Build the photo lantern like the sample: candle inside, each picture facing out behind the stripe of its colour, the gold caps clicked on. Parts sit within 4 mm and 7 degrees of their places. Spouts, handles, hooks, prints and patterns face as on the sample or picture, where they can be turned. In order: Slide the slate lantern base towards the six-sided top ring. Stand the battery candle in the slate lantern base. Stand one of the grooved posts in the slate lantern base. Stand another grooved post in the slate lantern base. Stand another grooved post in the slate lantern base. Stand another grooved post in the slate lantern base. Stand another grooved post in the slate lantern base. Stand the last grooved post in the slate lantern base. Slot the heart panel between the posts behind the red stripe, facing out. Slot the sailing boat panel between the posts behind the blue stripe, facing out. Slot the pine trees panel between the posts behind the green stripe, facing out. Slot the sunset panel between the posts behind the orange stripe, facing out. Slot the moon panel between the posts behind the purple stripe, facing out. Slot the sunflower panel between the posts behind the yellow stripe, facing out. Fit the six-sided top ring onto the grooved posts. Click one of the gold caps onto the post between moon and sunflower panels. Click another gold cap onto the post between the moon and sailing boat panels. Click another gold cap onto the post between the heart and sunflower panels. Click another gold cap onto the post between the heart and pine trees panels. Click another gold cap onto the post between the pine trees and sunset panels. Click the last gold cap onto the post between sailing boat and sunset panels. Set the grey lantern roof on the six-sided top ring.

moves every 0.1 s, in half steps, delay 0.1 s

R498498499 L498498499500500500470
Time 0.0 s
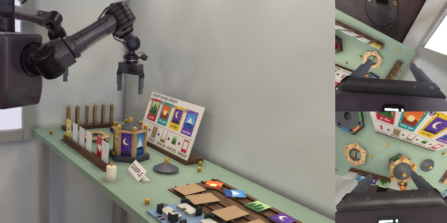C512 R463579708500600500583500444110e457497633 L370576747500600500417500556110e297494733

L496500495500502500500
L493502490500506500500
R498500496 L487502478500512500500
L482504464500520500500
L477508455500528500500
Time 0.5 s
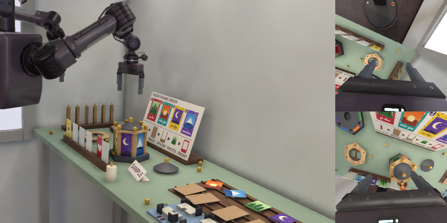C512 R463579708500600500583500444110e457497633 L368577743500600500423500564080e294494733

L473508450500530500500
L477506458500526500500
L483506470500518500500e489498494
L490504483500510500500
L494500491500506500500
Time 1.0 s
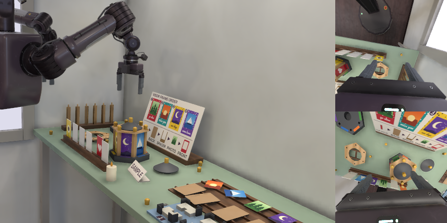C512 R463579708500600500583500444110e457497633 L363579734500600500438500578080e289495731

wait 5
L498498496
hold
hold
hold
B501500497
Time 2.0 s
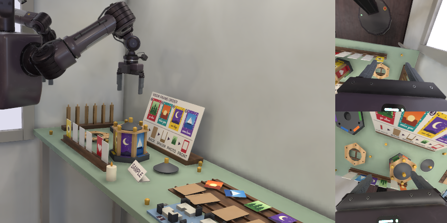C512 R463579708500600500583500444110e457497633 L363579733500600500439500579080e289495731

B502499489
B504498478
B506497467
B509496457
B511495448
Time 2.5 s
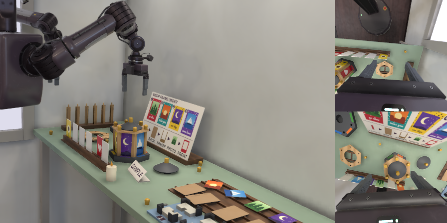C512 R472579697500600500577500436110e459497624 L375579733500600500447500585080e302495738

B512494440
B512494434
B513493429
B514493425
B515493424
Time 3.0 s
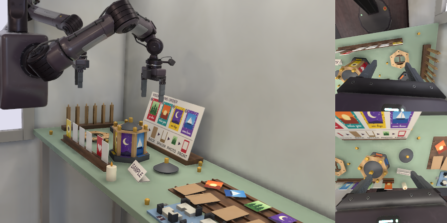C512 R493579664500600500558500418110e461497597 L408579724500600500471500596080e339495748

B515493424
B514492425
B514493427
L495498496 B513494432
B512494438
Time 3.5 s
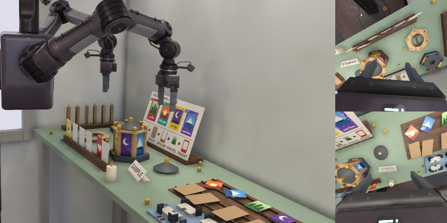C512 R506579624500600500532500405110e456497568 L441579705500600500499500600080e381495748

B510494446
B509496454
B507497464
B505498474
B503499485
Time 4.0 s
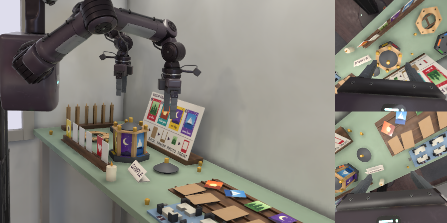C512 R507579599500600500516500401110e449497553 L457579690500600500515500599080e404495742

hold
hold
hold
hold
hold
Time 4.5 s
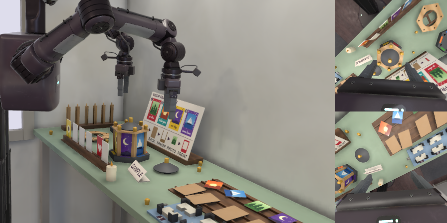C512 R507579599500600500515500401110e448497552 L457579690500600500516500599080e406495742

L499502504
L496508515
L493518532
L491530551
L491542571
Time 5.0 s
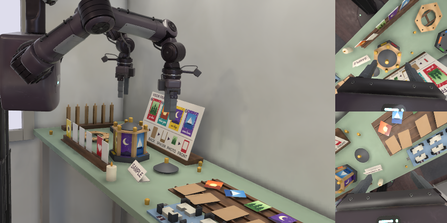C512 R507579598500600500515500401110e448497552 L457583696500600500516500599080e403498746

L492550587500498500500e472538537
L492556597e464540538
L491558601e462546537
L490558600e466552535
L490558600e467558533
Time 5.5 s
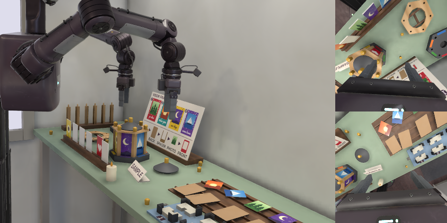C512 R507579598500600500515500401110e448497552 L455599723500600499515501599080e392511758

L490560603501498498500e468562529
L491560601e472566524
L491558601e477562518
L491558601503498500500e483558512
L491558601e490544507
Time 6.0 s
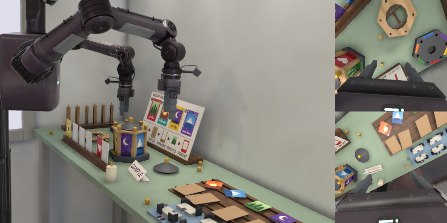C512 R507579599500600500515500401110e448497552 L454616751500600499514501599080e383530764

L490558600e494532505
L492554597e506524502
L493552592501498498500e518514499
L495548576e524512498
L498540556e527514498
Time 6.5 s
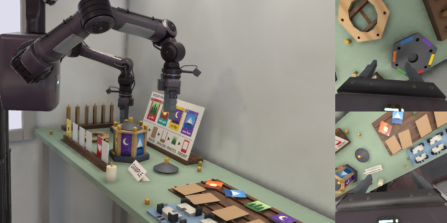C512 R507579599500600500515500401110e448498552 L451632778500600500513500599080e383536765

L500528533e521514498
L499520514
L499510504
L498502499
hold
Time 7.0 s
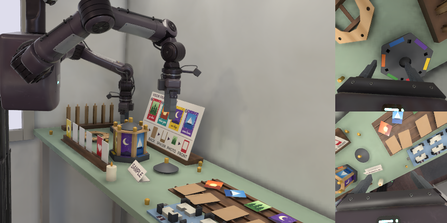C512 R507579598500600500515500401110e448497552 L452638783500600500513500599080e386538765

hold
L498498499
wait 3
L498496496
L499496494
hold
hold
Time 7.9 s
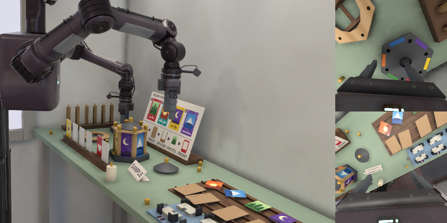C512 R507579599500600500515500401110e449497552 L452638783500600500513500599080e385538765

hold
L498510496
L499522494499500502500
L498530496
L500532497
L498522496e514514498
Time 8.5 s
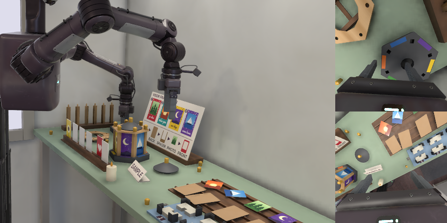C512 R507579599500600500515500401110e448497552 L452643782499600499513501599080e389539764

L498508496
L497502498
hold
hold
L500496497500500500460
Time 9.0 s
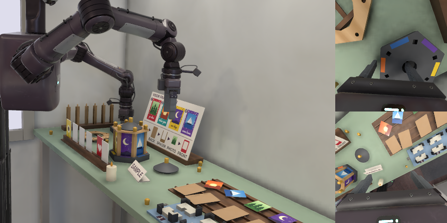C512 R507579599500600500515500401110e448497552 L452646782500600499513501599080e389541764

L498496499500500500460
L498498499500500500460
L497498498
L498498496503500500460
L498496496500500500460
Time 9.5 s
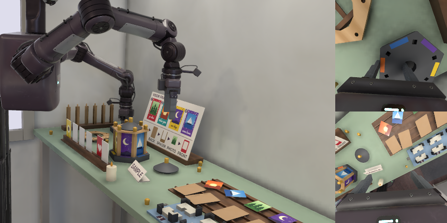C512 R507579599500600500515500401110e448497552 L452646782499600500513500599062e389541764

L498496496500500500490
L498496496500500500490
L498496496500500500490
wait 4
L498494496
L498490496
L498488496
L498486496
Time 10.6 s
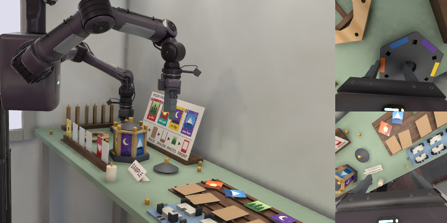C512 R507579599500600500515500401110e448497552 L452646782499600499513501599062e388541764

hold
L500488497
hold
hold
L489486492
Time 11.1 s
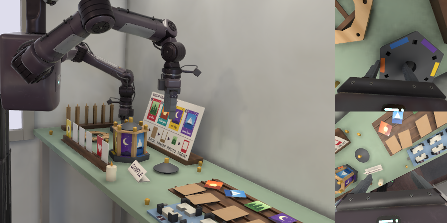C512 R507579599500600500515500401110e448497552 L452645782499600498513502599062e389541764

L478482483
L468484479
L465482473506500499500
L470490480
L486500489
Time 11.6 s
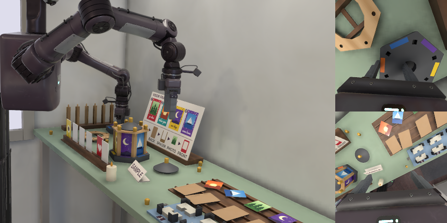C512 R507579599500600500515500401110e448497552 L445644777499600499513501599062e379541765

L494504495
L497506498503500500516
hold
L497498498
hold
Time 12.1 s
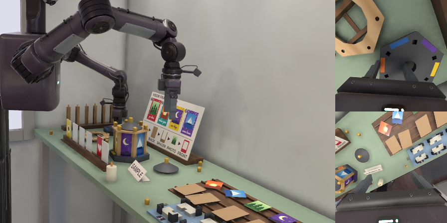C512 R507579598500600500515500401110e448497552 L444646777499600500513500599067e379541765

hold
L497500498
hold
hold
hold
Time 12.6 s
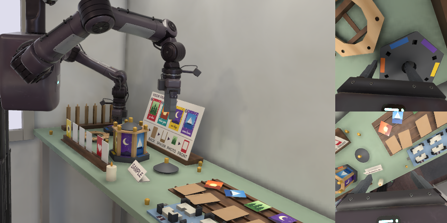C512 R507579599500600500515500401110e449497552 L444646777499600500513500599078e379541765

L497490498
L497480498
L500466497
L501452496
L506440489500502500500
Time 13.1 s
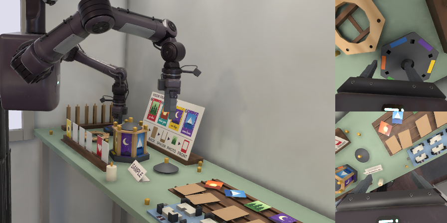C512 R507579599500600500515500401110e448497552 L444639776499600500513500599078e377541765

L516432479500504500482
L531428463500506500500
L543424450500508500500
L549422445500510500500e546474495
L553424440500510500500e556456492
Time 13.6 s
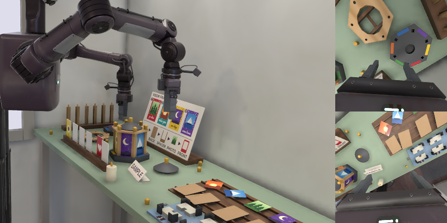C512 R507579599500600500515500401110e449497552 L453619766500600500519500598060e381537765

L554420438500510500500e564434485
L554414435500512500500e567424478
L557420431500512500500e569432472
L562432424500512500500e575440464
L567452415500512500500e579440455
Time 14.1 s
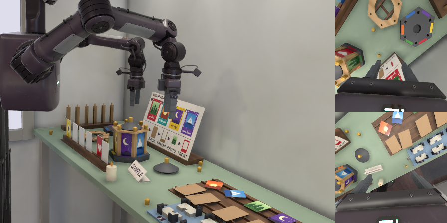C512 R507579598500600500515500401110e448497552 L470599748500600500530500595060e398519759

L568470406500512500500e583448447
L563486397500514500500e581468446
L556498392498514499500e578484446
L548504386498514499500e574492445
L540508385498514499500e571496443
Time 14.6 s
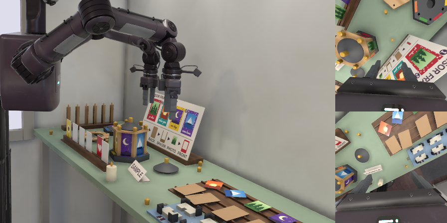C512 R507579598500600500515500401110e448497552 L487595719499600500542500591060e418510744

L526512382500514500500e563500443
L516514379501514498500e559506442
L506516379500514497500e551506443
L494516378498514499500e546504442
L483514380498514499500e542504441
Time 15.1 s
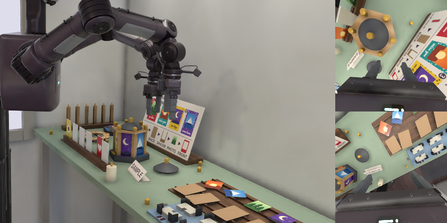C512 R507579598500600500515500401110e448497552 L491600685500600500554500584060e433510729

L474514382500512500500
L464516385500512500500
L457522387498514499500
L451530393498514499500
L446536399500512500500e528518436
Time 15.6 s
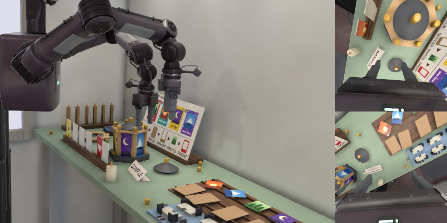C512 R507579598500600500515500401110e448497552 L481606653500600501564499577060e442514713

L441542403500512500500e527522435
L440544404498512499500e523524432
L440546407497510500500
L439544411499510502500
L445540423500510500500
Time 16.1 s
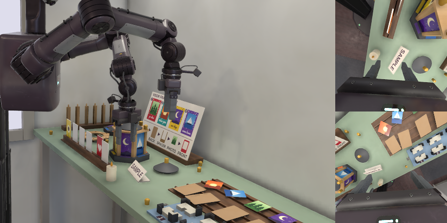C512 R507579598500600500515500401110e448497552 L464619627500600500572500569060e448521693

L455536436498508499500
L469530459498506499500
L483522480
L490514493
L496508499
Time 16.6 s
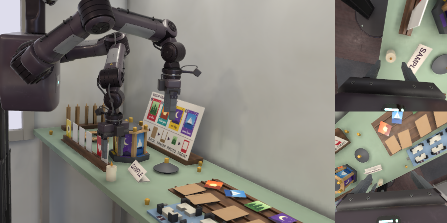C512 R507579598500600500515500401110e448497552 L457626616500600500575500566060e449526683

hold
hold
hold
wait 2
L498500506
L497500508
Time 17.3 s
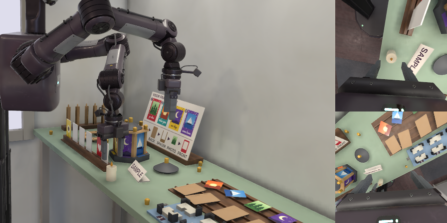C512 R507579598500600500515500401110e448497552 L457627616500600500575500566060e449527683

hold
hold
hold
L496510502
L495526506
L495544506e502518491
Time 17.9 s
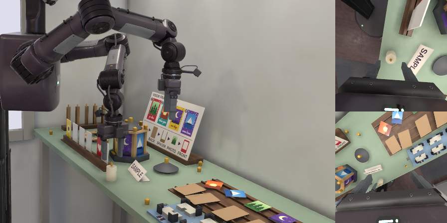C512 R507579598500600500515500401110e448497552 L457629617500600500575500566060e449528683

L496554502e502526487
L497548500
L498538503
L498524503
L497508500
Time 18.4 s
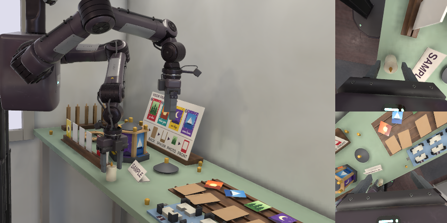C512 R507579598500600500515500401110e448497552 L456642617500600500575500566060e450535681

L496502502
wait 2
L499498502500500500460
L499498502500500500460
L497498500500500500460
hold
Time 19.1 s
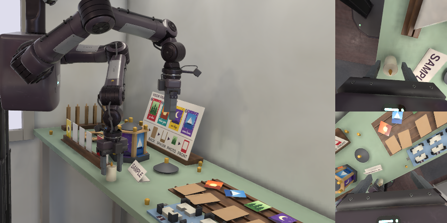C512 R507579598500600500515500401110e448497552 L456642617500600500575500566060e450535681

hold
L498498503500500500460
L498498503500500500490
L499498502500500500490
L497498500500500500490
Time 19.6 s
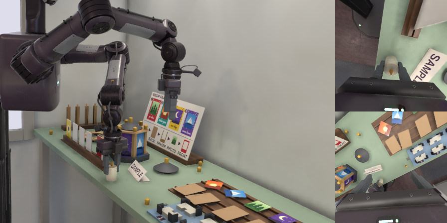C512 R507579598500600500515500401110e448497552 L456642617500600500575500566036e450535681

hold
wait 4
L499492504
L501482508
L506464519
L511448531500502500500
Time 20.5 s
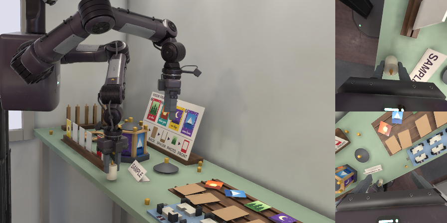C512 R507579598500600500515500401110e448497552 L457639618500600500575500566036e450532683

L521432551
L529422567e489442567
L534416578e482438574
L536416582e476444575
L535418584500502500500e470450573
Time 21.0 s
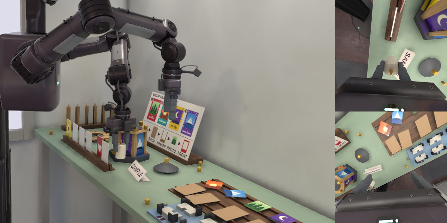C512 R507579598500600500515500401110e448497552 L465619635500600500576500566036e446517702

L533418585e465454569
L534424591e462460564
L532434597e461468561
L532452604e463478559
L530470613502502501500e459474551
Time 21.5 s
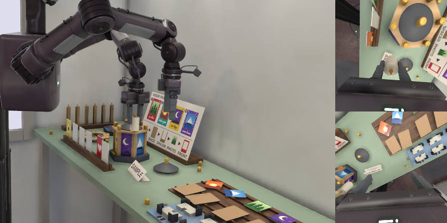C512 R507579598500600500515500401110e448497552 L475599660500600500576500565036e435507722

L524484618e455476546
L518494622e457490550
L513498622501500498500e460502553
L507500623501502498500
L500500623
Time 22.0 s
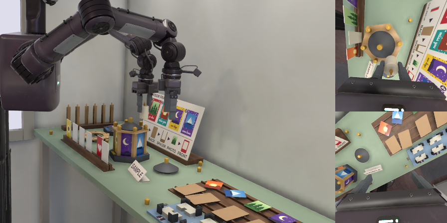C512 R507579598500600500515500401110e448497552 L482596693500600500577500564036e422504737

L493502622
L482508620
L474512618
L465518616
L457524613500502500500e451520535
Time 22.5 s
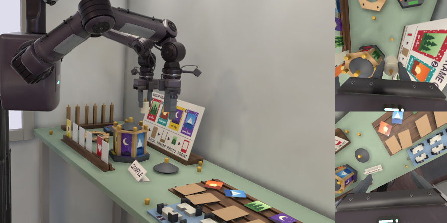C512 R507579598500600500515500401110e448497552 L478599727500600500577500563036e408510751

L452526609e449524534
L449528604503502500500e448538536
L444534601e449552534
L441540598e447556530
L440546595e452554524
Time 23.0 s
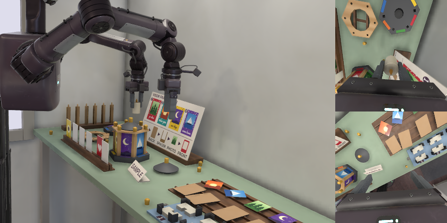C512 R507579598500600500515500401110e448497552 L465608757500600500578500562036e391522762

L441552591500502500500e457552517
L441558585e463550512
L445554579e468542509
L452548567503500500500e481534506
L461540551
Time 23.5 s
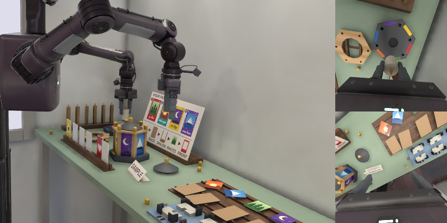C512 R507579599500600500515500401110e448497552 L450623782500600500579500561036e380536765

L475530534
L487520518
L492514507
L494510501
L497506498
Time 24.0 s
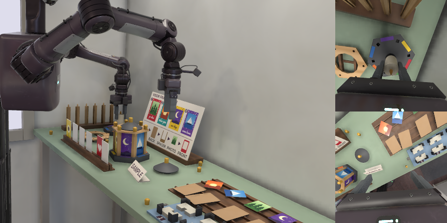C512 R507579598500600500515500401110e448497552 L445631790500600501579500561036e379537765

L497504498
hold
hold
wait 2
L498496496
L498496493
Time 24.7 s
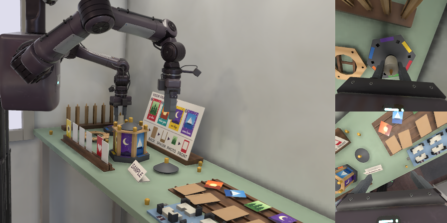C512 R507579599500600500515500401110e448497552 L445632790500600501579500561036e379537765

L498496493
hold
hold
L500506497
L500516497
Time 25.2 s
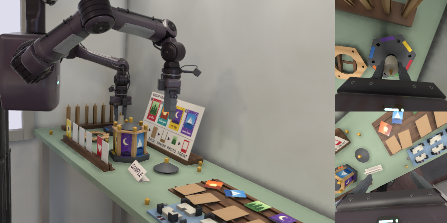C512 R507579599500600500515500401110e448497552 L445632789500600501579500561036e379537765

L500518497499500502500
Re504502505 L500516497e516508499
L498516496
L497514498
L500512497
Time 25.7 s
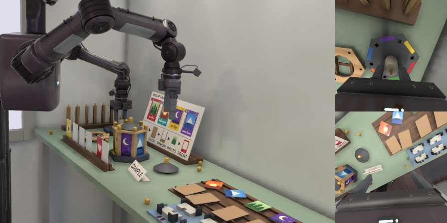C512 R507579599500600500515500401110e448497552 L445638789499600500579501561036e381539765

L497512498
L497508498
L500504497
hold
hold
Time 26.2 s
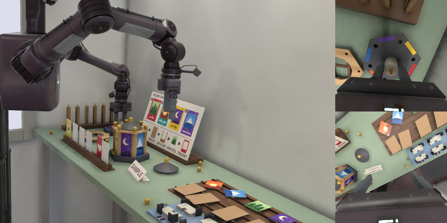C512 R507579598500600500515500401110e449497552 L445640789500600500579500562036e382539765

hold
L500502497500502500514
hold
hold
hold
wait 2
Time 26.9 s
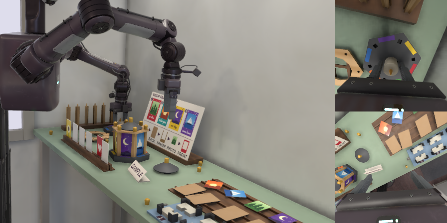C512 R507579599500600500515500401110e449498552 L445641789499600500579501561050e382539765

hold
hold
L497496498
hold
hold
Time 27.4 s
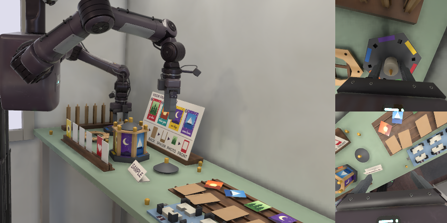C512 R507579598500600500515500401110e448497552 L445640789499600500579500561050e382539765

L500492497
L498482496
L497466498
L497452498501498498500
L494440498501496498500
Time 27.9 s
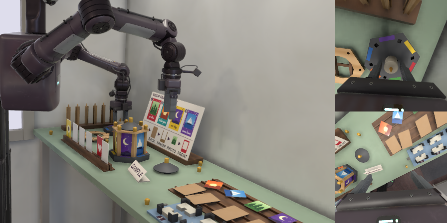C512 R507579599500600500515500401110e448497552 L445635789500600500579500561050e379539765

L491436496500496500500
L488454496500494500500
L486478495501492498500
L486490495501492498500
L486490495500492500500
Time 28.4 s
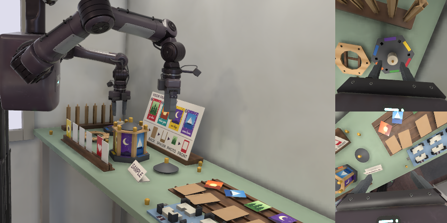C512 R507579599500600500515500401110e449497552 L442624788501600501576499566050e373539765

L488488496500492500500
L488488496501494498500
L487490490498494499500
L487492490498492499500
L486490495501492498500
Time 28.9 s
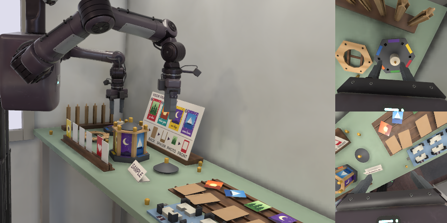C512 R507579599500600500515500401110e449497552 L440622787502600500571499571050e369540765

L466482495502480497487e467506497
Re505498506 L434472485502458494500e428488489
Re504500508 L408468478503442492500e401470475
L384460475503426492500e375452460
L371450478503418490500e365434443
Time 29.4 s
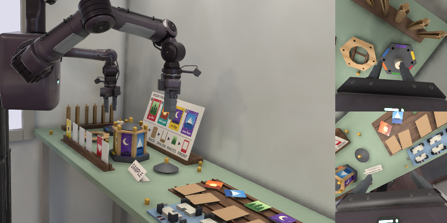C512 R507579599500600500515500401110e448497552 L427618784505600502547496588038e349538761

L379454481500426490500e387428434
L391468488498434493500e418432436
L396478502494436498500e441430438
L398482513492442501500e462432444
L400486522490448503500e475452456
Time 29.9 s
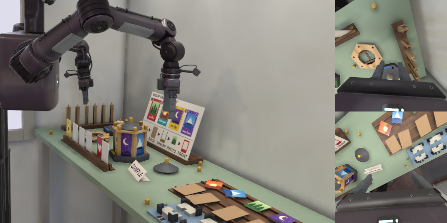C512 R507579598500600500515500401110e449497553 L395609783508600506480496598037e326518743

L412492524492456504500e484480475
L428500519494466505500
L453506512495478506500
L474510505497488508500
L489510502498494506500
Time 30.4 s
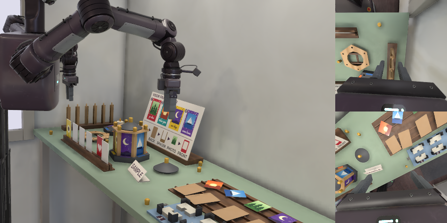C512 R507579599500600500515500401110e449497553 L376608788502600501450500586037e324515739

L496506499
hold
hold
hold
hold
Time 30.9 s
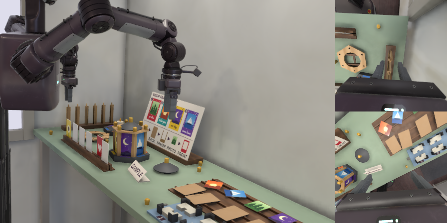C512 R507579598500600500515500401110e449497553 L375610789500600501448499585037e325515740

hold
hold
hold
L500500497
hold
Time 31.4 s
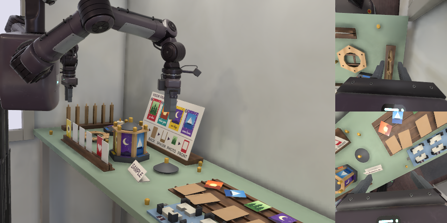C512 R507579599500600500515500401110e449497553 L375610789500600501448499586037e325515740

hold
L498498499
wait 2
L501508496497502500500
L502520494
L501536496
L498548496
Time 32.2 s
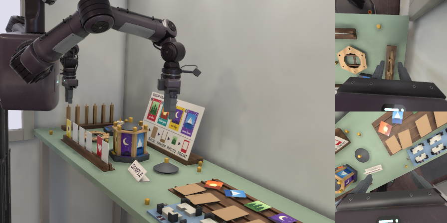C512 R507579599500600500515500401110e449497553 L376613788500600499449500586037e326516742

L498552499
L498552499
L498542496
L498528496
L497514498
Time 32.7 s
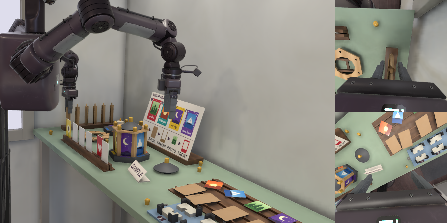C512 R507579599500600500515500401110e449497553 L376627788500600499449501586037e329520746

L498506499
hold
hold
L498498496500500500463
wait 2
L498498499
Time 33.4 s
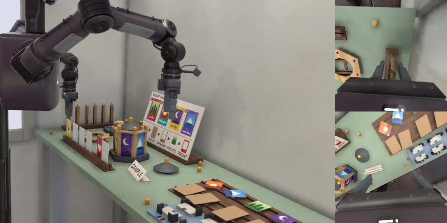C512 R507579599500600500515500401110e449497553 L376629788500600499449501586037e329520746

hold
hold
hold
hold
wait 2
L498490499
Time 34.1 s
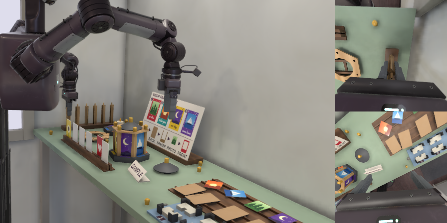C512 R507579599500600500515500401110e449497553 L376629788500600499449500586016e329520746

L498480499
L498466496
L499456494500502500500e491492488
L506450485500508500500e491492488
L520452473500516500500
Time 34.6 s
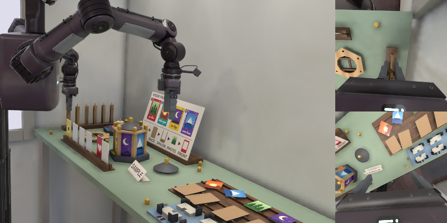C512 R507579599500600500515500401110e449497553 L377619787500600499451500587016e326518743

L539462452500530500500
L555474434500544500500
L571482423500554500500
L580488417498560499500e532490524
L586494422498566499500e548494536
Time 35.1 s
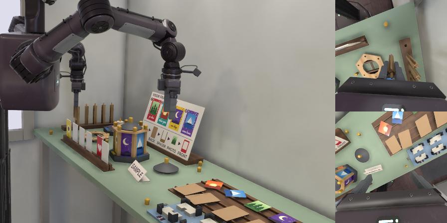C512 R507579598500600500515500401110e449497553 L393612769500600500493500600016e330515745

L589498432500568500500e558512549
L593500447501570498500e573514553
L594500466500570497500e583512550
L592500484498568499500e588516546
L592498502500568500500e589524542
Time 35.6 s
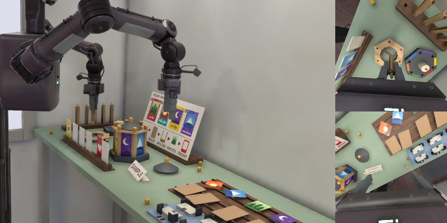C512 R507579599500600500515500401110e449497553 L419613757500600500557501582016e350518757

L592496522501568498500e585538537
L588496536501566498500e579572535
L562498534501548498500e556574525
L532500524501526498500e532542511
L520496517501518498500e526516505
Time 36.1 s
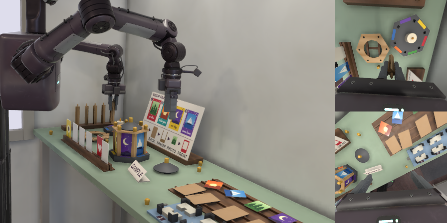C512 R507579599500600500515500401110e448497552 L440613765500600499589500545016e367530764

L515496516501516498500e526500502
L518498516501516498500e528478499
L521498516501518498500e535454494
L521496516501518498500e537444491
L524496521501520498500e545442487
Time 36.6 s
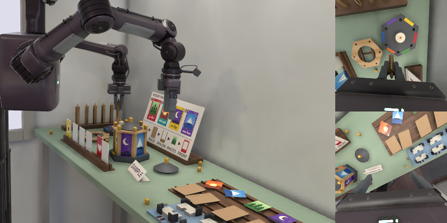C512 R507579599500600500515500401110e448497552 L446613770500600500596500529016e374523764

L541502541500532500500e573440480
L560510560500546500500
L559516557501546498500
L545520547501536498500
L526518532501522498500
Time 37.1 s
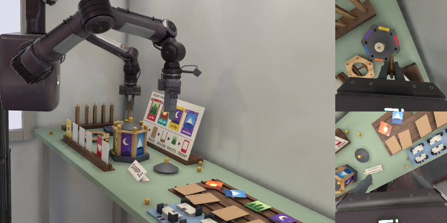C512 R508579599500600500515500401110e448497552 L460617784499600500600501494016e396514758

L512514517501512498500
L502510507501506498500
L499508502
L498506499
L498502499
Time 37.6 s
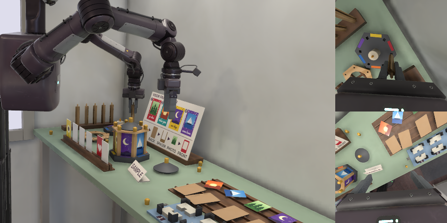C512 R507579598500600500515500401110e448497552 L462621786500600500599500488016e400516757

hold
L497498498
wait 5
L497496498
hold
hold
hold
L495508496
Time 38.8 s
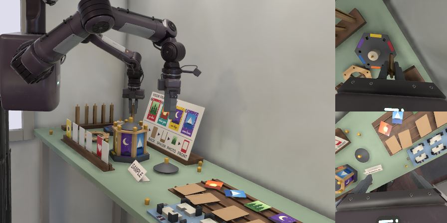C512 R507579599500600500515500401110e448497552 L462621786500600500599500488016e399516757

L495518496
L495524496
L497524498
L497524498
L497526498
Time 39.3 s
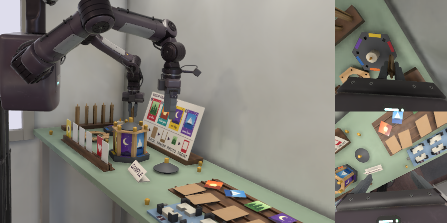C512 R507579598500600500515500401110e448497552 L462626786500600500599500488016e401518758

L497524498
L496518499
hold
hold
L496510499
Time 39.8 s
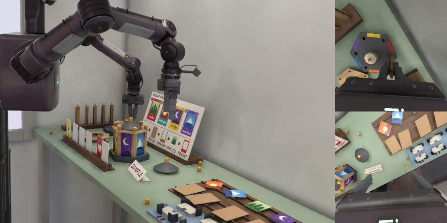C512 R507579598500600500515500401110e449497553 L462628786500600501599500488016e402519757

L494506498
L494502498
L494500498
hold
hold
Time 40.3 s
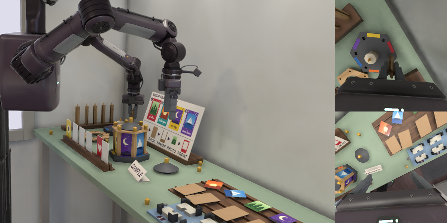C512 R507579599500600500515500401110e448497552 L462628786500600500599500488016e401519758

L497500498500500500513
hold
hold
hold
hold
L497498498
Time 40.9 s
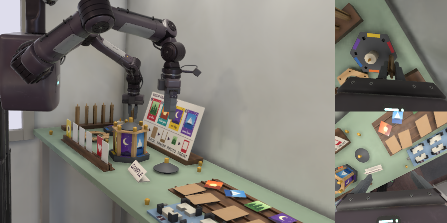C512 R507579599500600500515500401110e448497552 L461629786500600500599500488029e401519758

hold
hold
hold
L497490498
L498480499
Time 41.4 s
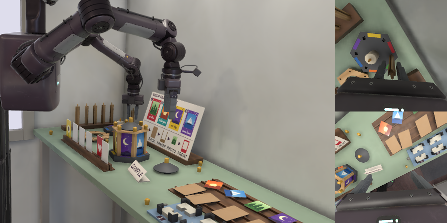C512 R507579599500600500515500401110e448497552 L461628786500600500599500488029e401519758

L497466498
L497454498
L497442498
L494436498500502500500
L484440505500510500500
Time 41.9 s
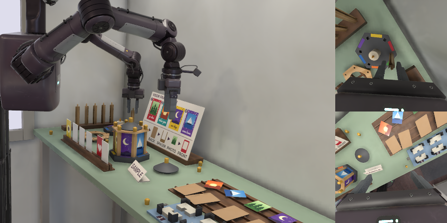C512 R507579599500600500515500401110e448497552 L461617786501600500599499487029e397513757

L466450515500518500509
L444466531499530502500
L425480546499544502500
L415488563500556500500
L413494575500562500500
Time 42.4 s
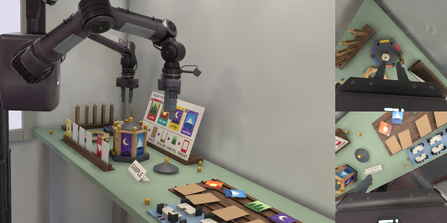C512 R507579599500600500515500401110e448497552 L446607798500600499589499454038e386508758

L421498581502562501500
L435498579502558501500
L451500568502548501500
L467504553500538500500
L480508533501524498500
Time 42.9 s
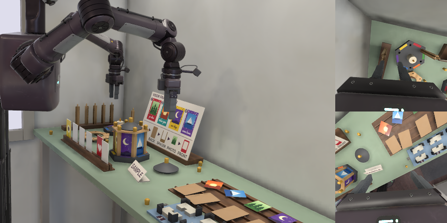C512 R507579599500600500515500401110e448497552 L431607817500600499559500419038e387509758

L487510518503512500500
L494506505
L497502498500500500500
L498500496
hold
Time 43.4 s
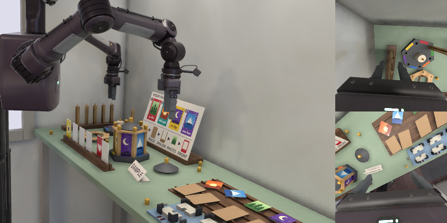C512 R507579599500600500515500401110e448497552 L429610821500600500552500414038e388511758

hold
hold
L499506494
L500518493
L499536494
L498550496
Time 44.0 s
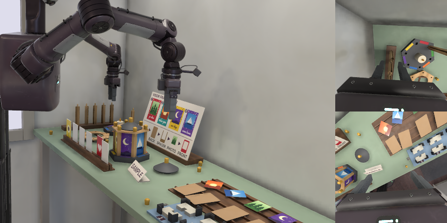C512 R507579598500600500515500401110e448497552 L429613821500600500552500414038e389513759

L498554496
L498552496
L498540496
L497526498501500498500
L497512498
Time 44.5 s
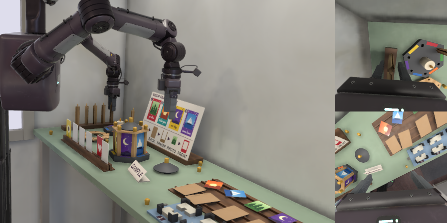C512 R507579599500600500515500401110e448497552 L429627820500600499552500414038e391520761

L498504496
L498500496
hold
hold
L498496496500500500462
hold
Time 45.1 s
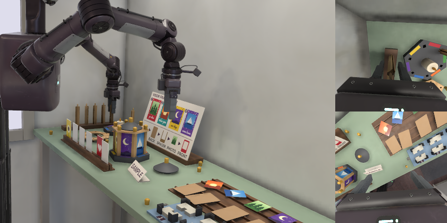C512 R507579599500600500515500401110e448497552 L429629820500600500552500414038e391521761

hold
hold
hold
hold
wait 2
L497490498
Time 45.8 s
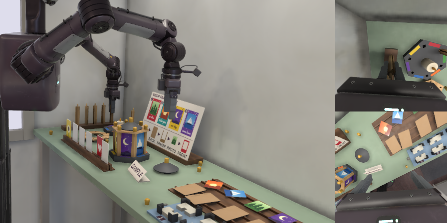C512 R507579599500600500515500401110e448497552 L429629820500600500552500414016e391521761

L498480496
L500466493
L502454487500502500500
L512452471500508500500
L522460454500512500500
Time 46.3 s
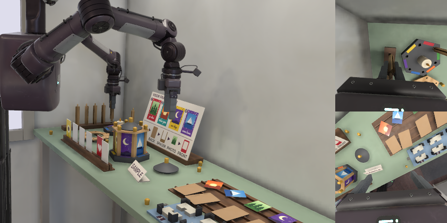C512 R507579599500600500515500401110e448497552 L431620817500600500549500413016e389514760

L531476443500514500500e498480493
L530492440500516500500
L525504454500512500500
L516510469500508500500
L506512482
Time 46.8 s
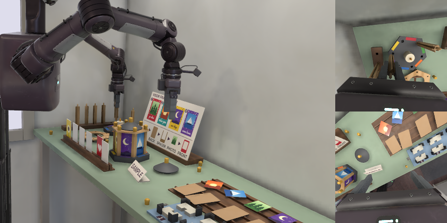C512 R507579598500600500515500401110e448497552 L438619805500600500539500408016e388510758

L502510491498502499500
L498506496
hold
L497498498
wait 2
L497508498502500501500
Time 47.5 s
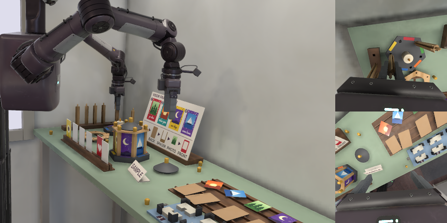C512 R507579599500600500515500401110e448497552 L439621804500600499538499407016e388512759

L497518498
L498524499503500500500
L500526497
L497526498
L497524498
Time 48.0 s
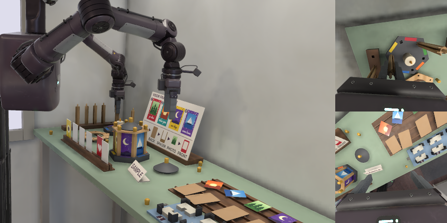C512 R507579598500600500515500401110e448497552 L439626804500600501538501407016e390515760

L497522498
L497518498
hold
hold
L496510499
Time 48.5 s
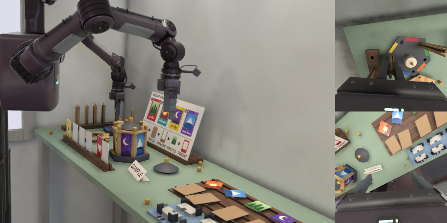C512 R507579598500600500515500401110e449497553 L439628804500600501538501408016e391516760

L496506499
L497502498
L497500498500500500500
hold
hold
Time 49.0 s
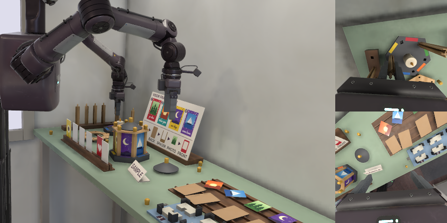C512 R507579599500600500515500401110e448497552 L439628804500600500538500407016e391515760

hold
L497500498500500500513
hold
hold
hold
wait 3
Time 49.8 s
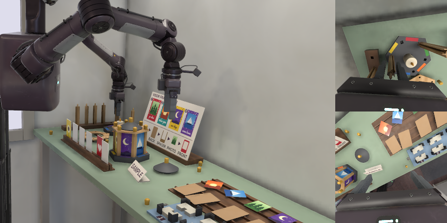C512 R507579599500600500515500401110e448497552 L439628804500600500538500407029e391516760

hold
hold
hold
hold
L497492498
L497482498
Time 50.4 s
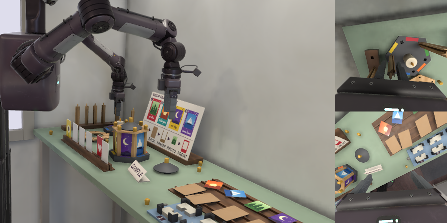C512 R507579599500600500515500401110e448497552 L439628804500600500538500407029e390515760

L498468496
L498454496
L495444496
L493438500500498500509
L478442506500496500500
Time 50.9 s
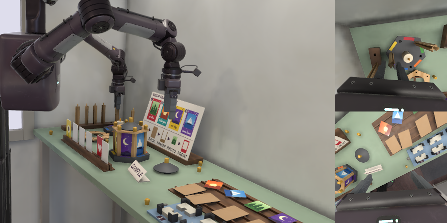C512 R507579598500600500515500401110e448497552 L438616804500600500539500408029e387509758

L462450514500492500500
L442462524500488500500
L429474531500486500500
L430490530498486499500
L441502525500488500500
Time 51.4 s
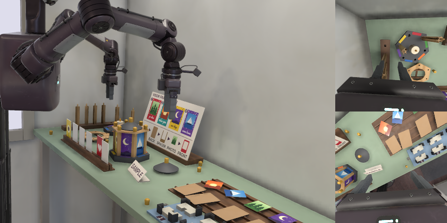C512 R507579599500600500515500401110e448497552 L423607812501600500548499413038e377505757

L461510515
L478510506499496502500
L490506500
L496504499
hold
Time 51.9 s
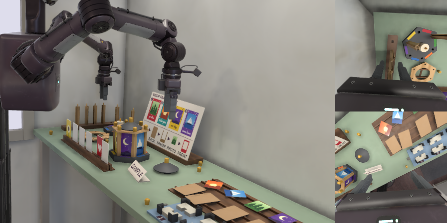C512 R507579599500600500515500401110e448497552 L418610815500600499552499414038e376507758

hold
hold
hold
L500506493503500500500
L502518491
L500536493
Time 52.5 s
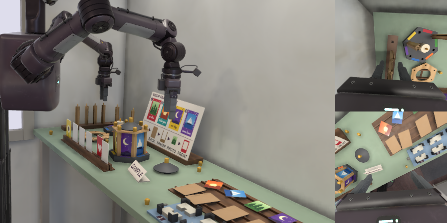C512 R507579598500600500515500401110e448497552 L418612814500600500552500414038e375508758

L500550497
L500554497
L498552496
L496540495
L497526498
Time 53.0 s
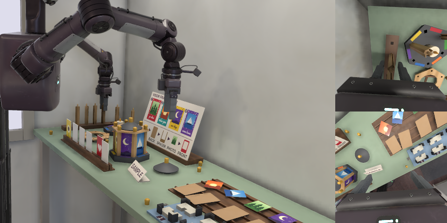C512 R507579599500600500515500401110e448497552 L418626814500600500552500414038e377516761

L497514498
L498504496
L498500496
hold
hold
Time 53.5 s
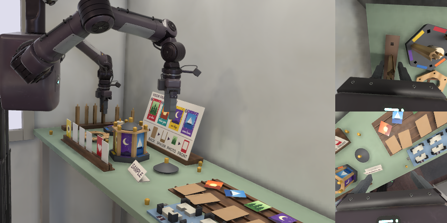C512 R507579599500600500515500401110e448497552 L419629814500600500552500414038e377517762

L497498498501500498462
hold
hold
L498496496
hold
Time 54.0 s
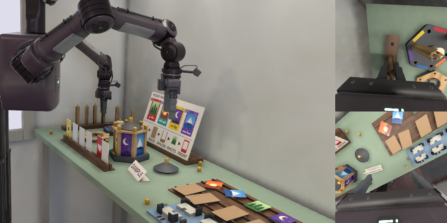C512 R507579599500600500515500401110e448497552 L419629814500600501552500414017e377517762

hold
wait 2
L497488498
L497478498
L496464495
L498452493500498500500
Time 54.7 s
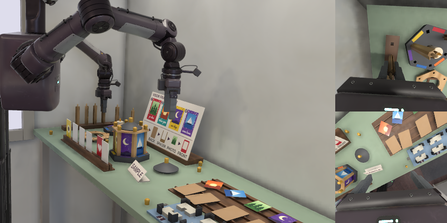C512 R507579599500600500515500401110e448497552 L419626814500600501552500414016e376515761

L503448482500486500500
L509452472499472502500
L517462455499456502500
L522474441500442500500
L523490437500434500500
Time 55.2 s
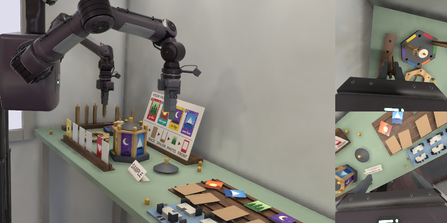C512 R507579598500600500515500401110e448497552 L422614806500600501573500431016e371509759

L521502438500434500500
L520512447500442500500
L518518456498452499500
L511518468498466499500
L504516481500480500500
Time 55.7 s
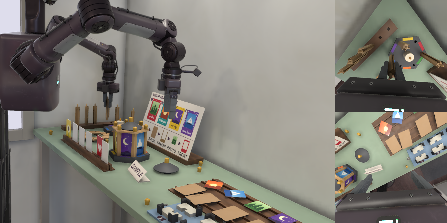C512 R507579599500600500515500401110e448497552 L428617792500600500598500479016e367515761

L501514488500490500500
L498512493500496500500
L498506496
L497504498
hold
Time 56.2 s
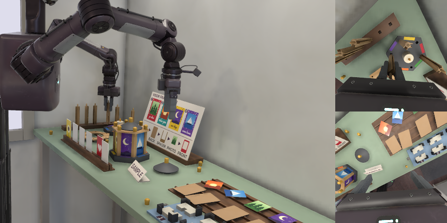C512 R507579599500600500515500401110e448497552 L429620791500600500599500486016e368517761

hold
hold
L498506496501498498500
L498518496
L498524496502498501500
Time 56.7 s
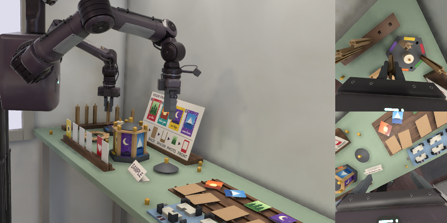C512 R507579598500600500515500401110e448497552 L429622791500600500599500486016e368518762

L497526498
L498526496
L495524496
L495522496
L495518496
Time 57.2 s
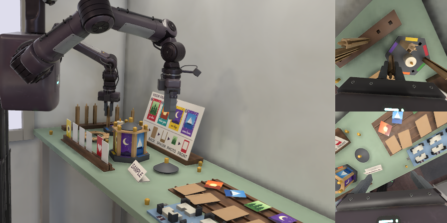C512 R507579598500600500515500401110e449497552 L429628791500600501599501487016e369522763

hold
hold
L495510496
L495506496
L495502496
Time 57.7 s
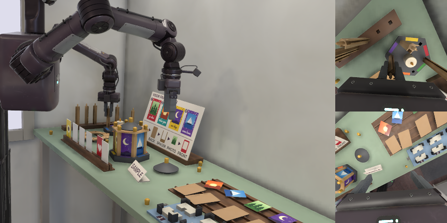C512 R507579598500600500515500401110e449497553 L429628791500600501599501487016e369522763

L495500496
hold
hold
L495500496500500500513
hold
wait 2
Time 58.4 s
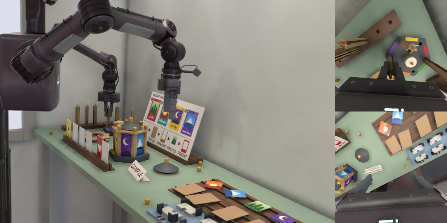C512 R507579598500600500515500401110e448497552 L429628791500600501599500487016e369522763

hold
hold
hold
hold
hold
L497490498
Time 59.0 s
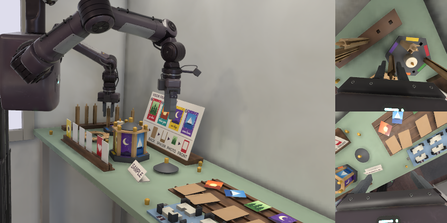C512 R507579599500600500515500401110e448497552 L428628791499600501599501487029e369522763

L497480498
L497466498
L497454498
L497444498500504500500
L494438498500512500509
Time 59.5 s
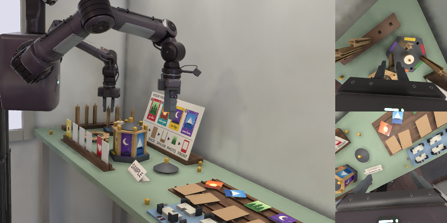C512 R507579599500600500515500401110e448497552 L428619791499600501599501486029e367516761

L486436505498524499500
L476442512498538499500
L462456524500554500500
L451472535500564500500
L442488544500564500500
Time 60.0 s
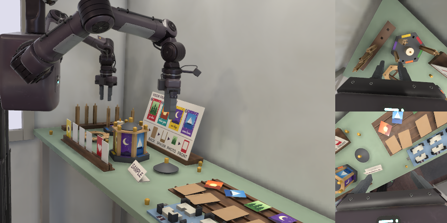C512 R507579598500600500515500401110e448497552 L421605797500600500585500447038e364504755

L438500546500562500500
L444508541500554500500
L457512530500542500500
L472514517500526500500
L485514506500514500500
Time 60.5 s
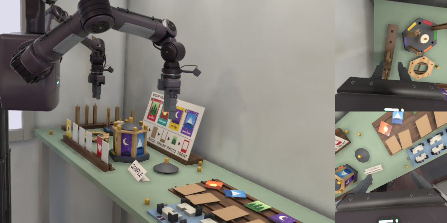C512 R507579599500600500515500401110e449497552 L408608807500600500554499416038e365501754

L492508501
L496504499
hold
hold
hold
L500506497502498501500
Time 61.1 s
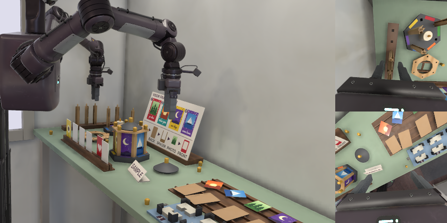C512 R507579599500600500515500401110e448497552 L408610807500600499552499414038e365502754

L500518497502496501500
L500536497500496500500
L498550499
L497556498500498500500
L497552498
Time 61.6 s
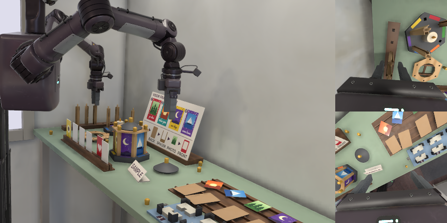C512 R507579599500600500515500401110e448497552 L408619808500600500554500416038e366509758

L498540496
L500526497
L498514496
L497506498
hold
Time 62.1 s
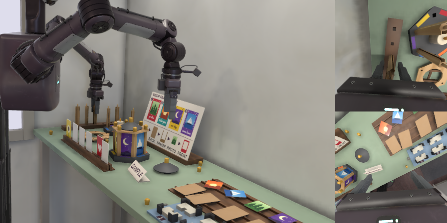C512 R507579599500600500515500401110e448497552 L408628807500600500554500416038e367513760

hold
L500498497501500498462
hold
hold
hold
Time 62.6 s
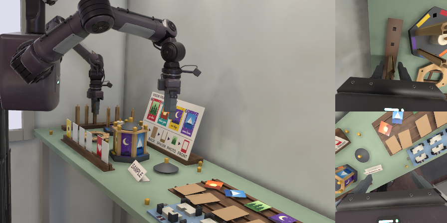C512 R507579599500600500515500401110e448497552 L408629807500600500554500416038e367513760

hold
hold
hold
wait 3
L497490498
L497482498
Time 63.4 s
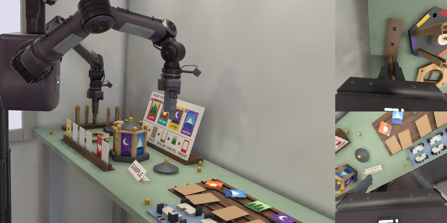C512 R507579599500600500515500401110e448497552 L408627807500600500554500416016e367513760

L498466496
L502452497500502500500
L511438496500510500500
L522428494500518500500
L535418494499528502500
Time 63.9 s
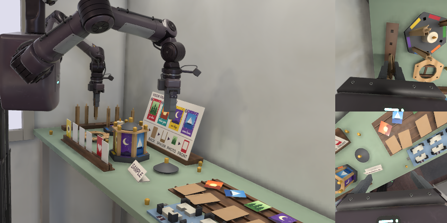C512 R507579599500600500515500401110e448497552 L411614807500600500548500412016e367505756

L549410492500538500500
L557404491500542500500
L563404490500544500500
L574420488500546500500
L587444488500548500500
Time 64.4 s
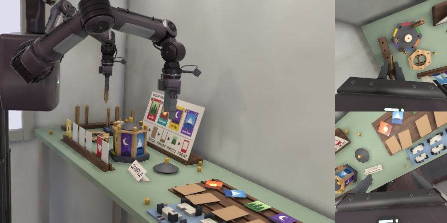C512 R507579598500600500515500401110e448497552 L428590805500600500509500400016e379493749

L594482488498548499500
L594516488498548499500
L577550491500548500500
L556576492501548498500
L535590494500544497500
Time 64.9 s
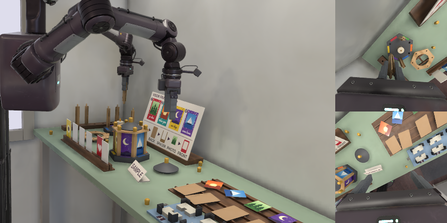C512 R508579599500600500515500401110e448497552 L451598802499600499463499407016e399498748

L518590496500538497500
L510576497502530497500
L507558498502520497500
L505538496501512498500
L500524497500506500500
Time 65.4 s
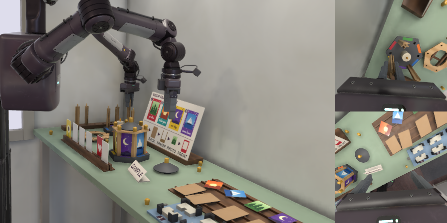C512 R507579599500600500515500401110e448497552 L455617802500600499441499420016e406507751

L497516498
L498510499
L498506499
L498502496501502498500
hold
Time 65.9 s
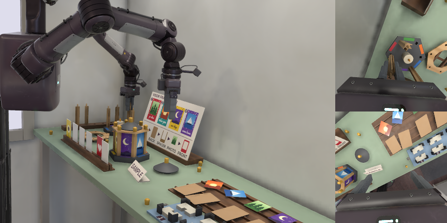C512 R507579599500600500515500401110e448497552 L456621802500600499439500421016e406509752

L497496498500500500500
hold
hold
L498508499
L497518500
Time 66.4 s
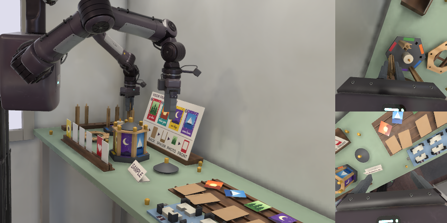C512 R507579599500600500515500401110e448497552 L456621802500600499439499421016e407510752

L497524500
L498526499
L498526496
L497526498
L497524498
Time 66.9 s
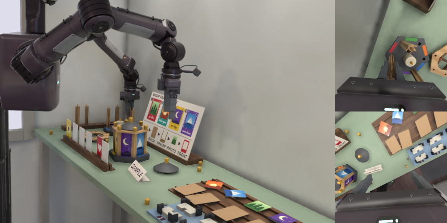C512 R507579598500600500515500401110e448497552 L455627802500600500439500421016e409514753

L498518499
L498516499
hold
L498512499
L497506498
L497504498
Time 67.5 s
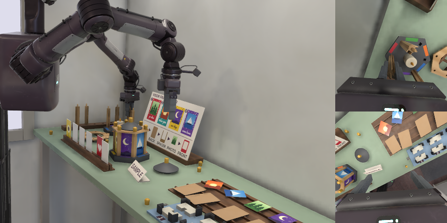C512 R507579598500600500515500401110e449497553 L456628802500600500439500421016e409515753

L497502498
L497500498
hold
hold
L497500498500500500513
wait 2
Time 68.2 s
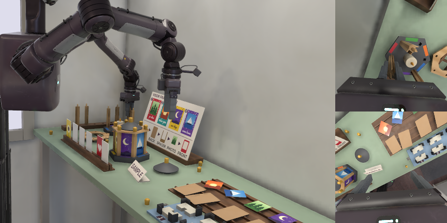C512 R507579598500600500515500401110e448497552 L456628802500600499439499421016e409514753

hold
hold
hold
hold
hold
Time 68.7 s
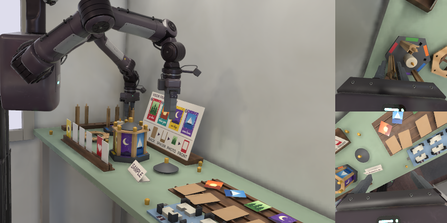C512 R507579599500600500515500401110e448497552 L455628802500600499439499421029e409514753

hold
L498492499
L498482499
L498466496
L498454496
L498442496
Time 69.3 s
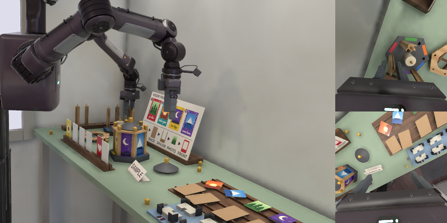C512 R507579599500600500515500401110e448497552 L455623802500600499439499421029e407510752

L494438498500498500500
L484442498500490500500
L467450497500480500509
L440464497500466500500e447476507
L415478496500452500500
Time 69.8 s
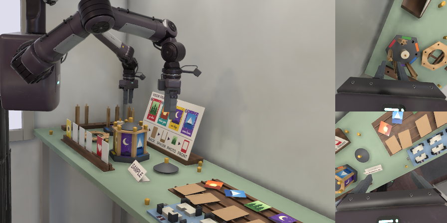C512 R507579598500600500515500401110e448497552 L451609802500600500449500414029e398501751

L395488496500442500500
L386494494500436500500
L383498492499434502500
L385498493500434503500
L392496494502436501500
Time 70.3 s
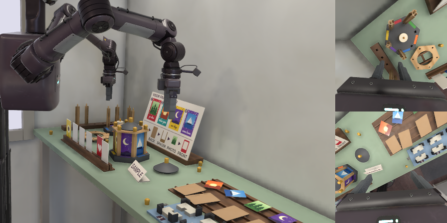C512 R507579599500600500515500401110e448497552 L421607802500600499505499400038e371498752

L399496494500442500500
L418502496500452500500
L438506496499464502500
L461508498500478503500
L480510497502490501500
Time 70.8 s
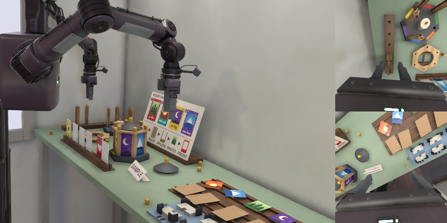C512 R507579598500600500515500401110e449497553 L398608801500600499549499413038e358497749

L492508497
L497502498500500500500
hold
L497498498
hold
hold
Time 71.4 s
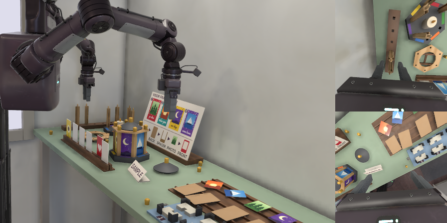C512 R507579599500600500515500401110e449497552 L397610801500600500551500414038e357497749

L500500497500508500500
L500504497500522500500
L498508499500540500500
L497512498500552500500
L498522496500552500500
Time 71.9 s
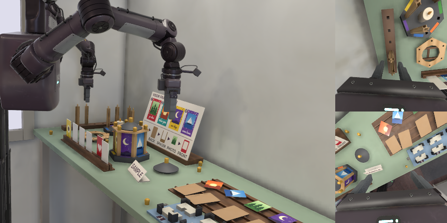C512 R507579599500600500515500401110e449497552 L397612801500600500526500403038e360496750

L498534496501546498500
L497548498501528498500
L497558498
L497552498
L500538497
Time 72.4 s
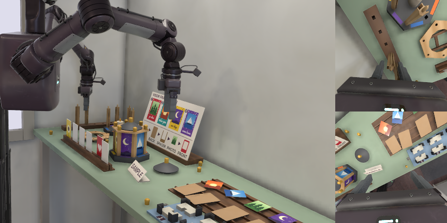C512 R507579599500600500515500401110e449497552 L397625801500600500504500400038e363503755

L500520497
L498508496500500500462
hold
hold
hold
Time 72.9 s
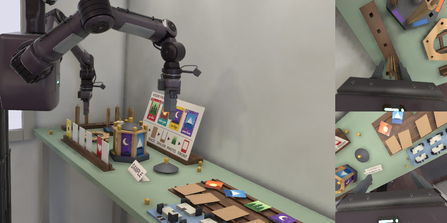C512 R507579598500600500515500401110e449497552 L397629801500600500504500400027e364505756

hold
hold
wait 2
L498492496
L498482496
L499466494500498500500
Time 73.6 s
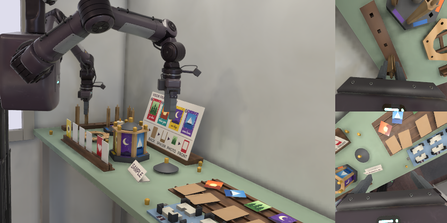C512 R507579599500600500515500401110e449497552 L397628801500600500504500400019e364504755

L503452490500494500500
L514446475500484500500
L525448456500470500500
L543460437500454500500
L559472422500442500500
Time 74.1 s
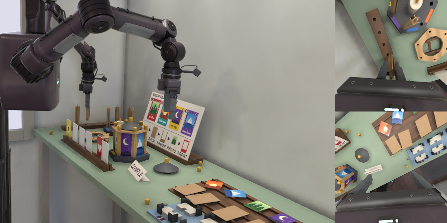C512 R507579598500600500515500401110e449497552 L401615794500600500522500402019e360496750

L573482420500436500500
L585492427500430500500
L597498441498428499500
L603500457498430499500
L591502476500440500500
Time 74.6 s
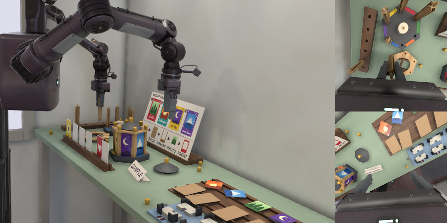C512 R507579598500600500515500401110e449497553 L425612775500600500576500435019e364507757

L577506488500450500500
L570508493501456498500
L562512497501460498500e564526511
L557516501501466498500
L544516498501476498500
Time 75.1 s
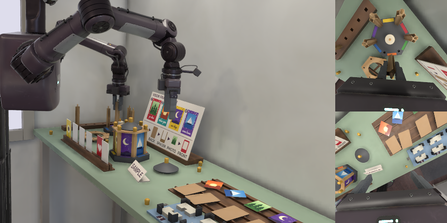C512 R507579599500600500515500401110e448497552 L446616773499600500597501475019e380517762

L526516495498486499500
L512514497498492499500
L503510500
L498506499501500498500
L497502498
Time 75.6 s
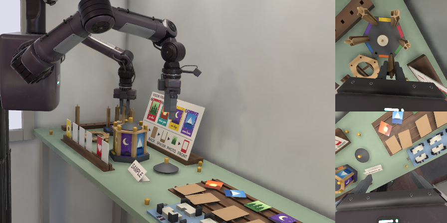C512 R507579599500600500515500401110e448497552 L452620773500600500599500485019e385517761

hold
hold
hold
hold
L497508498
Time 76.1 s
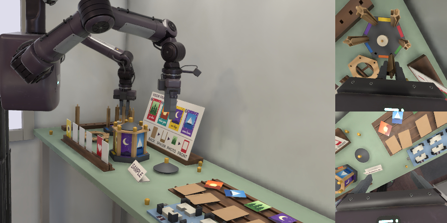C512 R507579599500600500515500401110e448497552 L452621773500600500599500485019e385517761

L497518498
L497524498
L498526496
L497524498
L497524498
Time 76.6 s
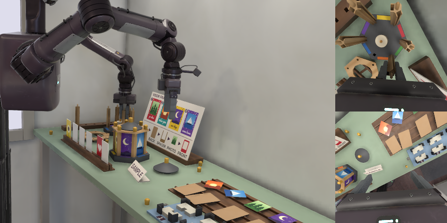C512 R507579598500600500515500401110e448497552 L452627773500600500599500485019e387519761

L497522498
L497516498
L497516498
hold
L496510499
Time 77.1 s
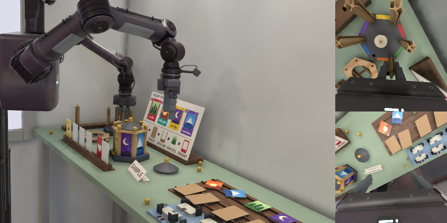C512 R507579598500600500515500401110e449497553 L452628773500600501599500485019e389519761

L494506498
L495502496
L495500496
hold
hold
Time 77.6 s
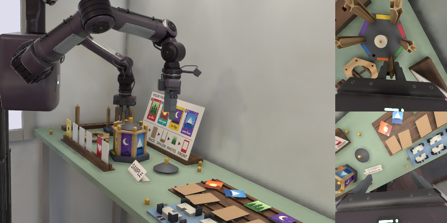C512 R507579599500600500515500401110e448497552 L452628773500600500599500485019e388519762

hold
L497500498
L497500498499502502513
hold
L497500498500500500500
hold
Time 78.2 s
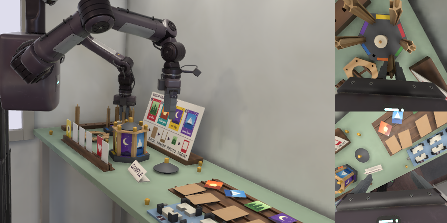C512 R507579598500600500515500401110e448497552 L452628773500600500599500485019e388519761

hold
hold
hold
hold
L497490498
L497480498
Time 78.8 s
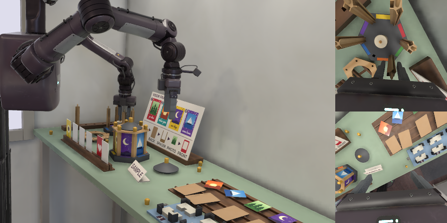C512 R507579599500600500515500401110e448497552 L452628773500600500599500485032e388519761

L497466498
L497452498
L494442498
L487436500500504500506
L470440507500512500500
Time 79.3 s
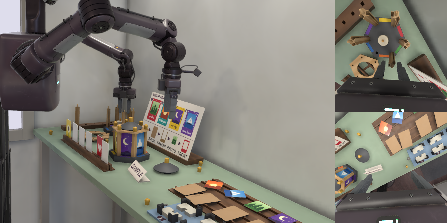C512 R507579599500600500515500401110e448497552 L451615773500600500599500483032e382515761

L450450513500520500500e454490498
L431468518500526500500e449476491
L418480523500530500500e445464483
L408486526500534500500e442460477
L395494529500538500500e443456469
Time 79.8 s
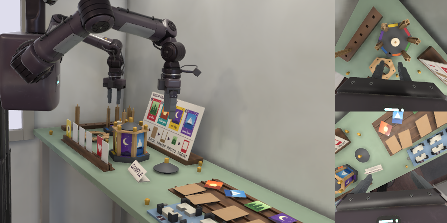C512 R507579599500600500515500401110e448497552 L432607779500600499591499458038e365508758

L386498532502542501500
L381500535502544501500
L381500535500542500500
L386498534500542500500
L398500528500538500500
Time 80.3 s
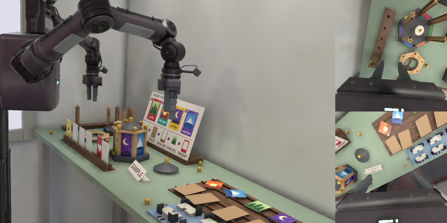C512 R507579599500600500515500401110e449497552 L401607790501600500567499426038e352496746

L418502523502530501500
L440506517502522501500
L463510509500514500500
L482510504500508500500
L493506500
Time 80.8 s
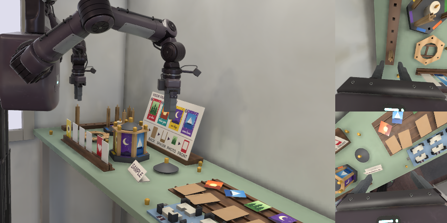C512 R507579599500600500515500401110e449497553 L386609794501600500551499414038e349493743

L497502498
L498500496
hold
hold
L500506497500504500500
L501518496500508500500
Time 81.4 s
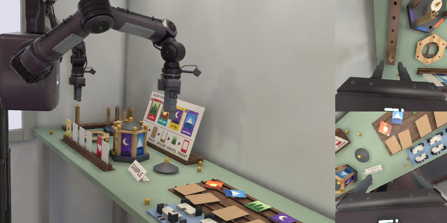C512 R507579598500600500515500401110e449497553 L386610794500600500551500414038e350494744

L499536494500510500500
L498550496502508501500
L498556499502504501500
L498554499500502500500
L500542497
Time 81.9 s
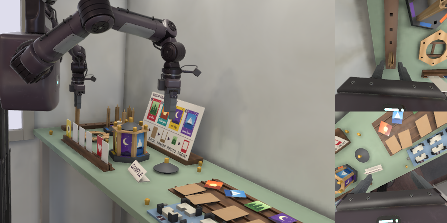C512 R507579599500600500515500401110e449497553 L386622794499600500545500411038e352501750

L498530496
L497516498
L498506499
hold
hold
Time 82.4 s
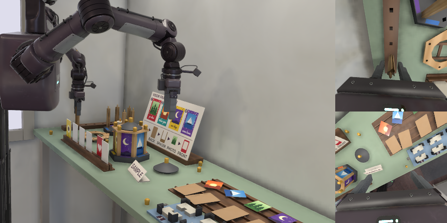C512 R507579598500600500515500401110e449497552 L386629794500600500545500411038e353503752

L498498496500500500462
hold
hold
hold
hold
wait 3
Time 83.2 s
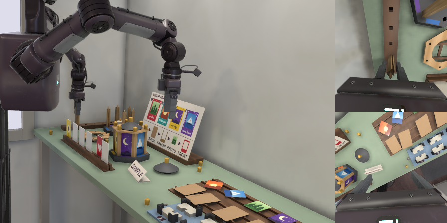C512 R507579599500600500515500401110e449497552 L386629794500600500545500411017e353503752

hold
hold
L498490499
L498480499
L500466497
L501452496500496500500
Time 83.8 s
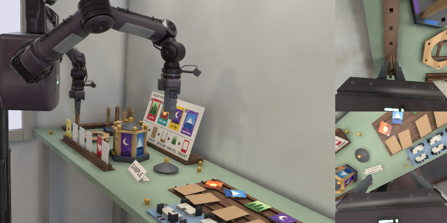C512 R507579599500600500515500401110e449497552 L386626794500600500545500411016e353501750

L506448485500486500500
L516450472500472500500
L526462459500456500500
L534472448500442500500
L542482444500432500500
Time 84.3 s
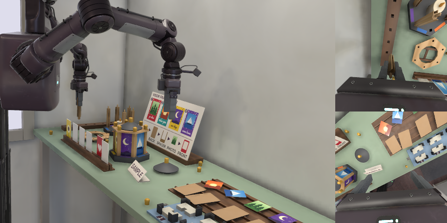C512 R507579598500600500515500401110e449497553 L391614787500600500567500426016e348496745

L547490445500428500500
L551496453500428500500
L555498461500428500500
L557498468498428499500e510542533
L561498476500428500500
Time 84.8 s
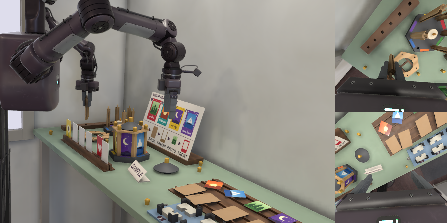C512 R507579599500600500515500401110e449497553 L406612774500600500599500485016e347504750

L564500488500428500500
L566502495500428500500
L568506503500428500500
L567512508501430498500
L558516509501440498500e550548527
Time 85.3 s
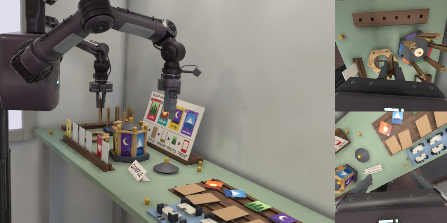C512 R507579599500600500515500401110e449497552 L424613773500600499586500552016e357519760

L546518509500450500500e550538520
L531518506500464500500e534538515
L518516503501478498500e520532510
L509512502501490498500e515520506
L503510500500496500500e512512504
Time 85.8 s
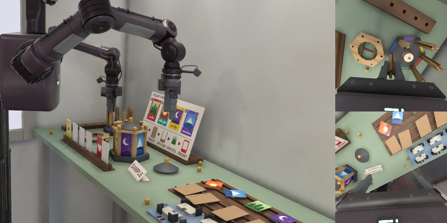C512 R507579599500600500515500401110e448497552 L435619775500600500562500579016e365526763

L500506497e510508503
L497502498e504502501
hold
hold
hold
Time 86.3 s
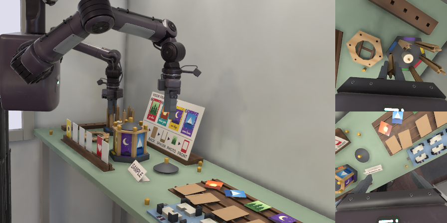C512 R507579599500600500515500401110e448497552 L435620775500600500561500580016e366525763

L498510496
L498520496
L497526498
L497526498
L495526496
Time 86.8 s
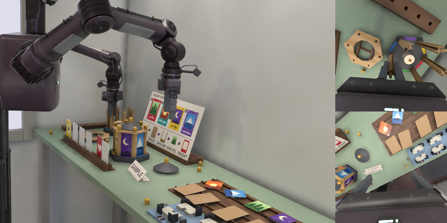C512 R507579599500600500515500401110e448497552 L435625775500600499561500579016e367529764

L495526496
L497524498
L497518498
L497516498
hold
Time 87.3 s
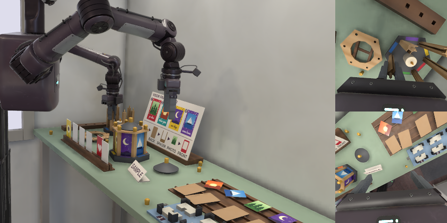C512 R507579598500600500515500401110e449497553 L435628775500600500561500579016e368531765

L497512498
L497506498
L497504498
L497502498
hold
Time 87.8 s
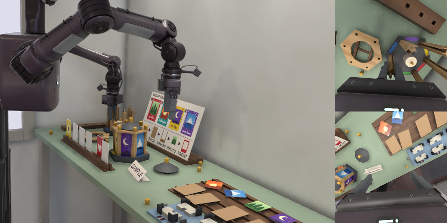C512 R507579599500600500515500401110e449497553 L435628775500600500561500579016e368531764

hold
L497502498501500498513
hold
hold
hold
hold
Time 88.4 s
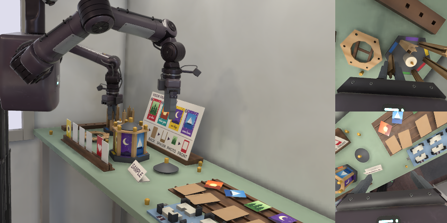C512 R507579598500600500515500401110e448497553 L435628775500600500561500579018e367530764

L497500498
hold
hold
hold
hold
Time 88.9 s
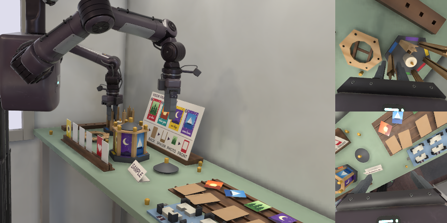C512 R507579598500600500515500401110e448497552 L435628775501600500561500579029e367530764

hold
L495498496
hold
hold
hold
L497486498
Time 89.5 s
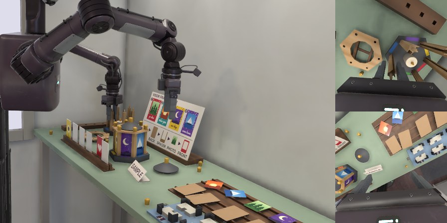C512 R507579599500600500515500401110e448497552 L435628775500600500561500579029e367529764

L497472498
L496452499
L497434498e500452490
L497424498e501440486
L495428496e506440482
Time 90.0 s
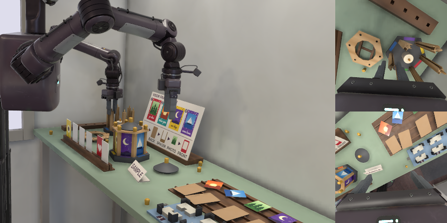C512 R507579599500600500515500401110e448497552 L435617775501600500561499579029e366518762

L498444496e505460486
L497466498
L498480499
L498488499
hold
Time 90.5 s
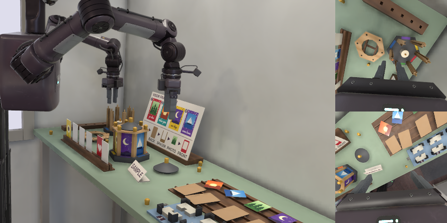C512 R507579599500600500515500401110e448497552 L435606775501600500561500579029e366512759

hold
hold
B497500497
B490500486
B479500471
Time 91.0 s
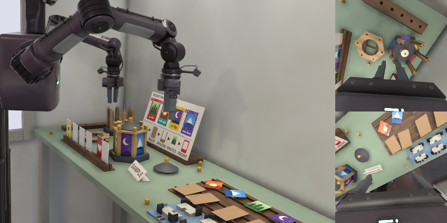C512 R506579596499600500514500401110e445497551 L437606774500600500562500578029e366512759

B469500457
L488492493 B460501446
B454501437
L494498498500500500500 B450502432
B450502430
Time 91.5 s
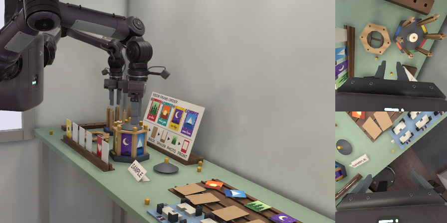C512 R471579565500600500492500400110e403497534 L442605753501600500577500563029e370511754

B451502432
B455502437
B460501445
B468501455
B478500469
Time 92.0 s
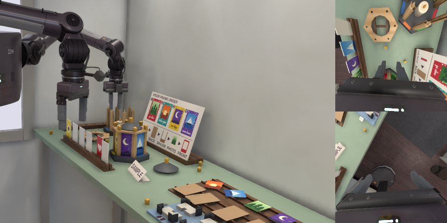C512 R429579542500600500470500405110e357497527 L444605732500600500590500544029e375512749

B489500483
hold
hold
hold
hold
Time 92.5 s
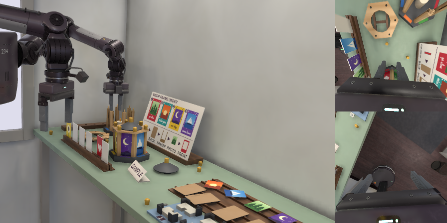C512 R426580539499600500467500406110e352497527 L445606729500600500591500541029e376512748

hold
hold
hold
hold
hold
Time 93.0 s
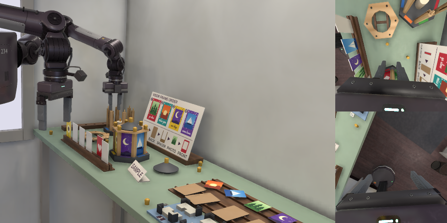C512 R424579539500600500467500406110e351497527 L444605729500600500591500541029e376512748

hold
L493496492500500500493
L493494482e509488492
L492494461501498498500e512482487
L491494438500496500500e517492490
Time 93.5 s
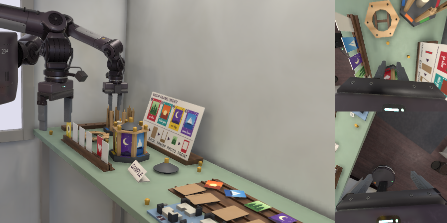C512 R424579540500600500467500406110e351497526 L444605723500600500591499542023e377509747

L488492416500494500500e526504492
L486492399500492500500e535504487
L486492389500492500500e544492475
L485494384500494500500e553482463
L483496380498494499500e557470448
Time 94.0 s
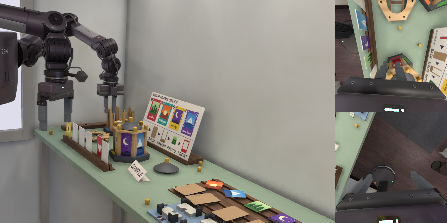C512 R425579540500600500467500406110e351497527 L441603697500600501588499548022e386508741

L485500381497492500500e561468439
L486514392499492502500e564482438
L488532406500492500500
L490546430498494499500
L492550454497496500500
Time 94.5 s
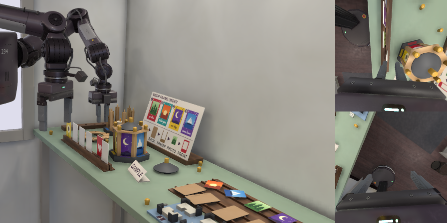C512 R425579539500600500467500406110e351497527 L437612669500600501584499554022e402503725

L495540476
L497528490498498499500
L498514499
L499506502
hold
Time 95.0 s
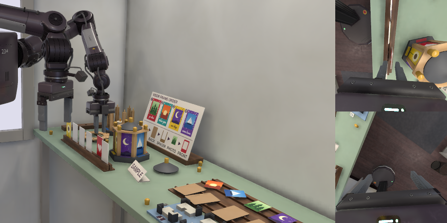C512 R424579539500600500467500406110e351497526 L437617667500600500583500555022e406506721

hold
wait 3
L499498502
hold
L500498500
hold
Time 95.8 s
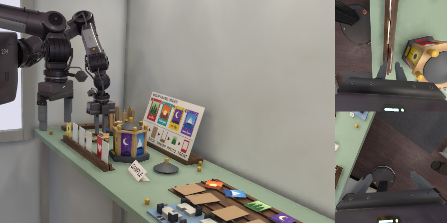C512 R425579539500600500467500406110e351497527 L438617667500600500583500556022e406506721

hold
L497510500
L497522500
L497536500
L497544500
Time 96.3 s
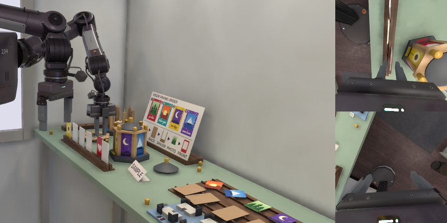C512 R424579539500600500467500406110e351497527 L438622667500600500583500555022e408508720

L497540500
L497528500
L497516500
L497506500
hold
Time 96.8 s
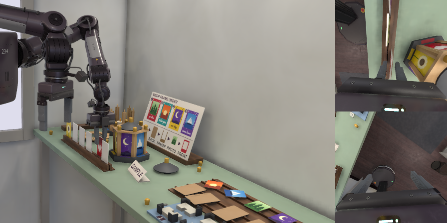C512 R425579539500600500467500406110e351497526 L438629667500600500583500555022e411511718

hold
L497498500500500500478
hold
hold
hold
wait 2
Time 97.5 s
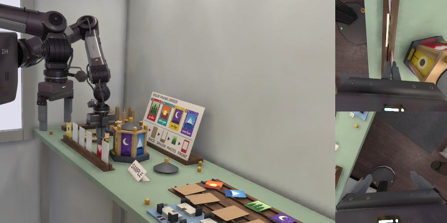C512 R425579539500600500467500406110e351497526 L438629667500600500583500555002e411511718

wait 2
L498492499
L498482499
L497466500500502500500
L498450503500504500500
L500438507500512500500
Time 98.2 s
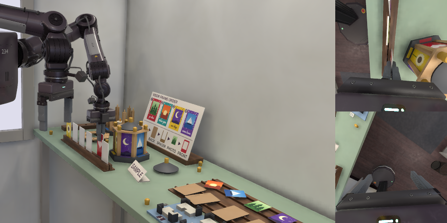C512 R425579539500600500467500406110e351497526 L438623667500600500584500554002e408508720

L499428512502524501500
L500416520502542501500
L502406527502556501500
L501400531502564501500
L502402537502568501500
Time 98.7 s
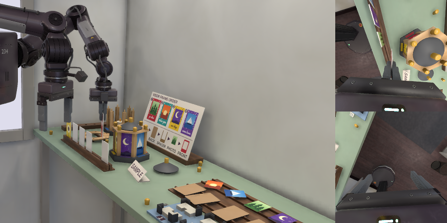C512 R425579539500600500467500406110e351497527 L439599673500600500599500514002e396498726

L506420552502570501500
L510440570502572501500
L514466588502572501500
L517488603502572501500
L517498610503574502500
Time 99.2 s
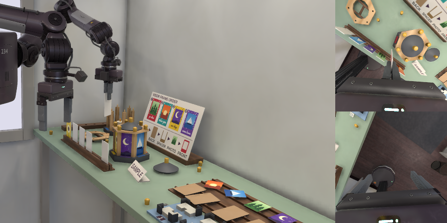C512 R424579539500600500467500406110e351497527 L443585694499600501586502448002e382493733

L516500612503574502500
L516500612502572501500
L516502612502572501500
L516502612502574501500
L517502610502574501500
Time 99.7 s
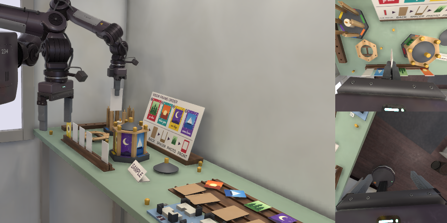C512 R425579539500600500467500406110e351497527 L448586725498600503532503405002e377491734

L517504610500572503500
L517504610502572504500
L515504609502574504500
L515502609500574503500
L515502609500572503500
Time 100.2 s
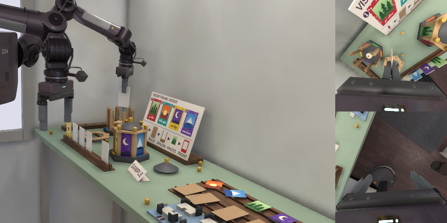C512 R425579539500600500467500406110e351497527 L454587756497600504464503407002e385491729

L515502609500572503500
L513502605500570503500
L512504600500566503500
L512506584500558503500
L509506567500546503500
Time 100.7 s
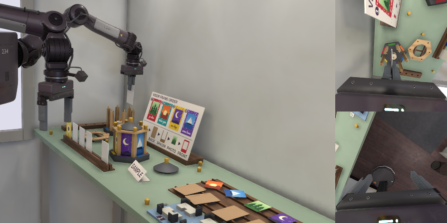C512 R425579540500600500467500406110e351497526 L459589785496600506415500447002e398501727

L505508546500530500500
L501510526500518500500
L499510512500510500500
L498510503501504498500
L497506500
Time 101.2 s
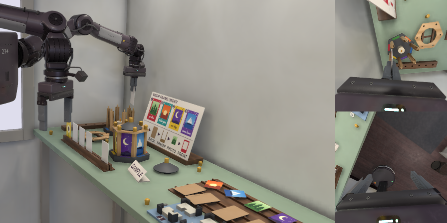C512 R425579539500600500467500406110e351497526 L460592793496600507407499462002e401508730

L497502498
L497500498500500500500
hold
hold
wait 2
L494496495
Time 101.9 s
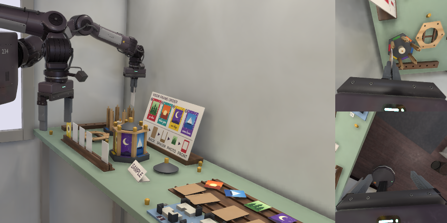C512 R425579539500600500467500406110e351497526 L460593793496600507407499462002e401508730

hold
L495496496
hold
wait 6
L492502504
L488508509501498498500
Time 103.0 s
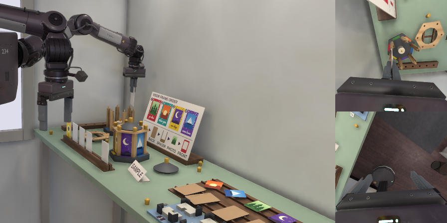C512 R425579539500600500467500406110e351497526 L460593792497600507407499462002e400508730

L491518506
L494524501
L497520498
L497510498
L498504496
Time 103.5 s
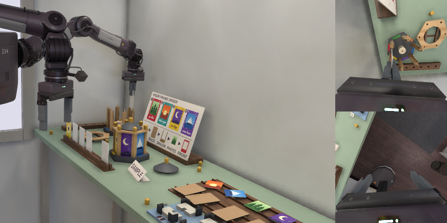C512 R425579540500600500467500406110e351497526 L459598794497600507408500461002e401510731

L498502496
L497504498498500499500
L496506499497500498500
L494512501497500498500
L494514501494500498500
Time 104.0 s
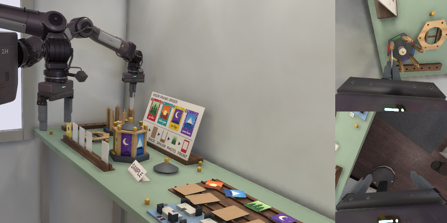C512 R425579539500600500467500406110e351497526 L459601794498600506408500461002e400512732

L494516501492500497500
L493518502492500497500
L494512501
L496504499498500499500
L497498498
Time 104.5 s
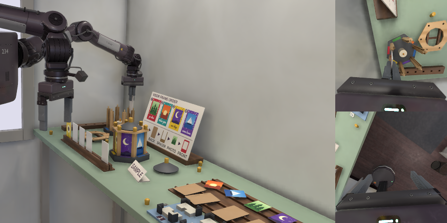C512 R425579540500600500467500406110e351497526 L459605795500600500408500461002e400516735

hold
hold
hold
L496510499
L496524499
L496544499
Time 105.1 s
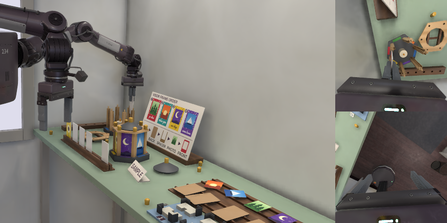C512 R425579539500600500467500406110e351497526 L459607795500600500408500462002e400518736

L497558498
L497558498
L494550498
L495536496
L497522498
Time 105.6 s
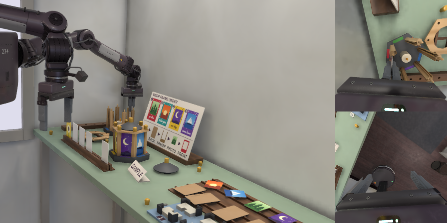C512 R425579540500600500467500406110e351497526 L458623795499600500408499462002e402527737

L497510498
L495504496
hold
hold
L497502498
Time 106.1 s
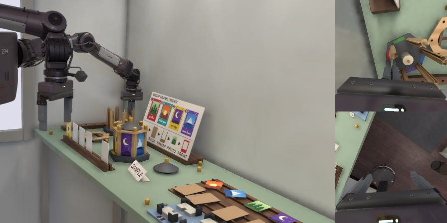C512 R424579539500600500467500406110e351497526 L459625795500600500408500461002e402528737

hold
hold
L495502496500500500512
hold
hold
hold
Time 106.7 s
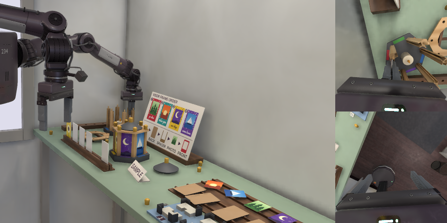C512 R425579539500600500467500406110e351497527 L458625795500600500408500462009e402529737

L497496498
hold
hold
hold
hold
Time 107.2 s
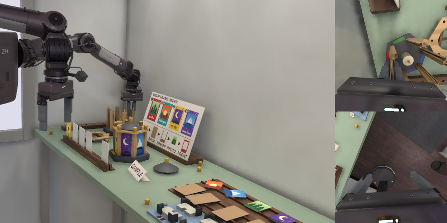C512 R424579539500600500467500406110e351497526 L459625795500600500408500462014e402528737

L497490498
L497482498
L495466496
L494452495
L491440488
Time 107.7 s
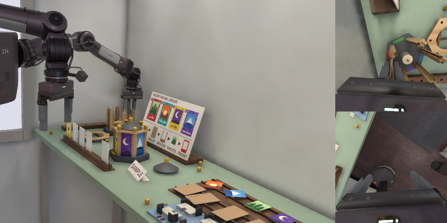C512 R425579540500600500467500406110e351497526 L459621795500600500408500462014e401523737

L483438480500498500508
L469444459500496500500
L453458439500494500500e458420493
L439476421500494500500
L432492408500494500500
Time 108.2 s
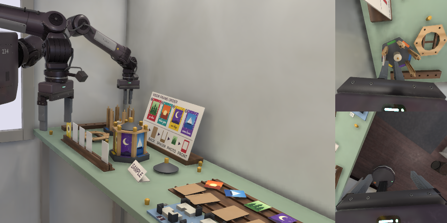C512 R425579539500600500467500406110e351497526 L451607784501600500409501458022e390502735

L428500403499494502500
L428502403499492502500
L429506401499492502500
L429510401499494502500
L430512404500494500500e438490513
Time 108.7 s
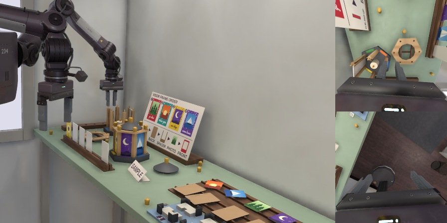C512 R425579539500600500467500406110e351497527 L431608758500600500412500452022e374488732

L430512404500494500500e426510532
L428512403499494502500e433518532
L430512404499494502500e450512520
L433512407499494502500e460516520
L436512412499494502500e464526525
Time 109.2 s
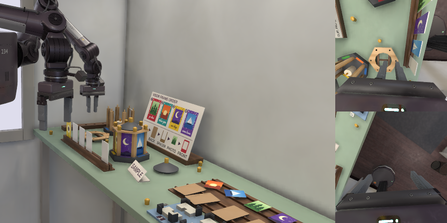C512 R424579540500600500467500406110e351497527 L410612729500600500415500447022e355491739

L445512426500496500500e475532526
L457514445500496500500e493524520
L472516464
L484514481
L493508492
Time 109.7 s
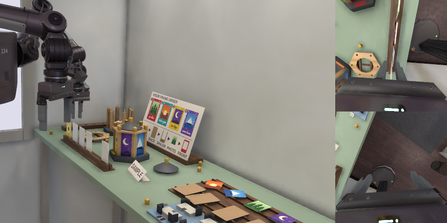C512 R424579539500600500467500406110e351497527 L401616716500600500417500444022e353496743

L497504498
hold
hold
hold
hold
hold
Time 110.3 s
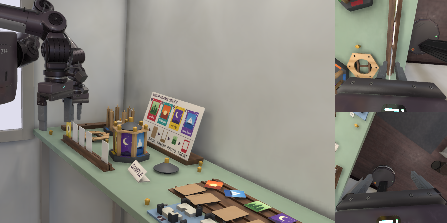C512 R425579539500600500467500406110e351497527 L400617716500600500417500444022e353496744

L500500500
hold
hold
hold
L496508499
L497520498
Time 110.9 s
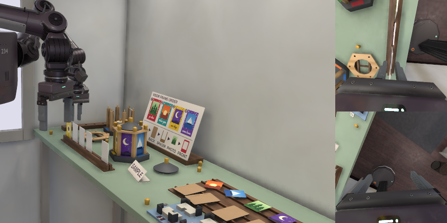C512 R424579539500600500467500406110e351497527 L401618716500600500417500444022e354497744

L498536499
L498546499
L498540499
L496528499
L496514499
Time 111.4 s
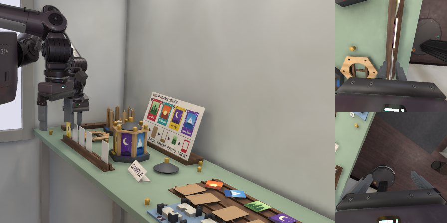C512 R425579540500600500467500406110e351497527 L401628716500600500417499444022e362503747

L496506499
hold
hold
L498498499500500500478
hold
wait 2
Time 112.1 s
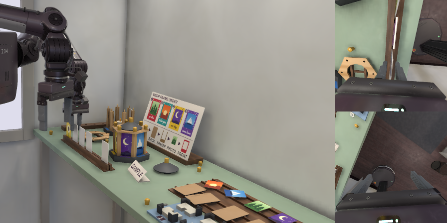C512 R425579539500600500467500406110e351497527 L401629715500600500417499444019e362504748

hold
hold
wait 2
L497492500
L497482500
L498466499
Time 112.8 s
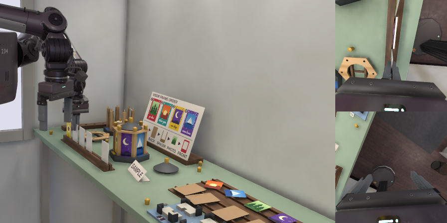C512 R425579540500600500467500406110e351497527 L401628716499600499417499444002e361502747

L498454499501498498500
L509448502501492498500
L522448504500484500500
L546454509498468499500
L568462516498454499500
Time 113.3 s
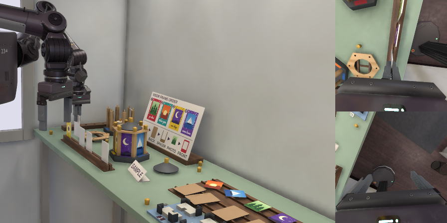C512 R424579539500600500467500406110e351497527 L405616716500600500423500436002e355497744

L583468523497442500500
L589470525497434500500
L590470528498430499500
L583470530500430500500
L572470534499430502500
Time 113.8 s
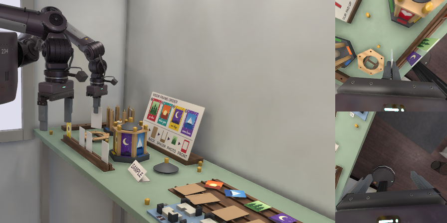C512 R425579540500600500467500406110e351497527 L429607723501600498473498404002e366506748

L564470538498430499500
L555470544498430499500e531514499
L544470548497430500500e528496489
L531468551497430500500e523480482
L522468554499430502500e514486488
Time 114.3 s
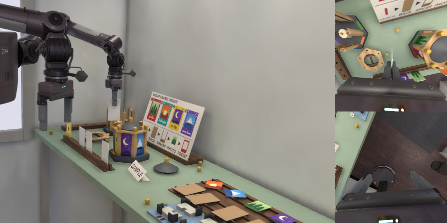C512 R425579540500600500467500406110e351497527 L445599735501600496540496408002e373507747

L510468560499430502500e507488490
L498470566499430502500e502486491
L489470572499430502500e495488496
L479472574497430500500e494486495
L468478579496430502500e487490498
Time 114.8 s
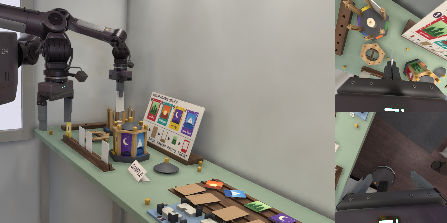C512 R425579539500600500467500406110e351497526 L447591753503600495589495454002e371503745

L459484581498430503500e486502505
L453490582498432503500e488498503
L450498580498436503500e490500503
L454500568498446503500
L461504555498456503500
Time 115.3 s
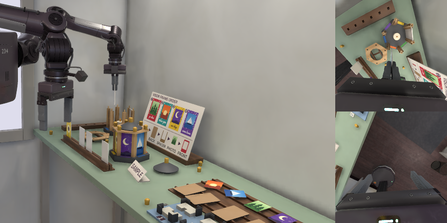C512 R425579540500600500467500406110e351497526 L436589776504600494598498517002e367503746

L471508538499470502500
L482510521500484500500
L490510510502492501500
L493510502502496501500
L496506499
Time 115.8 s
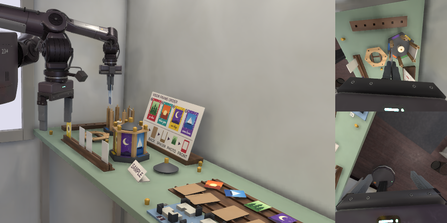C512 R425579539500600500467500406110e351497527 L431592785503600494593499538002e366506748

L497502498
L497500498
hold
hold
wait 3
L494498498
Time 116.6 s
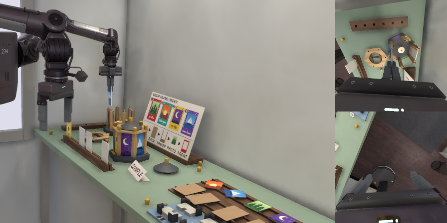C512 R425579539500600500467500406110e351497526 L431593784503600494593499538002e366506748

hold
hold
hold
L499504494498498499500
L500514493497498500500
L499522494
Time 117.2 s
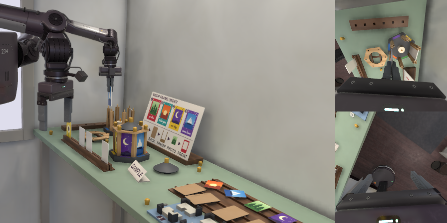C512 R424579539500600500467500406110e351497527 L431594784503600492592500538002e366507749

L498522499
L497516498
L497508498
L496504499
L494500501
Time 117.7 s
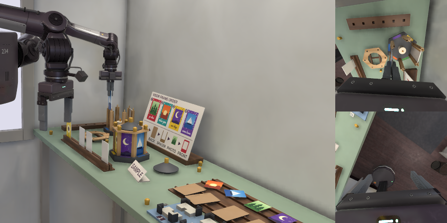C512 R425579540500600500467500406110e351497526 L431599784503600492592500538002e366509750

L496500502
hold
L497504498502500501500
L497508498
L498512496504500501500
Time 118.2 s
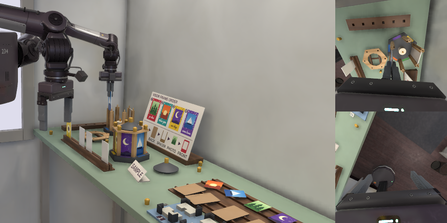C512 R425579539500600500467500406110e351497527 L431600784503600493592500538002e367510750

L496514495506500502500
L498518493508500503500
L498518493508500503500
L499512494
L498506496502500501500
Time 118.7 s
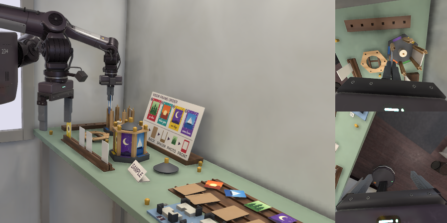C512 R425579539500600500467500406110e351497526 L432605783500600499592500538002e367511750

hold
hold
hold
L496508499
L496524499
L497546498501500498500
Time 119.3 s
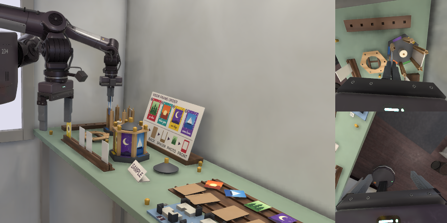C512 R425579539500600500467500406110e351497526 L431607783500600499592500539002e368513751

L497560498
L496558499
L496550499502500501500
L496536499
L497524498
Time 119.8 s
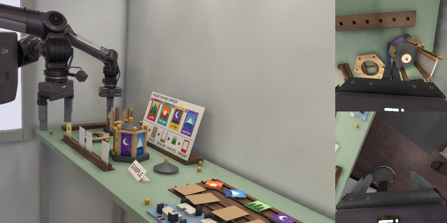C512 R425579540500600500467500406110e351497526 L431622783500600500592500538002e370519752

L497512498
L496506499
L496502499
hold
hold
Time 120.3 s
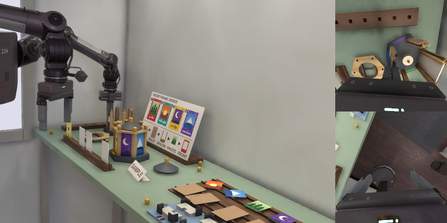C512 R424579539500600500467500406110e351497527 L431625783500600500592500539002e371520753

L496502499500500500512
hold
hold
hold
hold
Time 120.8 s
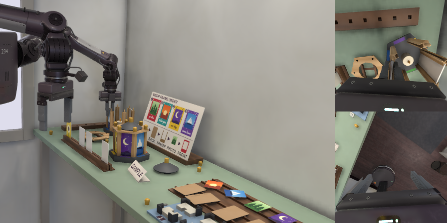C512 R425579540500600500467500406110e351497527 L431626783500600500592500539014e371520753

hold
hold
hold
hold
hold
L497492498
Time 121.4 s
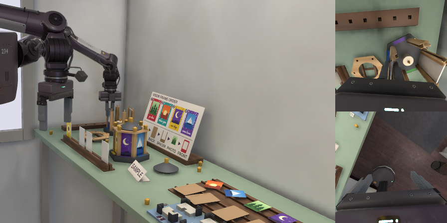C512 R425579539500600500467500406110e351497526 L431625783500600500592500539014e371520753

L497482498
L497466498
L496454495
L495442486
L495438474500498500508
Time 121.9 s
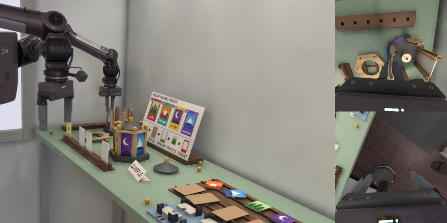C512 R425579539500600500467500406110e351497526 L431616782500600500592500539014e368515752

L494446448500496500500
L492462421500494500500
L490480400500494500500
L488496386500494500500
L490506380498494499500
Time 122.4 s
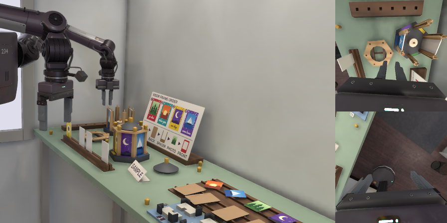C512 R424579539500600500467500406110e351497527 L429608759500600501590499543022e360509751

L490508380498492499500
L488508380499492502500
L488510380499494502500
L490510380500494500500
L490508380500494500500e546524502
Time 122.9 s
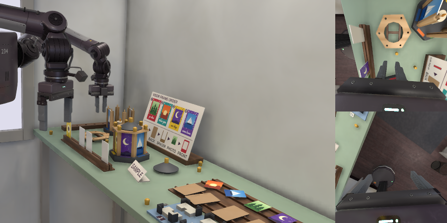C512 R425579539500600500467500406110e351497527 L427610726500600501587499549022e362514752

L489508382498494499500e560512490
L488510386497494500500e567512488
L489508409499494502500e562524491
L491506433e550544497
L495502446498498499500e544548495
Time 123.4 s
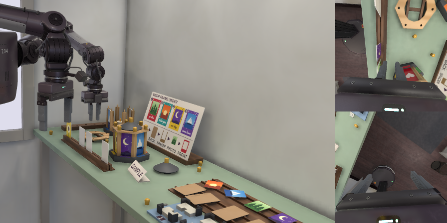C512 R425579539500600500467500406110e351497527 L424613699500600501585500553022e378520750

L495502451498496499500e541512486
L494506445498496499500e548464466
L494510435
L494512445500498500500
L494514468
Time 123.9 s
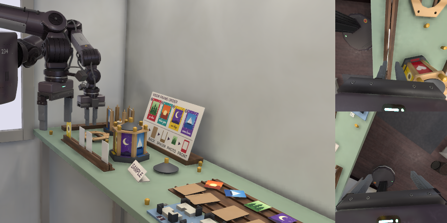C512 R425579539500600500467500406110e351497527 L423616684500600501583500556022e390514742

L495510486
L497504498
hold
hold
hold
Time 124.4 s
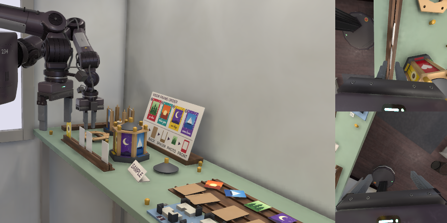C512 R424579540500600500467500406110e351497527 L423617682500600500583500556022e392513740

hold
L497500500
hold
L497506500
L497516500
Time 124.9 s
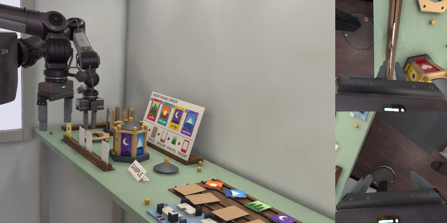C512 R425579539500600500467500406110e351497527 L423618682500600500583500556022e392514740

L498532499
L498544499
L497542500498500499500
L497530500
L496518499
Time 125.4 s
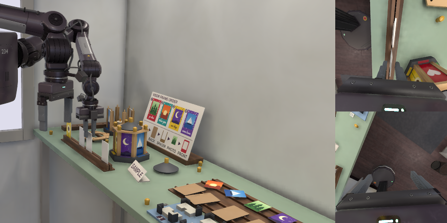C512 R425579539500600500467500406110e351497527 L423628682500600500583500556022e397516738

L497508500
hold
hold
L498498499500500500478
hold
L497498500
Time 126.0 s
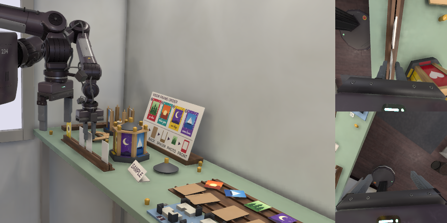C512 R425579539500600500467500406110e351497527 L423629682500600500583500556022e398516737

hold
hold
hold
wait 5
L499498502
hold
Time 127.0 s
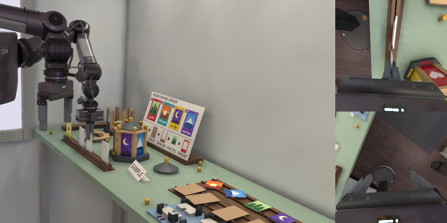C512 R425579539500600500467500406110e351497527 L423629682500600500583500556002e398516737

hold
L499492502
L499482502
L499468502
L498454503501504498500
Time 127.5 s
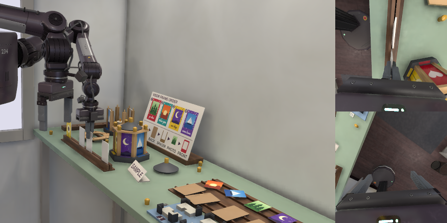C512 R425579539500600500467500406110e351497527 L423627682500600499583501556002e395516739

L498436506500510500500
L500422510500516500500
L505412524500524500500
L508408539499530502500e448468513
L517420560499534502500e440438500
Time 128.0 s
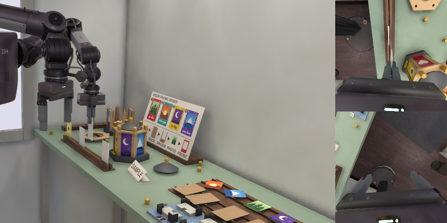C512 R425579539500600500467500406110e351497527 L425607686500600498591501542002e383512745

L526438582499538502500e440426487
L532460597499536502500e448442489
L535474607498534499500e464466491
L536484612498536499500
L536486612500536500500
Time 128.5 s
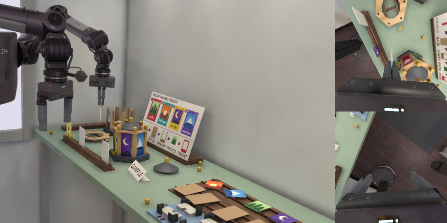C512 R424579539500600500467500406110e351497527 L434594711498600496600502510002e369499743

L535486609500534500500
L534486608498534499500
L534486608498534499500
L535486609498534499500
L534486611498536499500
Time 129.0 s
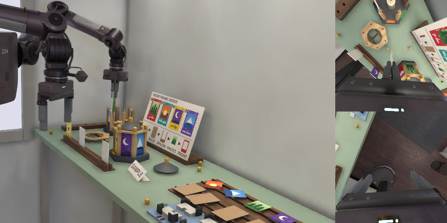C512 R425579539500600500467500406110e351497527 L444591742497600495597502477002e375496739

L535488609498536499500
L533490605500534497500
L531494599500530497500
L526498585498526499500
L519502567498522499500
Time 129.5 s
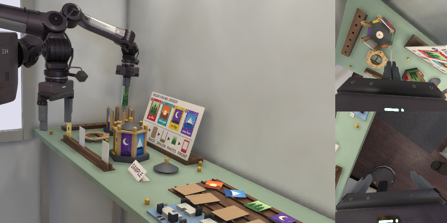C512 R425579540500600500467500406110e351497526 L455589771495600494585501448002e393502732

L512506544500514497500
L506510525500508497500
L500510510
L498508503
L496506499
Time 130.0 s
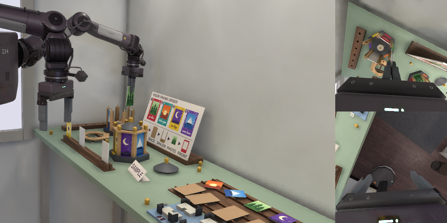C512 R425579540500600500467500406110e351497526 L458592781496600493580499440002e398508732

L497504498
hold
hold
hold
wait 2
L495496496
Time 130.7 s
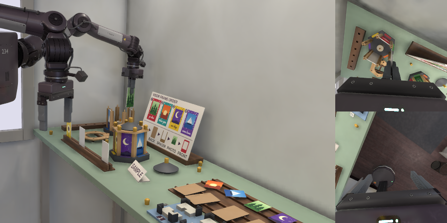C512 R425579539500600500467500406110e351497526 L458593781496600493580499440002e398508732

L494496495
hold
hold
L496498499
hold
L496508499
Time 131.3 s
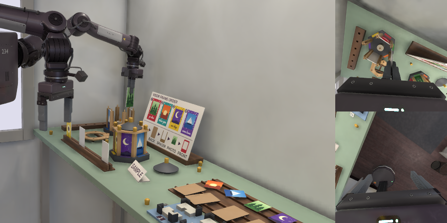C512 R425579539500600500467500406110e351497526 L458593781496600493580499440002e398508732

L495516496
L495520496
L495518496502500501500
L494514498
L495506496
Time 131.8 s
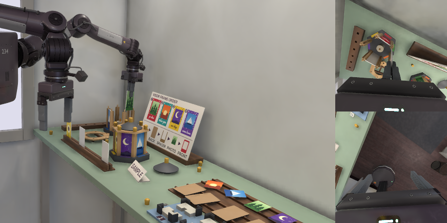C512 R425579540500600500467500406110e351497526 L457598780495600494580501440002e398509733

L497502498
L497500500
L499500502
L497500500
L497502498
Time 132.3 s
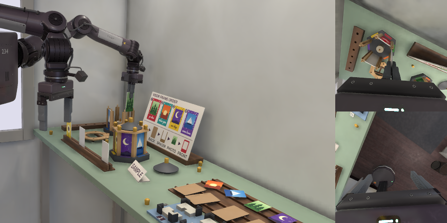C512 R425579539500600500467500406110e351497526 L458599781495600494580501440002e399510733

L495506496501502498500
L495512496504502495500
L494514495506500495500
L492516494506498495500
L492518494505500496500
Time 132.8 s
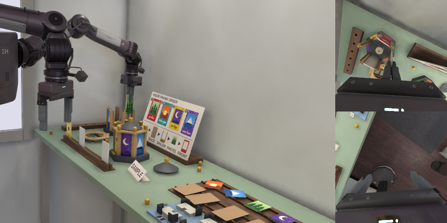C512 R425579540500600500467500406110e351497526 L457603780498600497580500440002e395510736

L494512495504500498500
L497504498
L497500498501500498500
hold
hold
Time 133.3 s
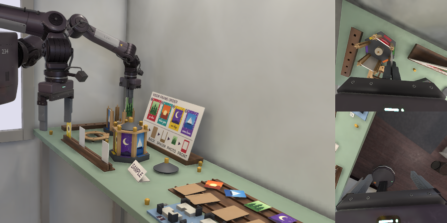C512 R425579539500600500467500406110e351497526 L457606780499600499580500439002e394510737

L494508498
L496524499
L497544498
L497558498
L496558499
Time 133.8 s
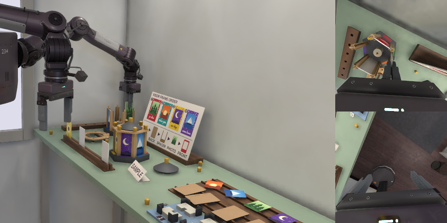C512 R425579539500600500467500406110e351497526 L457615779499600499580500439002e395515738

L494550498
L494534498
L494522498
L497512498
L497506498
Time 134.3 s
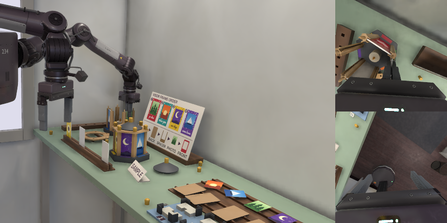C512 R425579539500600500467500406110e351497526 L457625780499600499580500439002e397520739

hold
hold
hold
L496500499500500500512
hold
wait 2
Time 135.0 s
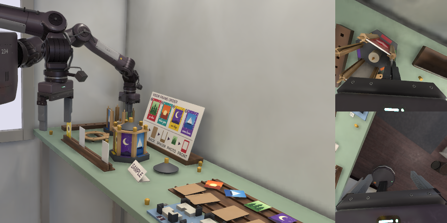C512 R424579539500600500467500406110e351497527 L457625779499600500580500439005e397520739

hold
hold
hold
hold
hold
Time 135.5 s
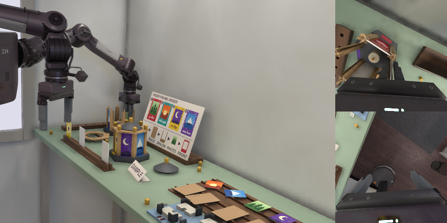C512 R425579539500600500467500406110e351497526 L457625780499600499580500439014e397520739

hold
L497490498
L497480498
L494466498
L495452496500498500500
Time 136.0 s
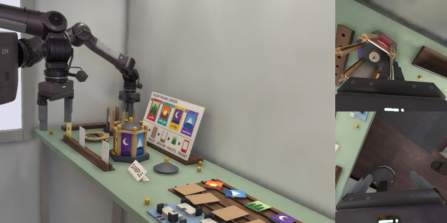C512 R425579540500600500467500406110e351497526 L457622780499600499580500439014e396518739

L495434494500494500500
L495426486500490500508
L495430464500484500500
L493442437500476500500
L489460409500472500500
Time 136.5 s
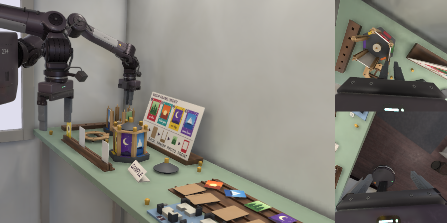C512 R425579539500600500467500406110e351497526 L456604772500600499587500451022e390507738

L488478390500472500500
L486488382500470500500e479482502
L488490380500470500500
L488490380499472502500
L489492379499472502500
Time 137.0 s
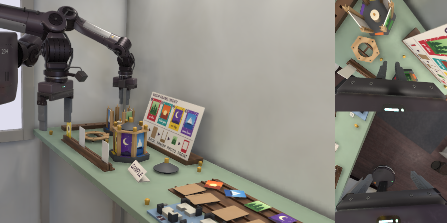C512 R425579539500600500467500406110e351497527 L453601740500600500597500477022e382502740

L488492380500470500500
L488492380500470500500
L488494380500470500500
L488496380498470499500
L488496380498470499500
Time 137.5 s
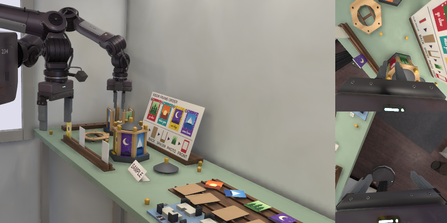C512 R425579539500600500467500406110e351497527 L450599707500600500600500505022e387503738

L489496379499470502500
L489498379499470502500
L489500379498472499500
L488506380498470499500
L488516386498470499500
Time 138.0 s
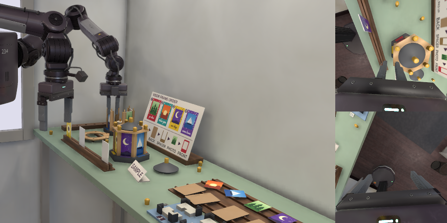C512 R425579539500600500467500406110e351497527 L447600673500600501594500533022e400499723

L490534394498470499500e562518434
L492550408497472500500e563532437
L495556431497476500500e551532443
L497554455498482499500
L496540475498490499500
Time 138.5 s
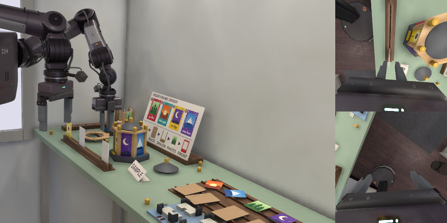C512 R425579539500600500467500406110e351497526 L445613651500600501584500554022e413505708

L497524488500496500500
L498512496500498500500
L499506502
L499502502
hold
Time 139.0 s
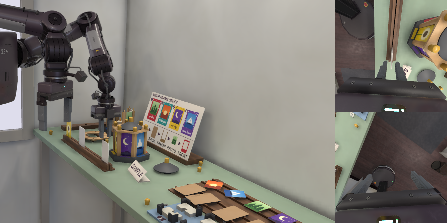C512 R424579539500600500467500406110e351497526 L445617649500600500583500556022e415507705

hold
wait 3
L499500504
hold
hold
hold
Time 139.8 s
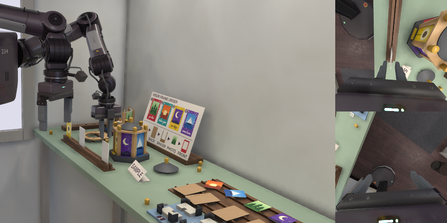C512 R425579539500600500467500406110e351497526 L445617649500600500583500556022e415507706

L499508502
L500520503
L500536503
L499546502498500499500
L497540500
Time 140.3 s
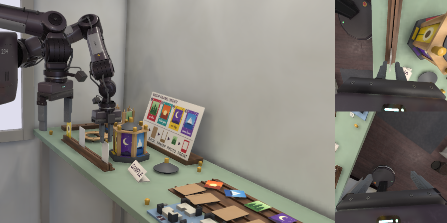C512 R425579539500600500467500406110e351497526 L446625650500600500583500556022e417511704

L498528503
L497516500
L497506500
hold
hold
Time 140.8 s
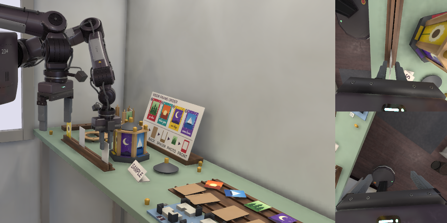C512 R424579539500600500467500406110e351497526 L446629650500600500583500556022e419513703

L497498500500500500478
hold
hold
hold
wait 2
L499500502
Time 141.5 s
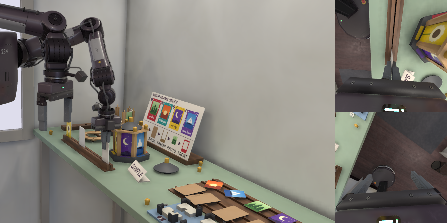C512 R424579539500600500467500406110e351497526 L446629650500600500583500556002e419513703

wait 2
L499492502
L499484502
L499468502
L498454503
L497442508500508500500
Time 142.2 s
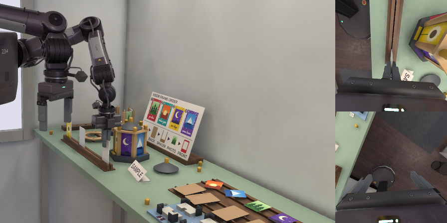C512 R425579539500600500467500406110e351497526 L446624650500600499583500556002e417510705

L496432515502516501500
L498420526502528501500
L497412538500538500500e462466537
L496408552499548502500e459482551
L496406565500556503500e454482551
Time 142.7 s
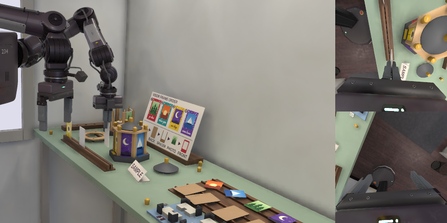C512 R425579539500600500467500406110e351497526 L446603657500600499594500533002e406501716

L497418578500558503500e447474543
L496434592502560501500e444474541
L496456605502560501500e444484541
L496476612500558503500e448488536
L496488618500556503500e448482523
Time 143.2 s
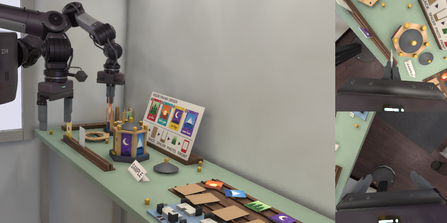C512 R424579539500600500467500406110e351497526 L445586681498600499597502477002e390496730

L497494620502554501500e453484519
L497500620500554500500e461494518
L497502620499554502500
L495504619499554502500
L497504620500554500500
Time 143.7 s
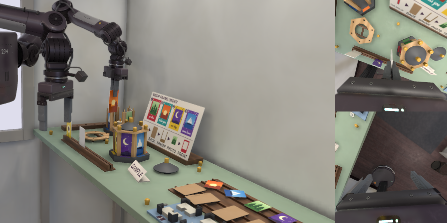C512 R425579539500600500467500406110e351497527 L445585714495600499573503432002e377495736

L497504620500554500500
L495504619500554503500
L494504618499554502500
L495506616499554502500
L496504612500552500500
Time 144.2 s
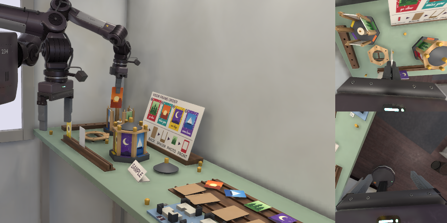C512 R425579539500600500467500406110e351497527 L445587747493600499529501404002e378493735

L496504602499550502500
L495506584497542500500
L496508565498532499500
L496508542500520500500
L495510524500512500500
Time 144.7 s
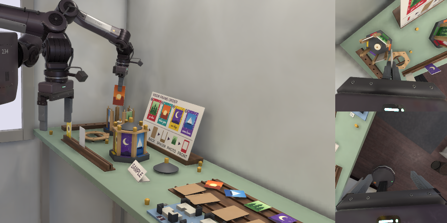C512 R425579540500600500467500406110e351497526 L445590772492600500491499400002e385495733

L494510511500506500500
L498508503
L498506499
L497504498
hold
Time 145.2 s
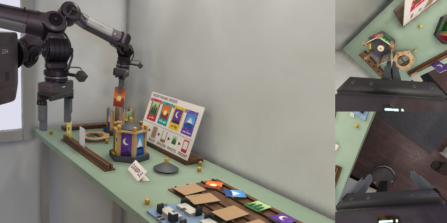C512 R425579539500600500467500406110e351497526 L445592774492600500487499401002e386497734

hold
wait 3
L495498496
hold
L497496498
hold
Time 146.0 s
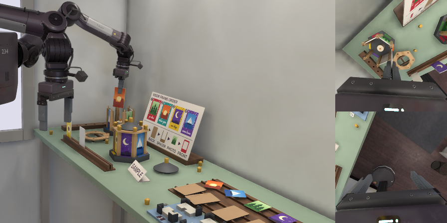C512 R425579539500600500467500406110e351497526 L445593774492600500487499401002e385497734

hold
L497506498
L497516498
L496520499
L496518499503502500500
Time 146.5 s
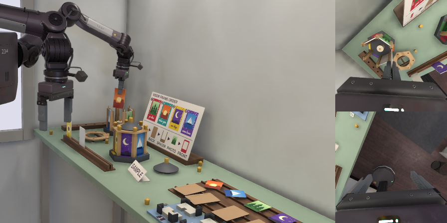C512 R425579539500600500467500406110e351497526 L445595774492600500487499401002e386498735

L496510499
L497504498
L498502496
L500502497
L498504499
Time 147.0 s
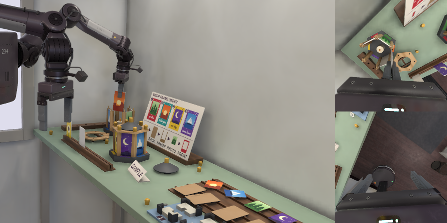C512 R425579539500600500467500406110e351497526 L445598774492600501486500401002e386499735

L498504499
hold
hold
hold
L496502499500500497500
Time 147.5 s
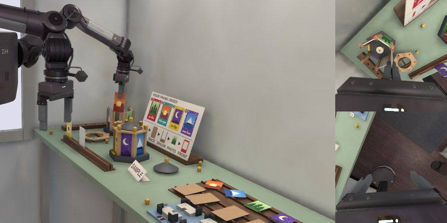C512 R425579540500600500467500406110e351497526 L445599774492600501486500401002e387499735

L493510500499500494500
L490518500499500492500
L488522499499500492500
L491518498499500492500
L494508498
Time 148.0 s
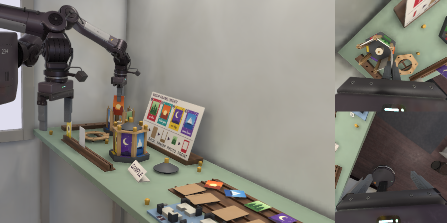C512 R424579540500600500467500406110e351497526 L444604774499600500486500401002e381501740

L497502498
hold
L497498498
hold
L496500499
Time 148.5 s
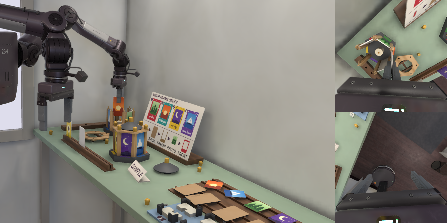C512 R425579539500600500467500406110e351497527 L444605774499600500486500401002e381501740

L496510499
L496522499500498500500
L497542500
L497558500e511542518
L496560499
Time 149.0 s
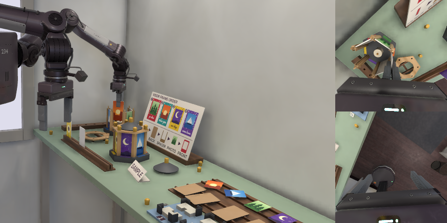C512 R425579539500600500467500406110e351497527 L444614774499600500487500401002e382507743

L494550501
L496534499
L496522499
L497512498
L497506498
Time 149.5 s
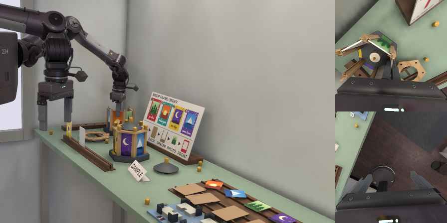C512 R425579539500600500467500406110e351497526 L444624774499600500487500401002e384513745

hold
hold
hold
L497498498498500499512
hold
L496496499
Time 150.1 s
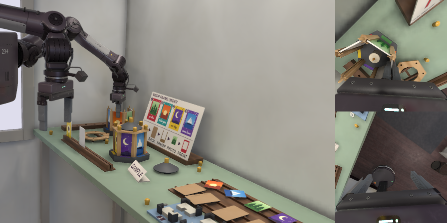C512 R425579539500600500467500406110e351497526 L444625774499600499487499401002e384514745

hold
hold
hold
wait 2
L496490499
L496480499
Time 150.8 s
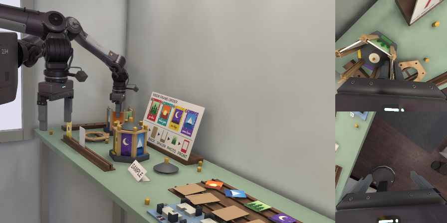C512 R425579539500600500467500406110e351497526 L444624774499600499487499401014e384513745

L495464496
L496452492500502500508
L490442480500510500500
L481442463500516500500
L471454435500524500500
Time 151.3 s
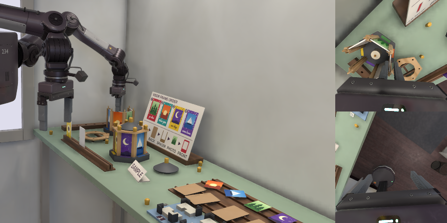C512 R425579540500600500467500406110e351497526 L442613771499600499482499402014e379503742

L461472413500532500500
L454490398500534500500
L452504388500534500500
L450510384500536500500
L451512383500536500500
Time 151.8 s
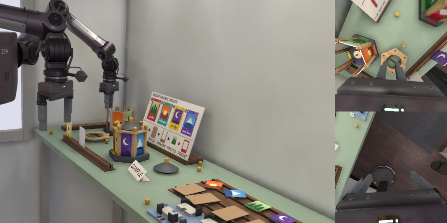C512 R424579539500600500467500406110e351497527 L431609745500600500453500411022e369493738

L452512384499534502500
L451512385497534500500
L453512387498534499500
L454510392500534500500
L459512409499528502500
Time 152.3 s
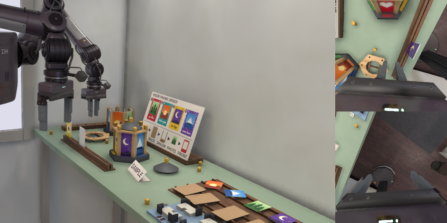C512 R425579539500600500467500406110e351497527 L418613713500600500427500432022e368491737

L469516429499522502500
L479516454498514499500
L488514476498506499500
L493508490
L497504498500502500500
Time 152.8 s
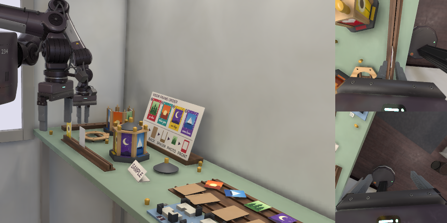C512 R425579539500600500467500406110e351497527 L412617699500600500417500444022e374495738

hold
hold
L497498500
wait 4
L499500502
hold
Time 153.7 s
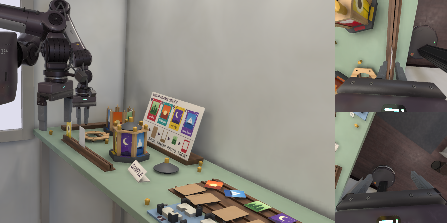C512 R425579539500600500467500406110e351497527 L412617699500600500417500444022e375495738

hold
L497498500
hold
L496502499
L496512499500498500500
L496528499
L498542499
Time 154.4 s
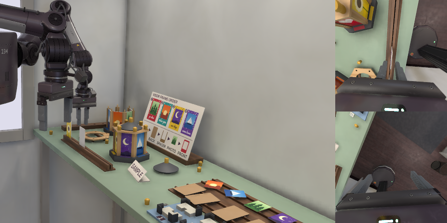C512 R424579539500600500467500406110e351497527 L412620699500600500417500444022e377498739

L498542499e537532508
L497534500e528526503
L497520500
L496508499
L497502498
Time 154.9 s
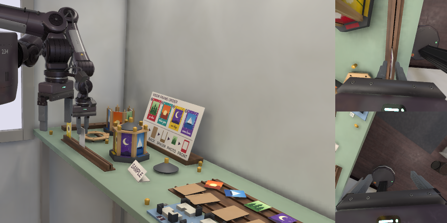C512 R425579539500600500467500406110e351497527 L412629699500600500417499444022e383503740

hold
hold
L499498502
L497498500500500500478
L497498500
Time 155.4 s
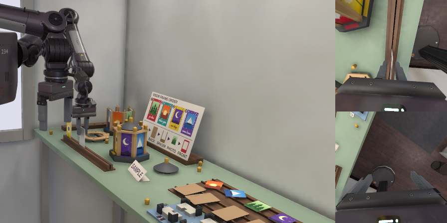C512 R425579539500600500467500406110e351497527 L412629699500600500417500444022e383504740

hold
hold
hold
hold
hold
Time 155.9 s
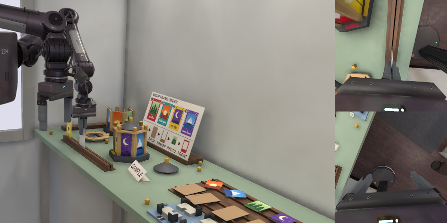C512 R425579539500600500467500406110e351497527 L412629699500600500417499444002e383504740

hold
L497492500
L497482500
L496468499
L497456500501498498500
L499446504501496498500
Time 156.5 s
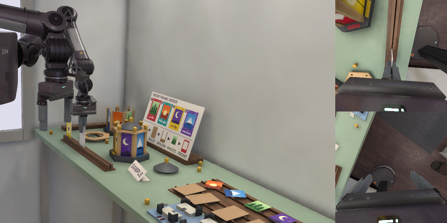C512 R425579539500600500467500406110e351497527 L412624699500600500418500443002e379499739

L499442512500494500500
L501446531499484502500
L510452553499472502500e445482503
L515458576499458502500e443496512
L516462595499450502500e447506517
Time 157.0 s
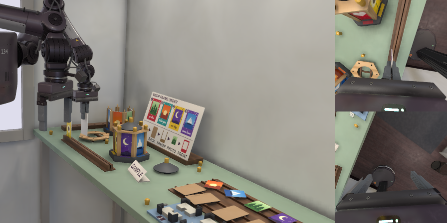C512 R424579539500600500467500406110e351497527 L414610708499600499429499430002e363491739

L517462603499446502500e455512516
L520460606499442502500
L520458606500442503500
L519456604500442503500
L519458604500442503500
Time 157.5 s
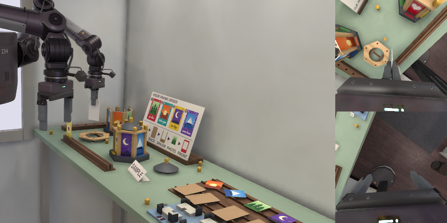C512 R425579540500600500467500406110e351497527 L420599737498600497475496403002e354492740

L520460606500442503500
L520464606500442503500
L519468607500442503500
L520476610501440506500
L520486610501440506500
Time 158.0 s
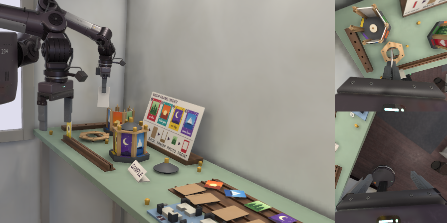C512 R425579540500600500467500406110e351497527 L427590768497600495532496405002e364495741

L520494606502442504500
L519498597503448502500
L514500581503456502500
L510502563502466501500
L505506539502478501500
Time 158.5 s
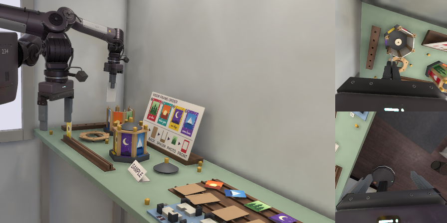C512 R425579540500600500467500406110e351497526 L433589794496600493573499432002e383506742

L502508521502488501500
L500508510501494498500
L498510503
L496506499
L496502499
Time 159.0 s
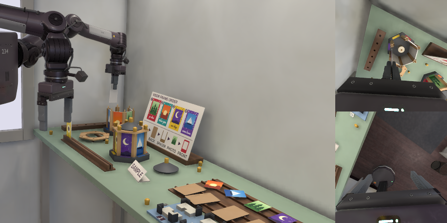C512 R424579539500600500467500406110e351497526 L434592799496600493579499439002e386510742

L497500498
hold
hold
hold
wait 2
L495496496
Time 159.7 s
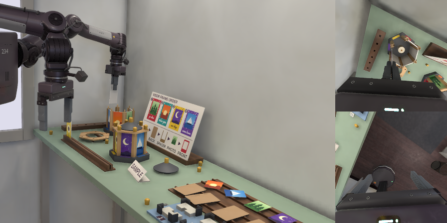C512 R425579540500600500467500406110e351497526 L434593799496600493579499439002e386510742

hold
hold
L495498496
hold
hold
L495506496
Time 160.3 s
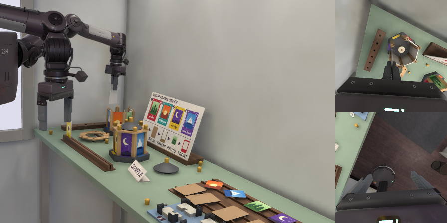C512 R425579539500600500467500406110e351497526 L434593799496600493579499439002e386510743

L495516496502498501500
L498520496
L498520496
L495514496
L496506499
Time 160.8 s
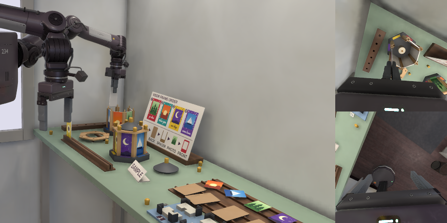C512 R425579540500600500467500406110e351497526 L434598798495600494580500439002e385512744

L497502500
L498504499
L497506498
L495508496503500500500
L494512495505500496500
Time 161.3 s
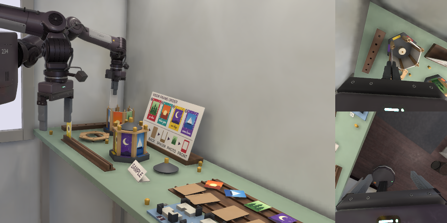C512 R425579539500600500467500406110e351497526 L434600799495600494580500439002e385513744

L492514494505500496500
L491516496505500496500
L494518495506500495500
L495512494
L495504496502500497500
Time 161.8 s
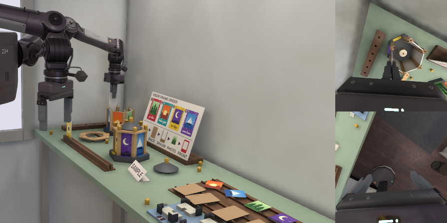C512 R425579539500600500467500406110e351497526 L433605798499600499580500440002e378514748

L495500496501500498500
hold
hold
hold
L497510498
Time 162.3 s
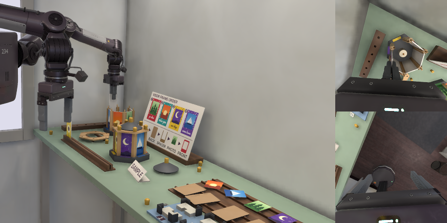C512 R425579539500600500467500406110e351497526 L433605797500600500580500439002e377514748

L496526499
L496544499
L496558499
L496560499
L497552498
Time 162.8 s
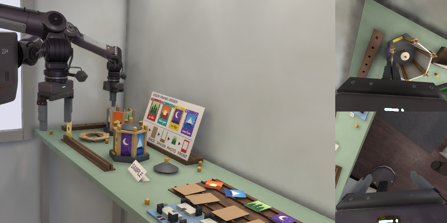C512 R425579540500600500467500406110e351497526 L433618798500600500580500440002e378521750

L495536496
L497522498
L496510499
L495506496
L495502496
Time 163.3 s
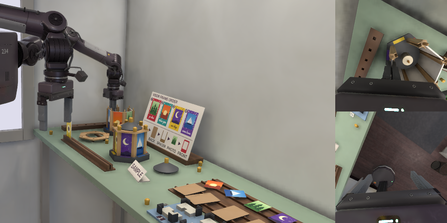C512 R425579539500600500467500406110e351497526 L433625798500600500580500440002e379525751

hold
hold
L495502496500500500512
hold
hold
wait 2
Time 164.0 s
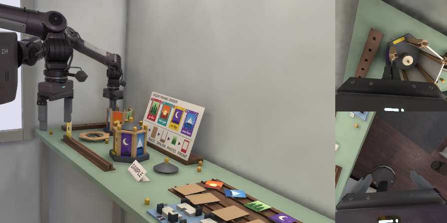C512 R425579539500600500467500406110e351497527 L433625798500600500580500440003e379525751

hold
hold
hold
hold
hold
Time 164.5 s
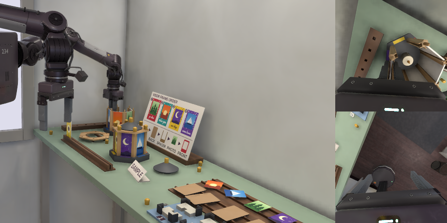C512 R425579539500600500467500406110e351497526 L433625797500600500580500440014e379525751

L497490498
L496482499
L494468498
L494454495
L493440492500494500500
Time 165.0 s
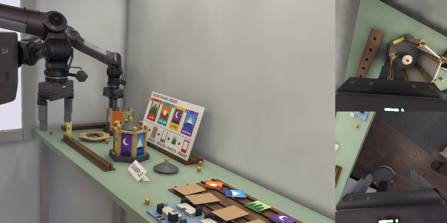C512 R425579540500600500467500406110e351497526 L433620798500600500580500440014e378521750

L488432486500484500508
L479438469500474500500
L463450449500464500500
L447470427500458500500
L436488412500454500500
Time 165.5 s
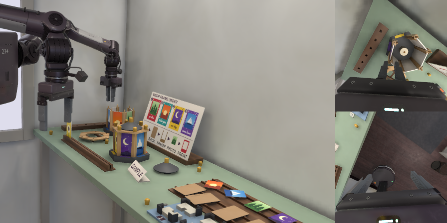C512 R425579539500600500467500406110e351497526 L428605789500600500592500460022e364509750

L434502402500452500500
L435510401500452500500
L436516402497452500500
L435518403497452500500
L435518403500452500500
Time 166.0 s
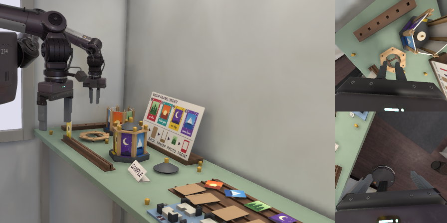C512 R424579539500600500467500406110e351497527 L410608763501600500600499505022e341506749

L435518403500452500500
L437516407499454502500
L442516414497458500500
L453518429498464499500
L464518448500474500500
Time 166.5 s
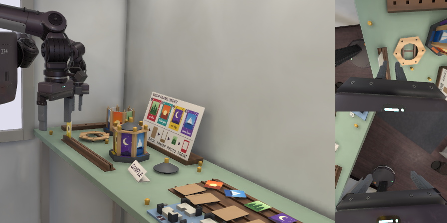C512 R424579539500600500467500406110e351497527 L393613738501600500589499546022e328507746

L477516468499484502500
L488514483499492502500
L495510494
hold
L497500500
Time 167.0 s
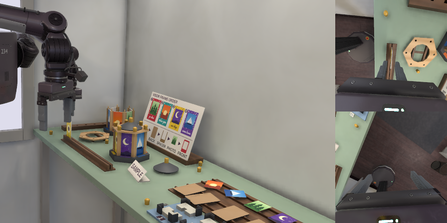C512 R425579539500600500467500406110e351497527 L389617732500600500583500556022e328507746

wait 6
L497500500
hold
hold
L498498499
hold
L498504499
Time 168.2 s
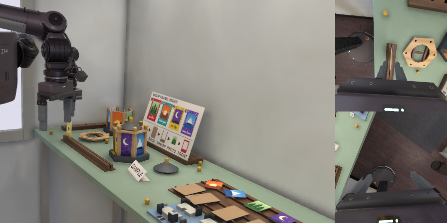C512 R425579539500600500467500406110e351497527 L389617732500600500583500556022e328508746

L498514499500498500500
L498526499
L498542499e521522518
L498544499
L498534499
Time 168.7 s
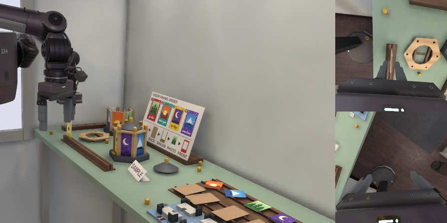C512 R425579539500600500467500406110e351497527 L390625732500600500583500556022e333511749

L496522499
L496510499501498498500
L497502498
L498500499
hold
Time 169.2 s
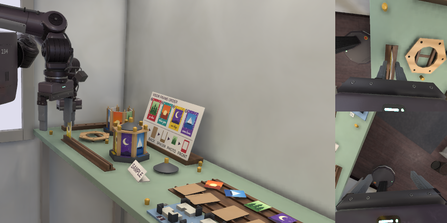C512 R424579539500600500467500406110e351497527 L390629732500600500582500557022e335512750

L498498499500500500478
hold
hold
hold
hold
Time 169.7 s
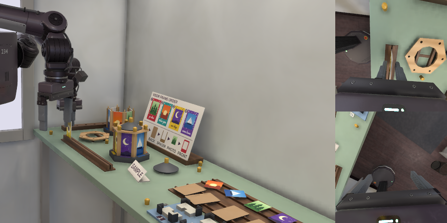C512 R425579539500600500467500406110e351497527 L390629732500600500582500557009e335512750

hold
hold
hold
L497492500
L497484500
L498468499
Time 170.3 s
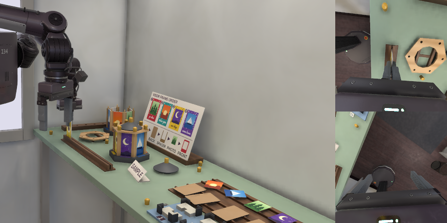C512 R425579540500600500467500406110e351497527 L390628732500600500582500557002e334512750

L498456499498502499500
L504448508500508500500
L511448518500518500500
L525452534500532500500
L539458547499546502500
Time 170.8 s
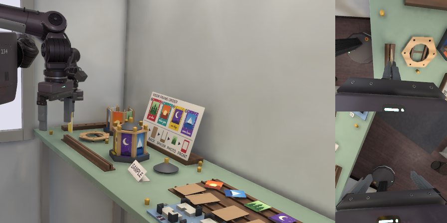C512 R424579539500600500467500406110e351497527 L392616735500600500588500548002e329507746

L549460562500558503500e537496511
L555462569500564503500
L557460571499566502500
L555460569499568502500
L554460568500570500500
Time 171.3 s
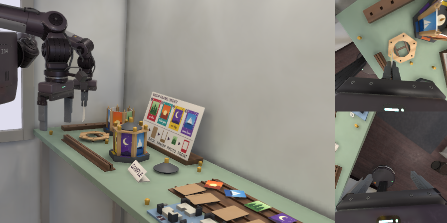C512 R425579540500600500467500406110e351497527 L407605753498600499600502492002e342504748

L555460569500570500500
L555458569499568502500
L556460572499568502500
L556462572499568502500
L555464569497568500500
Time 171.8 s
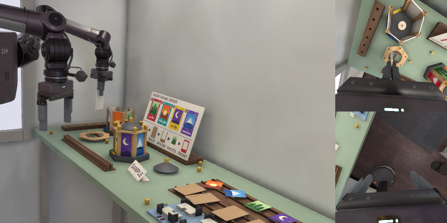C512 R425579539500600500467500406110e351497527 L424594773496600500574503432002e362501746

L550472563497562500500
L544482558499554502500
L541486556500550500500
L541490556498550499500
L541496556497550500500
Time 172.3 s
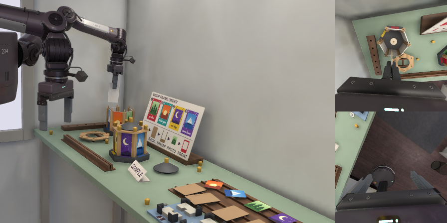C512 R425579539500600500467500406110e351497526 L438588790494600500528501404002e386504739

L539502552499546502500e575544474
L535504544500540500500
L523506532500528500500
L510508520500518500500
L503510510501510498500
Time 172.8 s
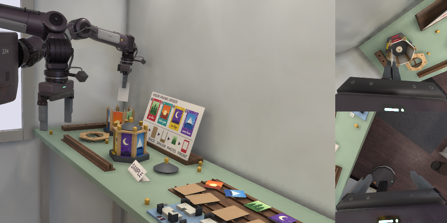C512 R425579540500600500467500406110e351497526 L448590802492600500491499400002e399515735

L499508502501504498500
L496506499
L497504498
hold
hold
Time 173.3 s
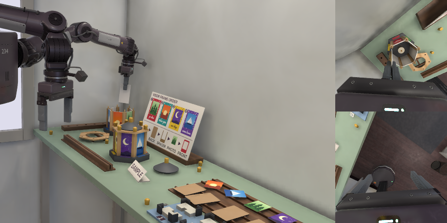C512 R425579539500600500467500406110e351497526 L449592803493600500488500401002e399517736

hold
hold
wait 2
L494496495
hold
hold
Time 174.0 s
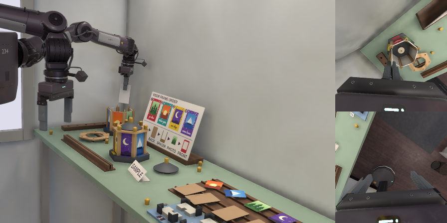C512 R425579539500600500467500406110e351497526 L449592803493600500488500401002e399516736

hold
hold
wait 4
L496506499
L494514501500502500500
L494520501
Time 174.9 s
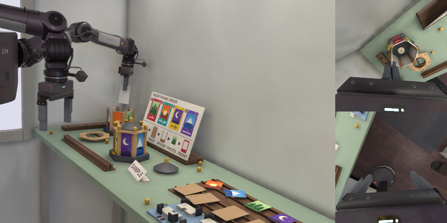C512 R425579539500600500467500406110e351497526 L448594803492600500488500401002e399517736

L496520499
L494512498
L495504496
L497502498
L500502497
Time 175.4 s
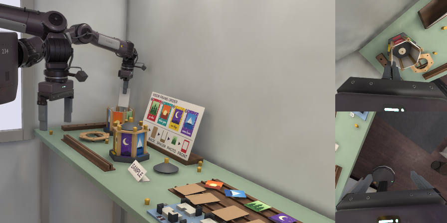C512 R425579539500600500467500406110e351497526 L448598803492600501487500401002e399519737

L500502497
L497502498
hold
hold
hold
L494504498500500497500
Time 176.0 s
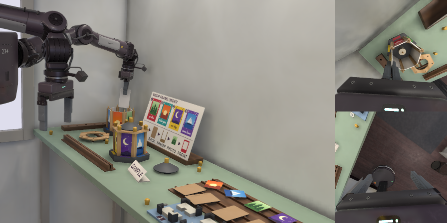C512 R425579540500600500467500406110e351497526 L449599803492600500487500401002e399519737

L491510498499500494500
L490518497499500492500
L491522498500500490500
L491518498499500492500
L492508497
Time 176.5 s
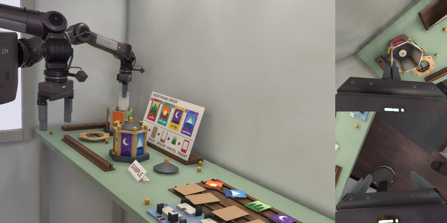C512 R425579540500600500467500406110e351497526 L447604803499600500487499401002e395518740

hold
hold
hold
hold
L496508499
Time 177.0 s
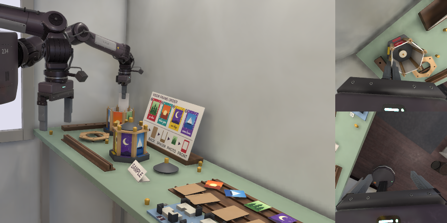C512 R425579539500600500467500406110e351497526 L447605803500600499487499401002e394518741

L496524499501500498500
L494544498
L497558498
L496558499
L496550499
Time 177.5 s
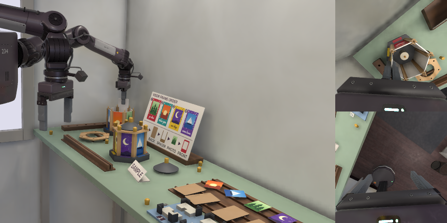C512 R425579539500600500467500406110e351497526 L447616804500600500487500401002e395525742

L497536498
L497522498
L495510496
L495504496501500498500
hold
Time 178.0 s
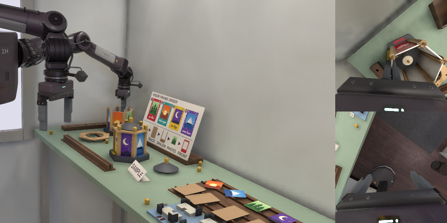C512 R425579539500600500467500406110e351497526 L447624804500600500487500401002e395529743

hold
hold
L497496498500500500512
hold
hold
hold
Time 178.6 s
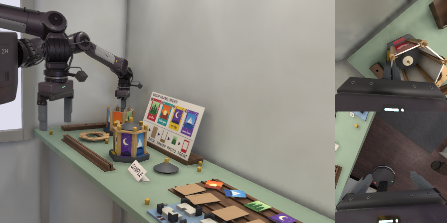C512 R425579539500600500467500406110e351497526 L447625804500600500487500401002e396529743

hold
hold
L494498498
hold
hold
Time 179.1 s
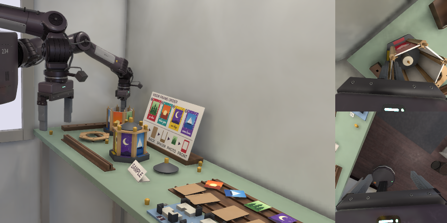C512 R425579539500600500467500406110e351497526 L447625804500600500487500401014e396529743

hold
L495490496
L495480496
L497464498
L496452495
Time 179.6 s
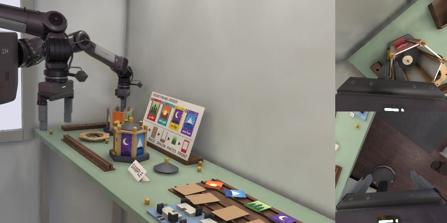C512 R425579540500600500467500406110e351497526 L447621804500600500487500401014e395526742

L491442486500502500500
L484440475500504500536
L475452461500504500500e469448501
L469466449500506500500e460448503
L461476435500508500500e453440499
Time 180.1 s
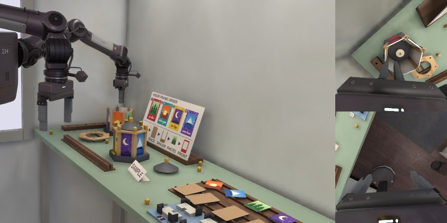C512 R425579539500600500467500406110e351497526 L443608796501600500484500401018e387512743

L451486418499510502500e441436495
L442494404499510502500
L438498396500512500500
L440506394500512500500
L443522399499512502500
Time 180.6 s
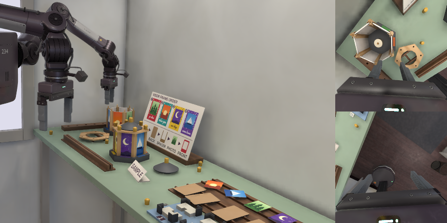C512 R424579539500600500467500406110e351497527 L428607771501600501474501404050e367496741

L449542409499512502500
L453562419499512502500
L457578427499512502500
L461582433497512500500
L464580438498510499500
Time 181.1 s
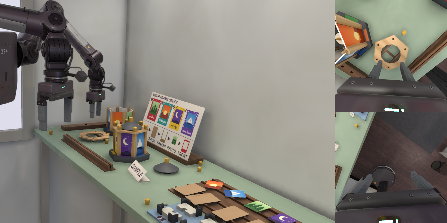C512 R425579540500600500467500406110e351497527 L415625749500600500463500407050e365498744

L470568450500508500500
L476554462500506500500
L485538476500504500500
L493522490
L497510498
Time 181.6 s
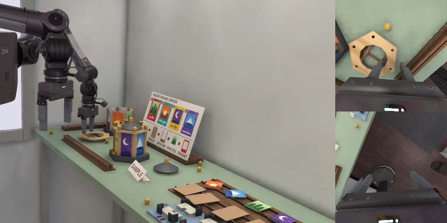C512 R425579539500600500467500406110e351497527 L411639740500600500458500409050e370506747

L496504499
hold
hold
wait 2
L500498500
hold
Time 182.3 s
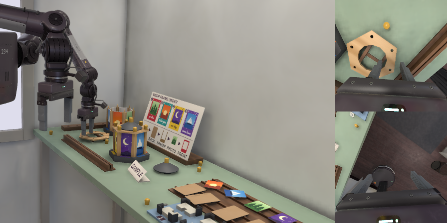C512 R425579539500600500467500406110e351497527 L410640740500600500458500409050e370507747

hold
L500508500
L500518500
L500522500
L500520500
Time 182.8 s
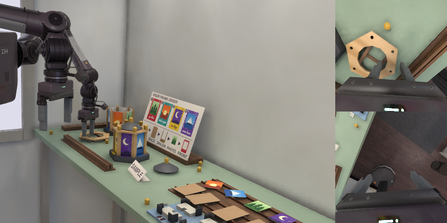C512 R425579539500600500467500406110e351497527 L411643740499600500458499409050e371510749

L498514499
L497506498
hold
hold
L498498499501500498460
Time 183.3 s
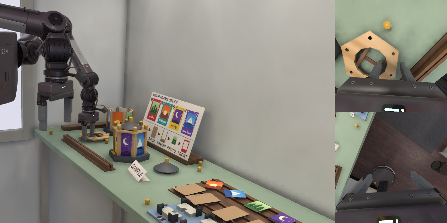C512 R425579539500600500467500406110e351497527 L411646740500600500458500409050e372512749

L498500499501500498460
L497498500500500500460
L497498500
L498498499500500500463
hold
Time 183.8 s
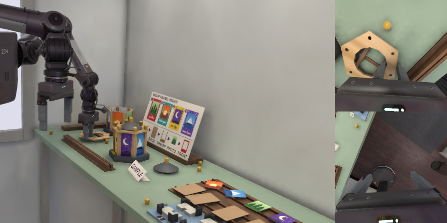C512 R425579539500600500467500406110e351497527 L411646740500600500458500409028e372512749

hold
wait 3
L496492499
L496482499
L498462499
L498440499498496499500
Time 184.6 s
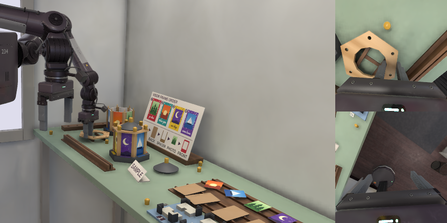C512 R425579540500600500467500406110e351497527 L411642740500600500458500409028e371508748

L499416502500492500500
L499398502500492500500
L502388501500490500500
L504384505500488500500e444448468
L512394514500488500500e444478488
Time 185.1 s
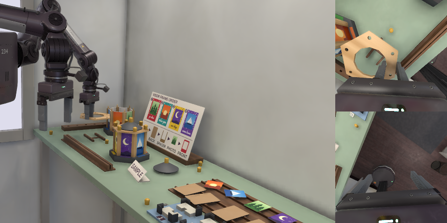C512 R424579539500600500467500406110e351497527 L412614741500600500467500406028e357491739

L524410528500488500500e460508507
L541438549499488502500e502518514
L558464566499488502500
L572486577500490500500
L576498582502490501500
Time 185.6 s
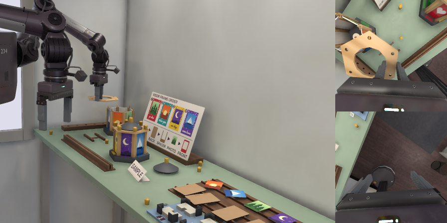C512 R425579540500600500467500406110e351497527 L426599756500600499477499403028e359494742

L570506580503488500500
L561512571501490498500
L546520555501492498500
L532528537501494498500
L517526520501496498500
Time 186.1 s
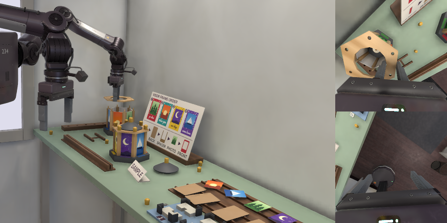C512 R425579540500600500467500406110e351497526 L442604773499600499486499401028e377504743

L506520509
L499516502
L497510498
L497506498
L497504500
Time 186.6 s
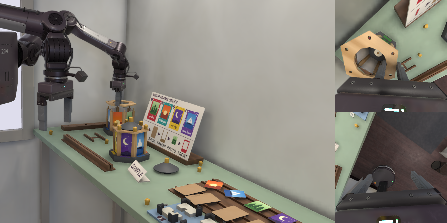C512 R424579539500600500467500406110e351497526 L443609774499600499487499401028e379507744

L497500500
hold
hold
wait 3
L495498496
hold
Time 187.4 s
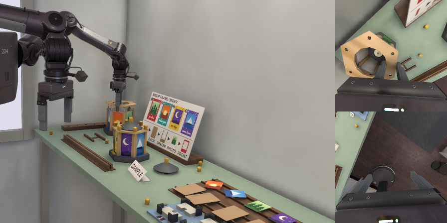C512 R425579539500600500467500406110e351497526 L443609774499600499487499401028e379507744

hold
L496496499
hold
L496498499
L497506498503498500500
L497516498
L496520499
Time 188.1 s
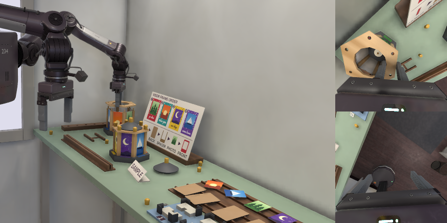C512 R425579539500600500467500406110e351497526 L443611774500600500488500401028e379508745

L497518500
L496516499
L497514498
L497510498
L496506499
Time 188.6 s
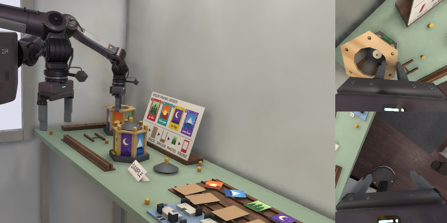C512 R425579540500600500467500406110e351497526 L443616774499600500488500401028e380511746

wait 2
L497498498
hold
L497498498501500498512
hold
L496498499500500500500
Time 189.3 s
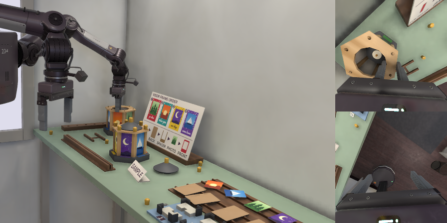C512 R425579539500600500467500406110e351497526 L443617774500600501488501401028e380511746

L496498499
hold
hold
hold
hold
L497490498
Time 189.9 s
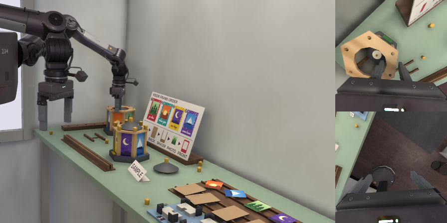C512 R425579539500600500467500406110e351497526 L443617774500600500488500401040e380511746

L495484496
L494472488
L490460473500498500497
L487460450
L484474428500498500500
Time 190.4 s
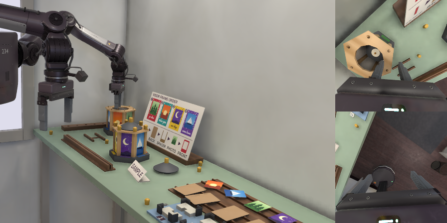C512 R425579540500600500467500406110e351497526 L442609769500600501489501401040e376505745

L482504414
L481536413499496502500
L483562420497496500500
L485576426498496499500
L485580434
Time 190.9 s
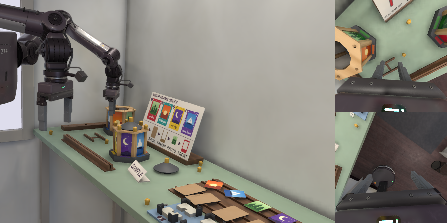C512 R425579539500600500467500406110e351497527 L438621746500600500492500400037e374509747

L486576439500498500500
L489564452
L491552466498498499500
L493536480
L494520491
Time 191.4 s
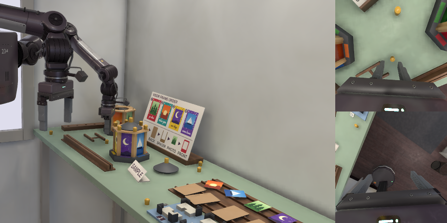C512 R425579539500600500467500406110e351497526 L436638735500600499494499400037e379521750

L497510498
L498504499
hold
hold
L496510499
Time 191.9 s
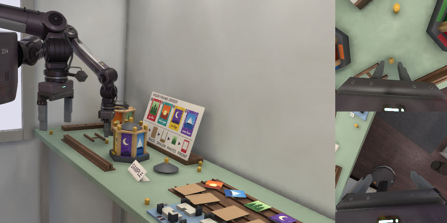C512 R425579539500600500467500406110e351497526 L436639734500600499494499400037e379522750

L496524499502500501500
L498532499
L498532499
L496524499
L497510498501500498500
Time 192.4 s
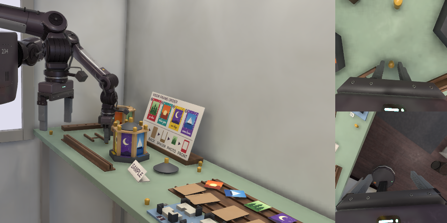C512 R425579540500600500467500406110e351497527 L436647734499600500494500400037e380530751

hold
hold
hold
L497498500500500500463
hold
hold
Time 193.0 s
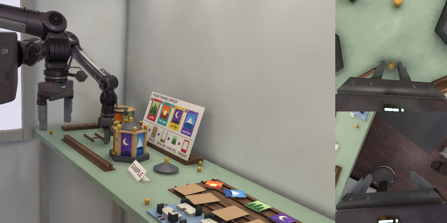C512 R425579539500600500467500406110e351497527 L436648734500600500494500400037e380531751

hold
hold
hold
hold
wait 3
L496492499
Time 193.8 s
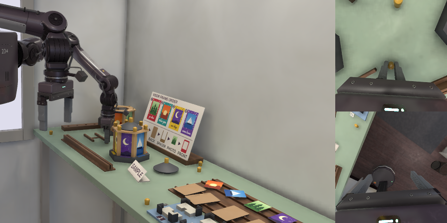C512 R425579539500600500467500406110e351497526 L436648734500600500494500400017e380531751

L496482502
L497464510
L499448522
L499430537
L498414549500502500500
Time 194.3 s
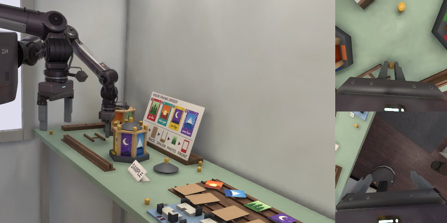C512 R425579539500600500467500406110e351497526 L436637739500600501494501400017e379519750

L499404554
L499402557500502500500
L499406564500502500500
L499416572500504500500
L500434583
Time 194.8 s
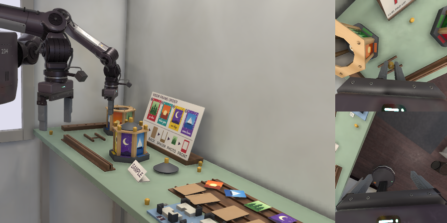C512 R424579539500600500467500406110e351497527 L437611757500600500491500400017e371502745

L500454593
L502472604500502500500
L502484610
L501490611500502500500
L500490606
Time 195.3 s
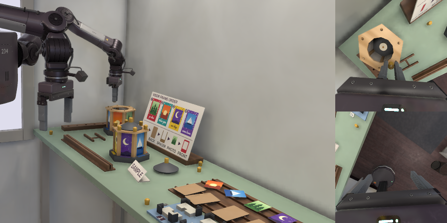C512 R425579540500600500467500406110e351497527 L438604786500600499489499401017e379505743

L501492588503502500500
L500496570503502500500
L498500546
L497504528
L498508513
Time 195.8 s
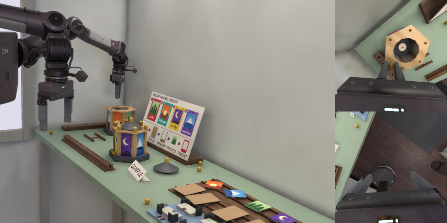C512 R425579539500600500467500406110e351497526 L439604804499600500488500401017e388514743

L498508503
L496506499
L496502499
hold
hold
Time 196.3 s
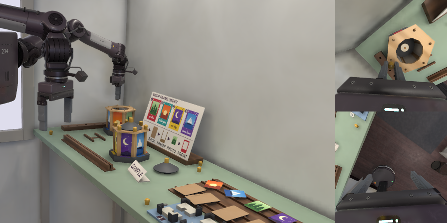C512 R425579539500600500467500406110e351497526 L439606805499600500488500401017e388515743

L497510498
L495522496
L495530496
L497532498
L496532499
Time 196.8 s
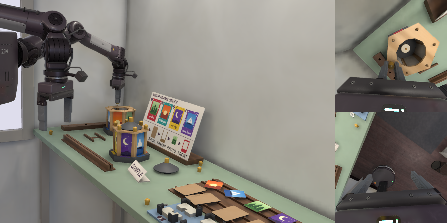C512 R425579540500600500467500406110e351497526 L439613804499600500488500401017e389519744

L497526498
L492524497
L494528498
hold
hold
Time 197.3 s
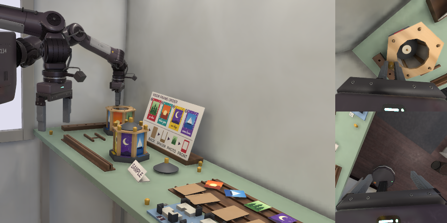C512 R424579539500600500467500406110e351497527 L439614804500600501488501401017e390521744

L494518498
L492508497
L494504498
L494500498
hold
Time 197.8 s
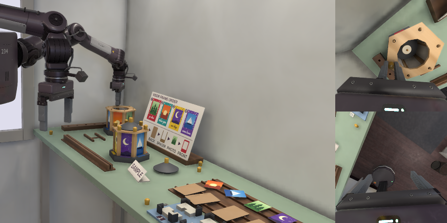C512 R425579540500600500467500406110e351497527 L439614805500600500488500401017e389520745

L494500495
hold
hold
L494496495
L494494495
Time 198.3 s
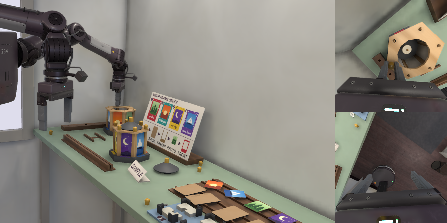C512 R425579539500600500467500406110e351497526 L439614805500600500488500401017e389519745

L495492496
hold
hold
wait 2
L494494495
L492498494
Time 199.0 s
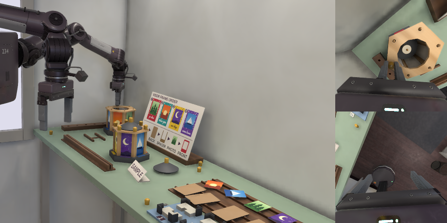C512 R425579540500600500467500406110e351497526 L439614805500600500488500401017e389519745

hold
L492500494500500500513
hold
hold
hold
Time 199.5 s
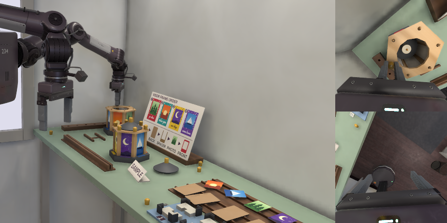C512 R424579539500600500467500406110e351497526 L439614804500600501488501401024e388519745

hold
hold
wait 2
L496490499
L496480499
L492468494
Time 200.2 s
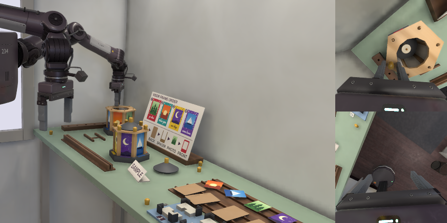C512 R425579540500600500467500406110e351497526 L439613804500600500488500401030e388518745

L486460489500500500508
L467458480
L447468470
L426486459
L406508449500498500500
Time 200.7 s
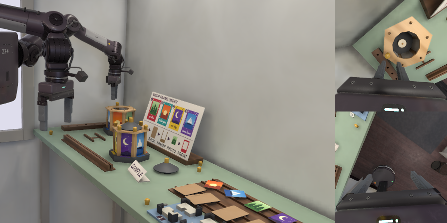C512 R425579539500600500467500406110e351497526 L431605799500600501488501401031e375506745

L401526442
L402538441497498500500
L403544442
L405546443499498502500
L405546443500498500500
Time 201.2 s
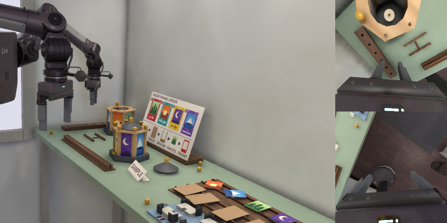C512 R424579540500600500467500406110e351497527 L404614785500600500490500400038e353498745

L402546444500498500500
L402546444
L402546444498498499500
L405546446498498499500
L410544450500498500500
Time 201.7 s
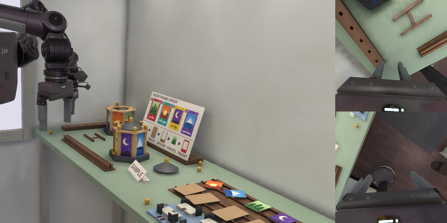C512 R424579539500600500467500406110e351497527 L377628769500600500492500400038e341496742

L425540456
L441534465500498500500
L460528477
L477520488
L489512494
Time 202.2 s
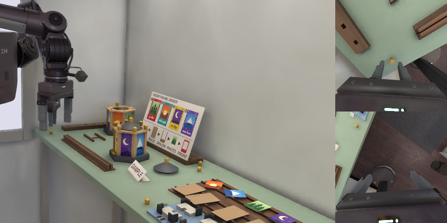C512 R424579539500600500467500406110e351497527 L361638760500600500494500400038e338498743

L497506498
hold
hold
hold
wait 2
L499500502
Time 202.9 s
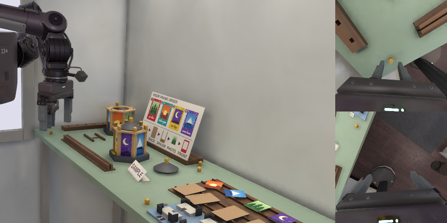C512 R425579539500600500467500406110e351497527 L360639760500600500494500400038e339498744

hold
hold
hold
L498510499
L497524500
L497534500
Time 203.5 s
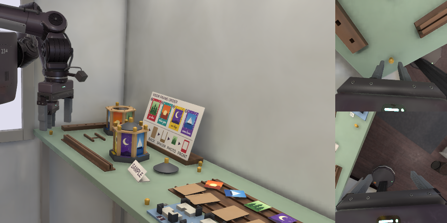C512 R424579539500600500467500406110e351497527 L360641760500600500494500400038e340501746

L497534500
L498524499
L497512498
hold
hold
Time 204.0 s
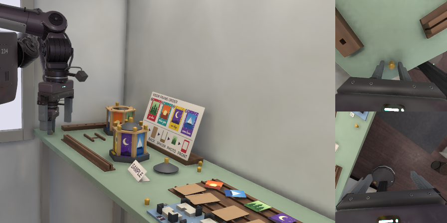C512 R425579540500600500467500406110e351497527 L360648760500600500494500400038e342505749

L498498499500500500462
hold
hold
hold
hold
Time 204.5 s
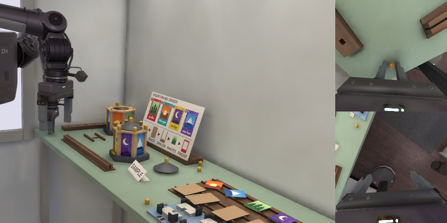C512 R425579540500600500467500406110e351497527 L360648760500600500494500400018e342505749

hold
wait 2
L500492500
L502482501e489490492
L512464507e486478485
L526448512e492468481
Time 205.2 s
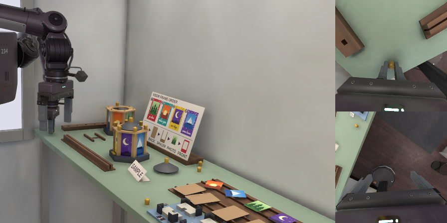C512 R425579540500600500467500406110e351498527 L361645761500600500494500400017e340503747

L547434521e498466479
L565428529500502500500e504470481
L579430537500504500500e515480486
L589434542e525490496
L595440544500502500500
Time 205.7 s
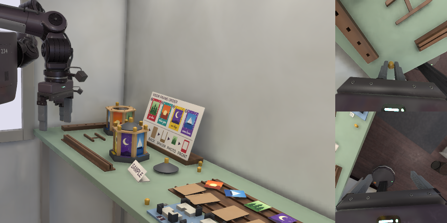C512 R425579539500600500467500406110e351497527 L379627769500600500492500400017e343495742

L596446545500502500500
L596448545500502500500
L596446545500502500500
L595448544500504500500
L593452543
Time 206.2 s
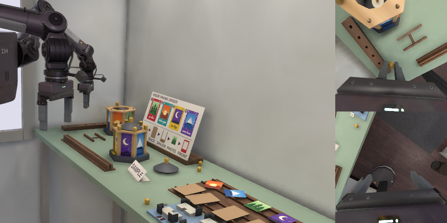C512 R425579540500600500467500406110e351497527 L407612781499600499490499401017e357498744

L585460539501502498500
L573470533
L550484523
L531496516500502500500
L514504508
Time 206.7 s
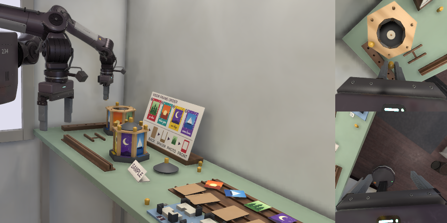C512 R425579540500600500467500406110e351497526 L427604790499600499488499401017e372503745

L503506502
L500506500501500498500
L498502499
hold
hold
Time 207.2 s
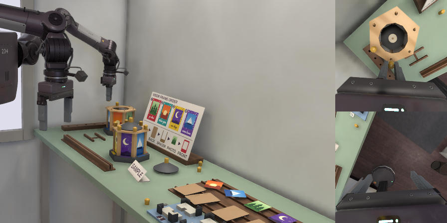C512 R425579539500600500467500406110e351497526 L429606791499600499488499401017e373504745

L496506499
L496516499
L497524498
L497528498
L494528498
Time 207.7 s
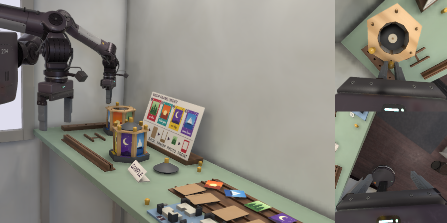C512 R425579540500600500467500406110e351497526 L428611791499600499488499401017e374507746

L496524499
L497522498
L495522496
L495526496
L496528499
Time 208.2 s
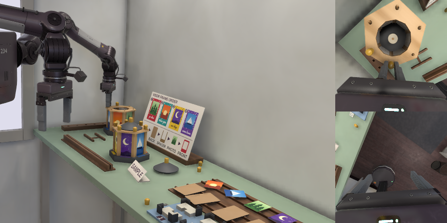C512 R424579539500600500467500406110e351497527 L428614791500600500488501401017e374509747

hold
hold
L497518498
L495508496
L495504496
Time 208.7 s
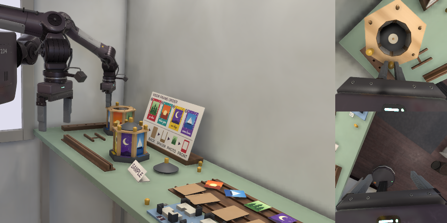C512 R424579539500600500467500406110e351497527 L428614791500600500488500401017e374509747

L495500496
L495500496
hold
hold
hold
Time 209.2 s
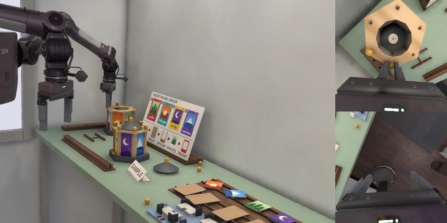C512 R425579539500600500467500406110e351497527 L428614791500600500488500401017e374508747

L495496496
L495494496
L497494498
hold
hold
hold
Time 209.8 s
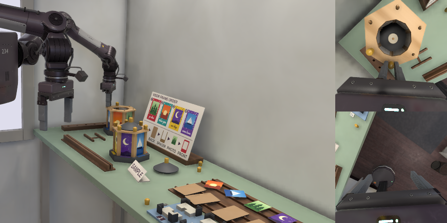C512 R425579540500600500467500406110e351497526 L428614791500600500488500401017e374508747

hold
L497502498
L498508496
L498508496
L495510496
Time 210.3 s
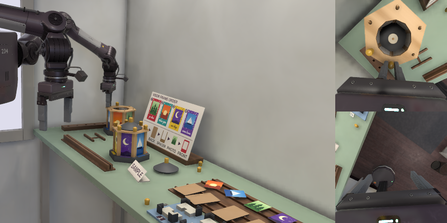C512 R424579539500600500467500406110e351497526 L428614791500600500488500401017e374508747

L497508498
L497504498
L497502498
L498500496498500499513
hold
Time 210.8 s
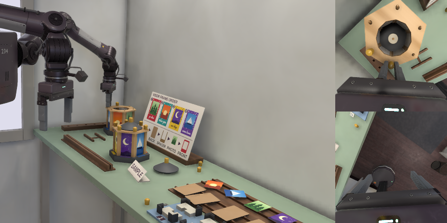C512 R425579540500600500467500406110e351497527 L429614791500600500488500401017e374508747

L495500496
hold
hold
hold
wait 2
L498490499
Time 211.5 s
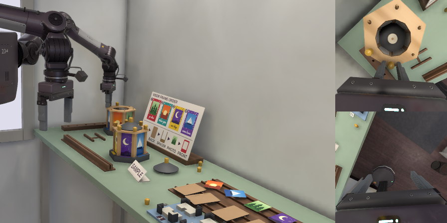C512 R425579539500600500467500406110e351497526 L428614791500600499488499401030e374508747

L498482499
L499470494
L504460485500502500508
L517458470500502497500
L533466450498504496500
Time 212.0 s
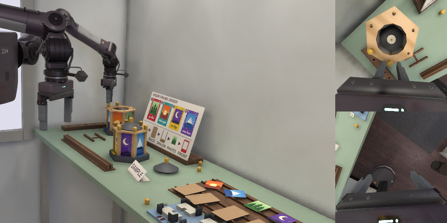C512 R425579540500600500467500406110e351497526 L431606788501600499487499401030e372504745

L550480430498506493500e505498496
L561498413498508493500e509508502
L567512405498508493500
L568520406499508492500
L566532409497508490500
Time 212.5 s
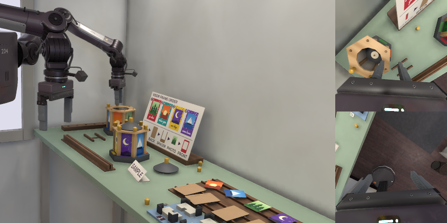C512 R425579539500600500467500406110e351497527 L448607764507600497480499402038e376505745

L562544411497508490500
L557558418497508490500
L553568423498508489500
L548570433500508490500
L542566441499508492500
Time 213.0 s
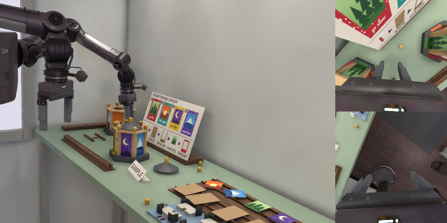C512 R425579540500600500467500406110e351497526 L466626741516599495472499404038e387518745

L536560449499506492500
L528554456498504493500
L519540469499504494500
L509528482
L503514492
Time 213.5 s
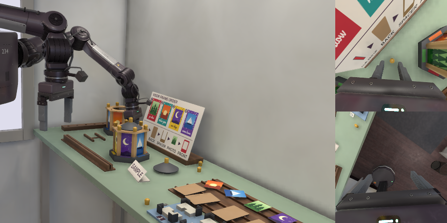C512 R425579539500600500467500406110e351497526 L472638732519598493469500405038e396524741

L498504499
hold
L496498499
hold
hold
hold
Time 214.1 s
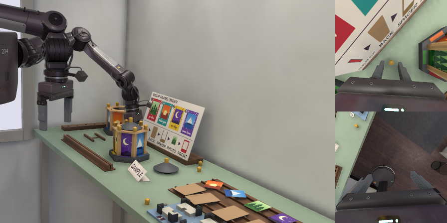C512 R425579539500600500467500406110e351497526 L472639732519598493468500405038e397525741

hold
hold
L494496501
hold
L496496499
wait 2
L496510499
L494524498
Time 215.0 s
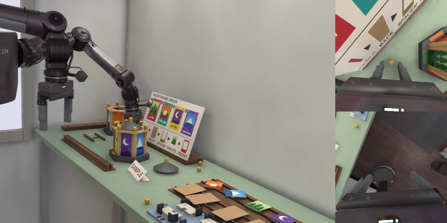C512 R425579539500600500467500406110e351497526 L472639732520598493468500405038e397525740

L495532496
L497532498
L496522499
L498508499
hold
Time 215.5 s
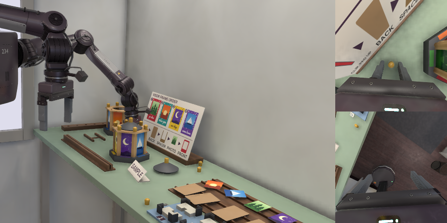C512 R425579539500600500467500406110e351497526 L472647732519598493468500405038e400528738

hold
L496496499500500500462
hold
hold
hold
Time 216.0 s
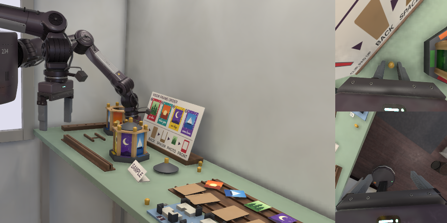C512 R425579539500600500467500406110e351497526 L472647732519598493468500405018e400528738

hold
hold
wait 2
L496490499
L496482502
L496466509
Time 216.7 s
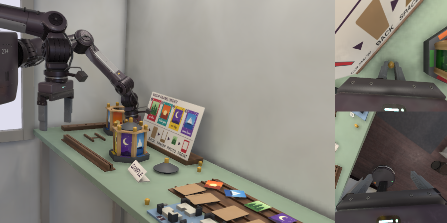C512 R425579539500600500467500406110e351497526 L471646732519598493468500405017e400527739

L493448520500502500500
L489426532
L485414544500502500500
L482410557
L479412567500502500500
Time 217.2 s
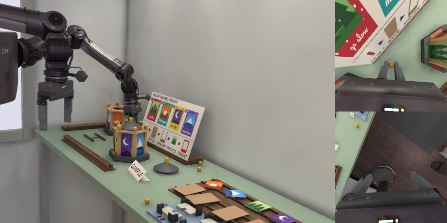C512 R424579540500600500467500406110e351497526 L469627742520598493467499406017e388521745

L477418578
L475426586502502501500
L474438594
L474448598500502500500
L472458600500502500500
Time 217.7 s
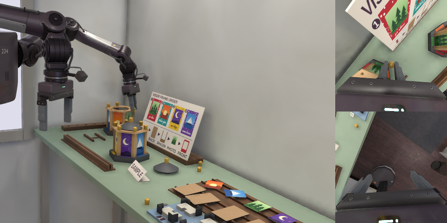C512 R425579539500600500467500406110e351497526 L464608767519598492465499406017e382513746

L473468602
L472478604502502501500
L474484598
L476490582501502498500
L481496566501502498500
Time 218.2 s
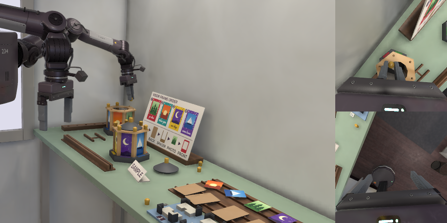C512 R425579540500600500467500406110e351497526 L458603795519598492463499407017e387517745

L486500545
L489506524
L493508510
L495506504
L496504499
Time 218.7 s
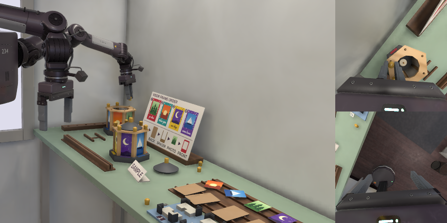C512 R425579539500600500467500406110e351497526 L456605802519598492463500407017e390521745

L495502496
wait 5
L495498496
hold
hold
hold
L495510496
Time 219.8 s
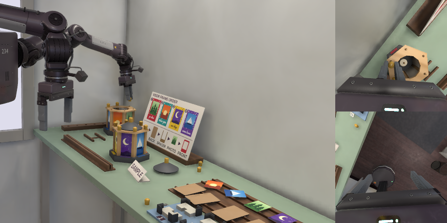C512 R425579539500600500467500406110e351497526 L456606802519598492463500407017e390522745

L495522496
L495528496
L497530498
L497530498
L495528496
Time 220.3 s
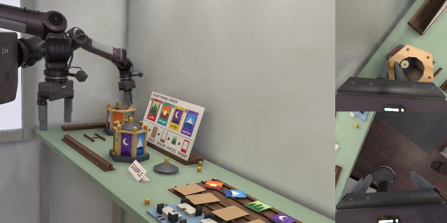C512 R425579540500600500467500406110e351497526 L456613802519598492463500407017e390526745

L494522495
L494526498
hold
hold
L493516500
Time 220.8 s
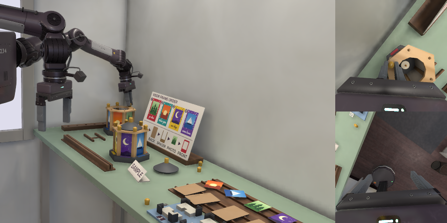C512 R424579539500600500467500406110e351497527 L456613802520598493463501407017e391527745

L491508498
L491502498
L492500497
L492498497
hold
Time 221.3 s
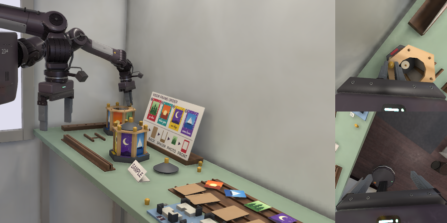C512 R425579540500600500467500406110e351497527 L456613802519598492463500407017e390526746

hold
hold
L495496496
L495492496
hold
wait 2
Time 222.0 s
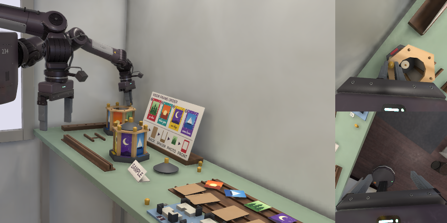C512 R425579540500600500467500406110e351497526 L456613802519598492463500407017e390525746

hold
hold
L494500498
L494506498
L492508497
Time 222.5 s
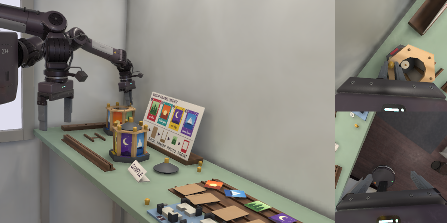C512 R425579539500600500467500406110e351497526 L456613802519598492463500407017e390526746

L492508497
L494506498
L494502498
L494500498
L494500498499500502513
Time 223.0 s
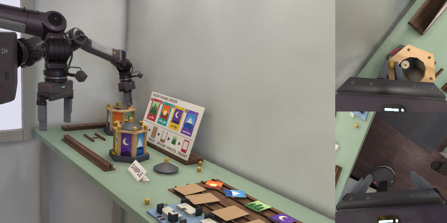C512 R425579539500600500467500406110e351497527 L456613802519598492463500407017e390526746

hold
hold
hold
hold
hold
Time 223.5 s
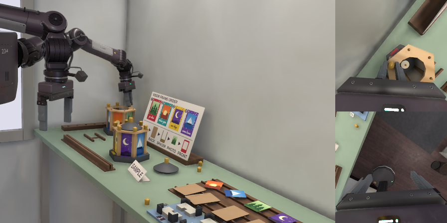C512 R425579539500600500467500406110e351497526 L456614802519598492463499407030e390526746

hold
L495494496
hold
hold
hold
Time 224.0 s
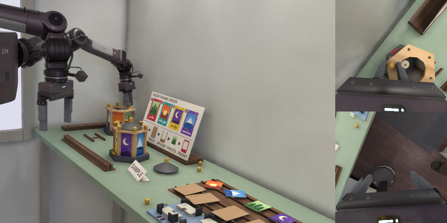C512 R425579539500600500467500406110e351497526 L456614802518598492463499407030e390526745

L495490496
L495480496
L495466494
L493458490500500500508
L491458468
L487464448502500501500e470460503
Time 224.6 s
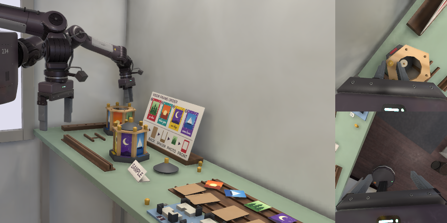C512 R425579540500600500467500406110e351497526 L456607801519598492463499407030e388519745

L481476428502498504500e458460506
L479490419e454458505
L477496408500498503500e453460502
L475498394499498504500
L474496382501498506500
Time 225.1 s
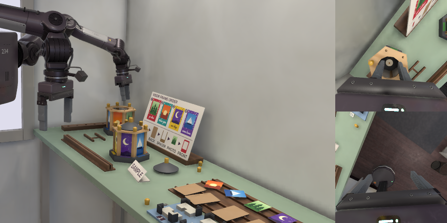C512 R424579539500600500467500406110e351498527 L451603779516598493465500406038e373508747

L473496380501498506500
L473498380499498504500
L475500381499496504500
L475498381501496506500
L475498381
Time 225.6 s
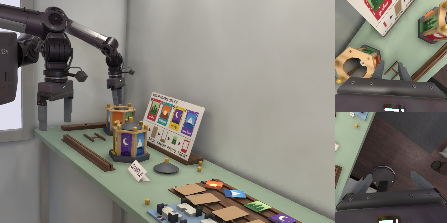C512 R425579539500600500467500406110e351497527 L444603746512599495468499405038e365503746

L475498381500498503500
L473498380501498506500
L473498380501498506500
L475498381499496504500
L475498384499496504500
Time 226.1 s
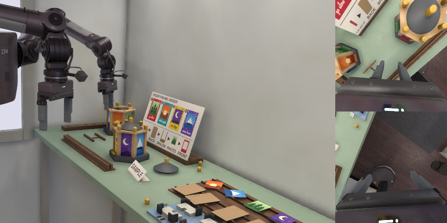C512 R425579539500600500467500406110e351497527 L437602713508600497470499405038e370506747

L475498384502498504500
L475498384502498504500e575488464
L475498381499496504500e574454438
L476496376499496504500
L476496376500498503500
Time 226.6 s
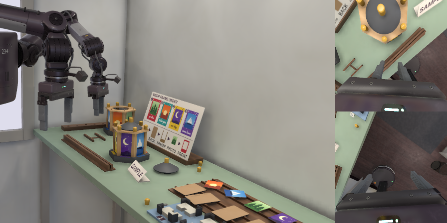C512 R425579540500600500467500406110e351497527 L431603681504600499473500404038e389501735

L476496382500498503500
L478496390499498504500e561480416
L480498407e557504435
L485498431499500502500e545514454
L489498452499498502500e533516467
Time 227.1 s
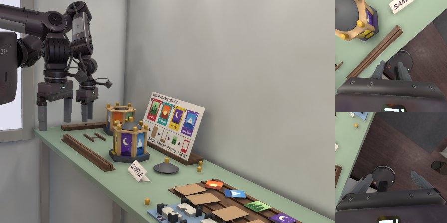C512 R425579539500600500467500406110e351497526 L425602652501600500475501403038e405497715

L494498468e524514478
L494498481e515508486
L496498489
L496498495
hold
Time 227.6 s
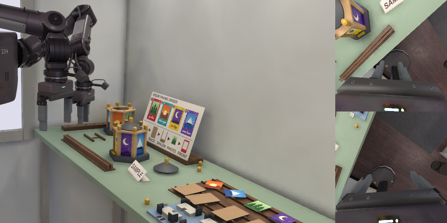C512 R424579539500600500467500406110e351497527 L423602646500600500476500403038e408499711

hold
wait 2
L500498503
L502500504
hold
hold
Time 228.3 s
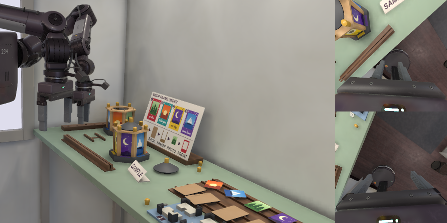C512 R424579539500600500467500406110e351497527 L424602646500600500476500403038e408499712

hold
B501499500
B505498499
B511495499
B518492498
B523490497
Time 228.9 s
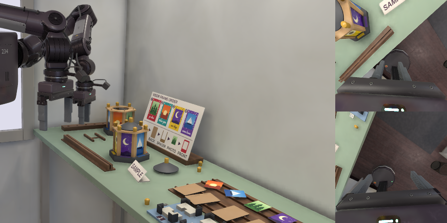C512 R426579537500600500467500406110e354497523 L426602644501600499476500403038e412499708

B528488496
B533485496
B537483496
B540482495
L497498500 B543481495
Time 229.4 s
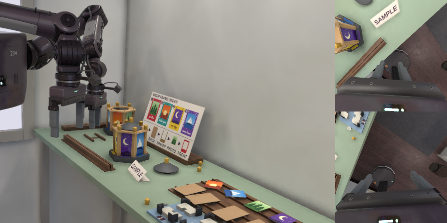C512 R439579522500600500465500406110e367497508 L441602628500600500474500403038e428499692

B546480495
B548479494
B548478494
B548478494
B548478494
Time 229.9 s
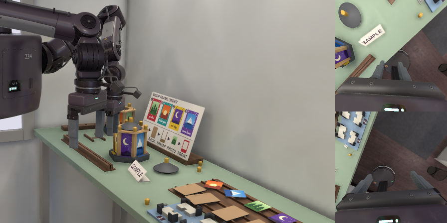C512 R458579499500600500463500407110e385497487 L461603606500600500472500404038e450499670

B547479494
B545480494
B543481495
B540482495
B536484496
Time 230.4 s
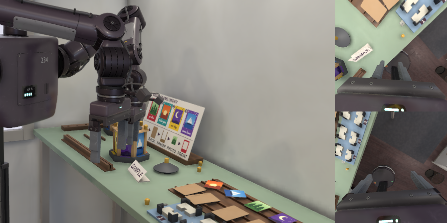C512 R475579476500600500461500408110e402497467 L481602583500600500470500405038e470499648

B531486496
B527488497
B522490497
B516493498
B510496499
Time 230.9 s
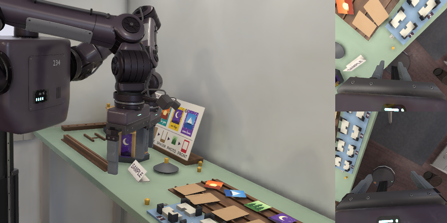C512 R485579462500600500460500408110e410497455 L492602569500600500469500405038e481499636

hold
hold
hold
hold
hold
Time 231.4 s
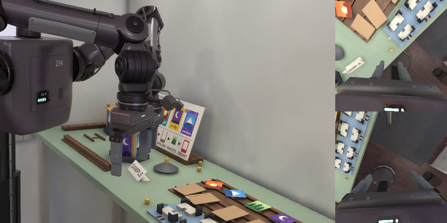C512 R485579462500600500460500408110e411497454 L493602568501600500469500405038e482499635

hold
hold
hold
hold
R496498502
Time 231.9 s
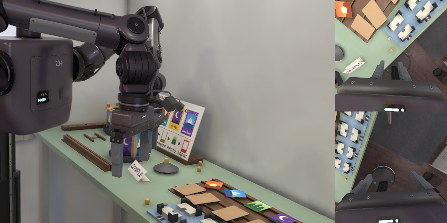C512 R486579461500600500460500408110e411497454 L493602568500600500469500405038e482499635

R497506500 L499506502
R499518502e508520503 L500518500e504520495
R499532502e506536505 L498532499e501536496
R497542500e508546503 L497542500e501544496
R497550500e507548500 L497550500e505546494
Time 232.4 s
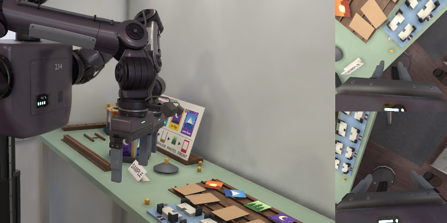C512 R486585462500600500460500408110e412504454 L493608568500600500469500405038e483506634

R497548500e507548500 L496548502e505546494
R497544500e507546500 L499544502e504544495
R497538500e506542502 L499540502e502542497
R497536500e506540505 L497536500e502540497
R497536500e508540503 L497536500e501540496
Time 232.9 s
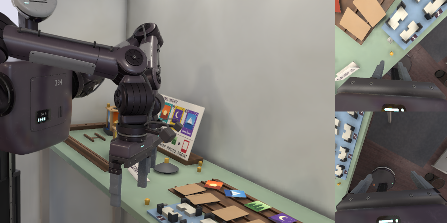C512 R486598461500600500460500408110e412516454 L493621568500600500469500405038e483518634

R499540502e508542503 L497540500e502540497
R499538502e508542503 L499538502e502540497
R497534500e505540504 L499534502e501538498
R496526502e504536505 L499526502e497536500
R496512502e505522506 L497512500e498522499
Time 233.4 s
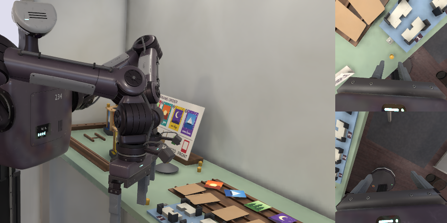C512 R486608461500600500460500408110e412527454 L493632568500600500469500405038e482529635

hold
hold
hold
hold
L497512500
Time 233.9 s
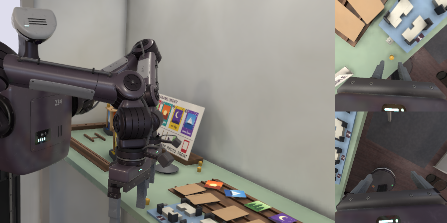C512 R486609462500600500460500408110e412527454 L493632568500600500469500405038e482529635

L497526500
L496546499
L496560499
L497554500
L497538500500500500500
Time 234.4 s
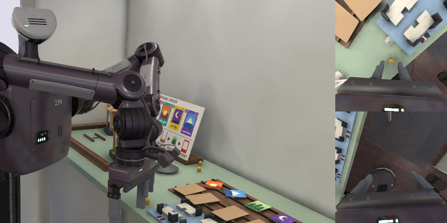C512 R486609461500600500460500408110e412527454 L493644568500600500469500405038e487534630

L496522502
L497508500
L499502502
hold
hold
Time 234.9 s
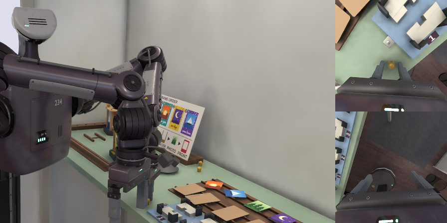C512 R486609462500600500460500408110e411527454 L493648568500600500469500405038e488535629

L498498499500500500462
hold
hold
hold
hold
L499500502
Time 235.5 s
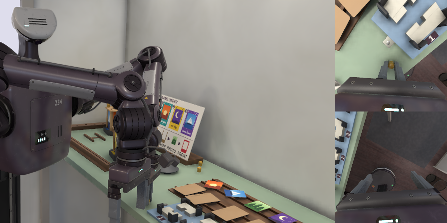C512 R486609462500600500460500408110e412527454 L493648568500600500469500405017e488535629

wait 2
L499492502
L499484504
L500468513500496500500
L504452525500494500500
L507440548500490500500e467490563
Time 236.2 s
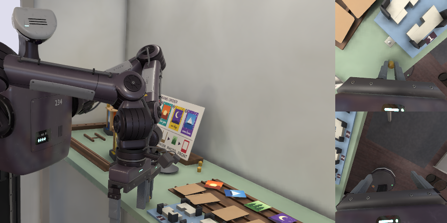C512 R486609461500600500460500408110e412527454 L493643569500600500471500404017e485532634

L509432567500486500500e456498582
L512432584500482500500e445506589
L512434597502478501500e440518593
L506436605502476501500
L497442603503476500500
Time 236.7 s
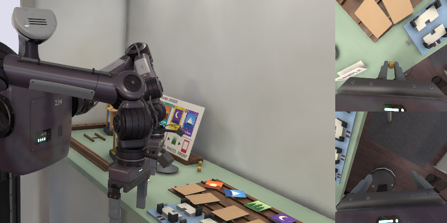C512 R486609462500600500460500408110e412527454 L497625591500600499487499401017e468537661

L491454586503480500500e441522555
L487464568503486500500e440486530
L487466560503486500500e436468519
L484464561502486501500e429462514
L477462568502484501500e414458511
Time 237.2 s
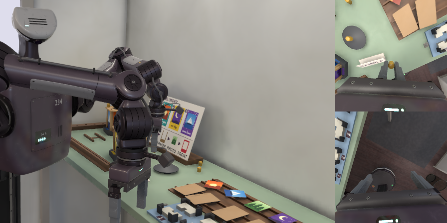C512 R486609462500600500460500408110e412527454 L495613611500600499503499400017e450537673

L473458572501482498500e401448498
L470458570501484498500e397444487
L470460563500486500500e408448476
L478468546500488500500e434460475
L487478528500492500500e462474481
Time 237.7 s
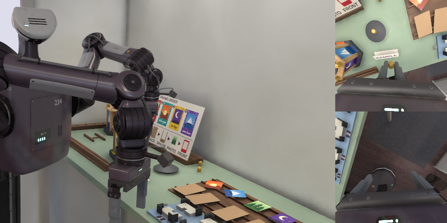C512 R486609462500600500460500408110e412527454 L488603630501600499518499402017e423525670

L492488514e482482484
L495494506502498501500e491484486
Le499490492
L497498500
hold
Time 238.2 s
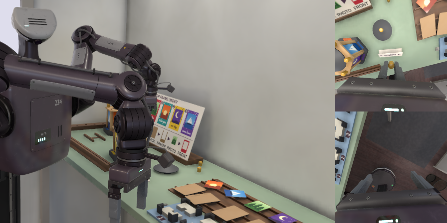C512 R486609462500600500460500408110e412527455 L487600633500600500521500402017e419521667

hold
L497500500
hold
B501501503
B506507514
B513516531
B520524547
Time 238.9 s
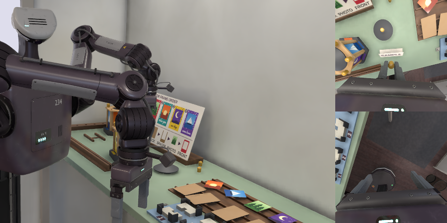C512 R490609465500600500463501407110e421528458 L486600636500600501524500403017e419521670

B524530557
B526532561
B525531559
B521526552
B515519538
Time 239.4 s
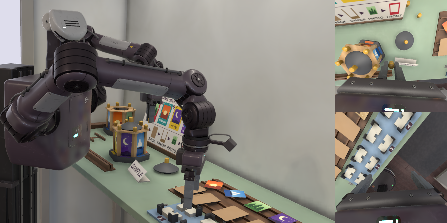C512 R529609503499600500484500401110e461527479 L488601669500600500544500410017e413522686

B508510520
hold
hold
hold
hold
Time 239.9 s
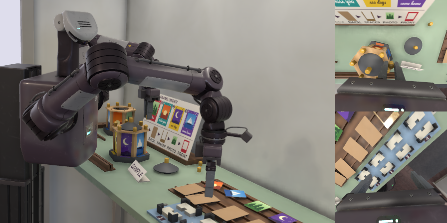C512 R535609511500600500489500401110e467527483 L486600675500600500549500413017e411522688

hold
hold
hold
hold
hold
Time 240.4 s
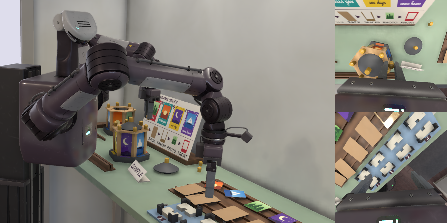C512 R536609512500600500489500401110e467527483 L486601676500600500549500413017e412522688

hold
L498500506500498500500
L495500516500496500500
L488498536500490500500
L482498557500484500500
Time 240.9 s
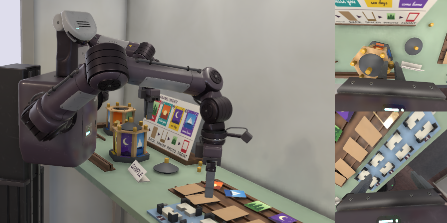C512 R536609512500600500489500401110e467527483 L486601678500600500551500414017e410522688

L480498580501478498500
L476498598501474498500
L472498610502470501500
L470500615502468501500
L471500618502468501500
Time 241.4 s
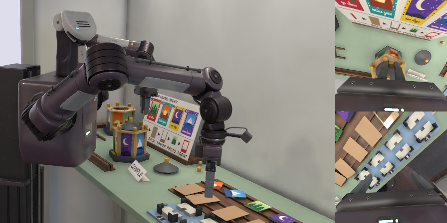C512 R536609512500600500489500401110e467527483 L480601704500600499570499429017e408521686

L471498618503468500500
L471498618503468500500
L472500617502468501500
L472500617500466500500e557498518
L472500617501466498500e566496515
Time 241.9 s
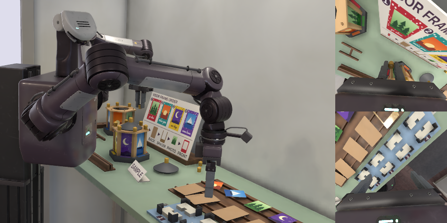C512 R536609512500600500489500401110e467527483 L473601737500600499589500454017e417521689

L471498618503468500500
L472498617502468501500
L475502609502470501500
L476506602503472500500
L478508592501474498500e584562531
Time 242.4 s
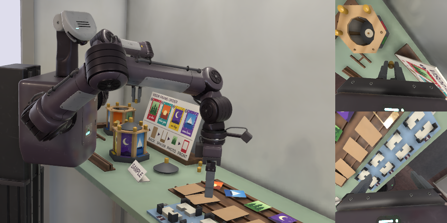C512 R536609512500600500489500401110e467528483 L466601769500600500598500483017e440529698

L482508577501478498500
L485508554502484501500
L489512532500490500500
L494514515501496498500
L496512505501498498500
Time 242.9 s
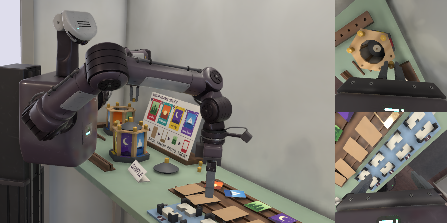C512 R536609512500600500489500401110e467528483 L462604786500600500600500498017e450543703

L498506499
L498504496
hold
L497500498
hold
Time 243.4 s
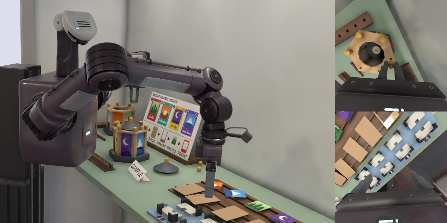C512 R536609512500600500489500401110e467528483 L462606786500600500600500499017e450544703

hold
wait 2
L496498495
L498498493
hold
hold
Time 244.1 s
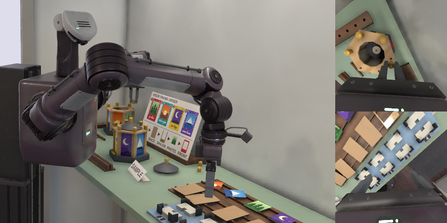C512 R536609512500600500489500401110e467528483 L462606786500600500600500499017e450543703

hold
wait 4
L497510498
L496522499
L496530499
L497532498
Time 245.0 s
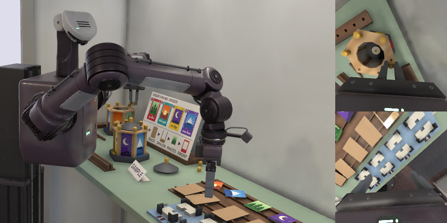C512 R536609512500600500489500401110e467528483 L462611786500600500600500499017e449545704

L497532498
L497528498
L496526495
L498530496
hold
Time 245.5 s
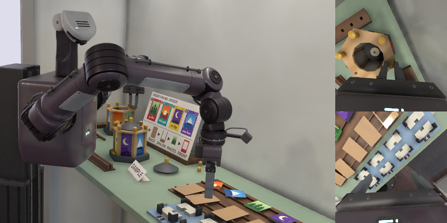C512 R536609511500600500489500401110e468527483 L462614786500600502600500499017e448546705

hold
L496520499
L496510499
L497506500
L497502498
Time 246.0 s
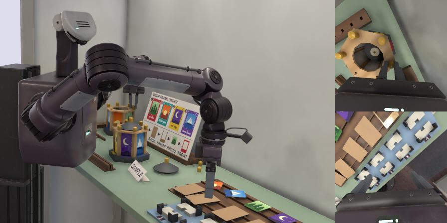C512 R536609512500600500489500401110e467528483 L462614787500600501600500499017e449546704

hold
hold
L497498498
L497494498
hold
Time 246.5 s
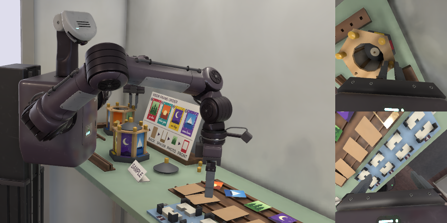C512 R536609512500600500489500401110e467528483 L462614787500600500600500499017e449546704

L498494496
hold
hold
hold
L497492498
L497486498
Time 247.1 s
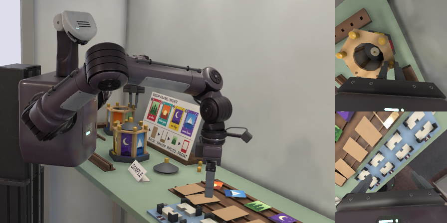C512 R536609512500600500489500401110e467528483 L462613786500600500600500499017e449545704

L497486498
hold
L497504498
L497512498
L498512496
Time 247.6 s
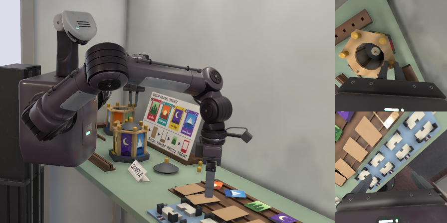C512 R536609512500600500489500401110e467528483 L462612787500600500600500499017e449545704

L498508496500500500513
L497504498
hold
hold
hold
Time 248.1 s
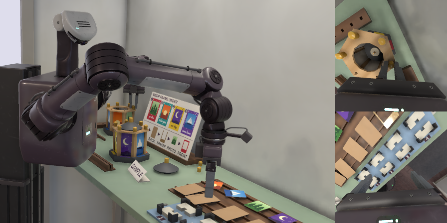C512 R536609512500600500489500401110e467528483 L462614786500600500600500499029e449546704

hold
hold
hold
L498488496
L498478496
L497474498
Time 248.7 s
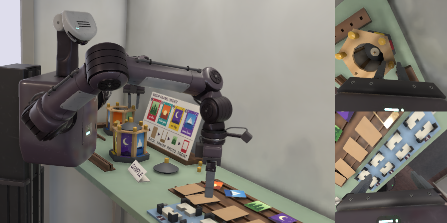C512 R536609512500600500489500401110e467528483 L462613787500600500600500499030e449545704

L498476496
L498482496
L497490498
L497496498
hold
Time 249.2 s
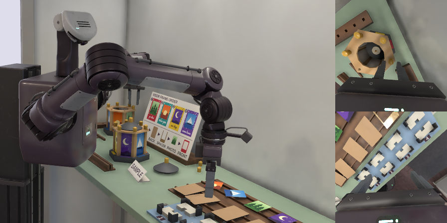C512 R536609512500600500489500401110e467528483 L462608787500600500600500499030e449544703

L497498498500500500470
hold
hold
hold
hold
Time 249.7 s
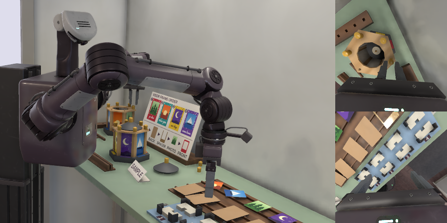C512 R536609512500600500489500401110e467528483 L462608787500600500600500499006e449544703

hold
hold
L498502496
L498506496
L497506498
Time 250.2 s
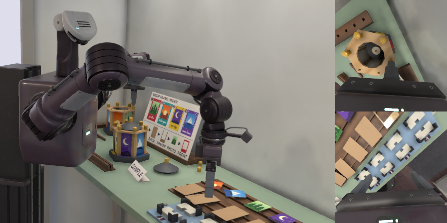C512 R536609512500600500489500401110e467528483 L462609786500600500600500499000e449544704

L497504498
hold
hold
L498510496
L498516496
L497524498
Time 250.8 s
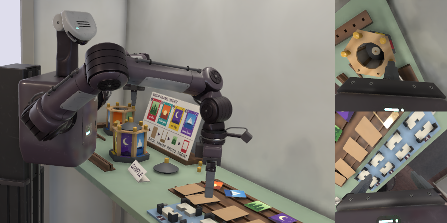C512 R536609512500600500489500401110e467527483 L462610786500600501600500499000e449544704

L498532499
L498534499
L497536498
L496536499
L496534499
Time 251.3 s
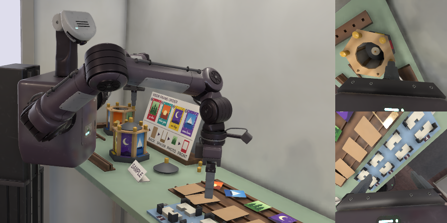C512 R536609511500600500489500401110e468527483 L462610786500600502600500499000e449544704

L496528499
L497520500
L498512499
L497506498e504506501
L497504498e503506502
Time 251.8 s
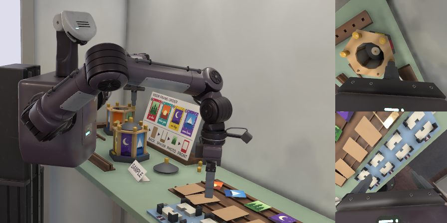C512 R536609512500600500489500401110e467528483 L462610787500600501600500499000e449545704

L497502498e502502501
Le502502501
hold
hold
hold
L498494496
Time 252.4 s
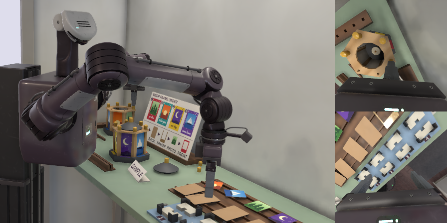C512 R536609512500600500489500401110e467527483 L462610787500600500600500499000e450545704

L498486493
L499474484501502498500
L501466468501506498538
L505466441500512500500
L508472416500516500500
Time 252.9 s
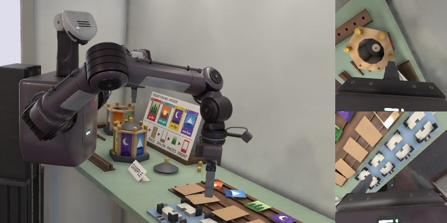C512 R536609512500600500489500401110e467527483 L463604780500600500600500494000e445535700

L512480398500520500500
L514486388499524502500
L520494384499524502500
L525500381498526499500
L530502380498526499500
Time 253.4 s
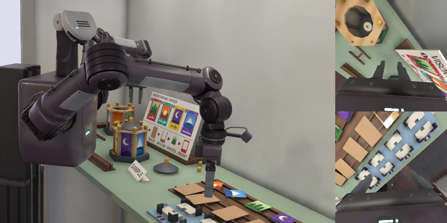C512 R536609512500600500489500401110e467527483 L468601750500600501596500472038e420521691

L532500381499526502500
L536502382499526502500
L542502384498526499500
L549502389498526499500
L555504391497526500500
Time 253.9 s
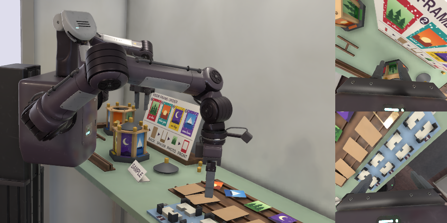C512 R536609512500600500489500401110e468527483 L480602715500600501585501447038e411520686

L561504393497526500500
L567504395498526499500
L573504400498526499500
L577506405497526500500
L582508409496526499500
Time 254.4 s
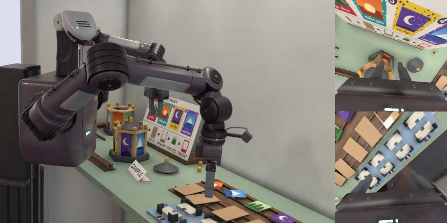C512 R536609512500600500489500401110e468527483 L498603691500600501570501429038e423520691

L585510411496526499500e596492500
L587512415498526499500e602486484
L590516418498524499500e608486474
L593520423498524499500e612500474
L593524427498526499500e612510472
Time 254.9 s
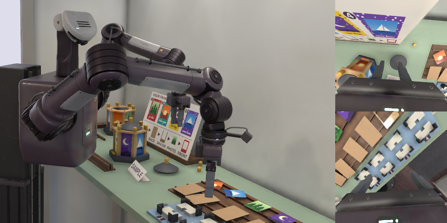C512 R536609512500600500489500401110e467527483 L522607668500600501551501414038e450518686

L584542435497528500500e605526477
L574562445496528499500e599544485
L556584459497526498500e585546487
L539596472498522499500e571548489
L526590482498518499500e558552496
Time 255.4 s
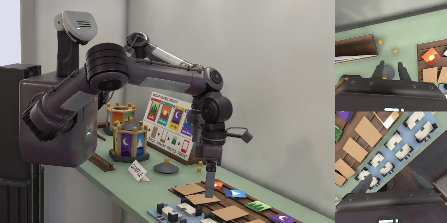C512 R536609512500600500489500401110e467527483 L540625654499600501528501404038e474527681

L516576489498516499500e544544495
L509554494
L502534497500504497500
L500516497
L497506500500500500500
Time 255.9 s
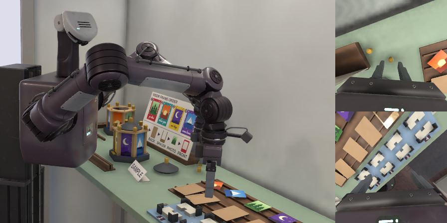C512 R536609512500600500489500401110e467527483 L543639653500600500519500402038e480534681

hold
hold
L498500499
hold
hold
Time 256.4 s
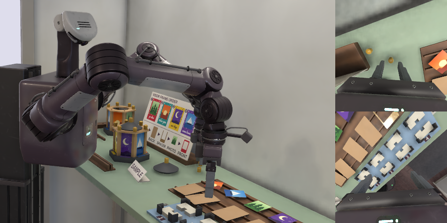C512 R536609512500600500489500401110e467527483 L543639653500600500520500402038e481534680

hold
hold
L499498502
hold
L497498500
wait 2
L496510499
L494524501
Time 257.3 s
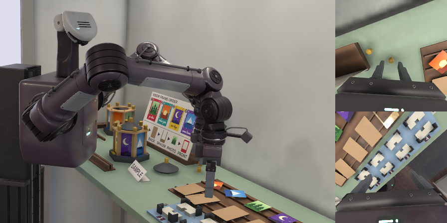C512 R536609512500600500489500401110e467527483 L543640653500600500520500402038e481535681

L496534502
L497534500
L498524499
L498510499
L497502498
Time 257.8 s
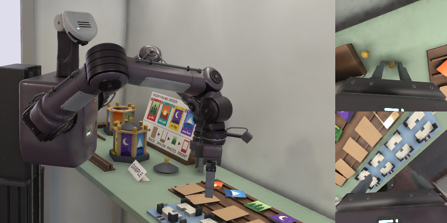C512 R536609512500600500489500401110e467527483 L543648653500600500520500402038e483538680

L496498499
hold
L497498500500500500462
hold
hold
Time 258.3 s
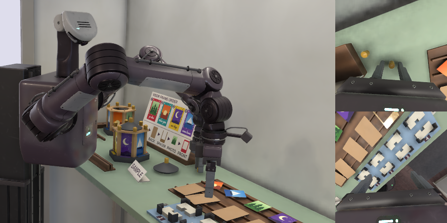C512 R536609512500600500489500401110e467527483 L542648653500600500520500402032e483538680

L498498499
hold
hold
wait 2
L497490500
L497480500
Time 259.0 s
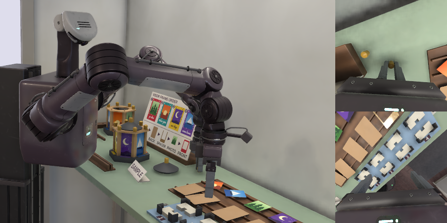C512 R536609512500600500489500401110e467527483 L543648653500600500520500402017e483537680

L495458504
L491434506
L488410509
L485394514
L485382516e460462503
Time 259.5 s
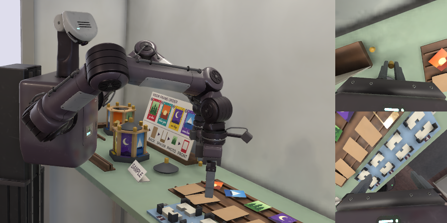C512 R536609512500600500489500401110e467527483 L541630655500600500520500402017e474529682

L483380520
L473394532
L461416548
L444446568e436474512
L432472584e424472511
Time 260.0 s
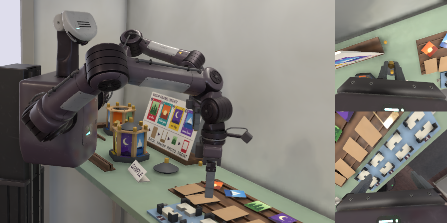C512 R536609512500600500489500401110e467527483 L534603665500600500520500402017e458521686

L423488595e422486517
L421496598e426490512
L422500599e430494507
L422500599e435500506
L421500598e441502505
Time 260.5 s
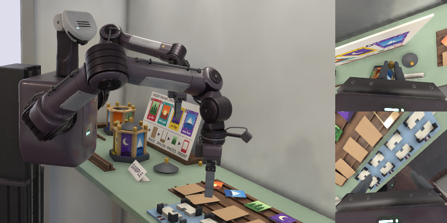C512 R536609512500600500489500401110e467528483 L513601692500600499520499402017e436519690

L421500598e447500500
L421500598
L421500598
L421500598
L421500598
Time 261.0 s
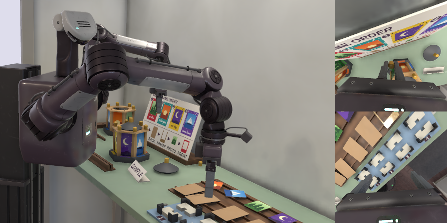C512 R536609512500600500489500401110e467527483 L492602719500600499520499402017e422519689

L422498599
L422498599
L422500597e507510510
L422500597
L423500595
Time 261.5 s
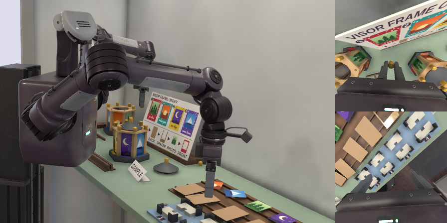C512 R536609512500600500489500401110e467528483 L471602747500600499520499402017e422520690

L426500592
L434500581
L445502566
L461506545
L474508528
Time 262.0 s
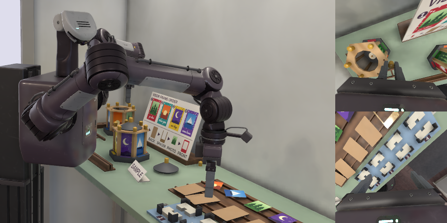C512 R536609512500600500489500401110e467528483 L454603770500600500520500402017e431526696

L486510512
L493510502
L498508499
L498504499
hold
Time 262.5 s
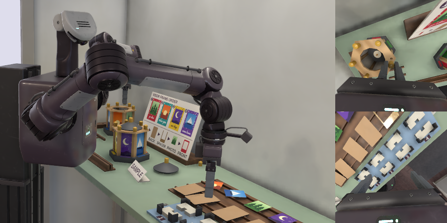C512 R536609512500600500489500401110e467528483 L452606773500600500520500402017e431528697

hold
hold
hold
hold
L498498496
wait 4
L497498498
hold
hold
L498506496
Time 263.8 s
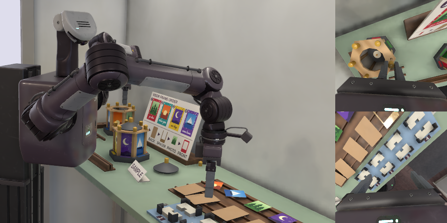C512 R536609512500600500489500401110e467528483 L452606773500600500520500402017e431527697

L498516496
L498522499
L498524499
L497524498
L497520498
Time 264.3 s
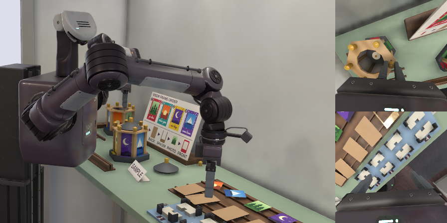C512 R536609512500600500489500401110e467528483 L452611773500600500520500402017e429530698

L498512496
L498504496
L498504499
hold
L498502499
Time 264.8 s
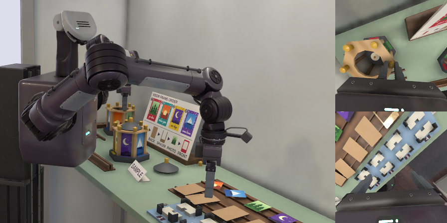C512 R536609512500600500489500401110e467528483 L452614773500600500520500402017e428530699

hold
hold
hold
L498500499
L498500499500500500513
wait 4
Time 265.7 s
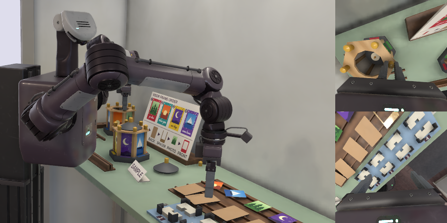C512 R536609512500600500489500401110e467528483 L452614773500600500520500402018e429530699

L498498499
hold
hold
hold
hold
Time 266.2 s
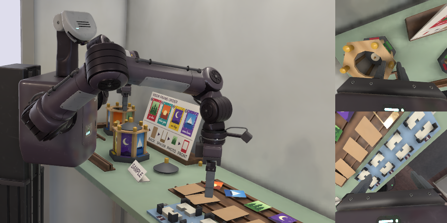C512 R536609512500600500489500401110e467528483 L452614773500600500520500402030e429530699

L497490498
L497480498
L498476499
L498478499
L497486498500502500500
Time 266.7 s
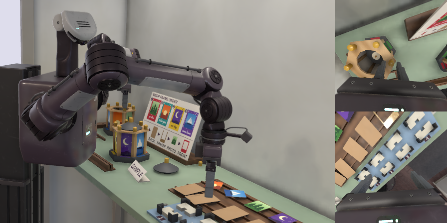C512 R536609512500600500489500401110e467528483 L452609773500600500520500402030e430529698

L497492498
hold
hold
L497498498500500500470
hold
hold
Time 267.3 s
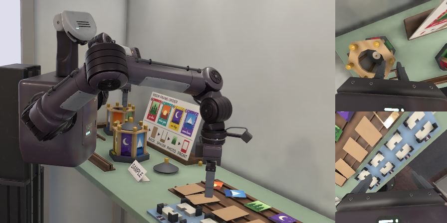C512 R536609512500600500489500401110e467528483 L452609773500600500519500402030e430528697

hold
hold
hold
hold
L498502499
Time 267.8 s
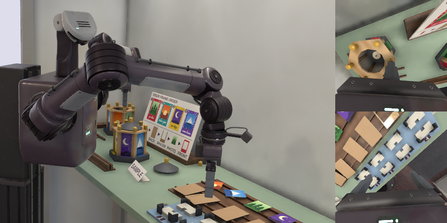C512 R536609512500600500489500401110e467528483 L452609773500600500519500402000e430528697

L498506499
L497506498
L497504498
hold
hold
hold
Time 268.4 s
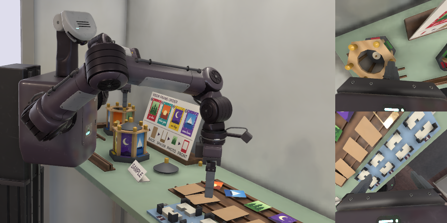C512 R536609512500600500489500401110e467528483 L452610773500600500519500402000e430529698

L500512497
L500518497
L498526496498500499500
L498534499
L498536499
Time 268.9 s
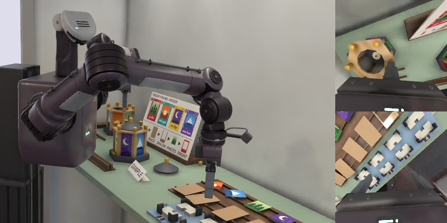C512 R536609511500600500489500401110e468527483 L452610773501600501519501402000e429529698

L498536499
hold
hold
L500530500
L500522500
L500514500
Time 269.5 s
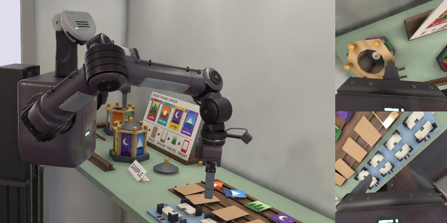C512 R536609511500600500489500401110e468528483 L452610773501600501519501402000e429529698

L498508499
L498504499
hold
L498502496
hold
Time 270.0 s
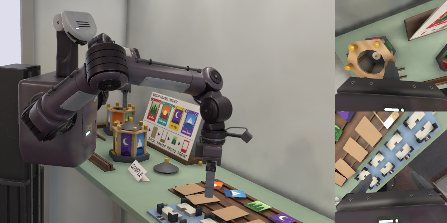C512 R536609512500600500489500401110e467528483 L452610773500600500519500402000e430529698

hold
L497496498
L499488494
L505476486502504501500
L515468471502508501538
L529472449504514501500e477472478
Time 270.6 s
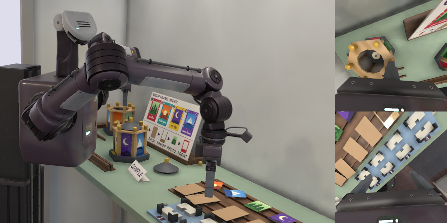C512 R536609512500600500489500401110e467528483 L453607771500600500517500401000e429525695

L544480428506520502500e463470472
L554488413506526505500
L559494402506528505500
L562498399506530505500e473490482
L562498399505530506500e482498494
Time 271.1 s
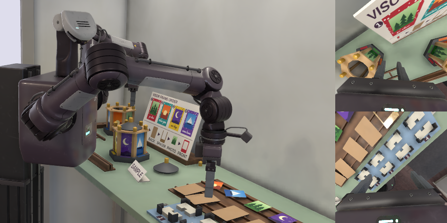C512 R536609512500600500489500401110e467528483 L467603749497600507495507400038e419518687

L564498398505530506500e499494494
L564498398505530506500e513490492
L563498397504530508500
L562498399504528508500
L563500397504530508500
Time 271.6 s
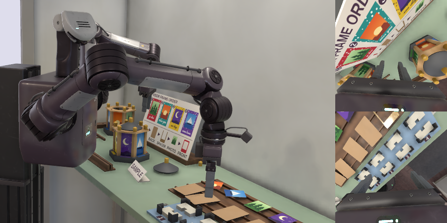C512 R536609512500600500489500401110e467528483 L485603721493599515465511407038e422515685

L562504399504530508500
L562512399504530508500
L563518400503530510500
L561528403503528510500
L561536403503528510500e604504486
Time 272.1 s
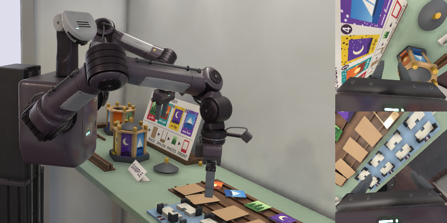C512 R536609512500600500489500401110e467527483 L503606693489597522439511421038e442513682

L560542405504530511500e610512480
L557544408504530511500e615520471
L559546409502528511500e614526458
L561550413502526511500e615536451
L567552431502526511500e611550453
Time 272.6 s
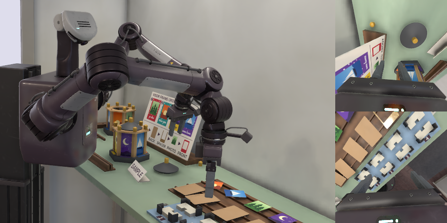C512 R536609512500600500489500401110e467527483 L519618667485594530419506442038e472518673

L575552457500524510500e603572467
L581552496500516507500e583582483
L580548530500510503500e566578489
L565540549e545562494
L546532552e529546495
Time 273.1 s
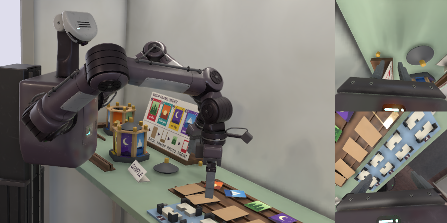C512 R536609512500600500489500401110e467527483 L541633663483593533410499456038e492537668

L526524542e518530496
L511516526
L502508511
L498504503500500500500
hold
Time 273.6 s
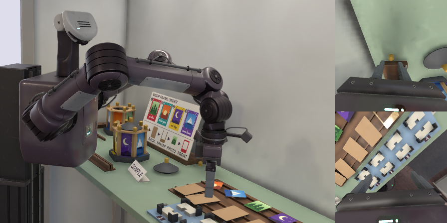C512 R536609512500600500489500401110e467527483 L546638671484593533410500456038e494541668

hold
hold
L497498500
hold
L498498503
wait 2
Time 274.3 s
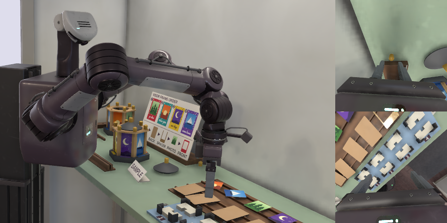C512 R536609512500600500489500401110e467527483 L546638671483593533410500456038e494541669

hold
L494510505
L492522511e506504492
L493534510e508506489
L496536502e512516491
L497526500
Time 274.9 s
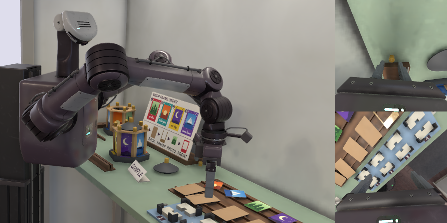C512 R536609512500600500489500401110e467527483 L545644673483593533410500456038e495543668

L497510500
hold
hold
L498498499
L498500499500500500462
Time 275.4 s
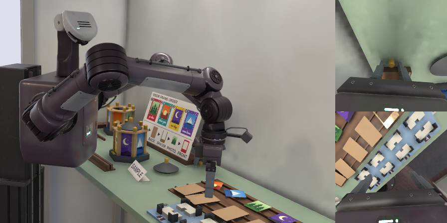C512 R536609512500600500489500401110e467527483 L545647673483593533410500456038e495543668

hold
hold
hold
hold
hold
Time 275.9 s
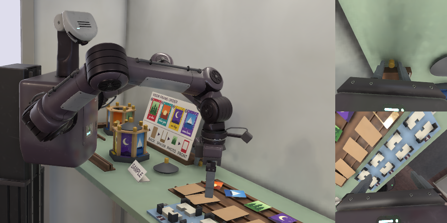C512 R536609512500600500489500401110e467527483 L545647673483593533410500456021e495544668

hold
hold
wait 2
L498490499
L499482494
L495470486
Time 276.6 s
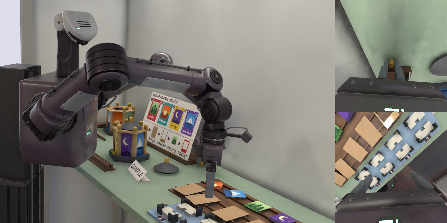C512 R536609512500600500489500401110e467527483 L545645673483593533410500456017e495543668

L487458478
L471450465
L452446454
L433440452500496500500e467452507
L419438461498492499500e454442508
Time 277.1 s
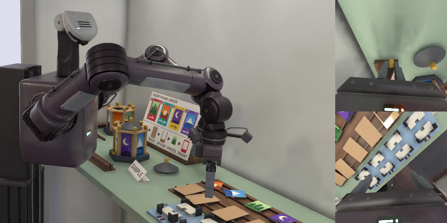C512 R536609512500600500489500401110e467527483 L536632663484593533411500455017e488532670

L413438492498486499500e438448526
L414438528497478498500e425452533
L420442560497474498500e413450532
L424444578497472498500e408454526
L427446583497470498500e409464521
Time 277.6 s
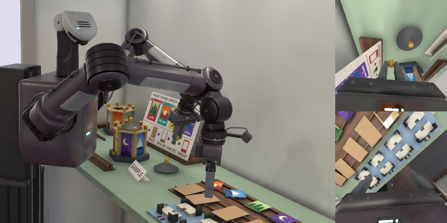C512 R536609512500600500489500401110e467527483 L514615672481594527421502438017e464518680

L431446585497470498500e413470512
L429448587497472500500e418468496
L428452589498472499500e427472490
L426462592500470500500
L424474593500470500500
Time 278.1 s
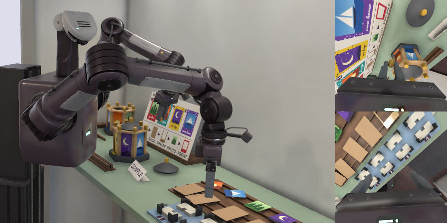C512 R536609512500600500489500401110e467527483 L495603696476595518441501419017e440512682

L425486596500470500500
L424492598499470502500e470494493
L421496598499472502500e486488485
L422494597502472501500e493496492
L422494594502472501500
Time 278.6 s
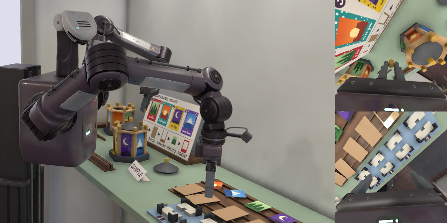C512 R536609512500600500489500401110e467528483 L472601725471595508468499405017e431511681

L422496597500472503500
L422498597500470503500
L423498595502470504500e539512515
L422496594501472506500e552516517
L423496592501474506500
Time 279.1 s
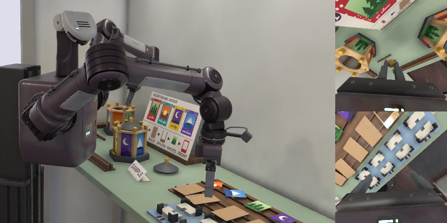C512 R536609512500600500489500401110e467527483 L454601749467595500493497400017e438515686

L426500592504474505500e558546536
L428502589504474505500e560560540
L438502576504478505500
L450506560502482504500
L463510539502488504500
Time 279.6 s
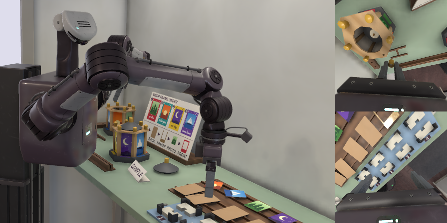C512 R536609512500600500489500401110e467527483 L437602772464593493516499401017e452531697

L476510522502494501500
L488510509502496501500
L494510501
L498508499
L498504499
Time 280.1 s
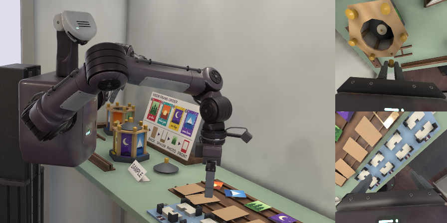C512 R536609512500600500489500401110e467527483 L434605775463593492520500402017e452537699

hold
hold
hold
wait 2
L496498495
hold
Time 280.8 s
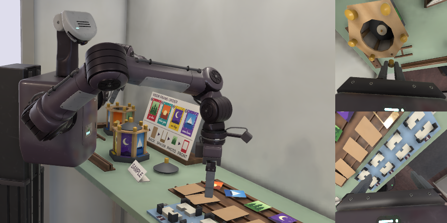C512 R536609512500600500489500401110e467527483 L434605775463592492520500402017e452536699

L498498496
hold
hold
L497506498
L498516496
L498524496
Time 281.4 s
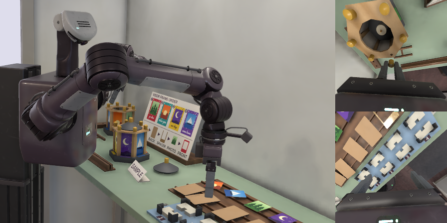C512 R536609512500600500489500401110e467527483 L434607775463592492520500402017e451537700

L498526496
L497524498
L497518498
L497512498
L497506498
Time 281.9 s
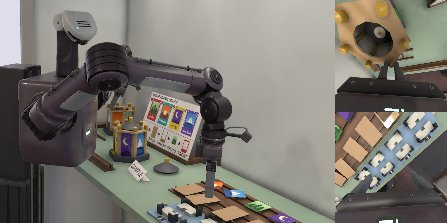C512 R536609512500600500489500401110e467527483 L434613775463592492520500402017e450538701

hold
hold
hold
L497502498
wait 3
L498502499498500499513
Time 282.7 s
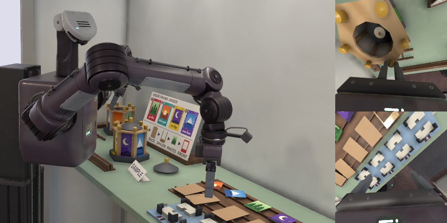C512 R536609512500600500489500401110e467527483 L434613775463593493520500402017e450538701

hold
hold
hold
hold
hold
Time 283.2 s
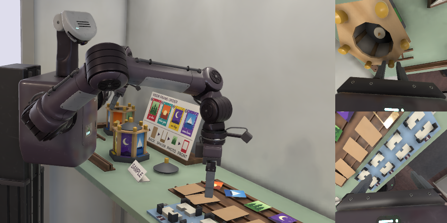C512 R536609512500600500489500401110e467527483 L434614775463593492520499402030e450539701

L498496496
hold
hold
hold
hold
L497484498
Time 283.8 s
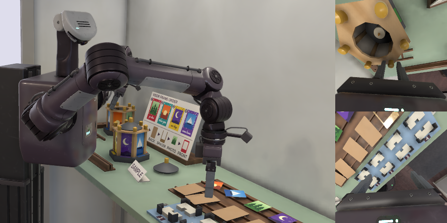C512 R536609512500600500489500401110e467527483 L434613775463593492520499402030e450538701

L497472498502500497500
L500476497505500486500
L500486497505500474500
L498492499507500468500
L498496499508500466500
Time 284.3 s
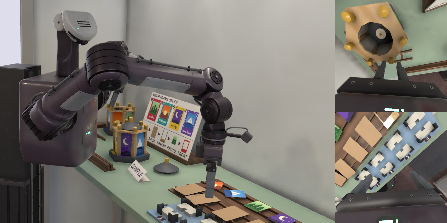C512 R536609512500600500489500401110e467527483 L434609775476597495520500402030e439531699

L498496499507500470500
L500496497506500475500
L501498498503500482500
L500498497502500491500
hold
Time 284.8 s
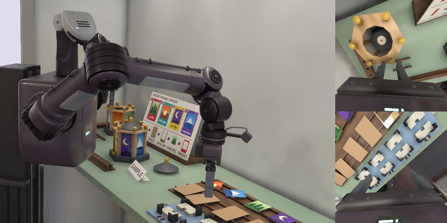C512 R536609512500600500489500401110e468528483 L434608775499600500520500402030e423529697

L498498499501500498500
hold
L497498498500500500470
hold
hold
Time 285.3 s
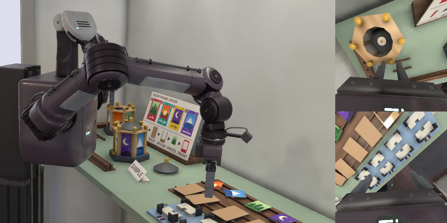C512 R536609512500600500489500401110e467528483 L435608775500600500520500402030e423529697

hold
hold
hold
hold
hold
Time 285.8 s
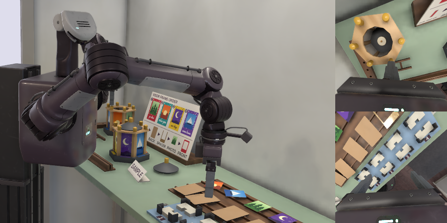C512 R536609512500600500489500401110e467528483 L435608775500600500520500402000e423529697

L498500499
L498506499
L497508498
L497506498
hold
hold
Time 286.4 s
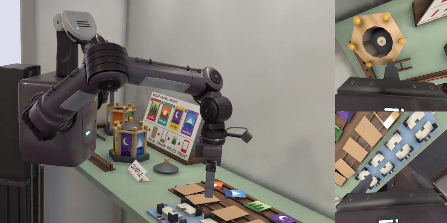C512 R536609512500600500489500401110e467527483 L435610775500600501520501402000e422529697

hold
L500512497
L500518497
L498526496e491518508
L498534499
L500534500
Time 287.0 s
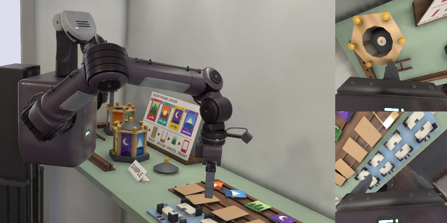C512 R536609511500600500489500401110e468527483 L434610775500600502520502402000e421531698

L500536500
L502538501
L502536501
L502530501
L502522501
L502514501
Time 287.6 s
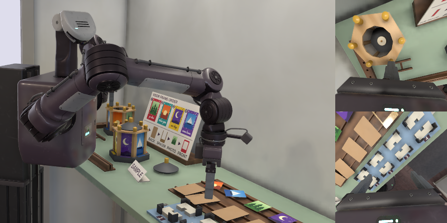C512 R536609511500600500489500401110e468528483 L434610775500600502520502402000e422531698

L500508500
L498504499
hold
hold
L498502496
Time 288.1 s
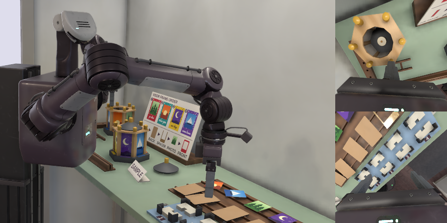C512 R536609512500600500489500401110e468528483 L435610775500600500520501402000e422530698

hold
hold
L498496499
L500488497
L505476486
L512470471501500498538
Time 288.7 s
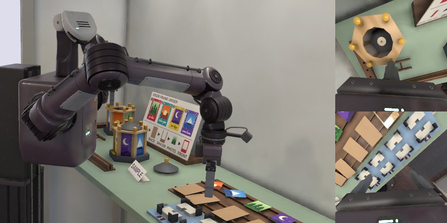C512 R536609512500600500489500401110e467528483 L435608774500600500520500402000e422529697

L526472449
L540480427500500500500
L551488413
L556496402
L559498399
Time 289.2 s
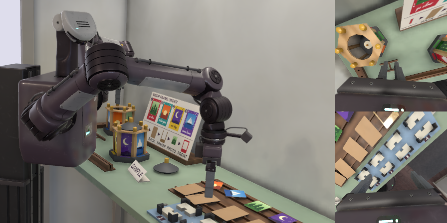C512 R536609512500600500489500401110e467528483 L447603754500600501520501402032e410521687

L560498397
L560498397
L560498397e478508496
L561498396
L560500397
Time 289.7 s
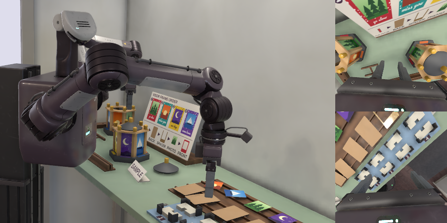C512 R536609512500600500489500401110e468527483 L464603726500600501520501402038e402521683

L560500397
L561500396
L561500396
L560500397
L560498397e550500523
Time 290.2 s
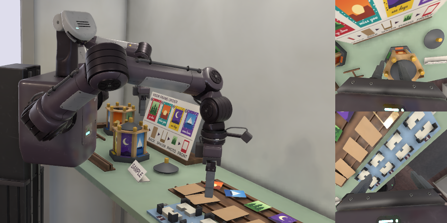C512 R536609512500600500489500401110e468527483 L481603697500600502520502402038e407523688

L562500399e560484513
L560510397e571488516
L558524401e582502524
L553542410e591512526
L549560419e599516522
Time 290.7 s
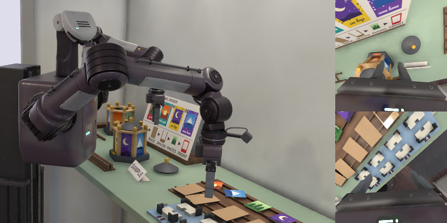C512 R536609512500600500489500401110e467527483 L497608671500600502520502402038e427522693

L544572425e600516513
L539576432496500499500e603524510
L532570444e590524503
L525560456
L515542474
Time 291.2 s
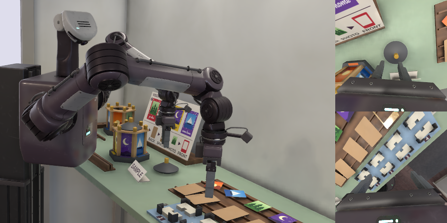C512 R536609512500600500489500401110e467527483 L507627654499600500520501402038e451526693

L505526486
L499514494
L498506499
hold
hold
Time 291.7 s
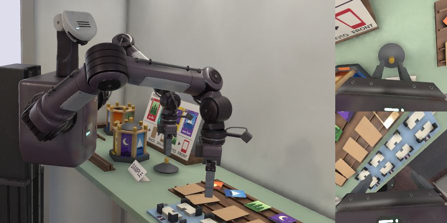C512 R536609512500600500489500401110e467527483 L508631652500600500520500402038e455527693

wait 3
L497500500
L499500502
hold
L497498500
hold
L496500499
L497512498
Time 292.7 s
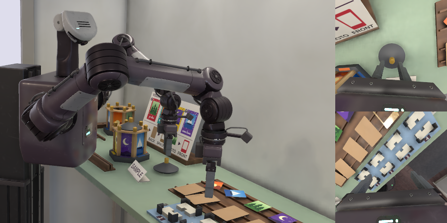C512 R536609512500600500489500401110e467527483 L508631653500600500520500402038e454528693

L498526496
L498534496501500498500
L497536498
L496524499
L498510499
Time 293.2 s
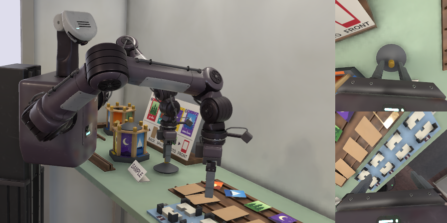C512 R536609512500600500489500401110e467527483 L508640652500600500520500402038e459530693

hold
hold
L497498500500500500462
hold
hold
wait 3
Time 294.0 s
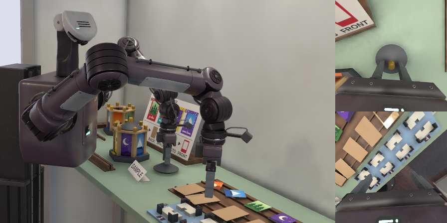C512 R536609512500600500489500401110e467527483 L508640652500600500520500402038e459530693

hold
hold
hold
hold
L497492500
L496480502
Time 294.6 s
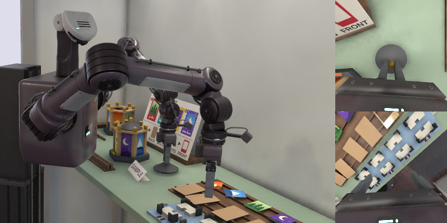C512 R536609512500600500489500401110e467527483 L508640652500600500520500402017e459530693

L494460508
L491440516
L484418525
L480402533
L478392539
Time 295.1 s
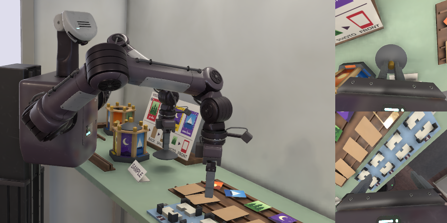C512 R536609512500600500489500401110e467527483 L506622658501600500519500402017e444527695

L477388543e429456474
L474394551e427446457
L469404561e430458460
L461422575e437476467
L454440591
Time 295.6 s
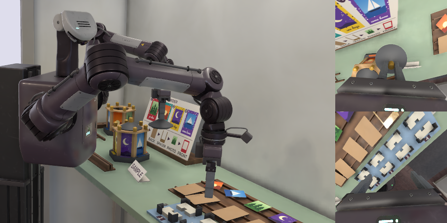C512 R536609512500600500489500401110e467527483 L498595674500600500519500402017e423517688

L451460601
L449474607
L447486610
L445494609
L445502609
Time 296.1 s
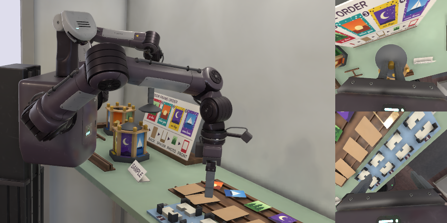C512 R536609512500600500489500401110e467527483 L485589703501600499520499402017e411516682

L447506610
L447506610
L446508612
L444508611
L445508609
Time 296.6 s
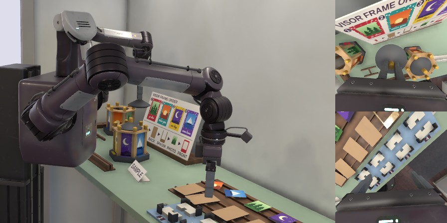C512 R536609512500600500489500401110e467528483 L470591734501600499520499402017e414515683

L445508609
L447508610
L447510610
L447510610
L445510609
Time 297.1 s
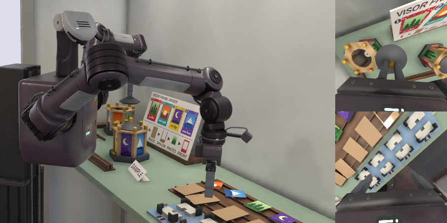C512 R536609512500600500489500401110e467528483 L456593764501600499520499402017e430520691

L449510604
L454508591
L462508574
L473510550
L481514528
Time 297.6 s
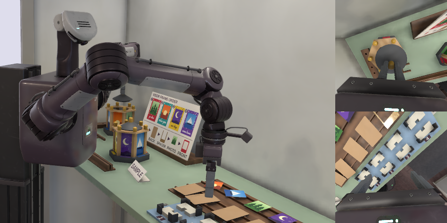C512 R536609512500600500489500401110e467528483 L446596787501600499519499402017e443539702

L489512512
L495510504
L497508500
L497506498
hold
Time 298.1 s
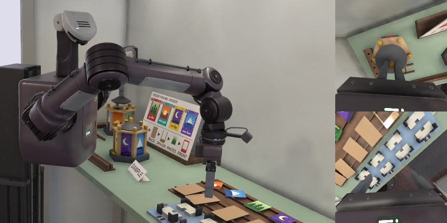C512 R536609512500600500489500401110e467528483 L445599789500600500520500402017e443542704

hold
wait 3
L498498496
L496498495
hold
hold
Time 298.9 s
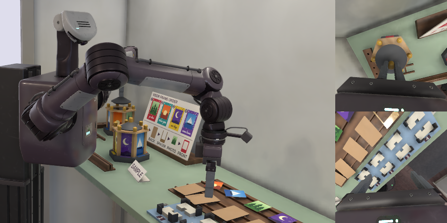C512 R536609512500600500489500401110e467528483 L445599789500600500519500402017e443542704

hold
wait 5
L498508496
L498518496
L498526496
L498528496
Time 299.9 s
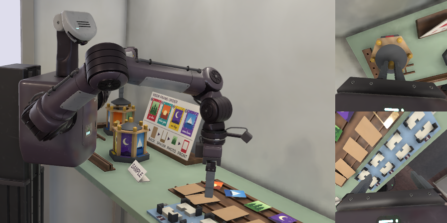C512 R536609512500600500489500401110e467528483 L445602789500600500520500402017e442542704

L498524496e501514506
L497518498
L497512498
L498504496
L498500496
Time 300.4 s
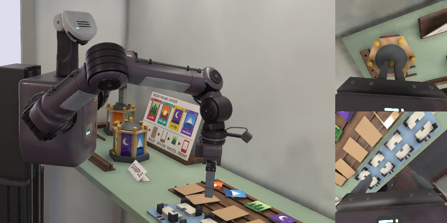C512 R536609512500600500489500401110e467528483 L445608789500600500520500402017e442544705

hold
hold
L497498498500500500513
hold
hold
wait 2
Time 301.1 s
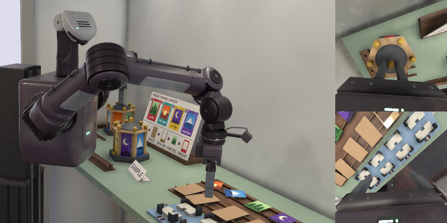C512 R536609512500600500489500401110e467528483 L445608789500600500520500402030e442544705

hold
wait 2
L497486498
L498470496500500500540
L496446485500500500540
L495430466500500500540
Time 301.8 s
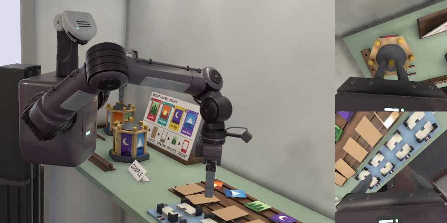C512 R536609512500600500489500401110e467528483 L445602788500600500519500402032e442541704

L493438432501500498540
L491456403500500500533
L488464396
L490472407
L493482432
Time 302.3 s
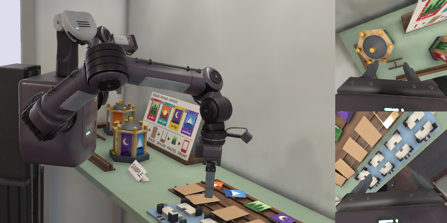C512 R536609511500600500489500401110e467528483 L443590765500600501519501402080e424519689

L497490458
L498496476
L498496486
L498496493
hold
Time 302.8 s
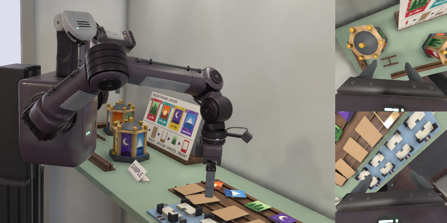C512 R536609512500600500489500401110e468528483 L443588759500600500519500402080e419516685

hold
hold
hold
hold
hold
hold
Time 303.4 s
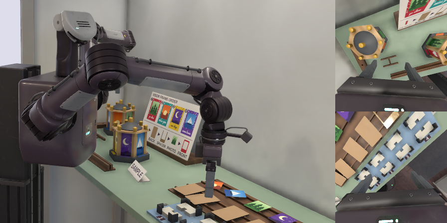C512 R536609512500600500489500401110e467528483 L443588759500600500519500402080e419516685

hold
hold
hold
hold
hold
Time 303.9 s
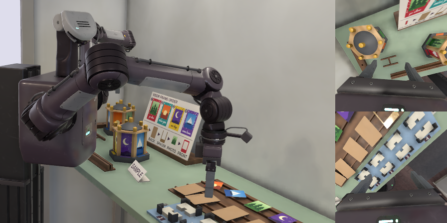C512 R536609512500600500489500401110e467528483 L443588759500600500519500402080e419516685

done
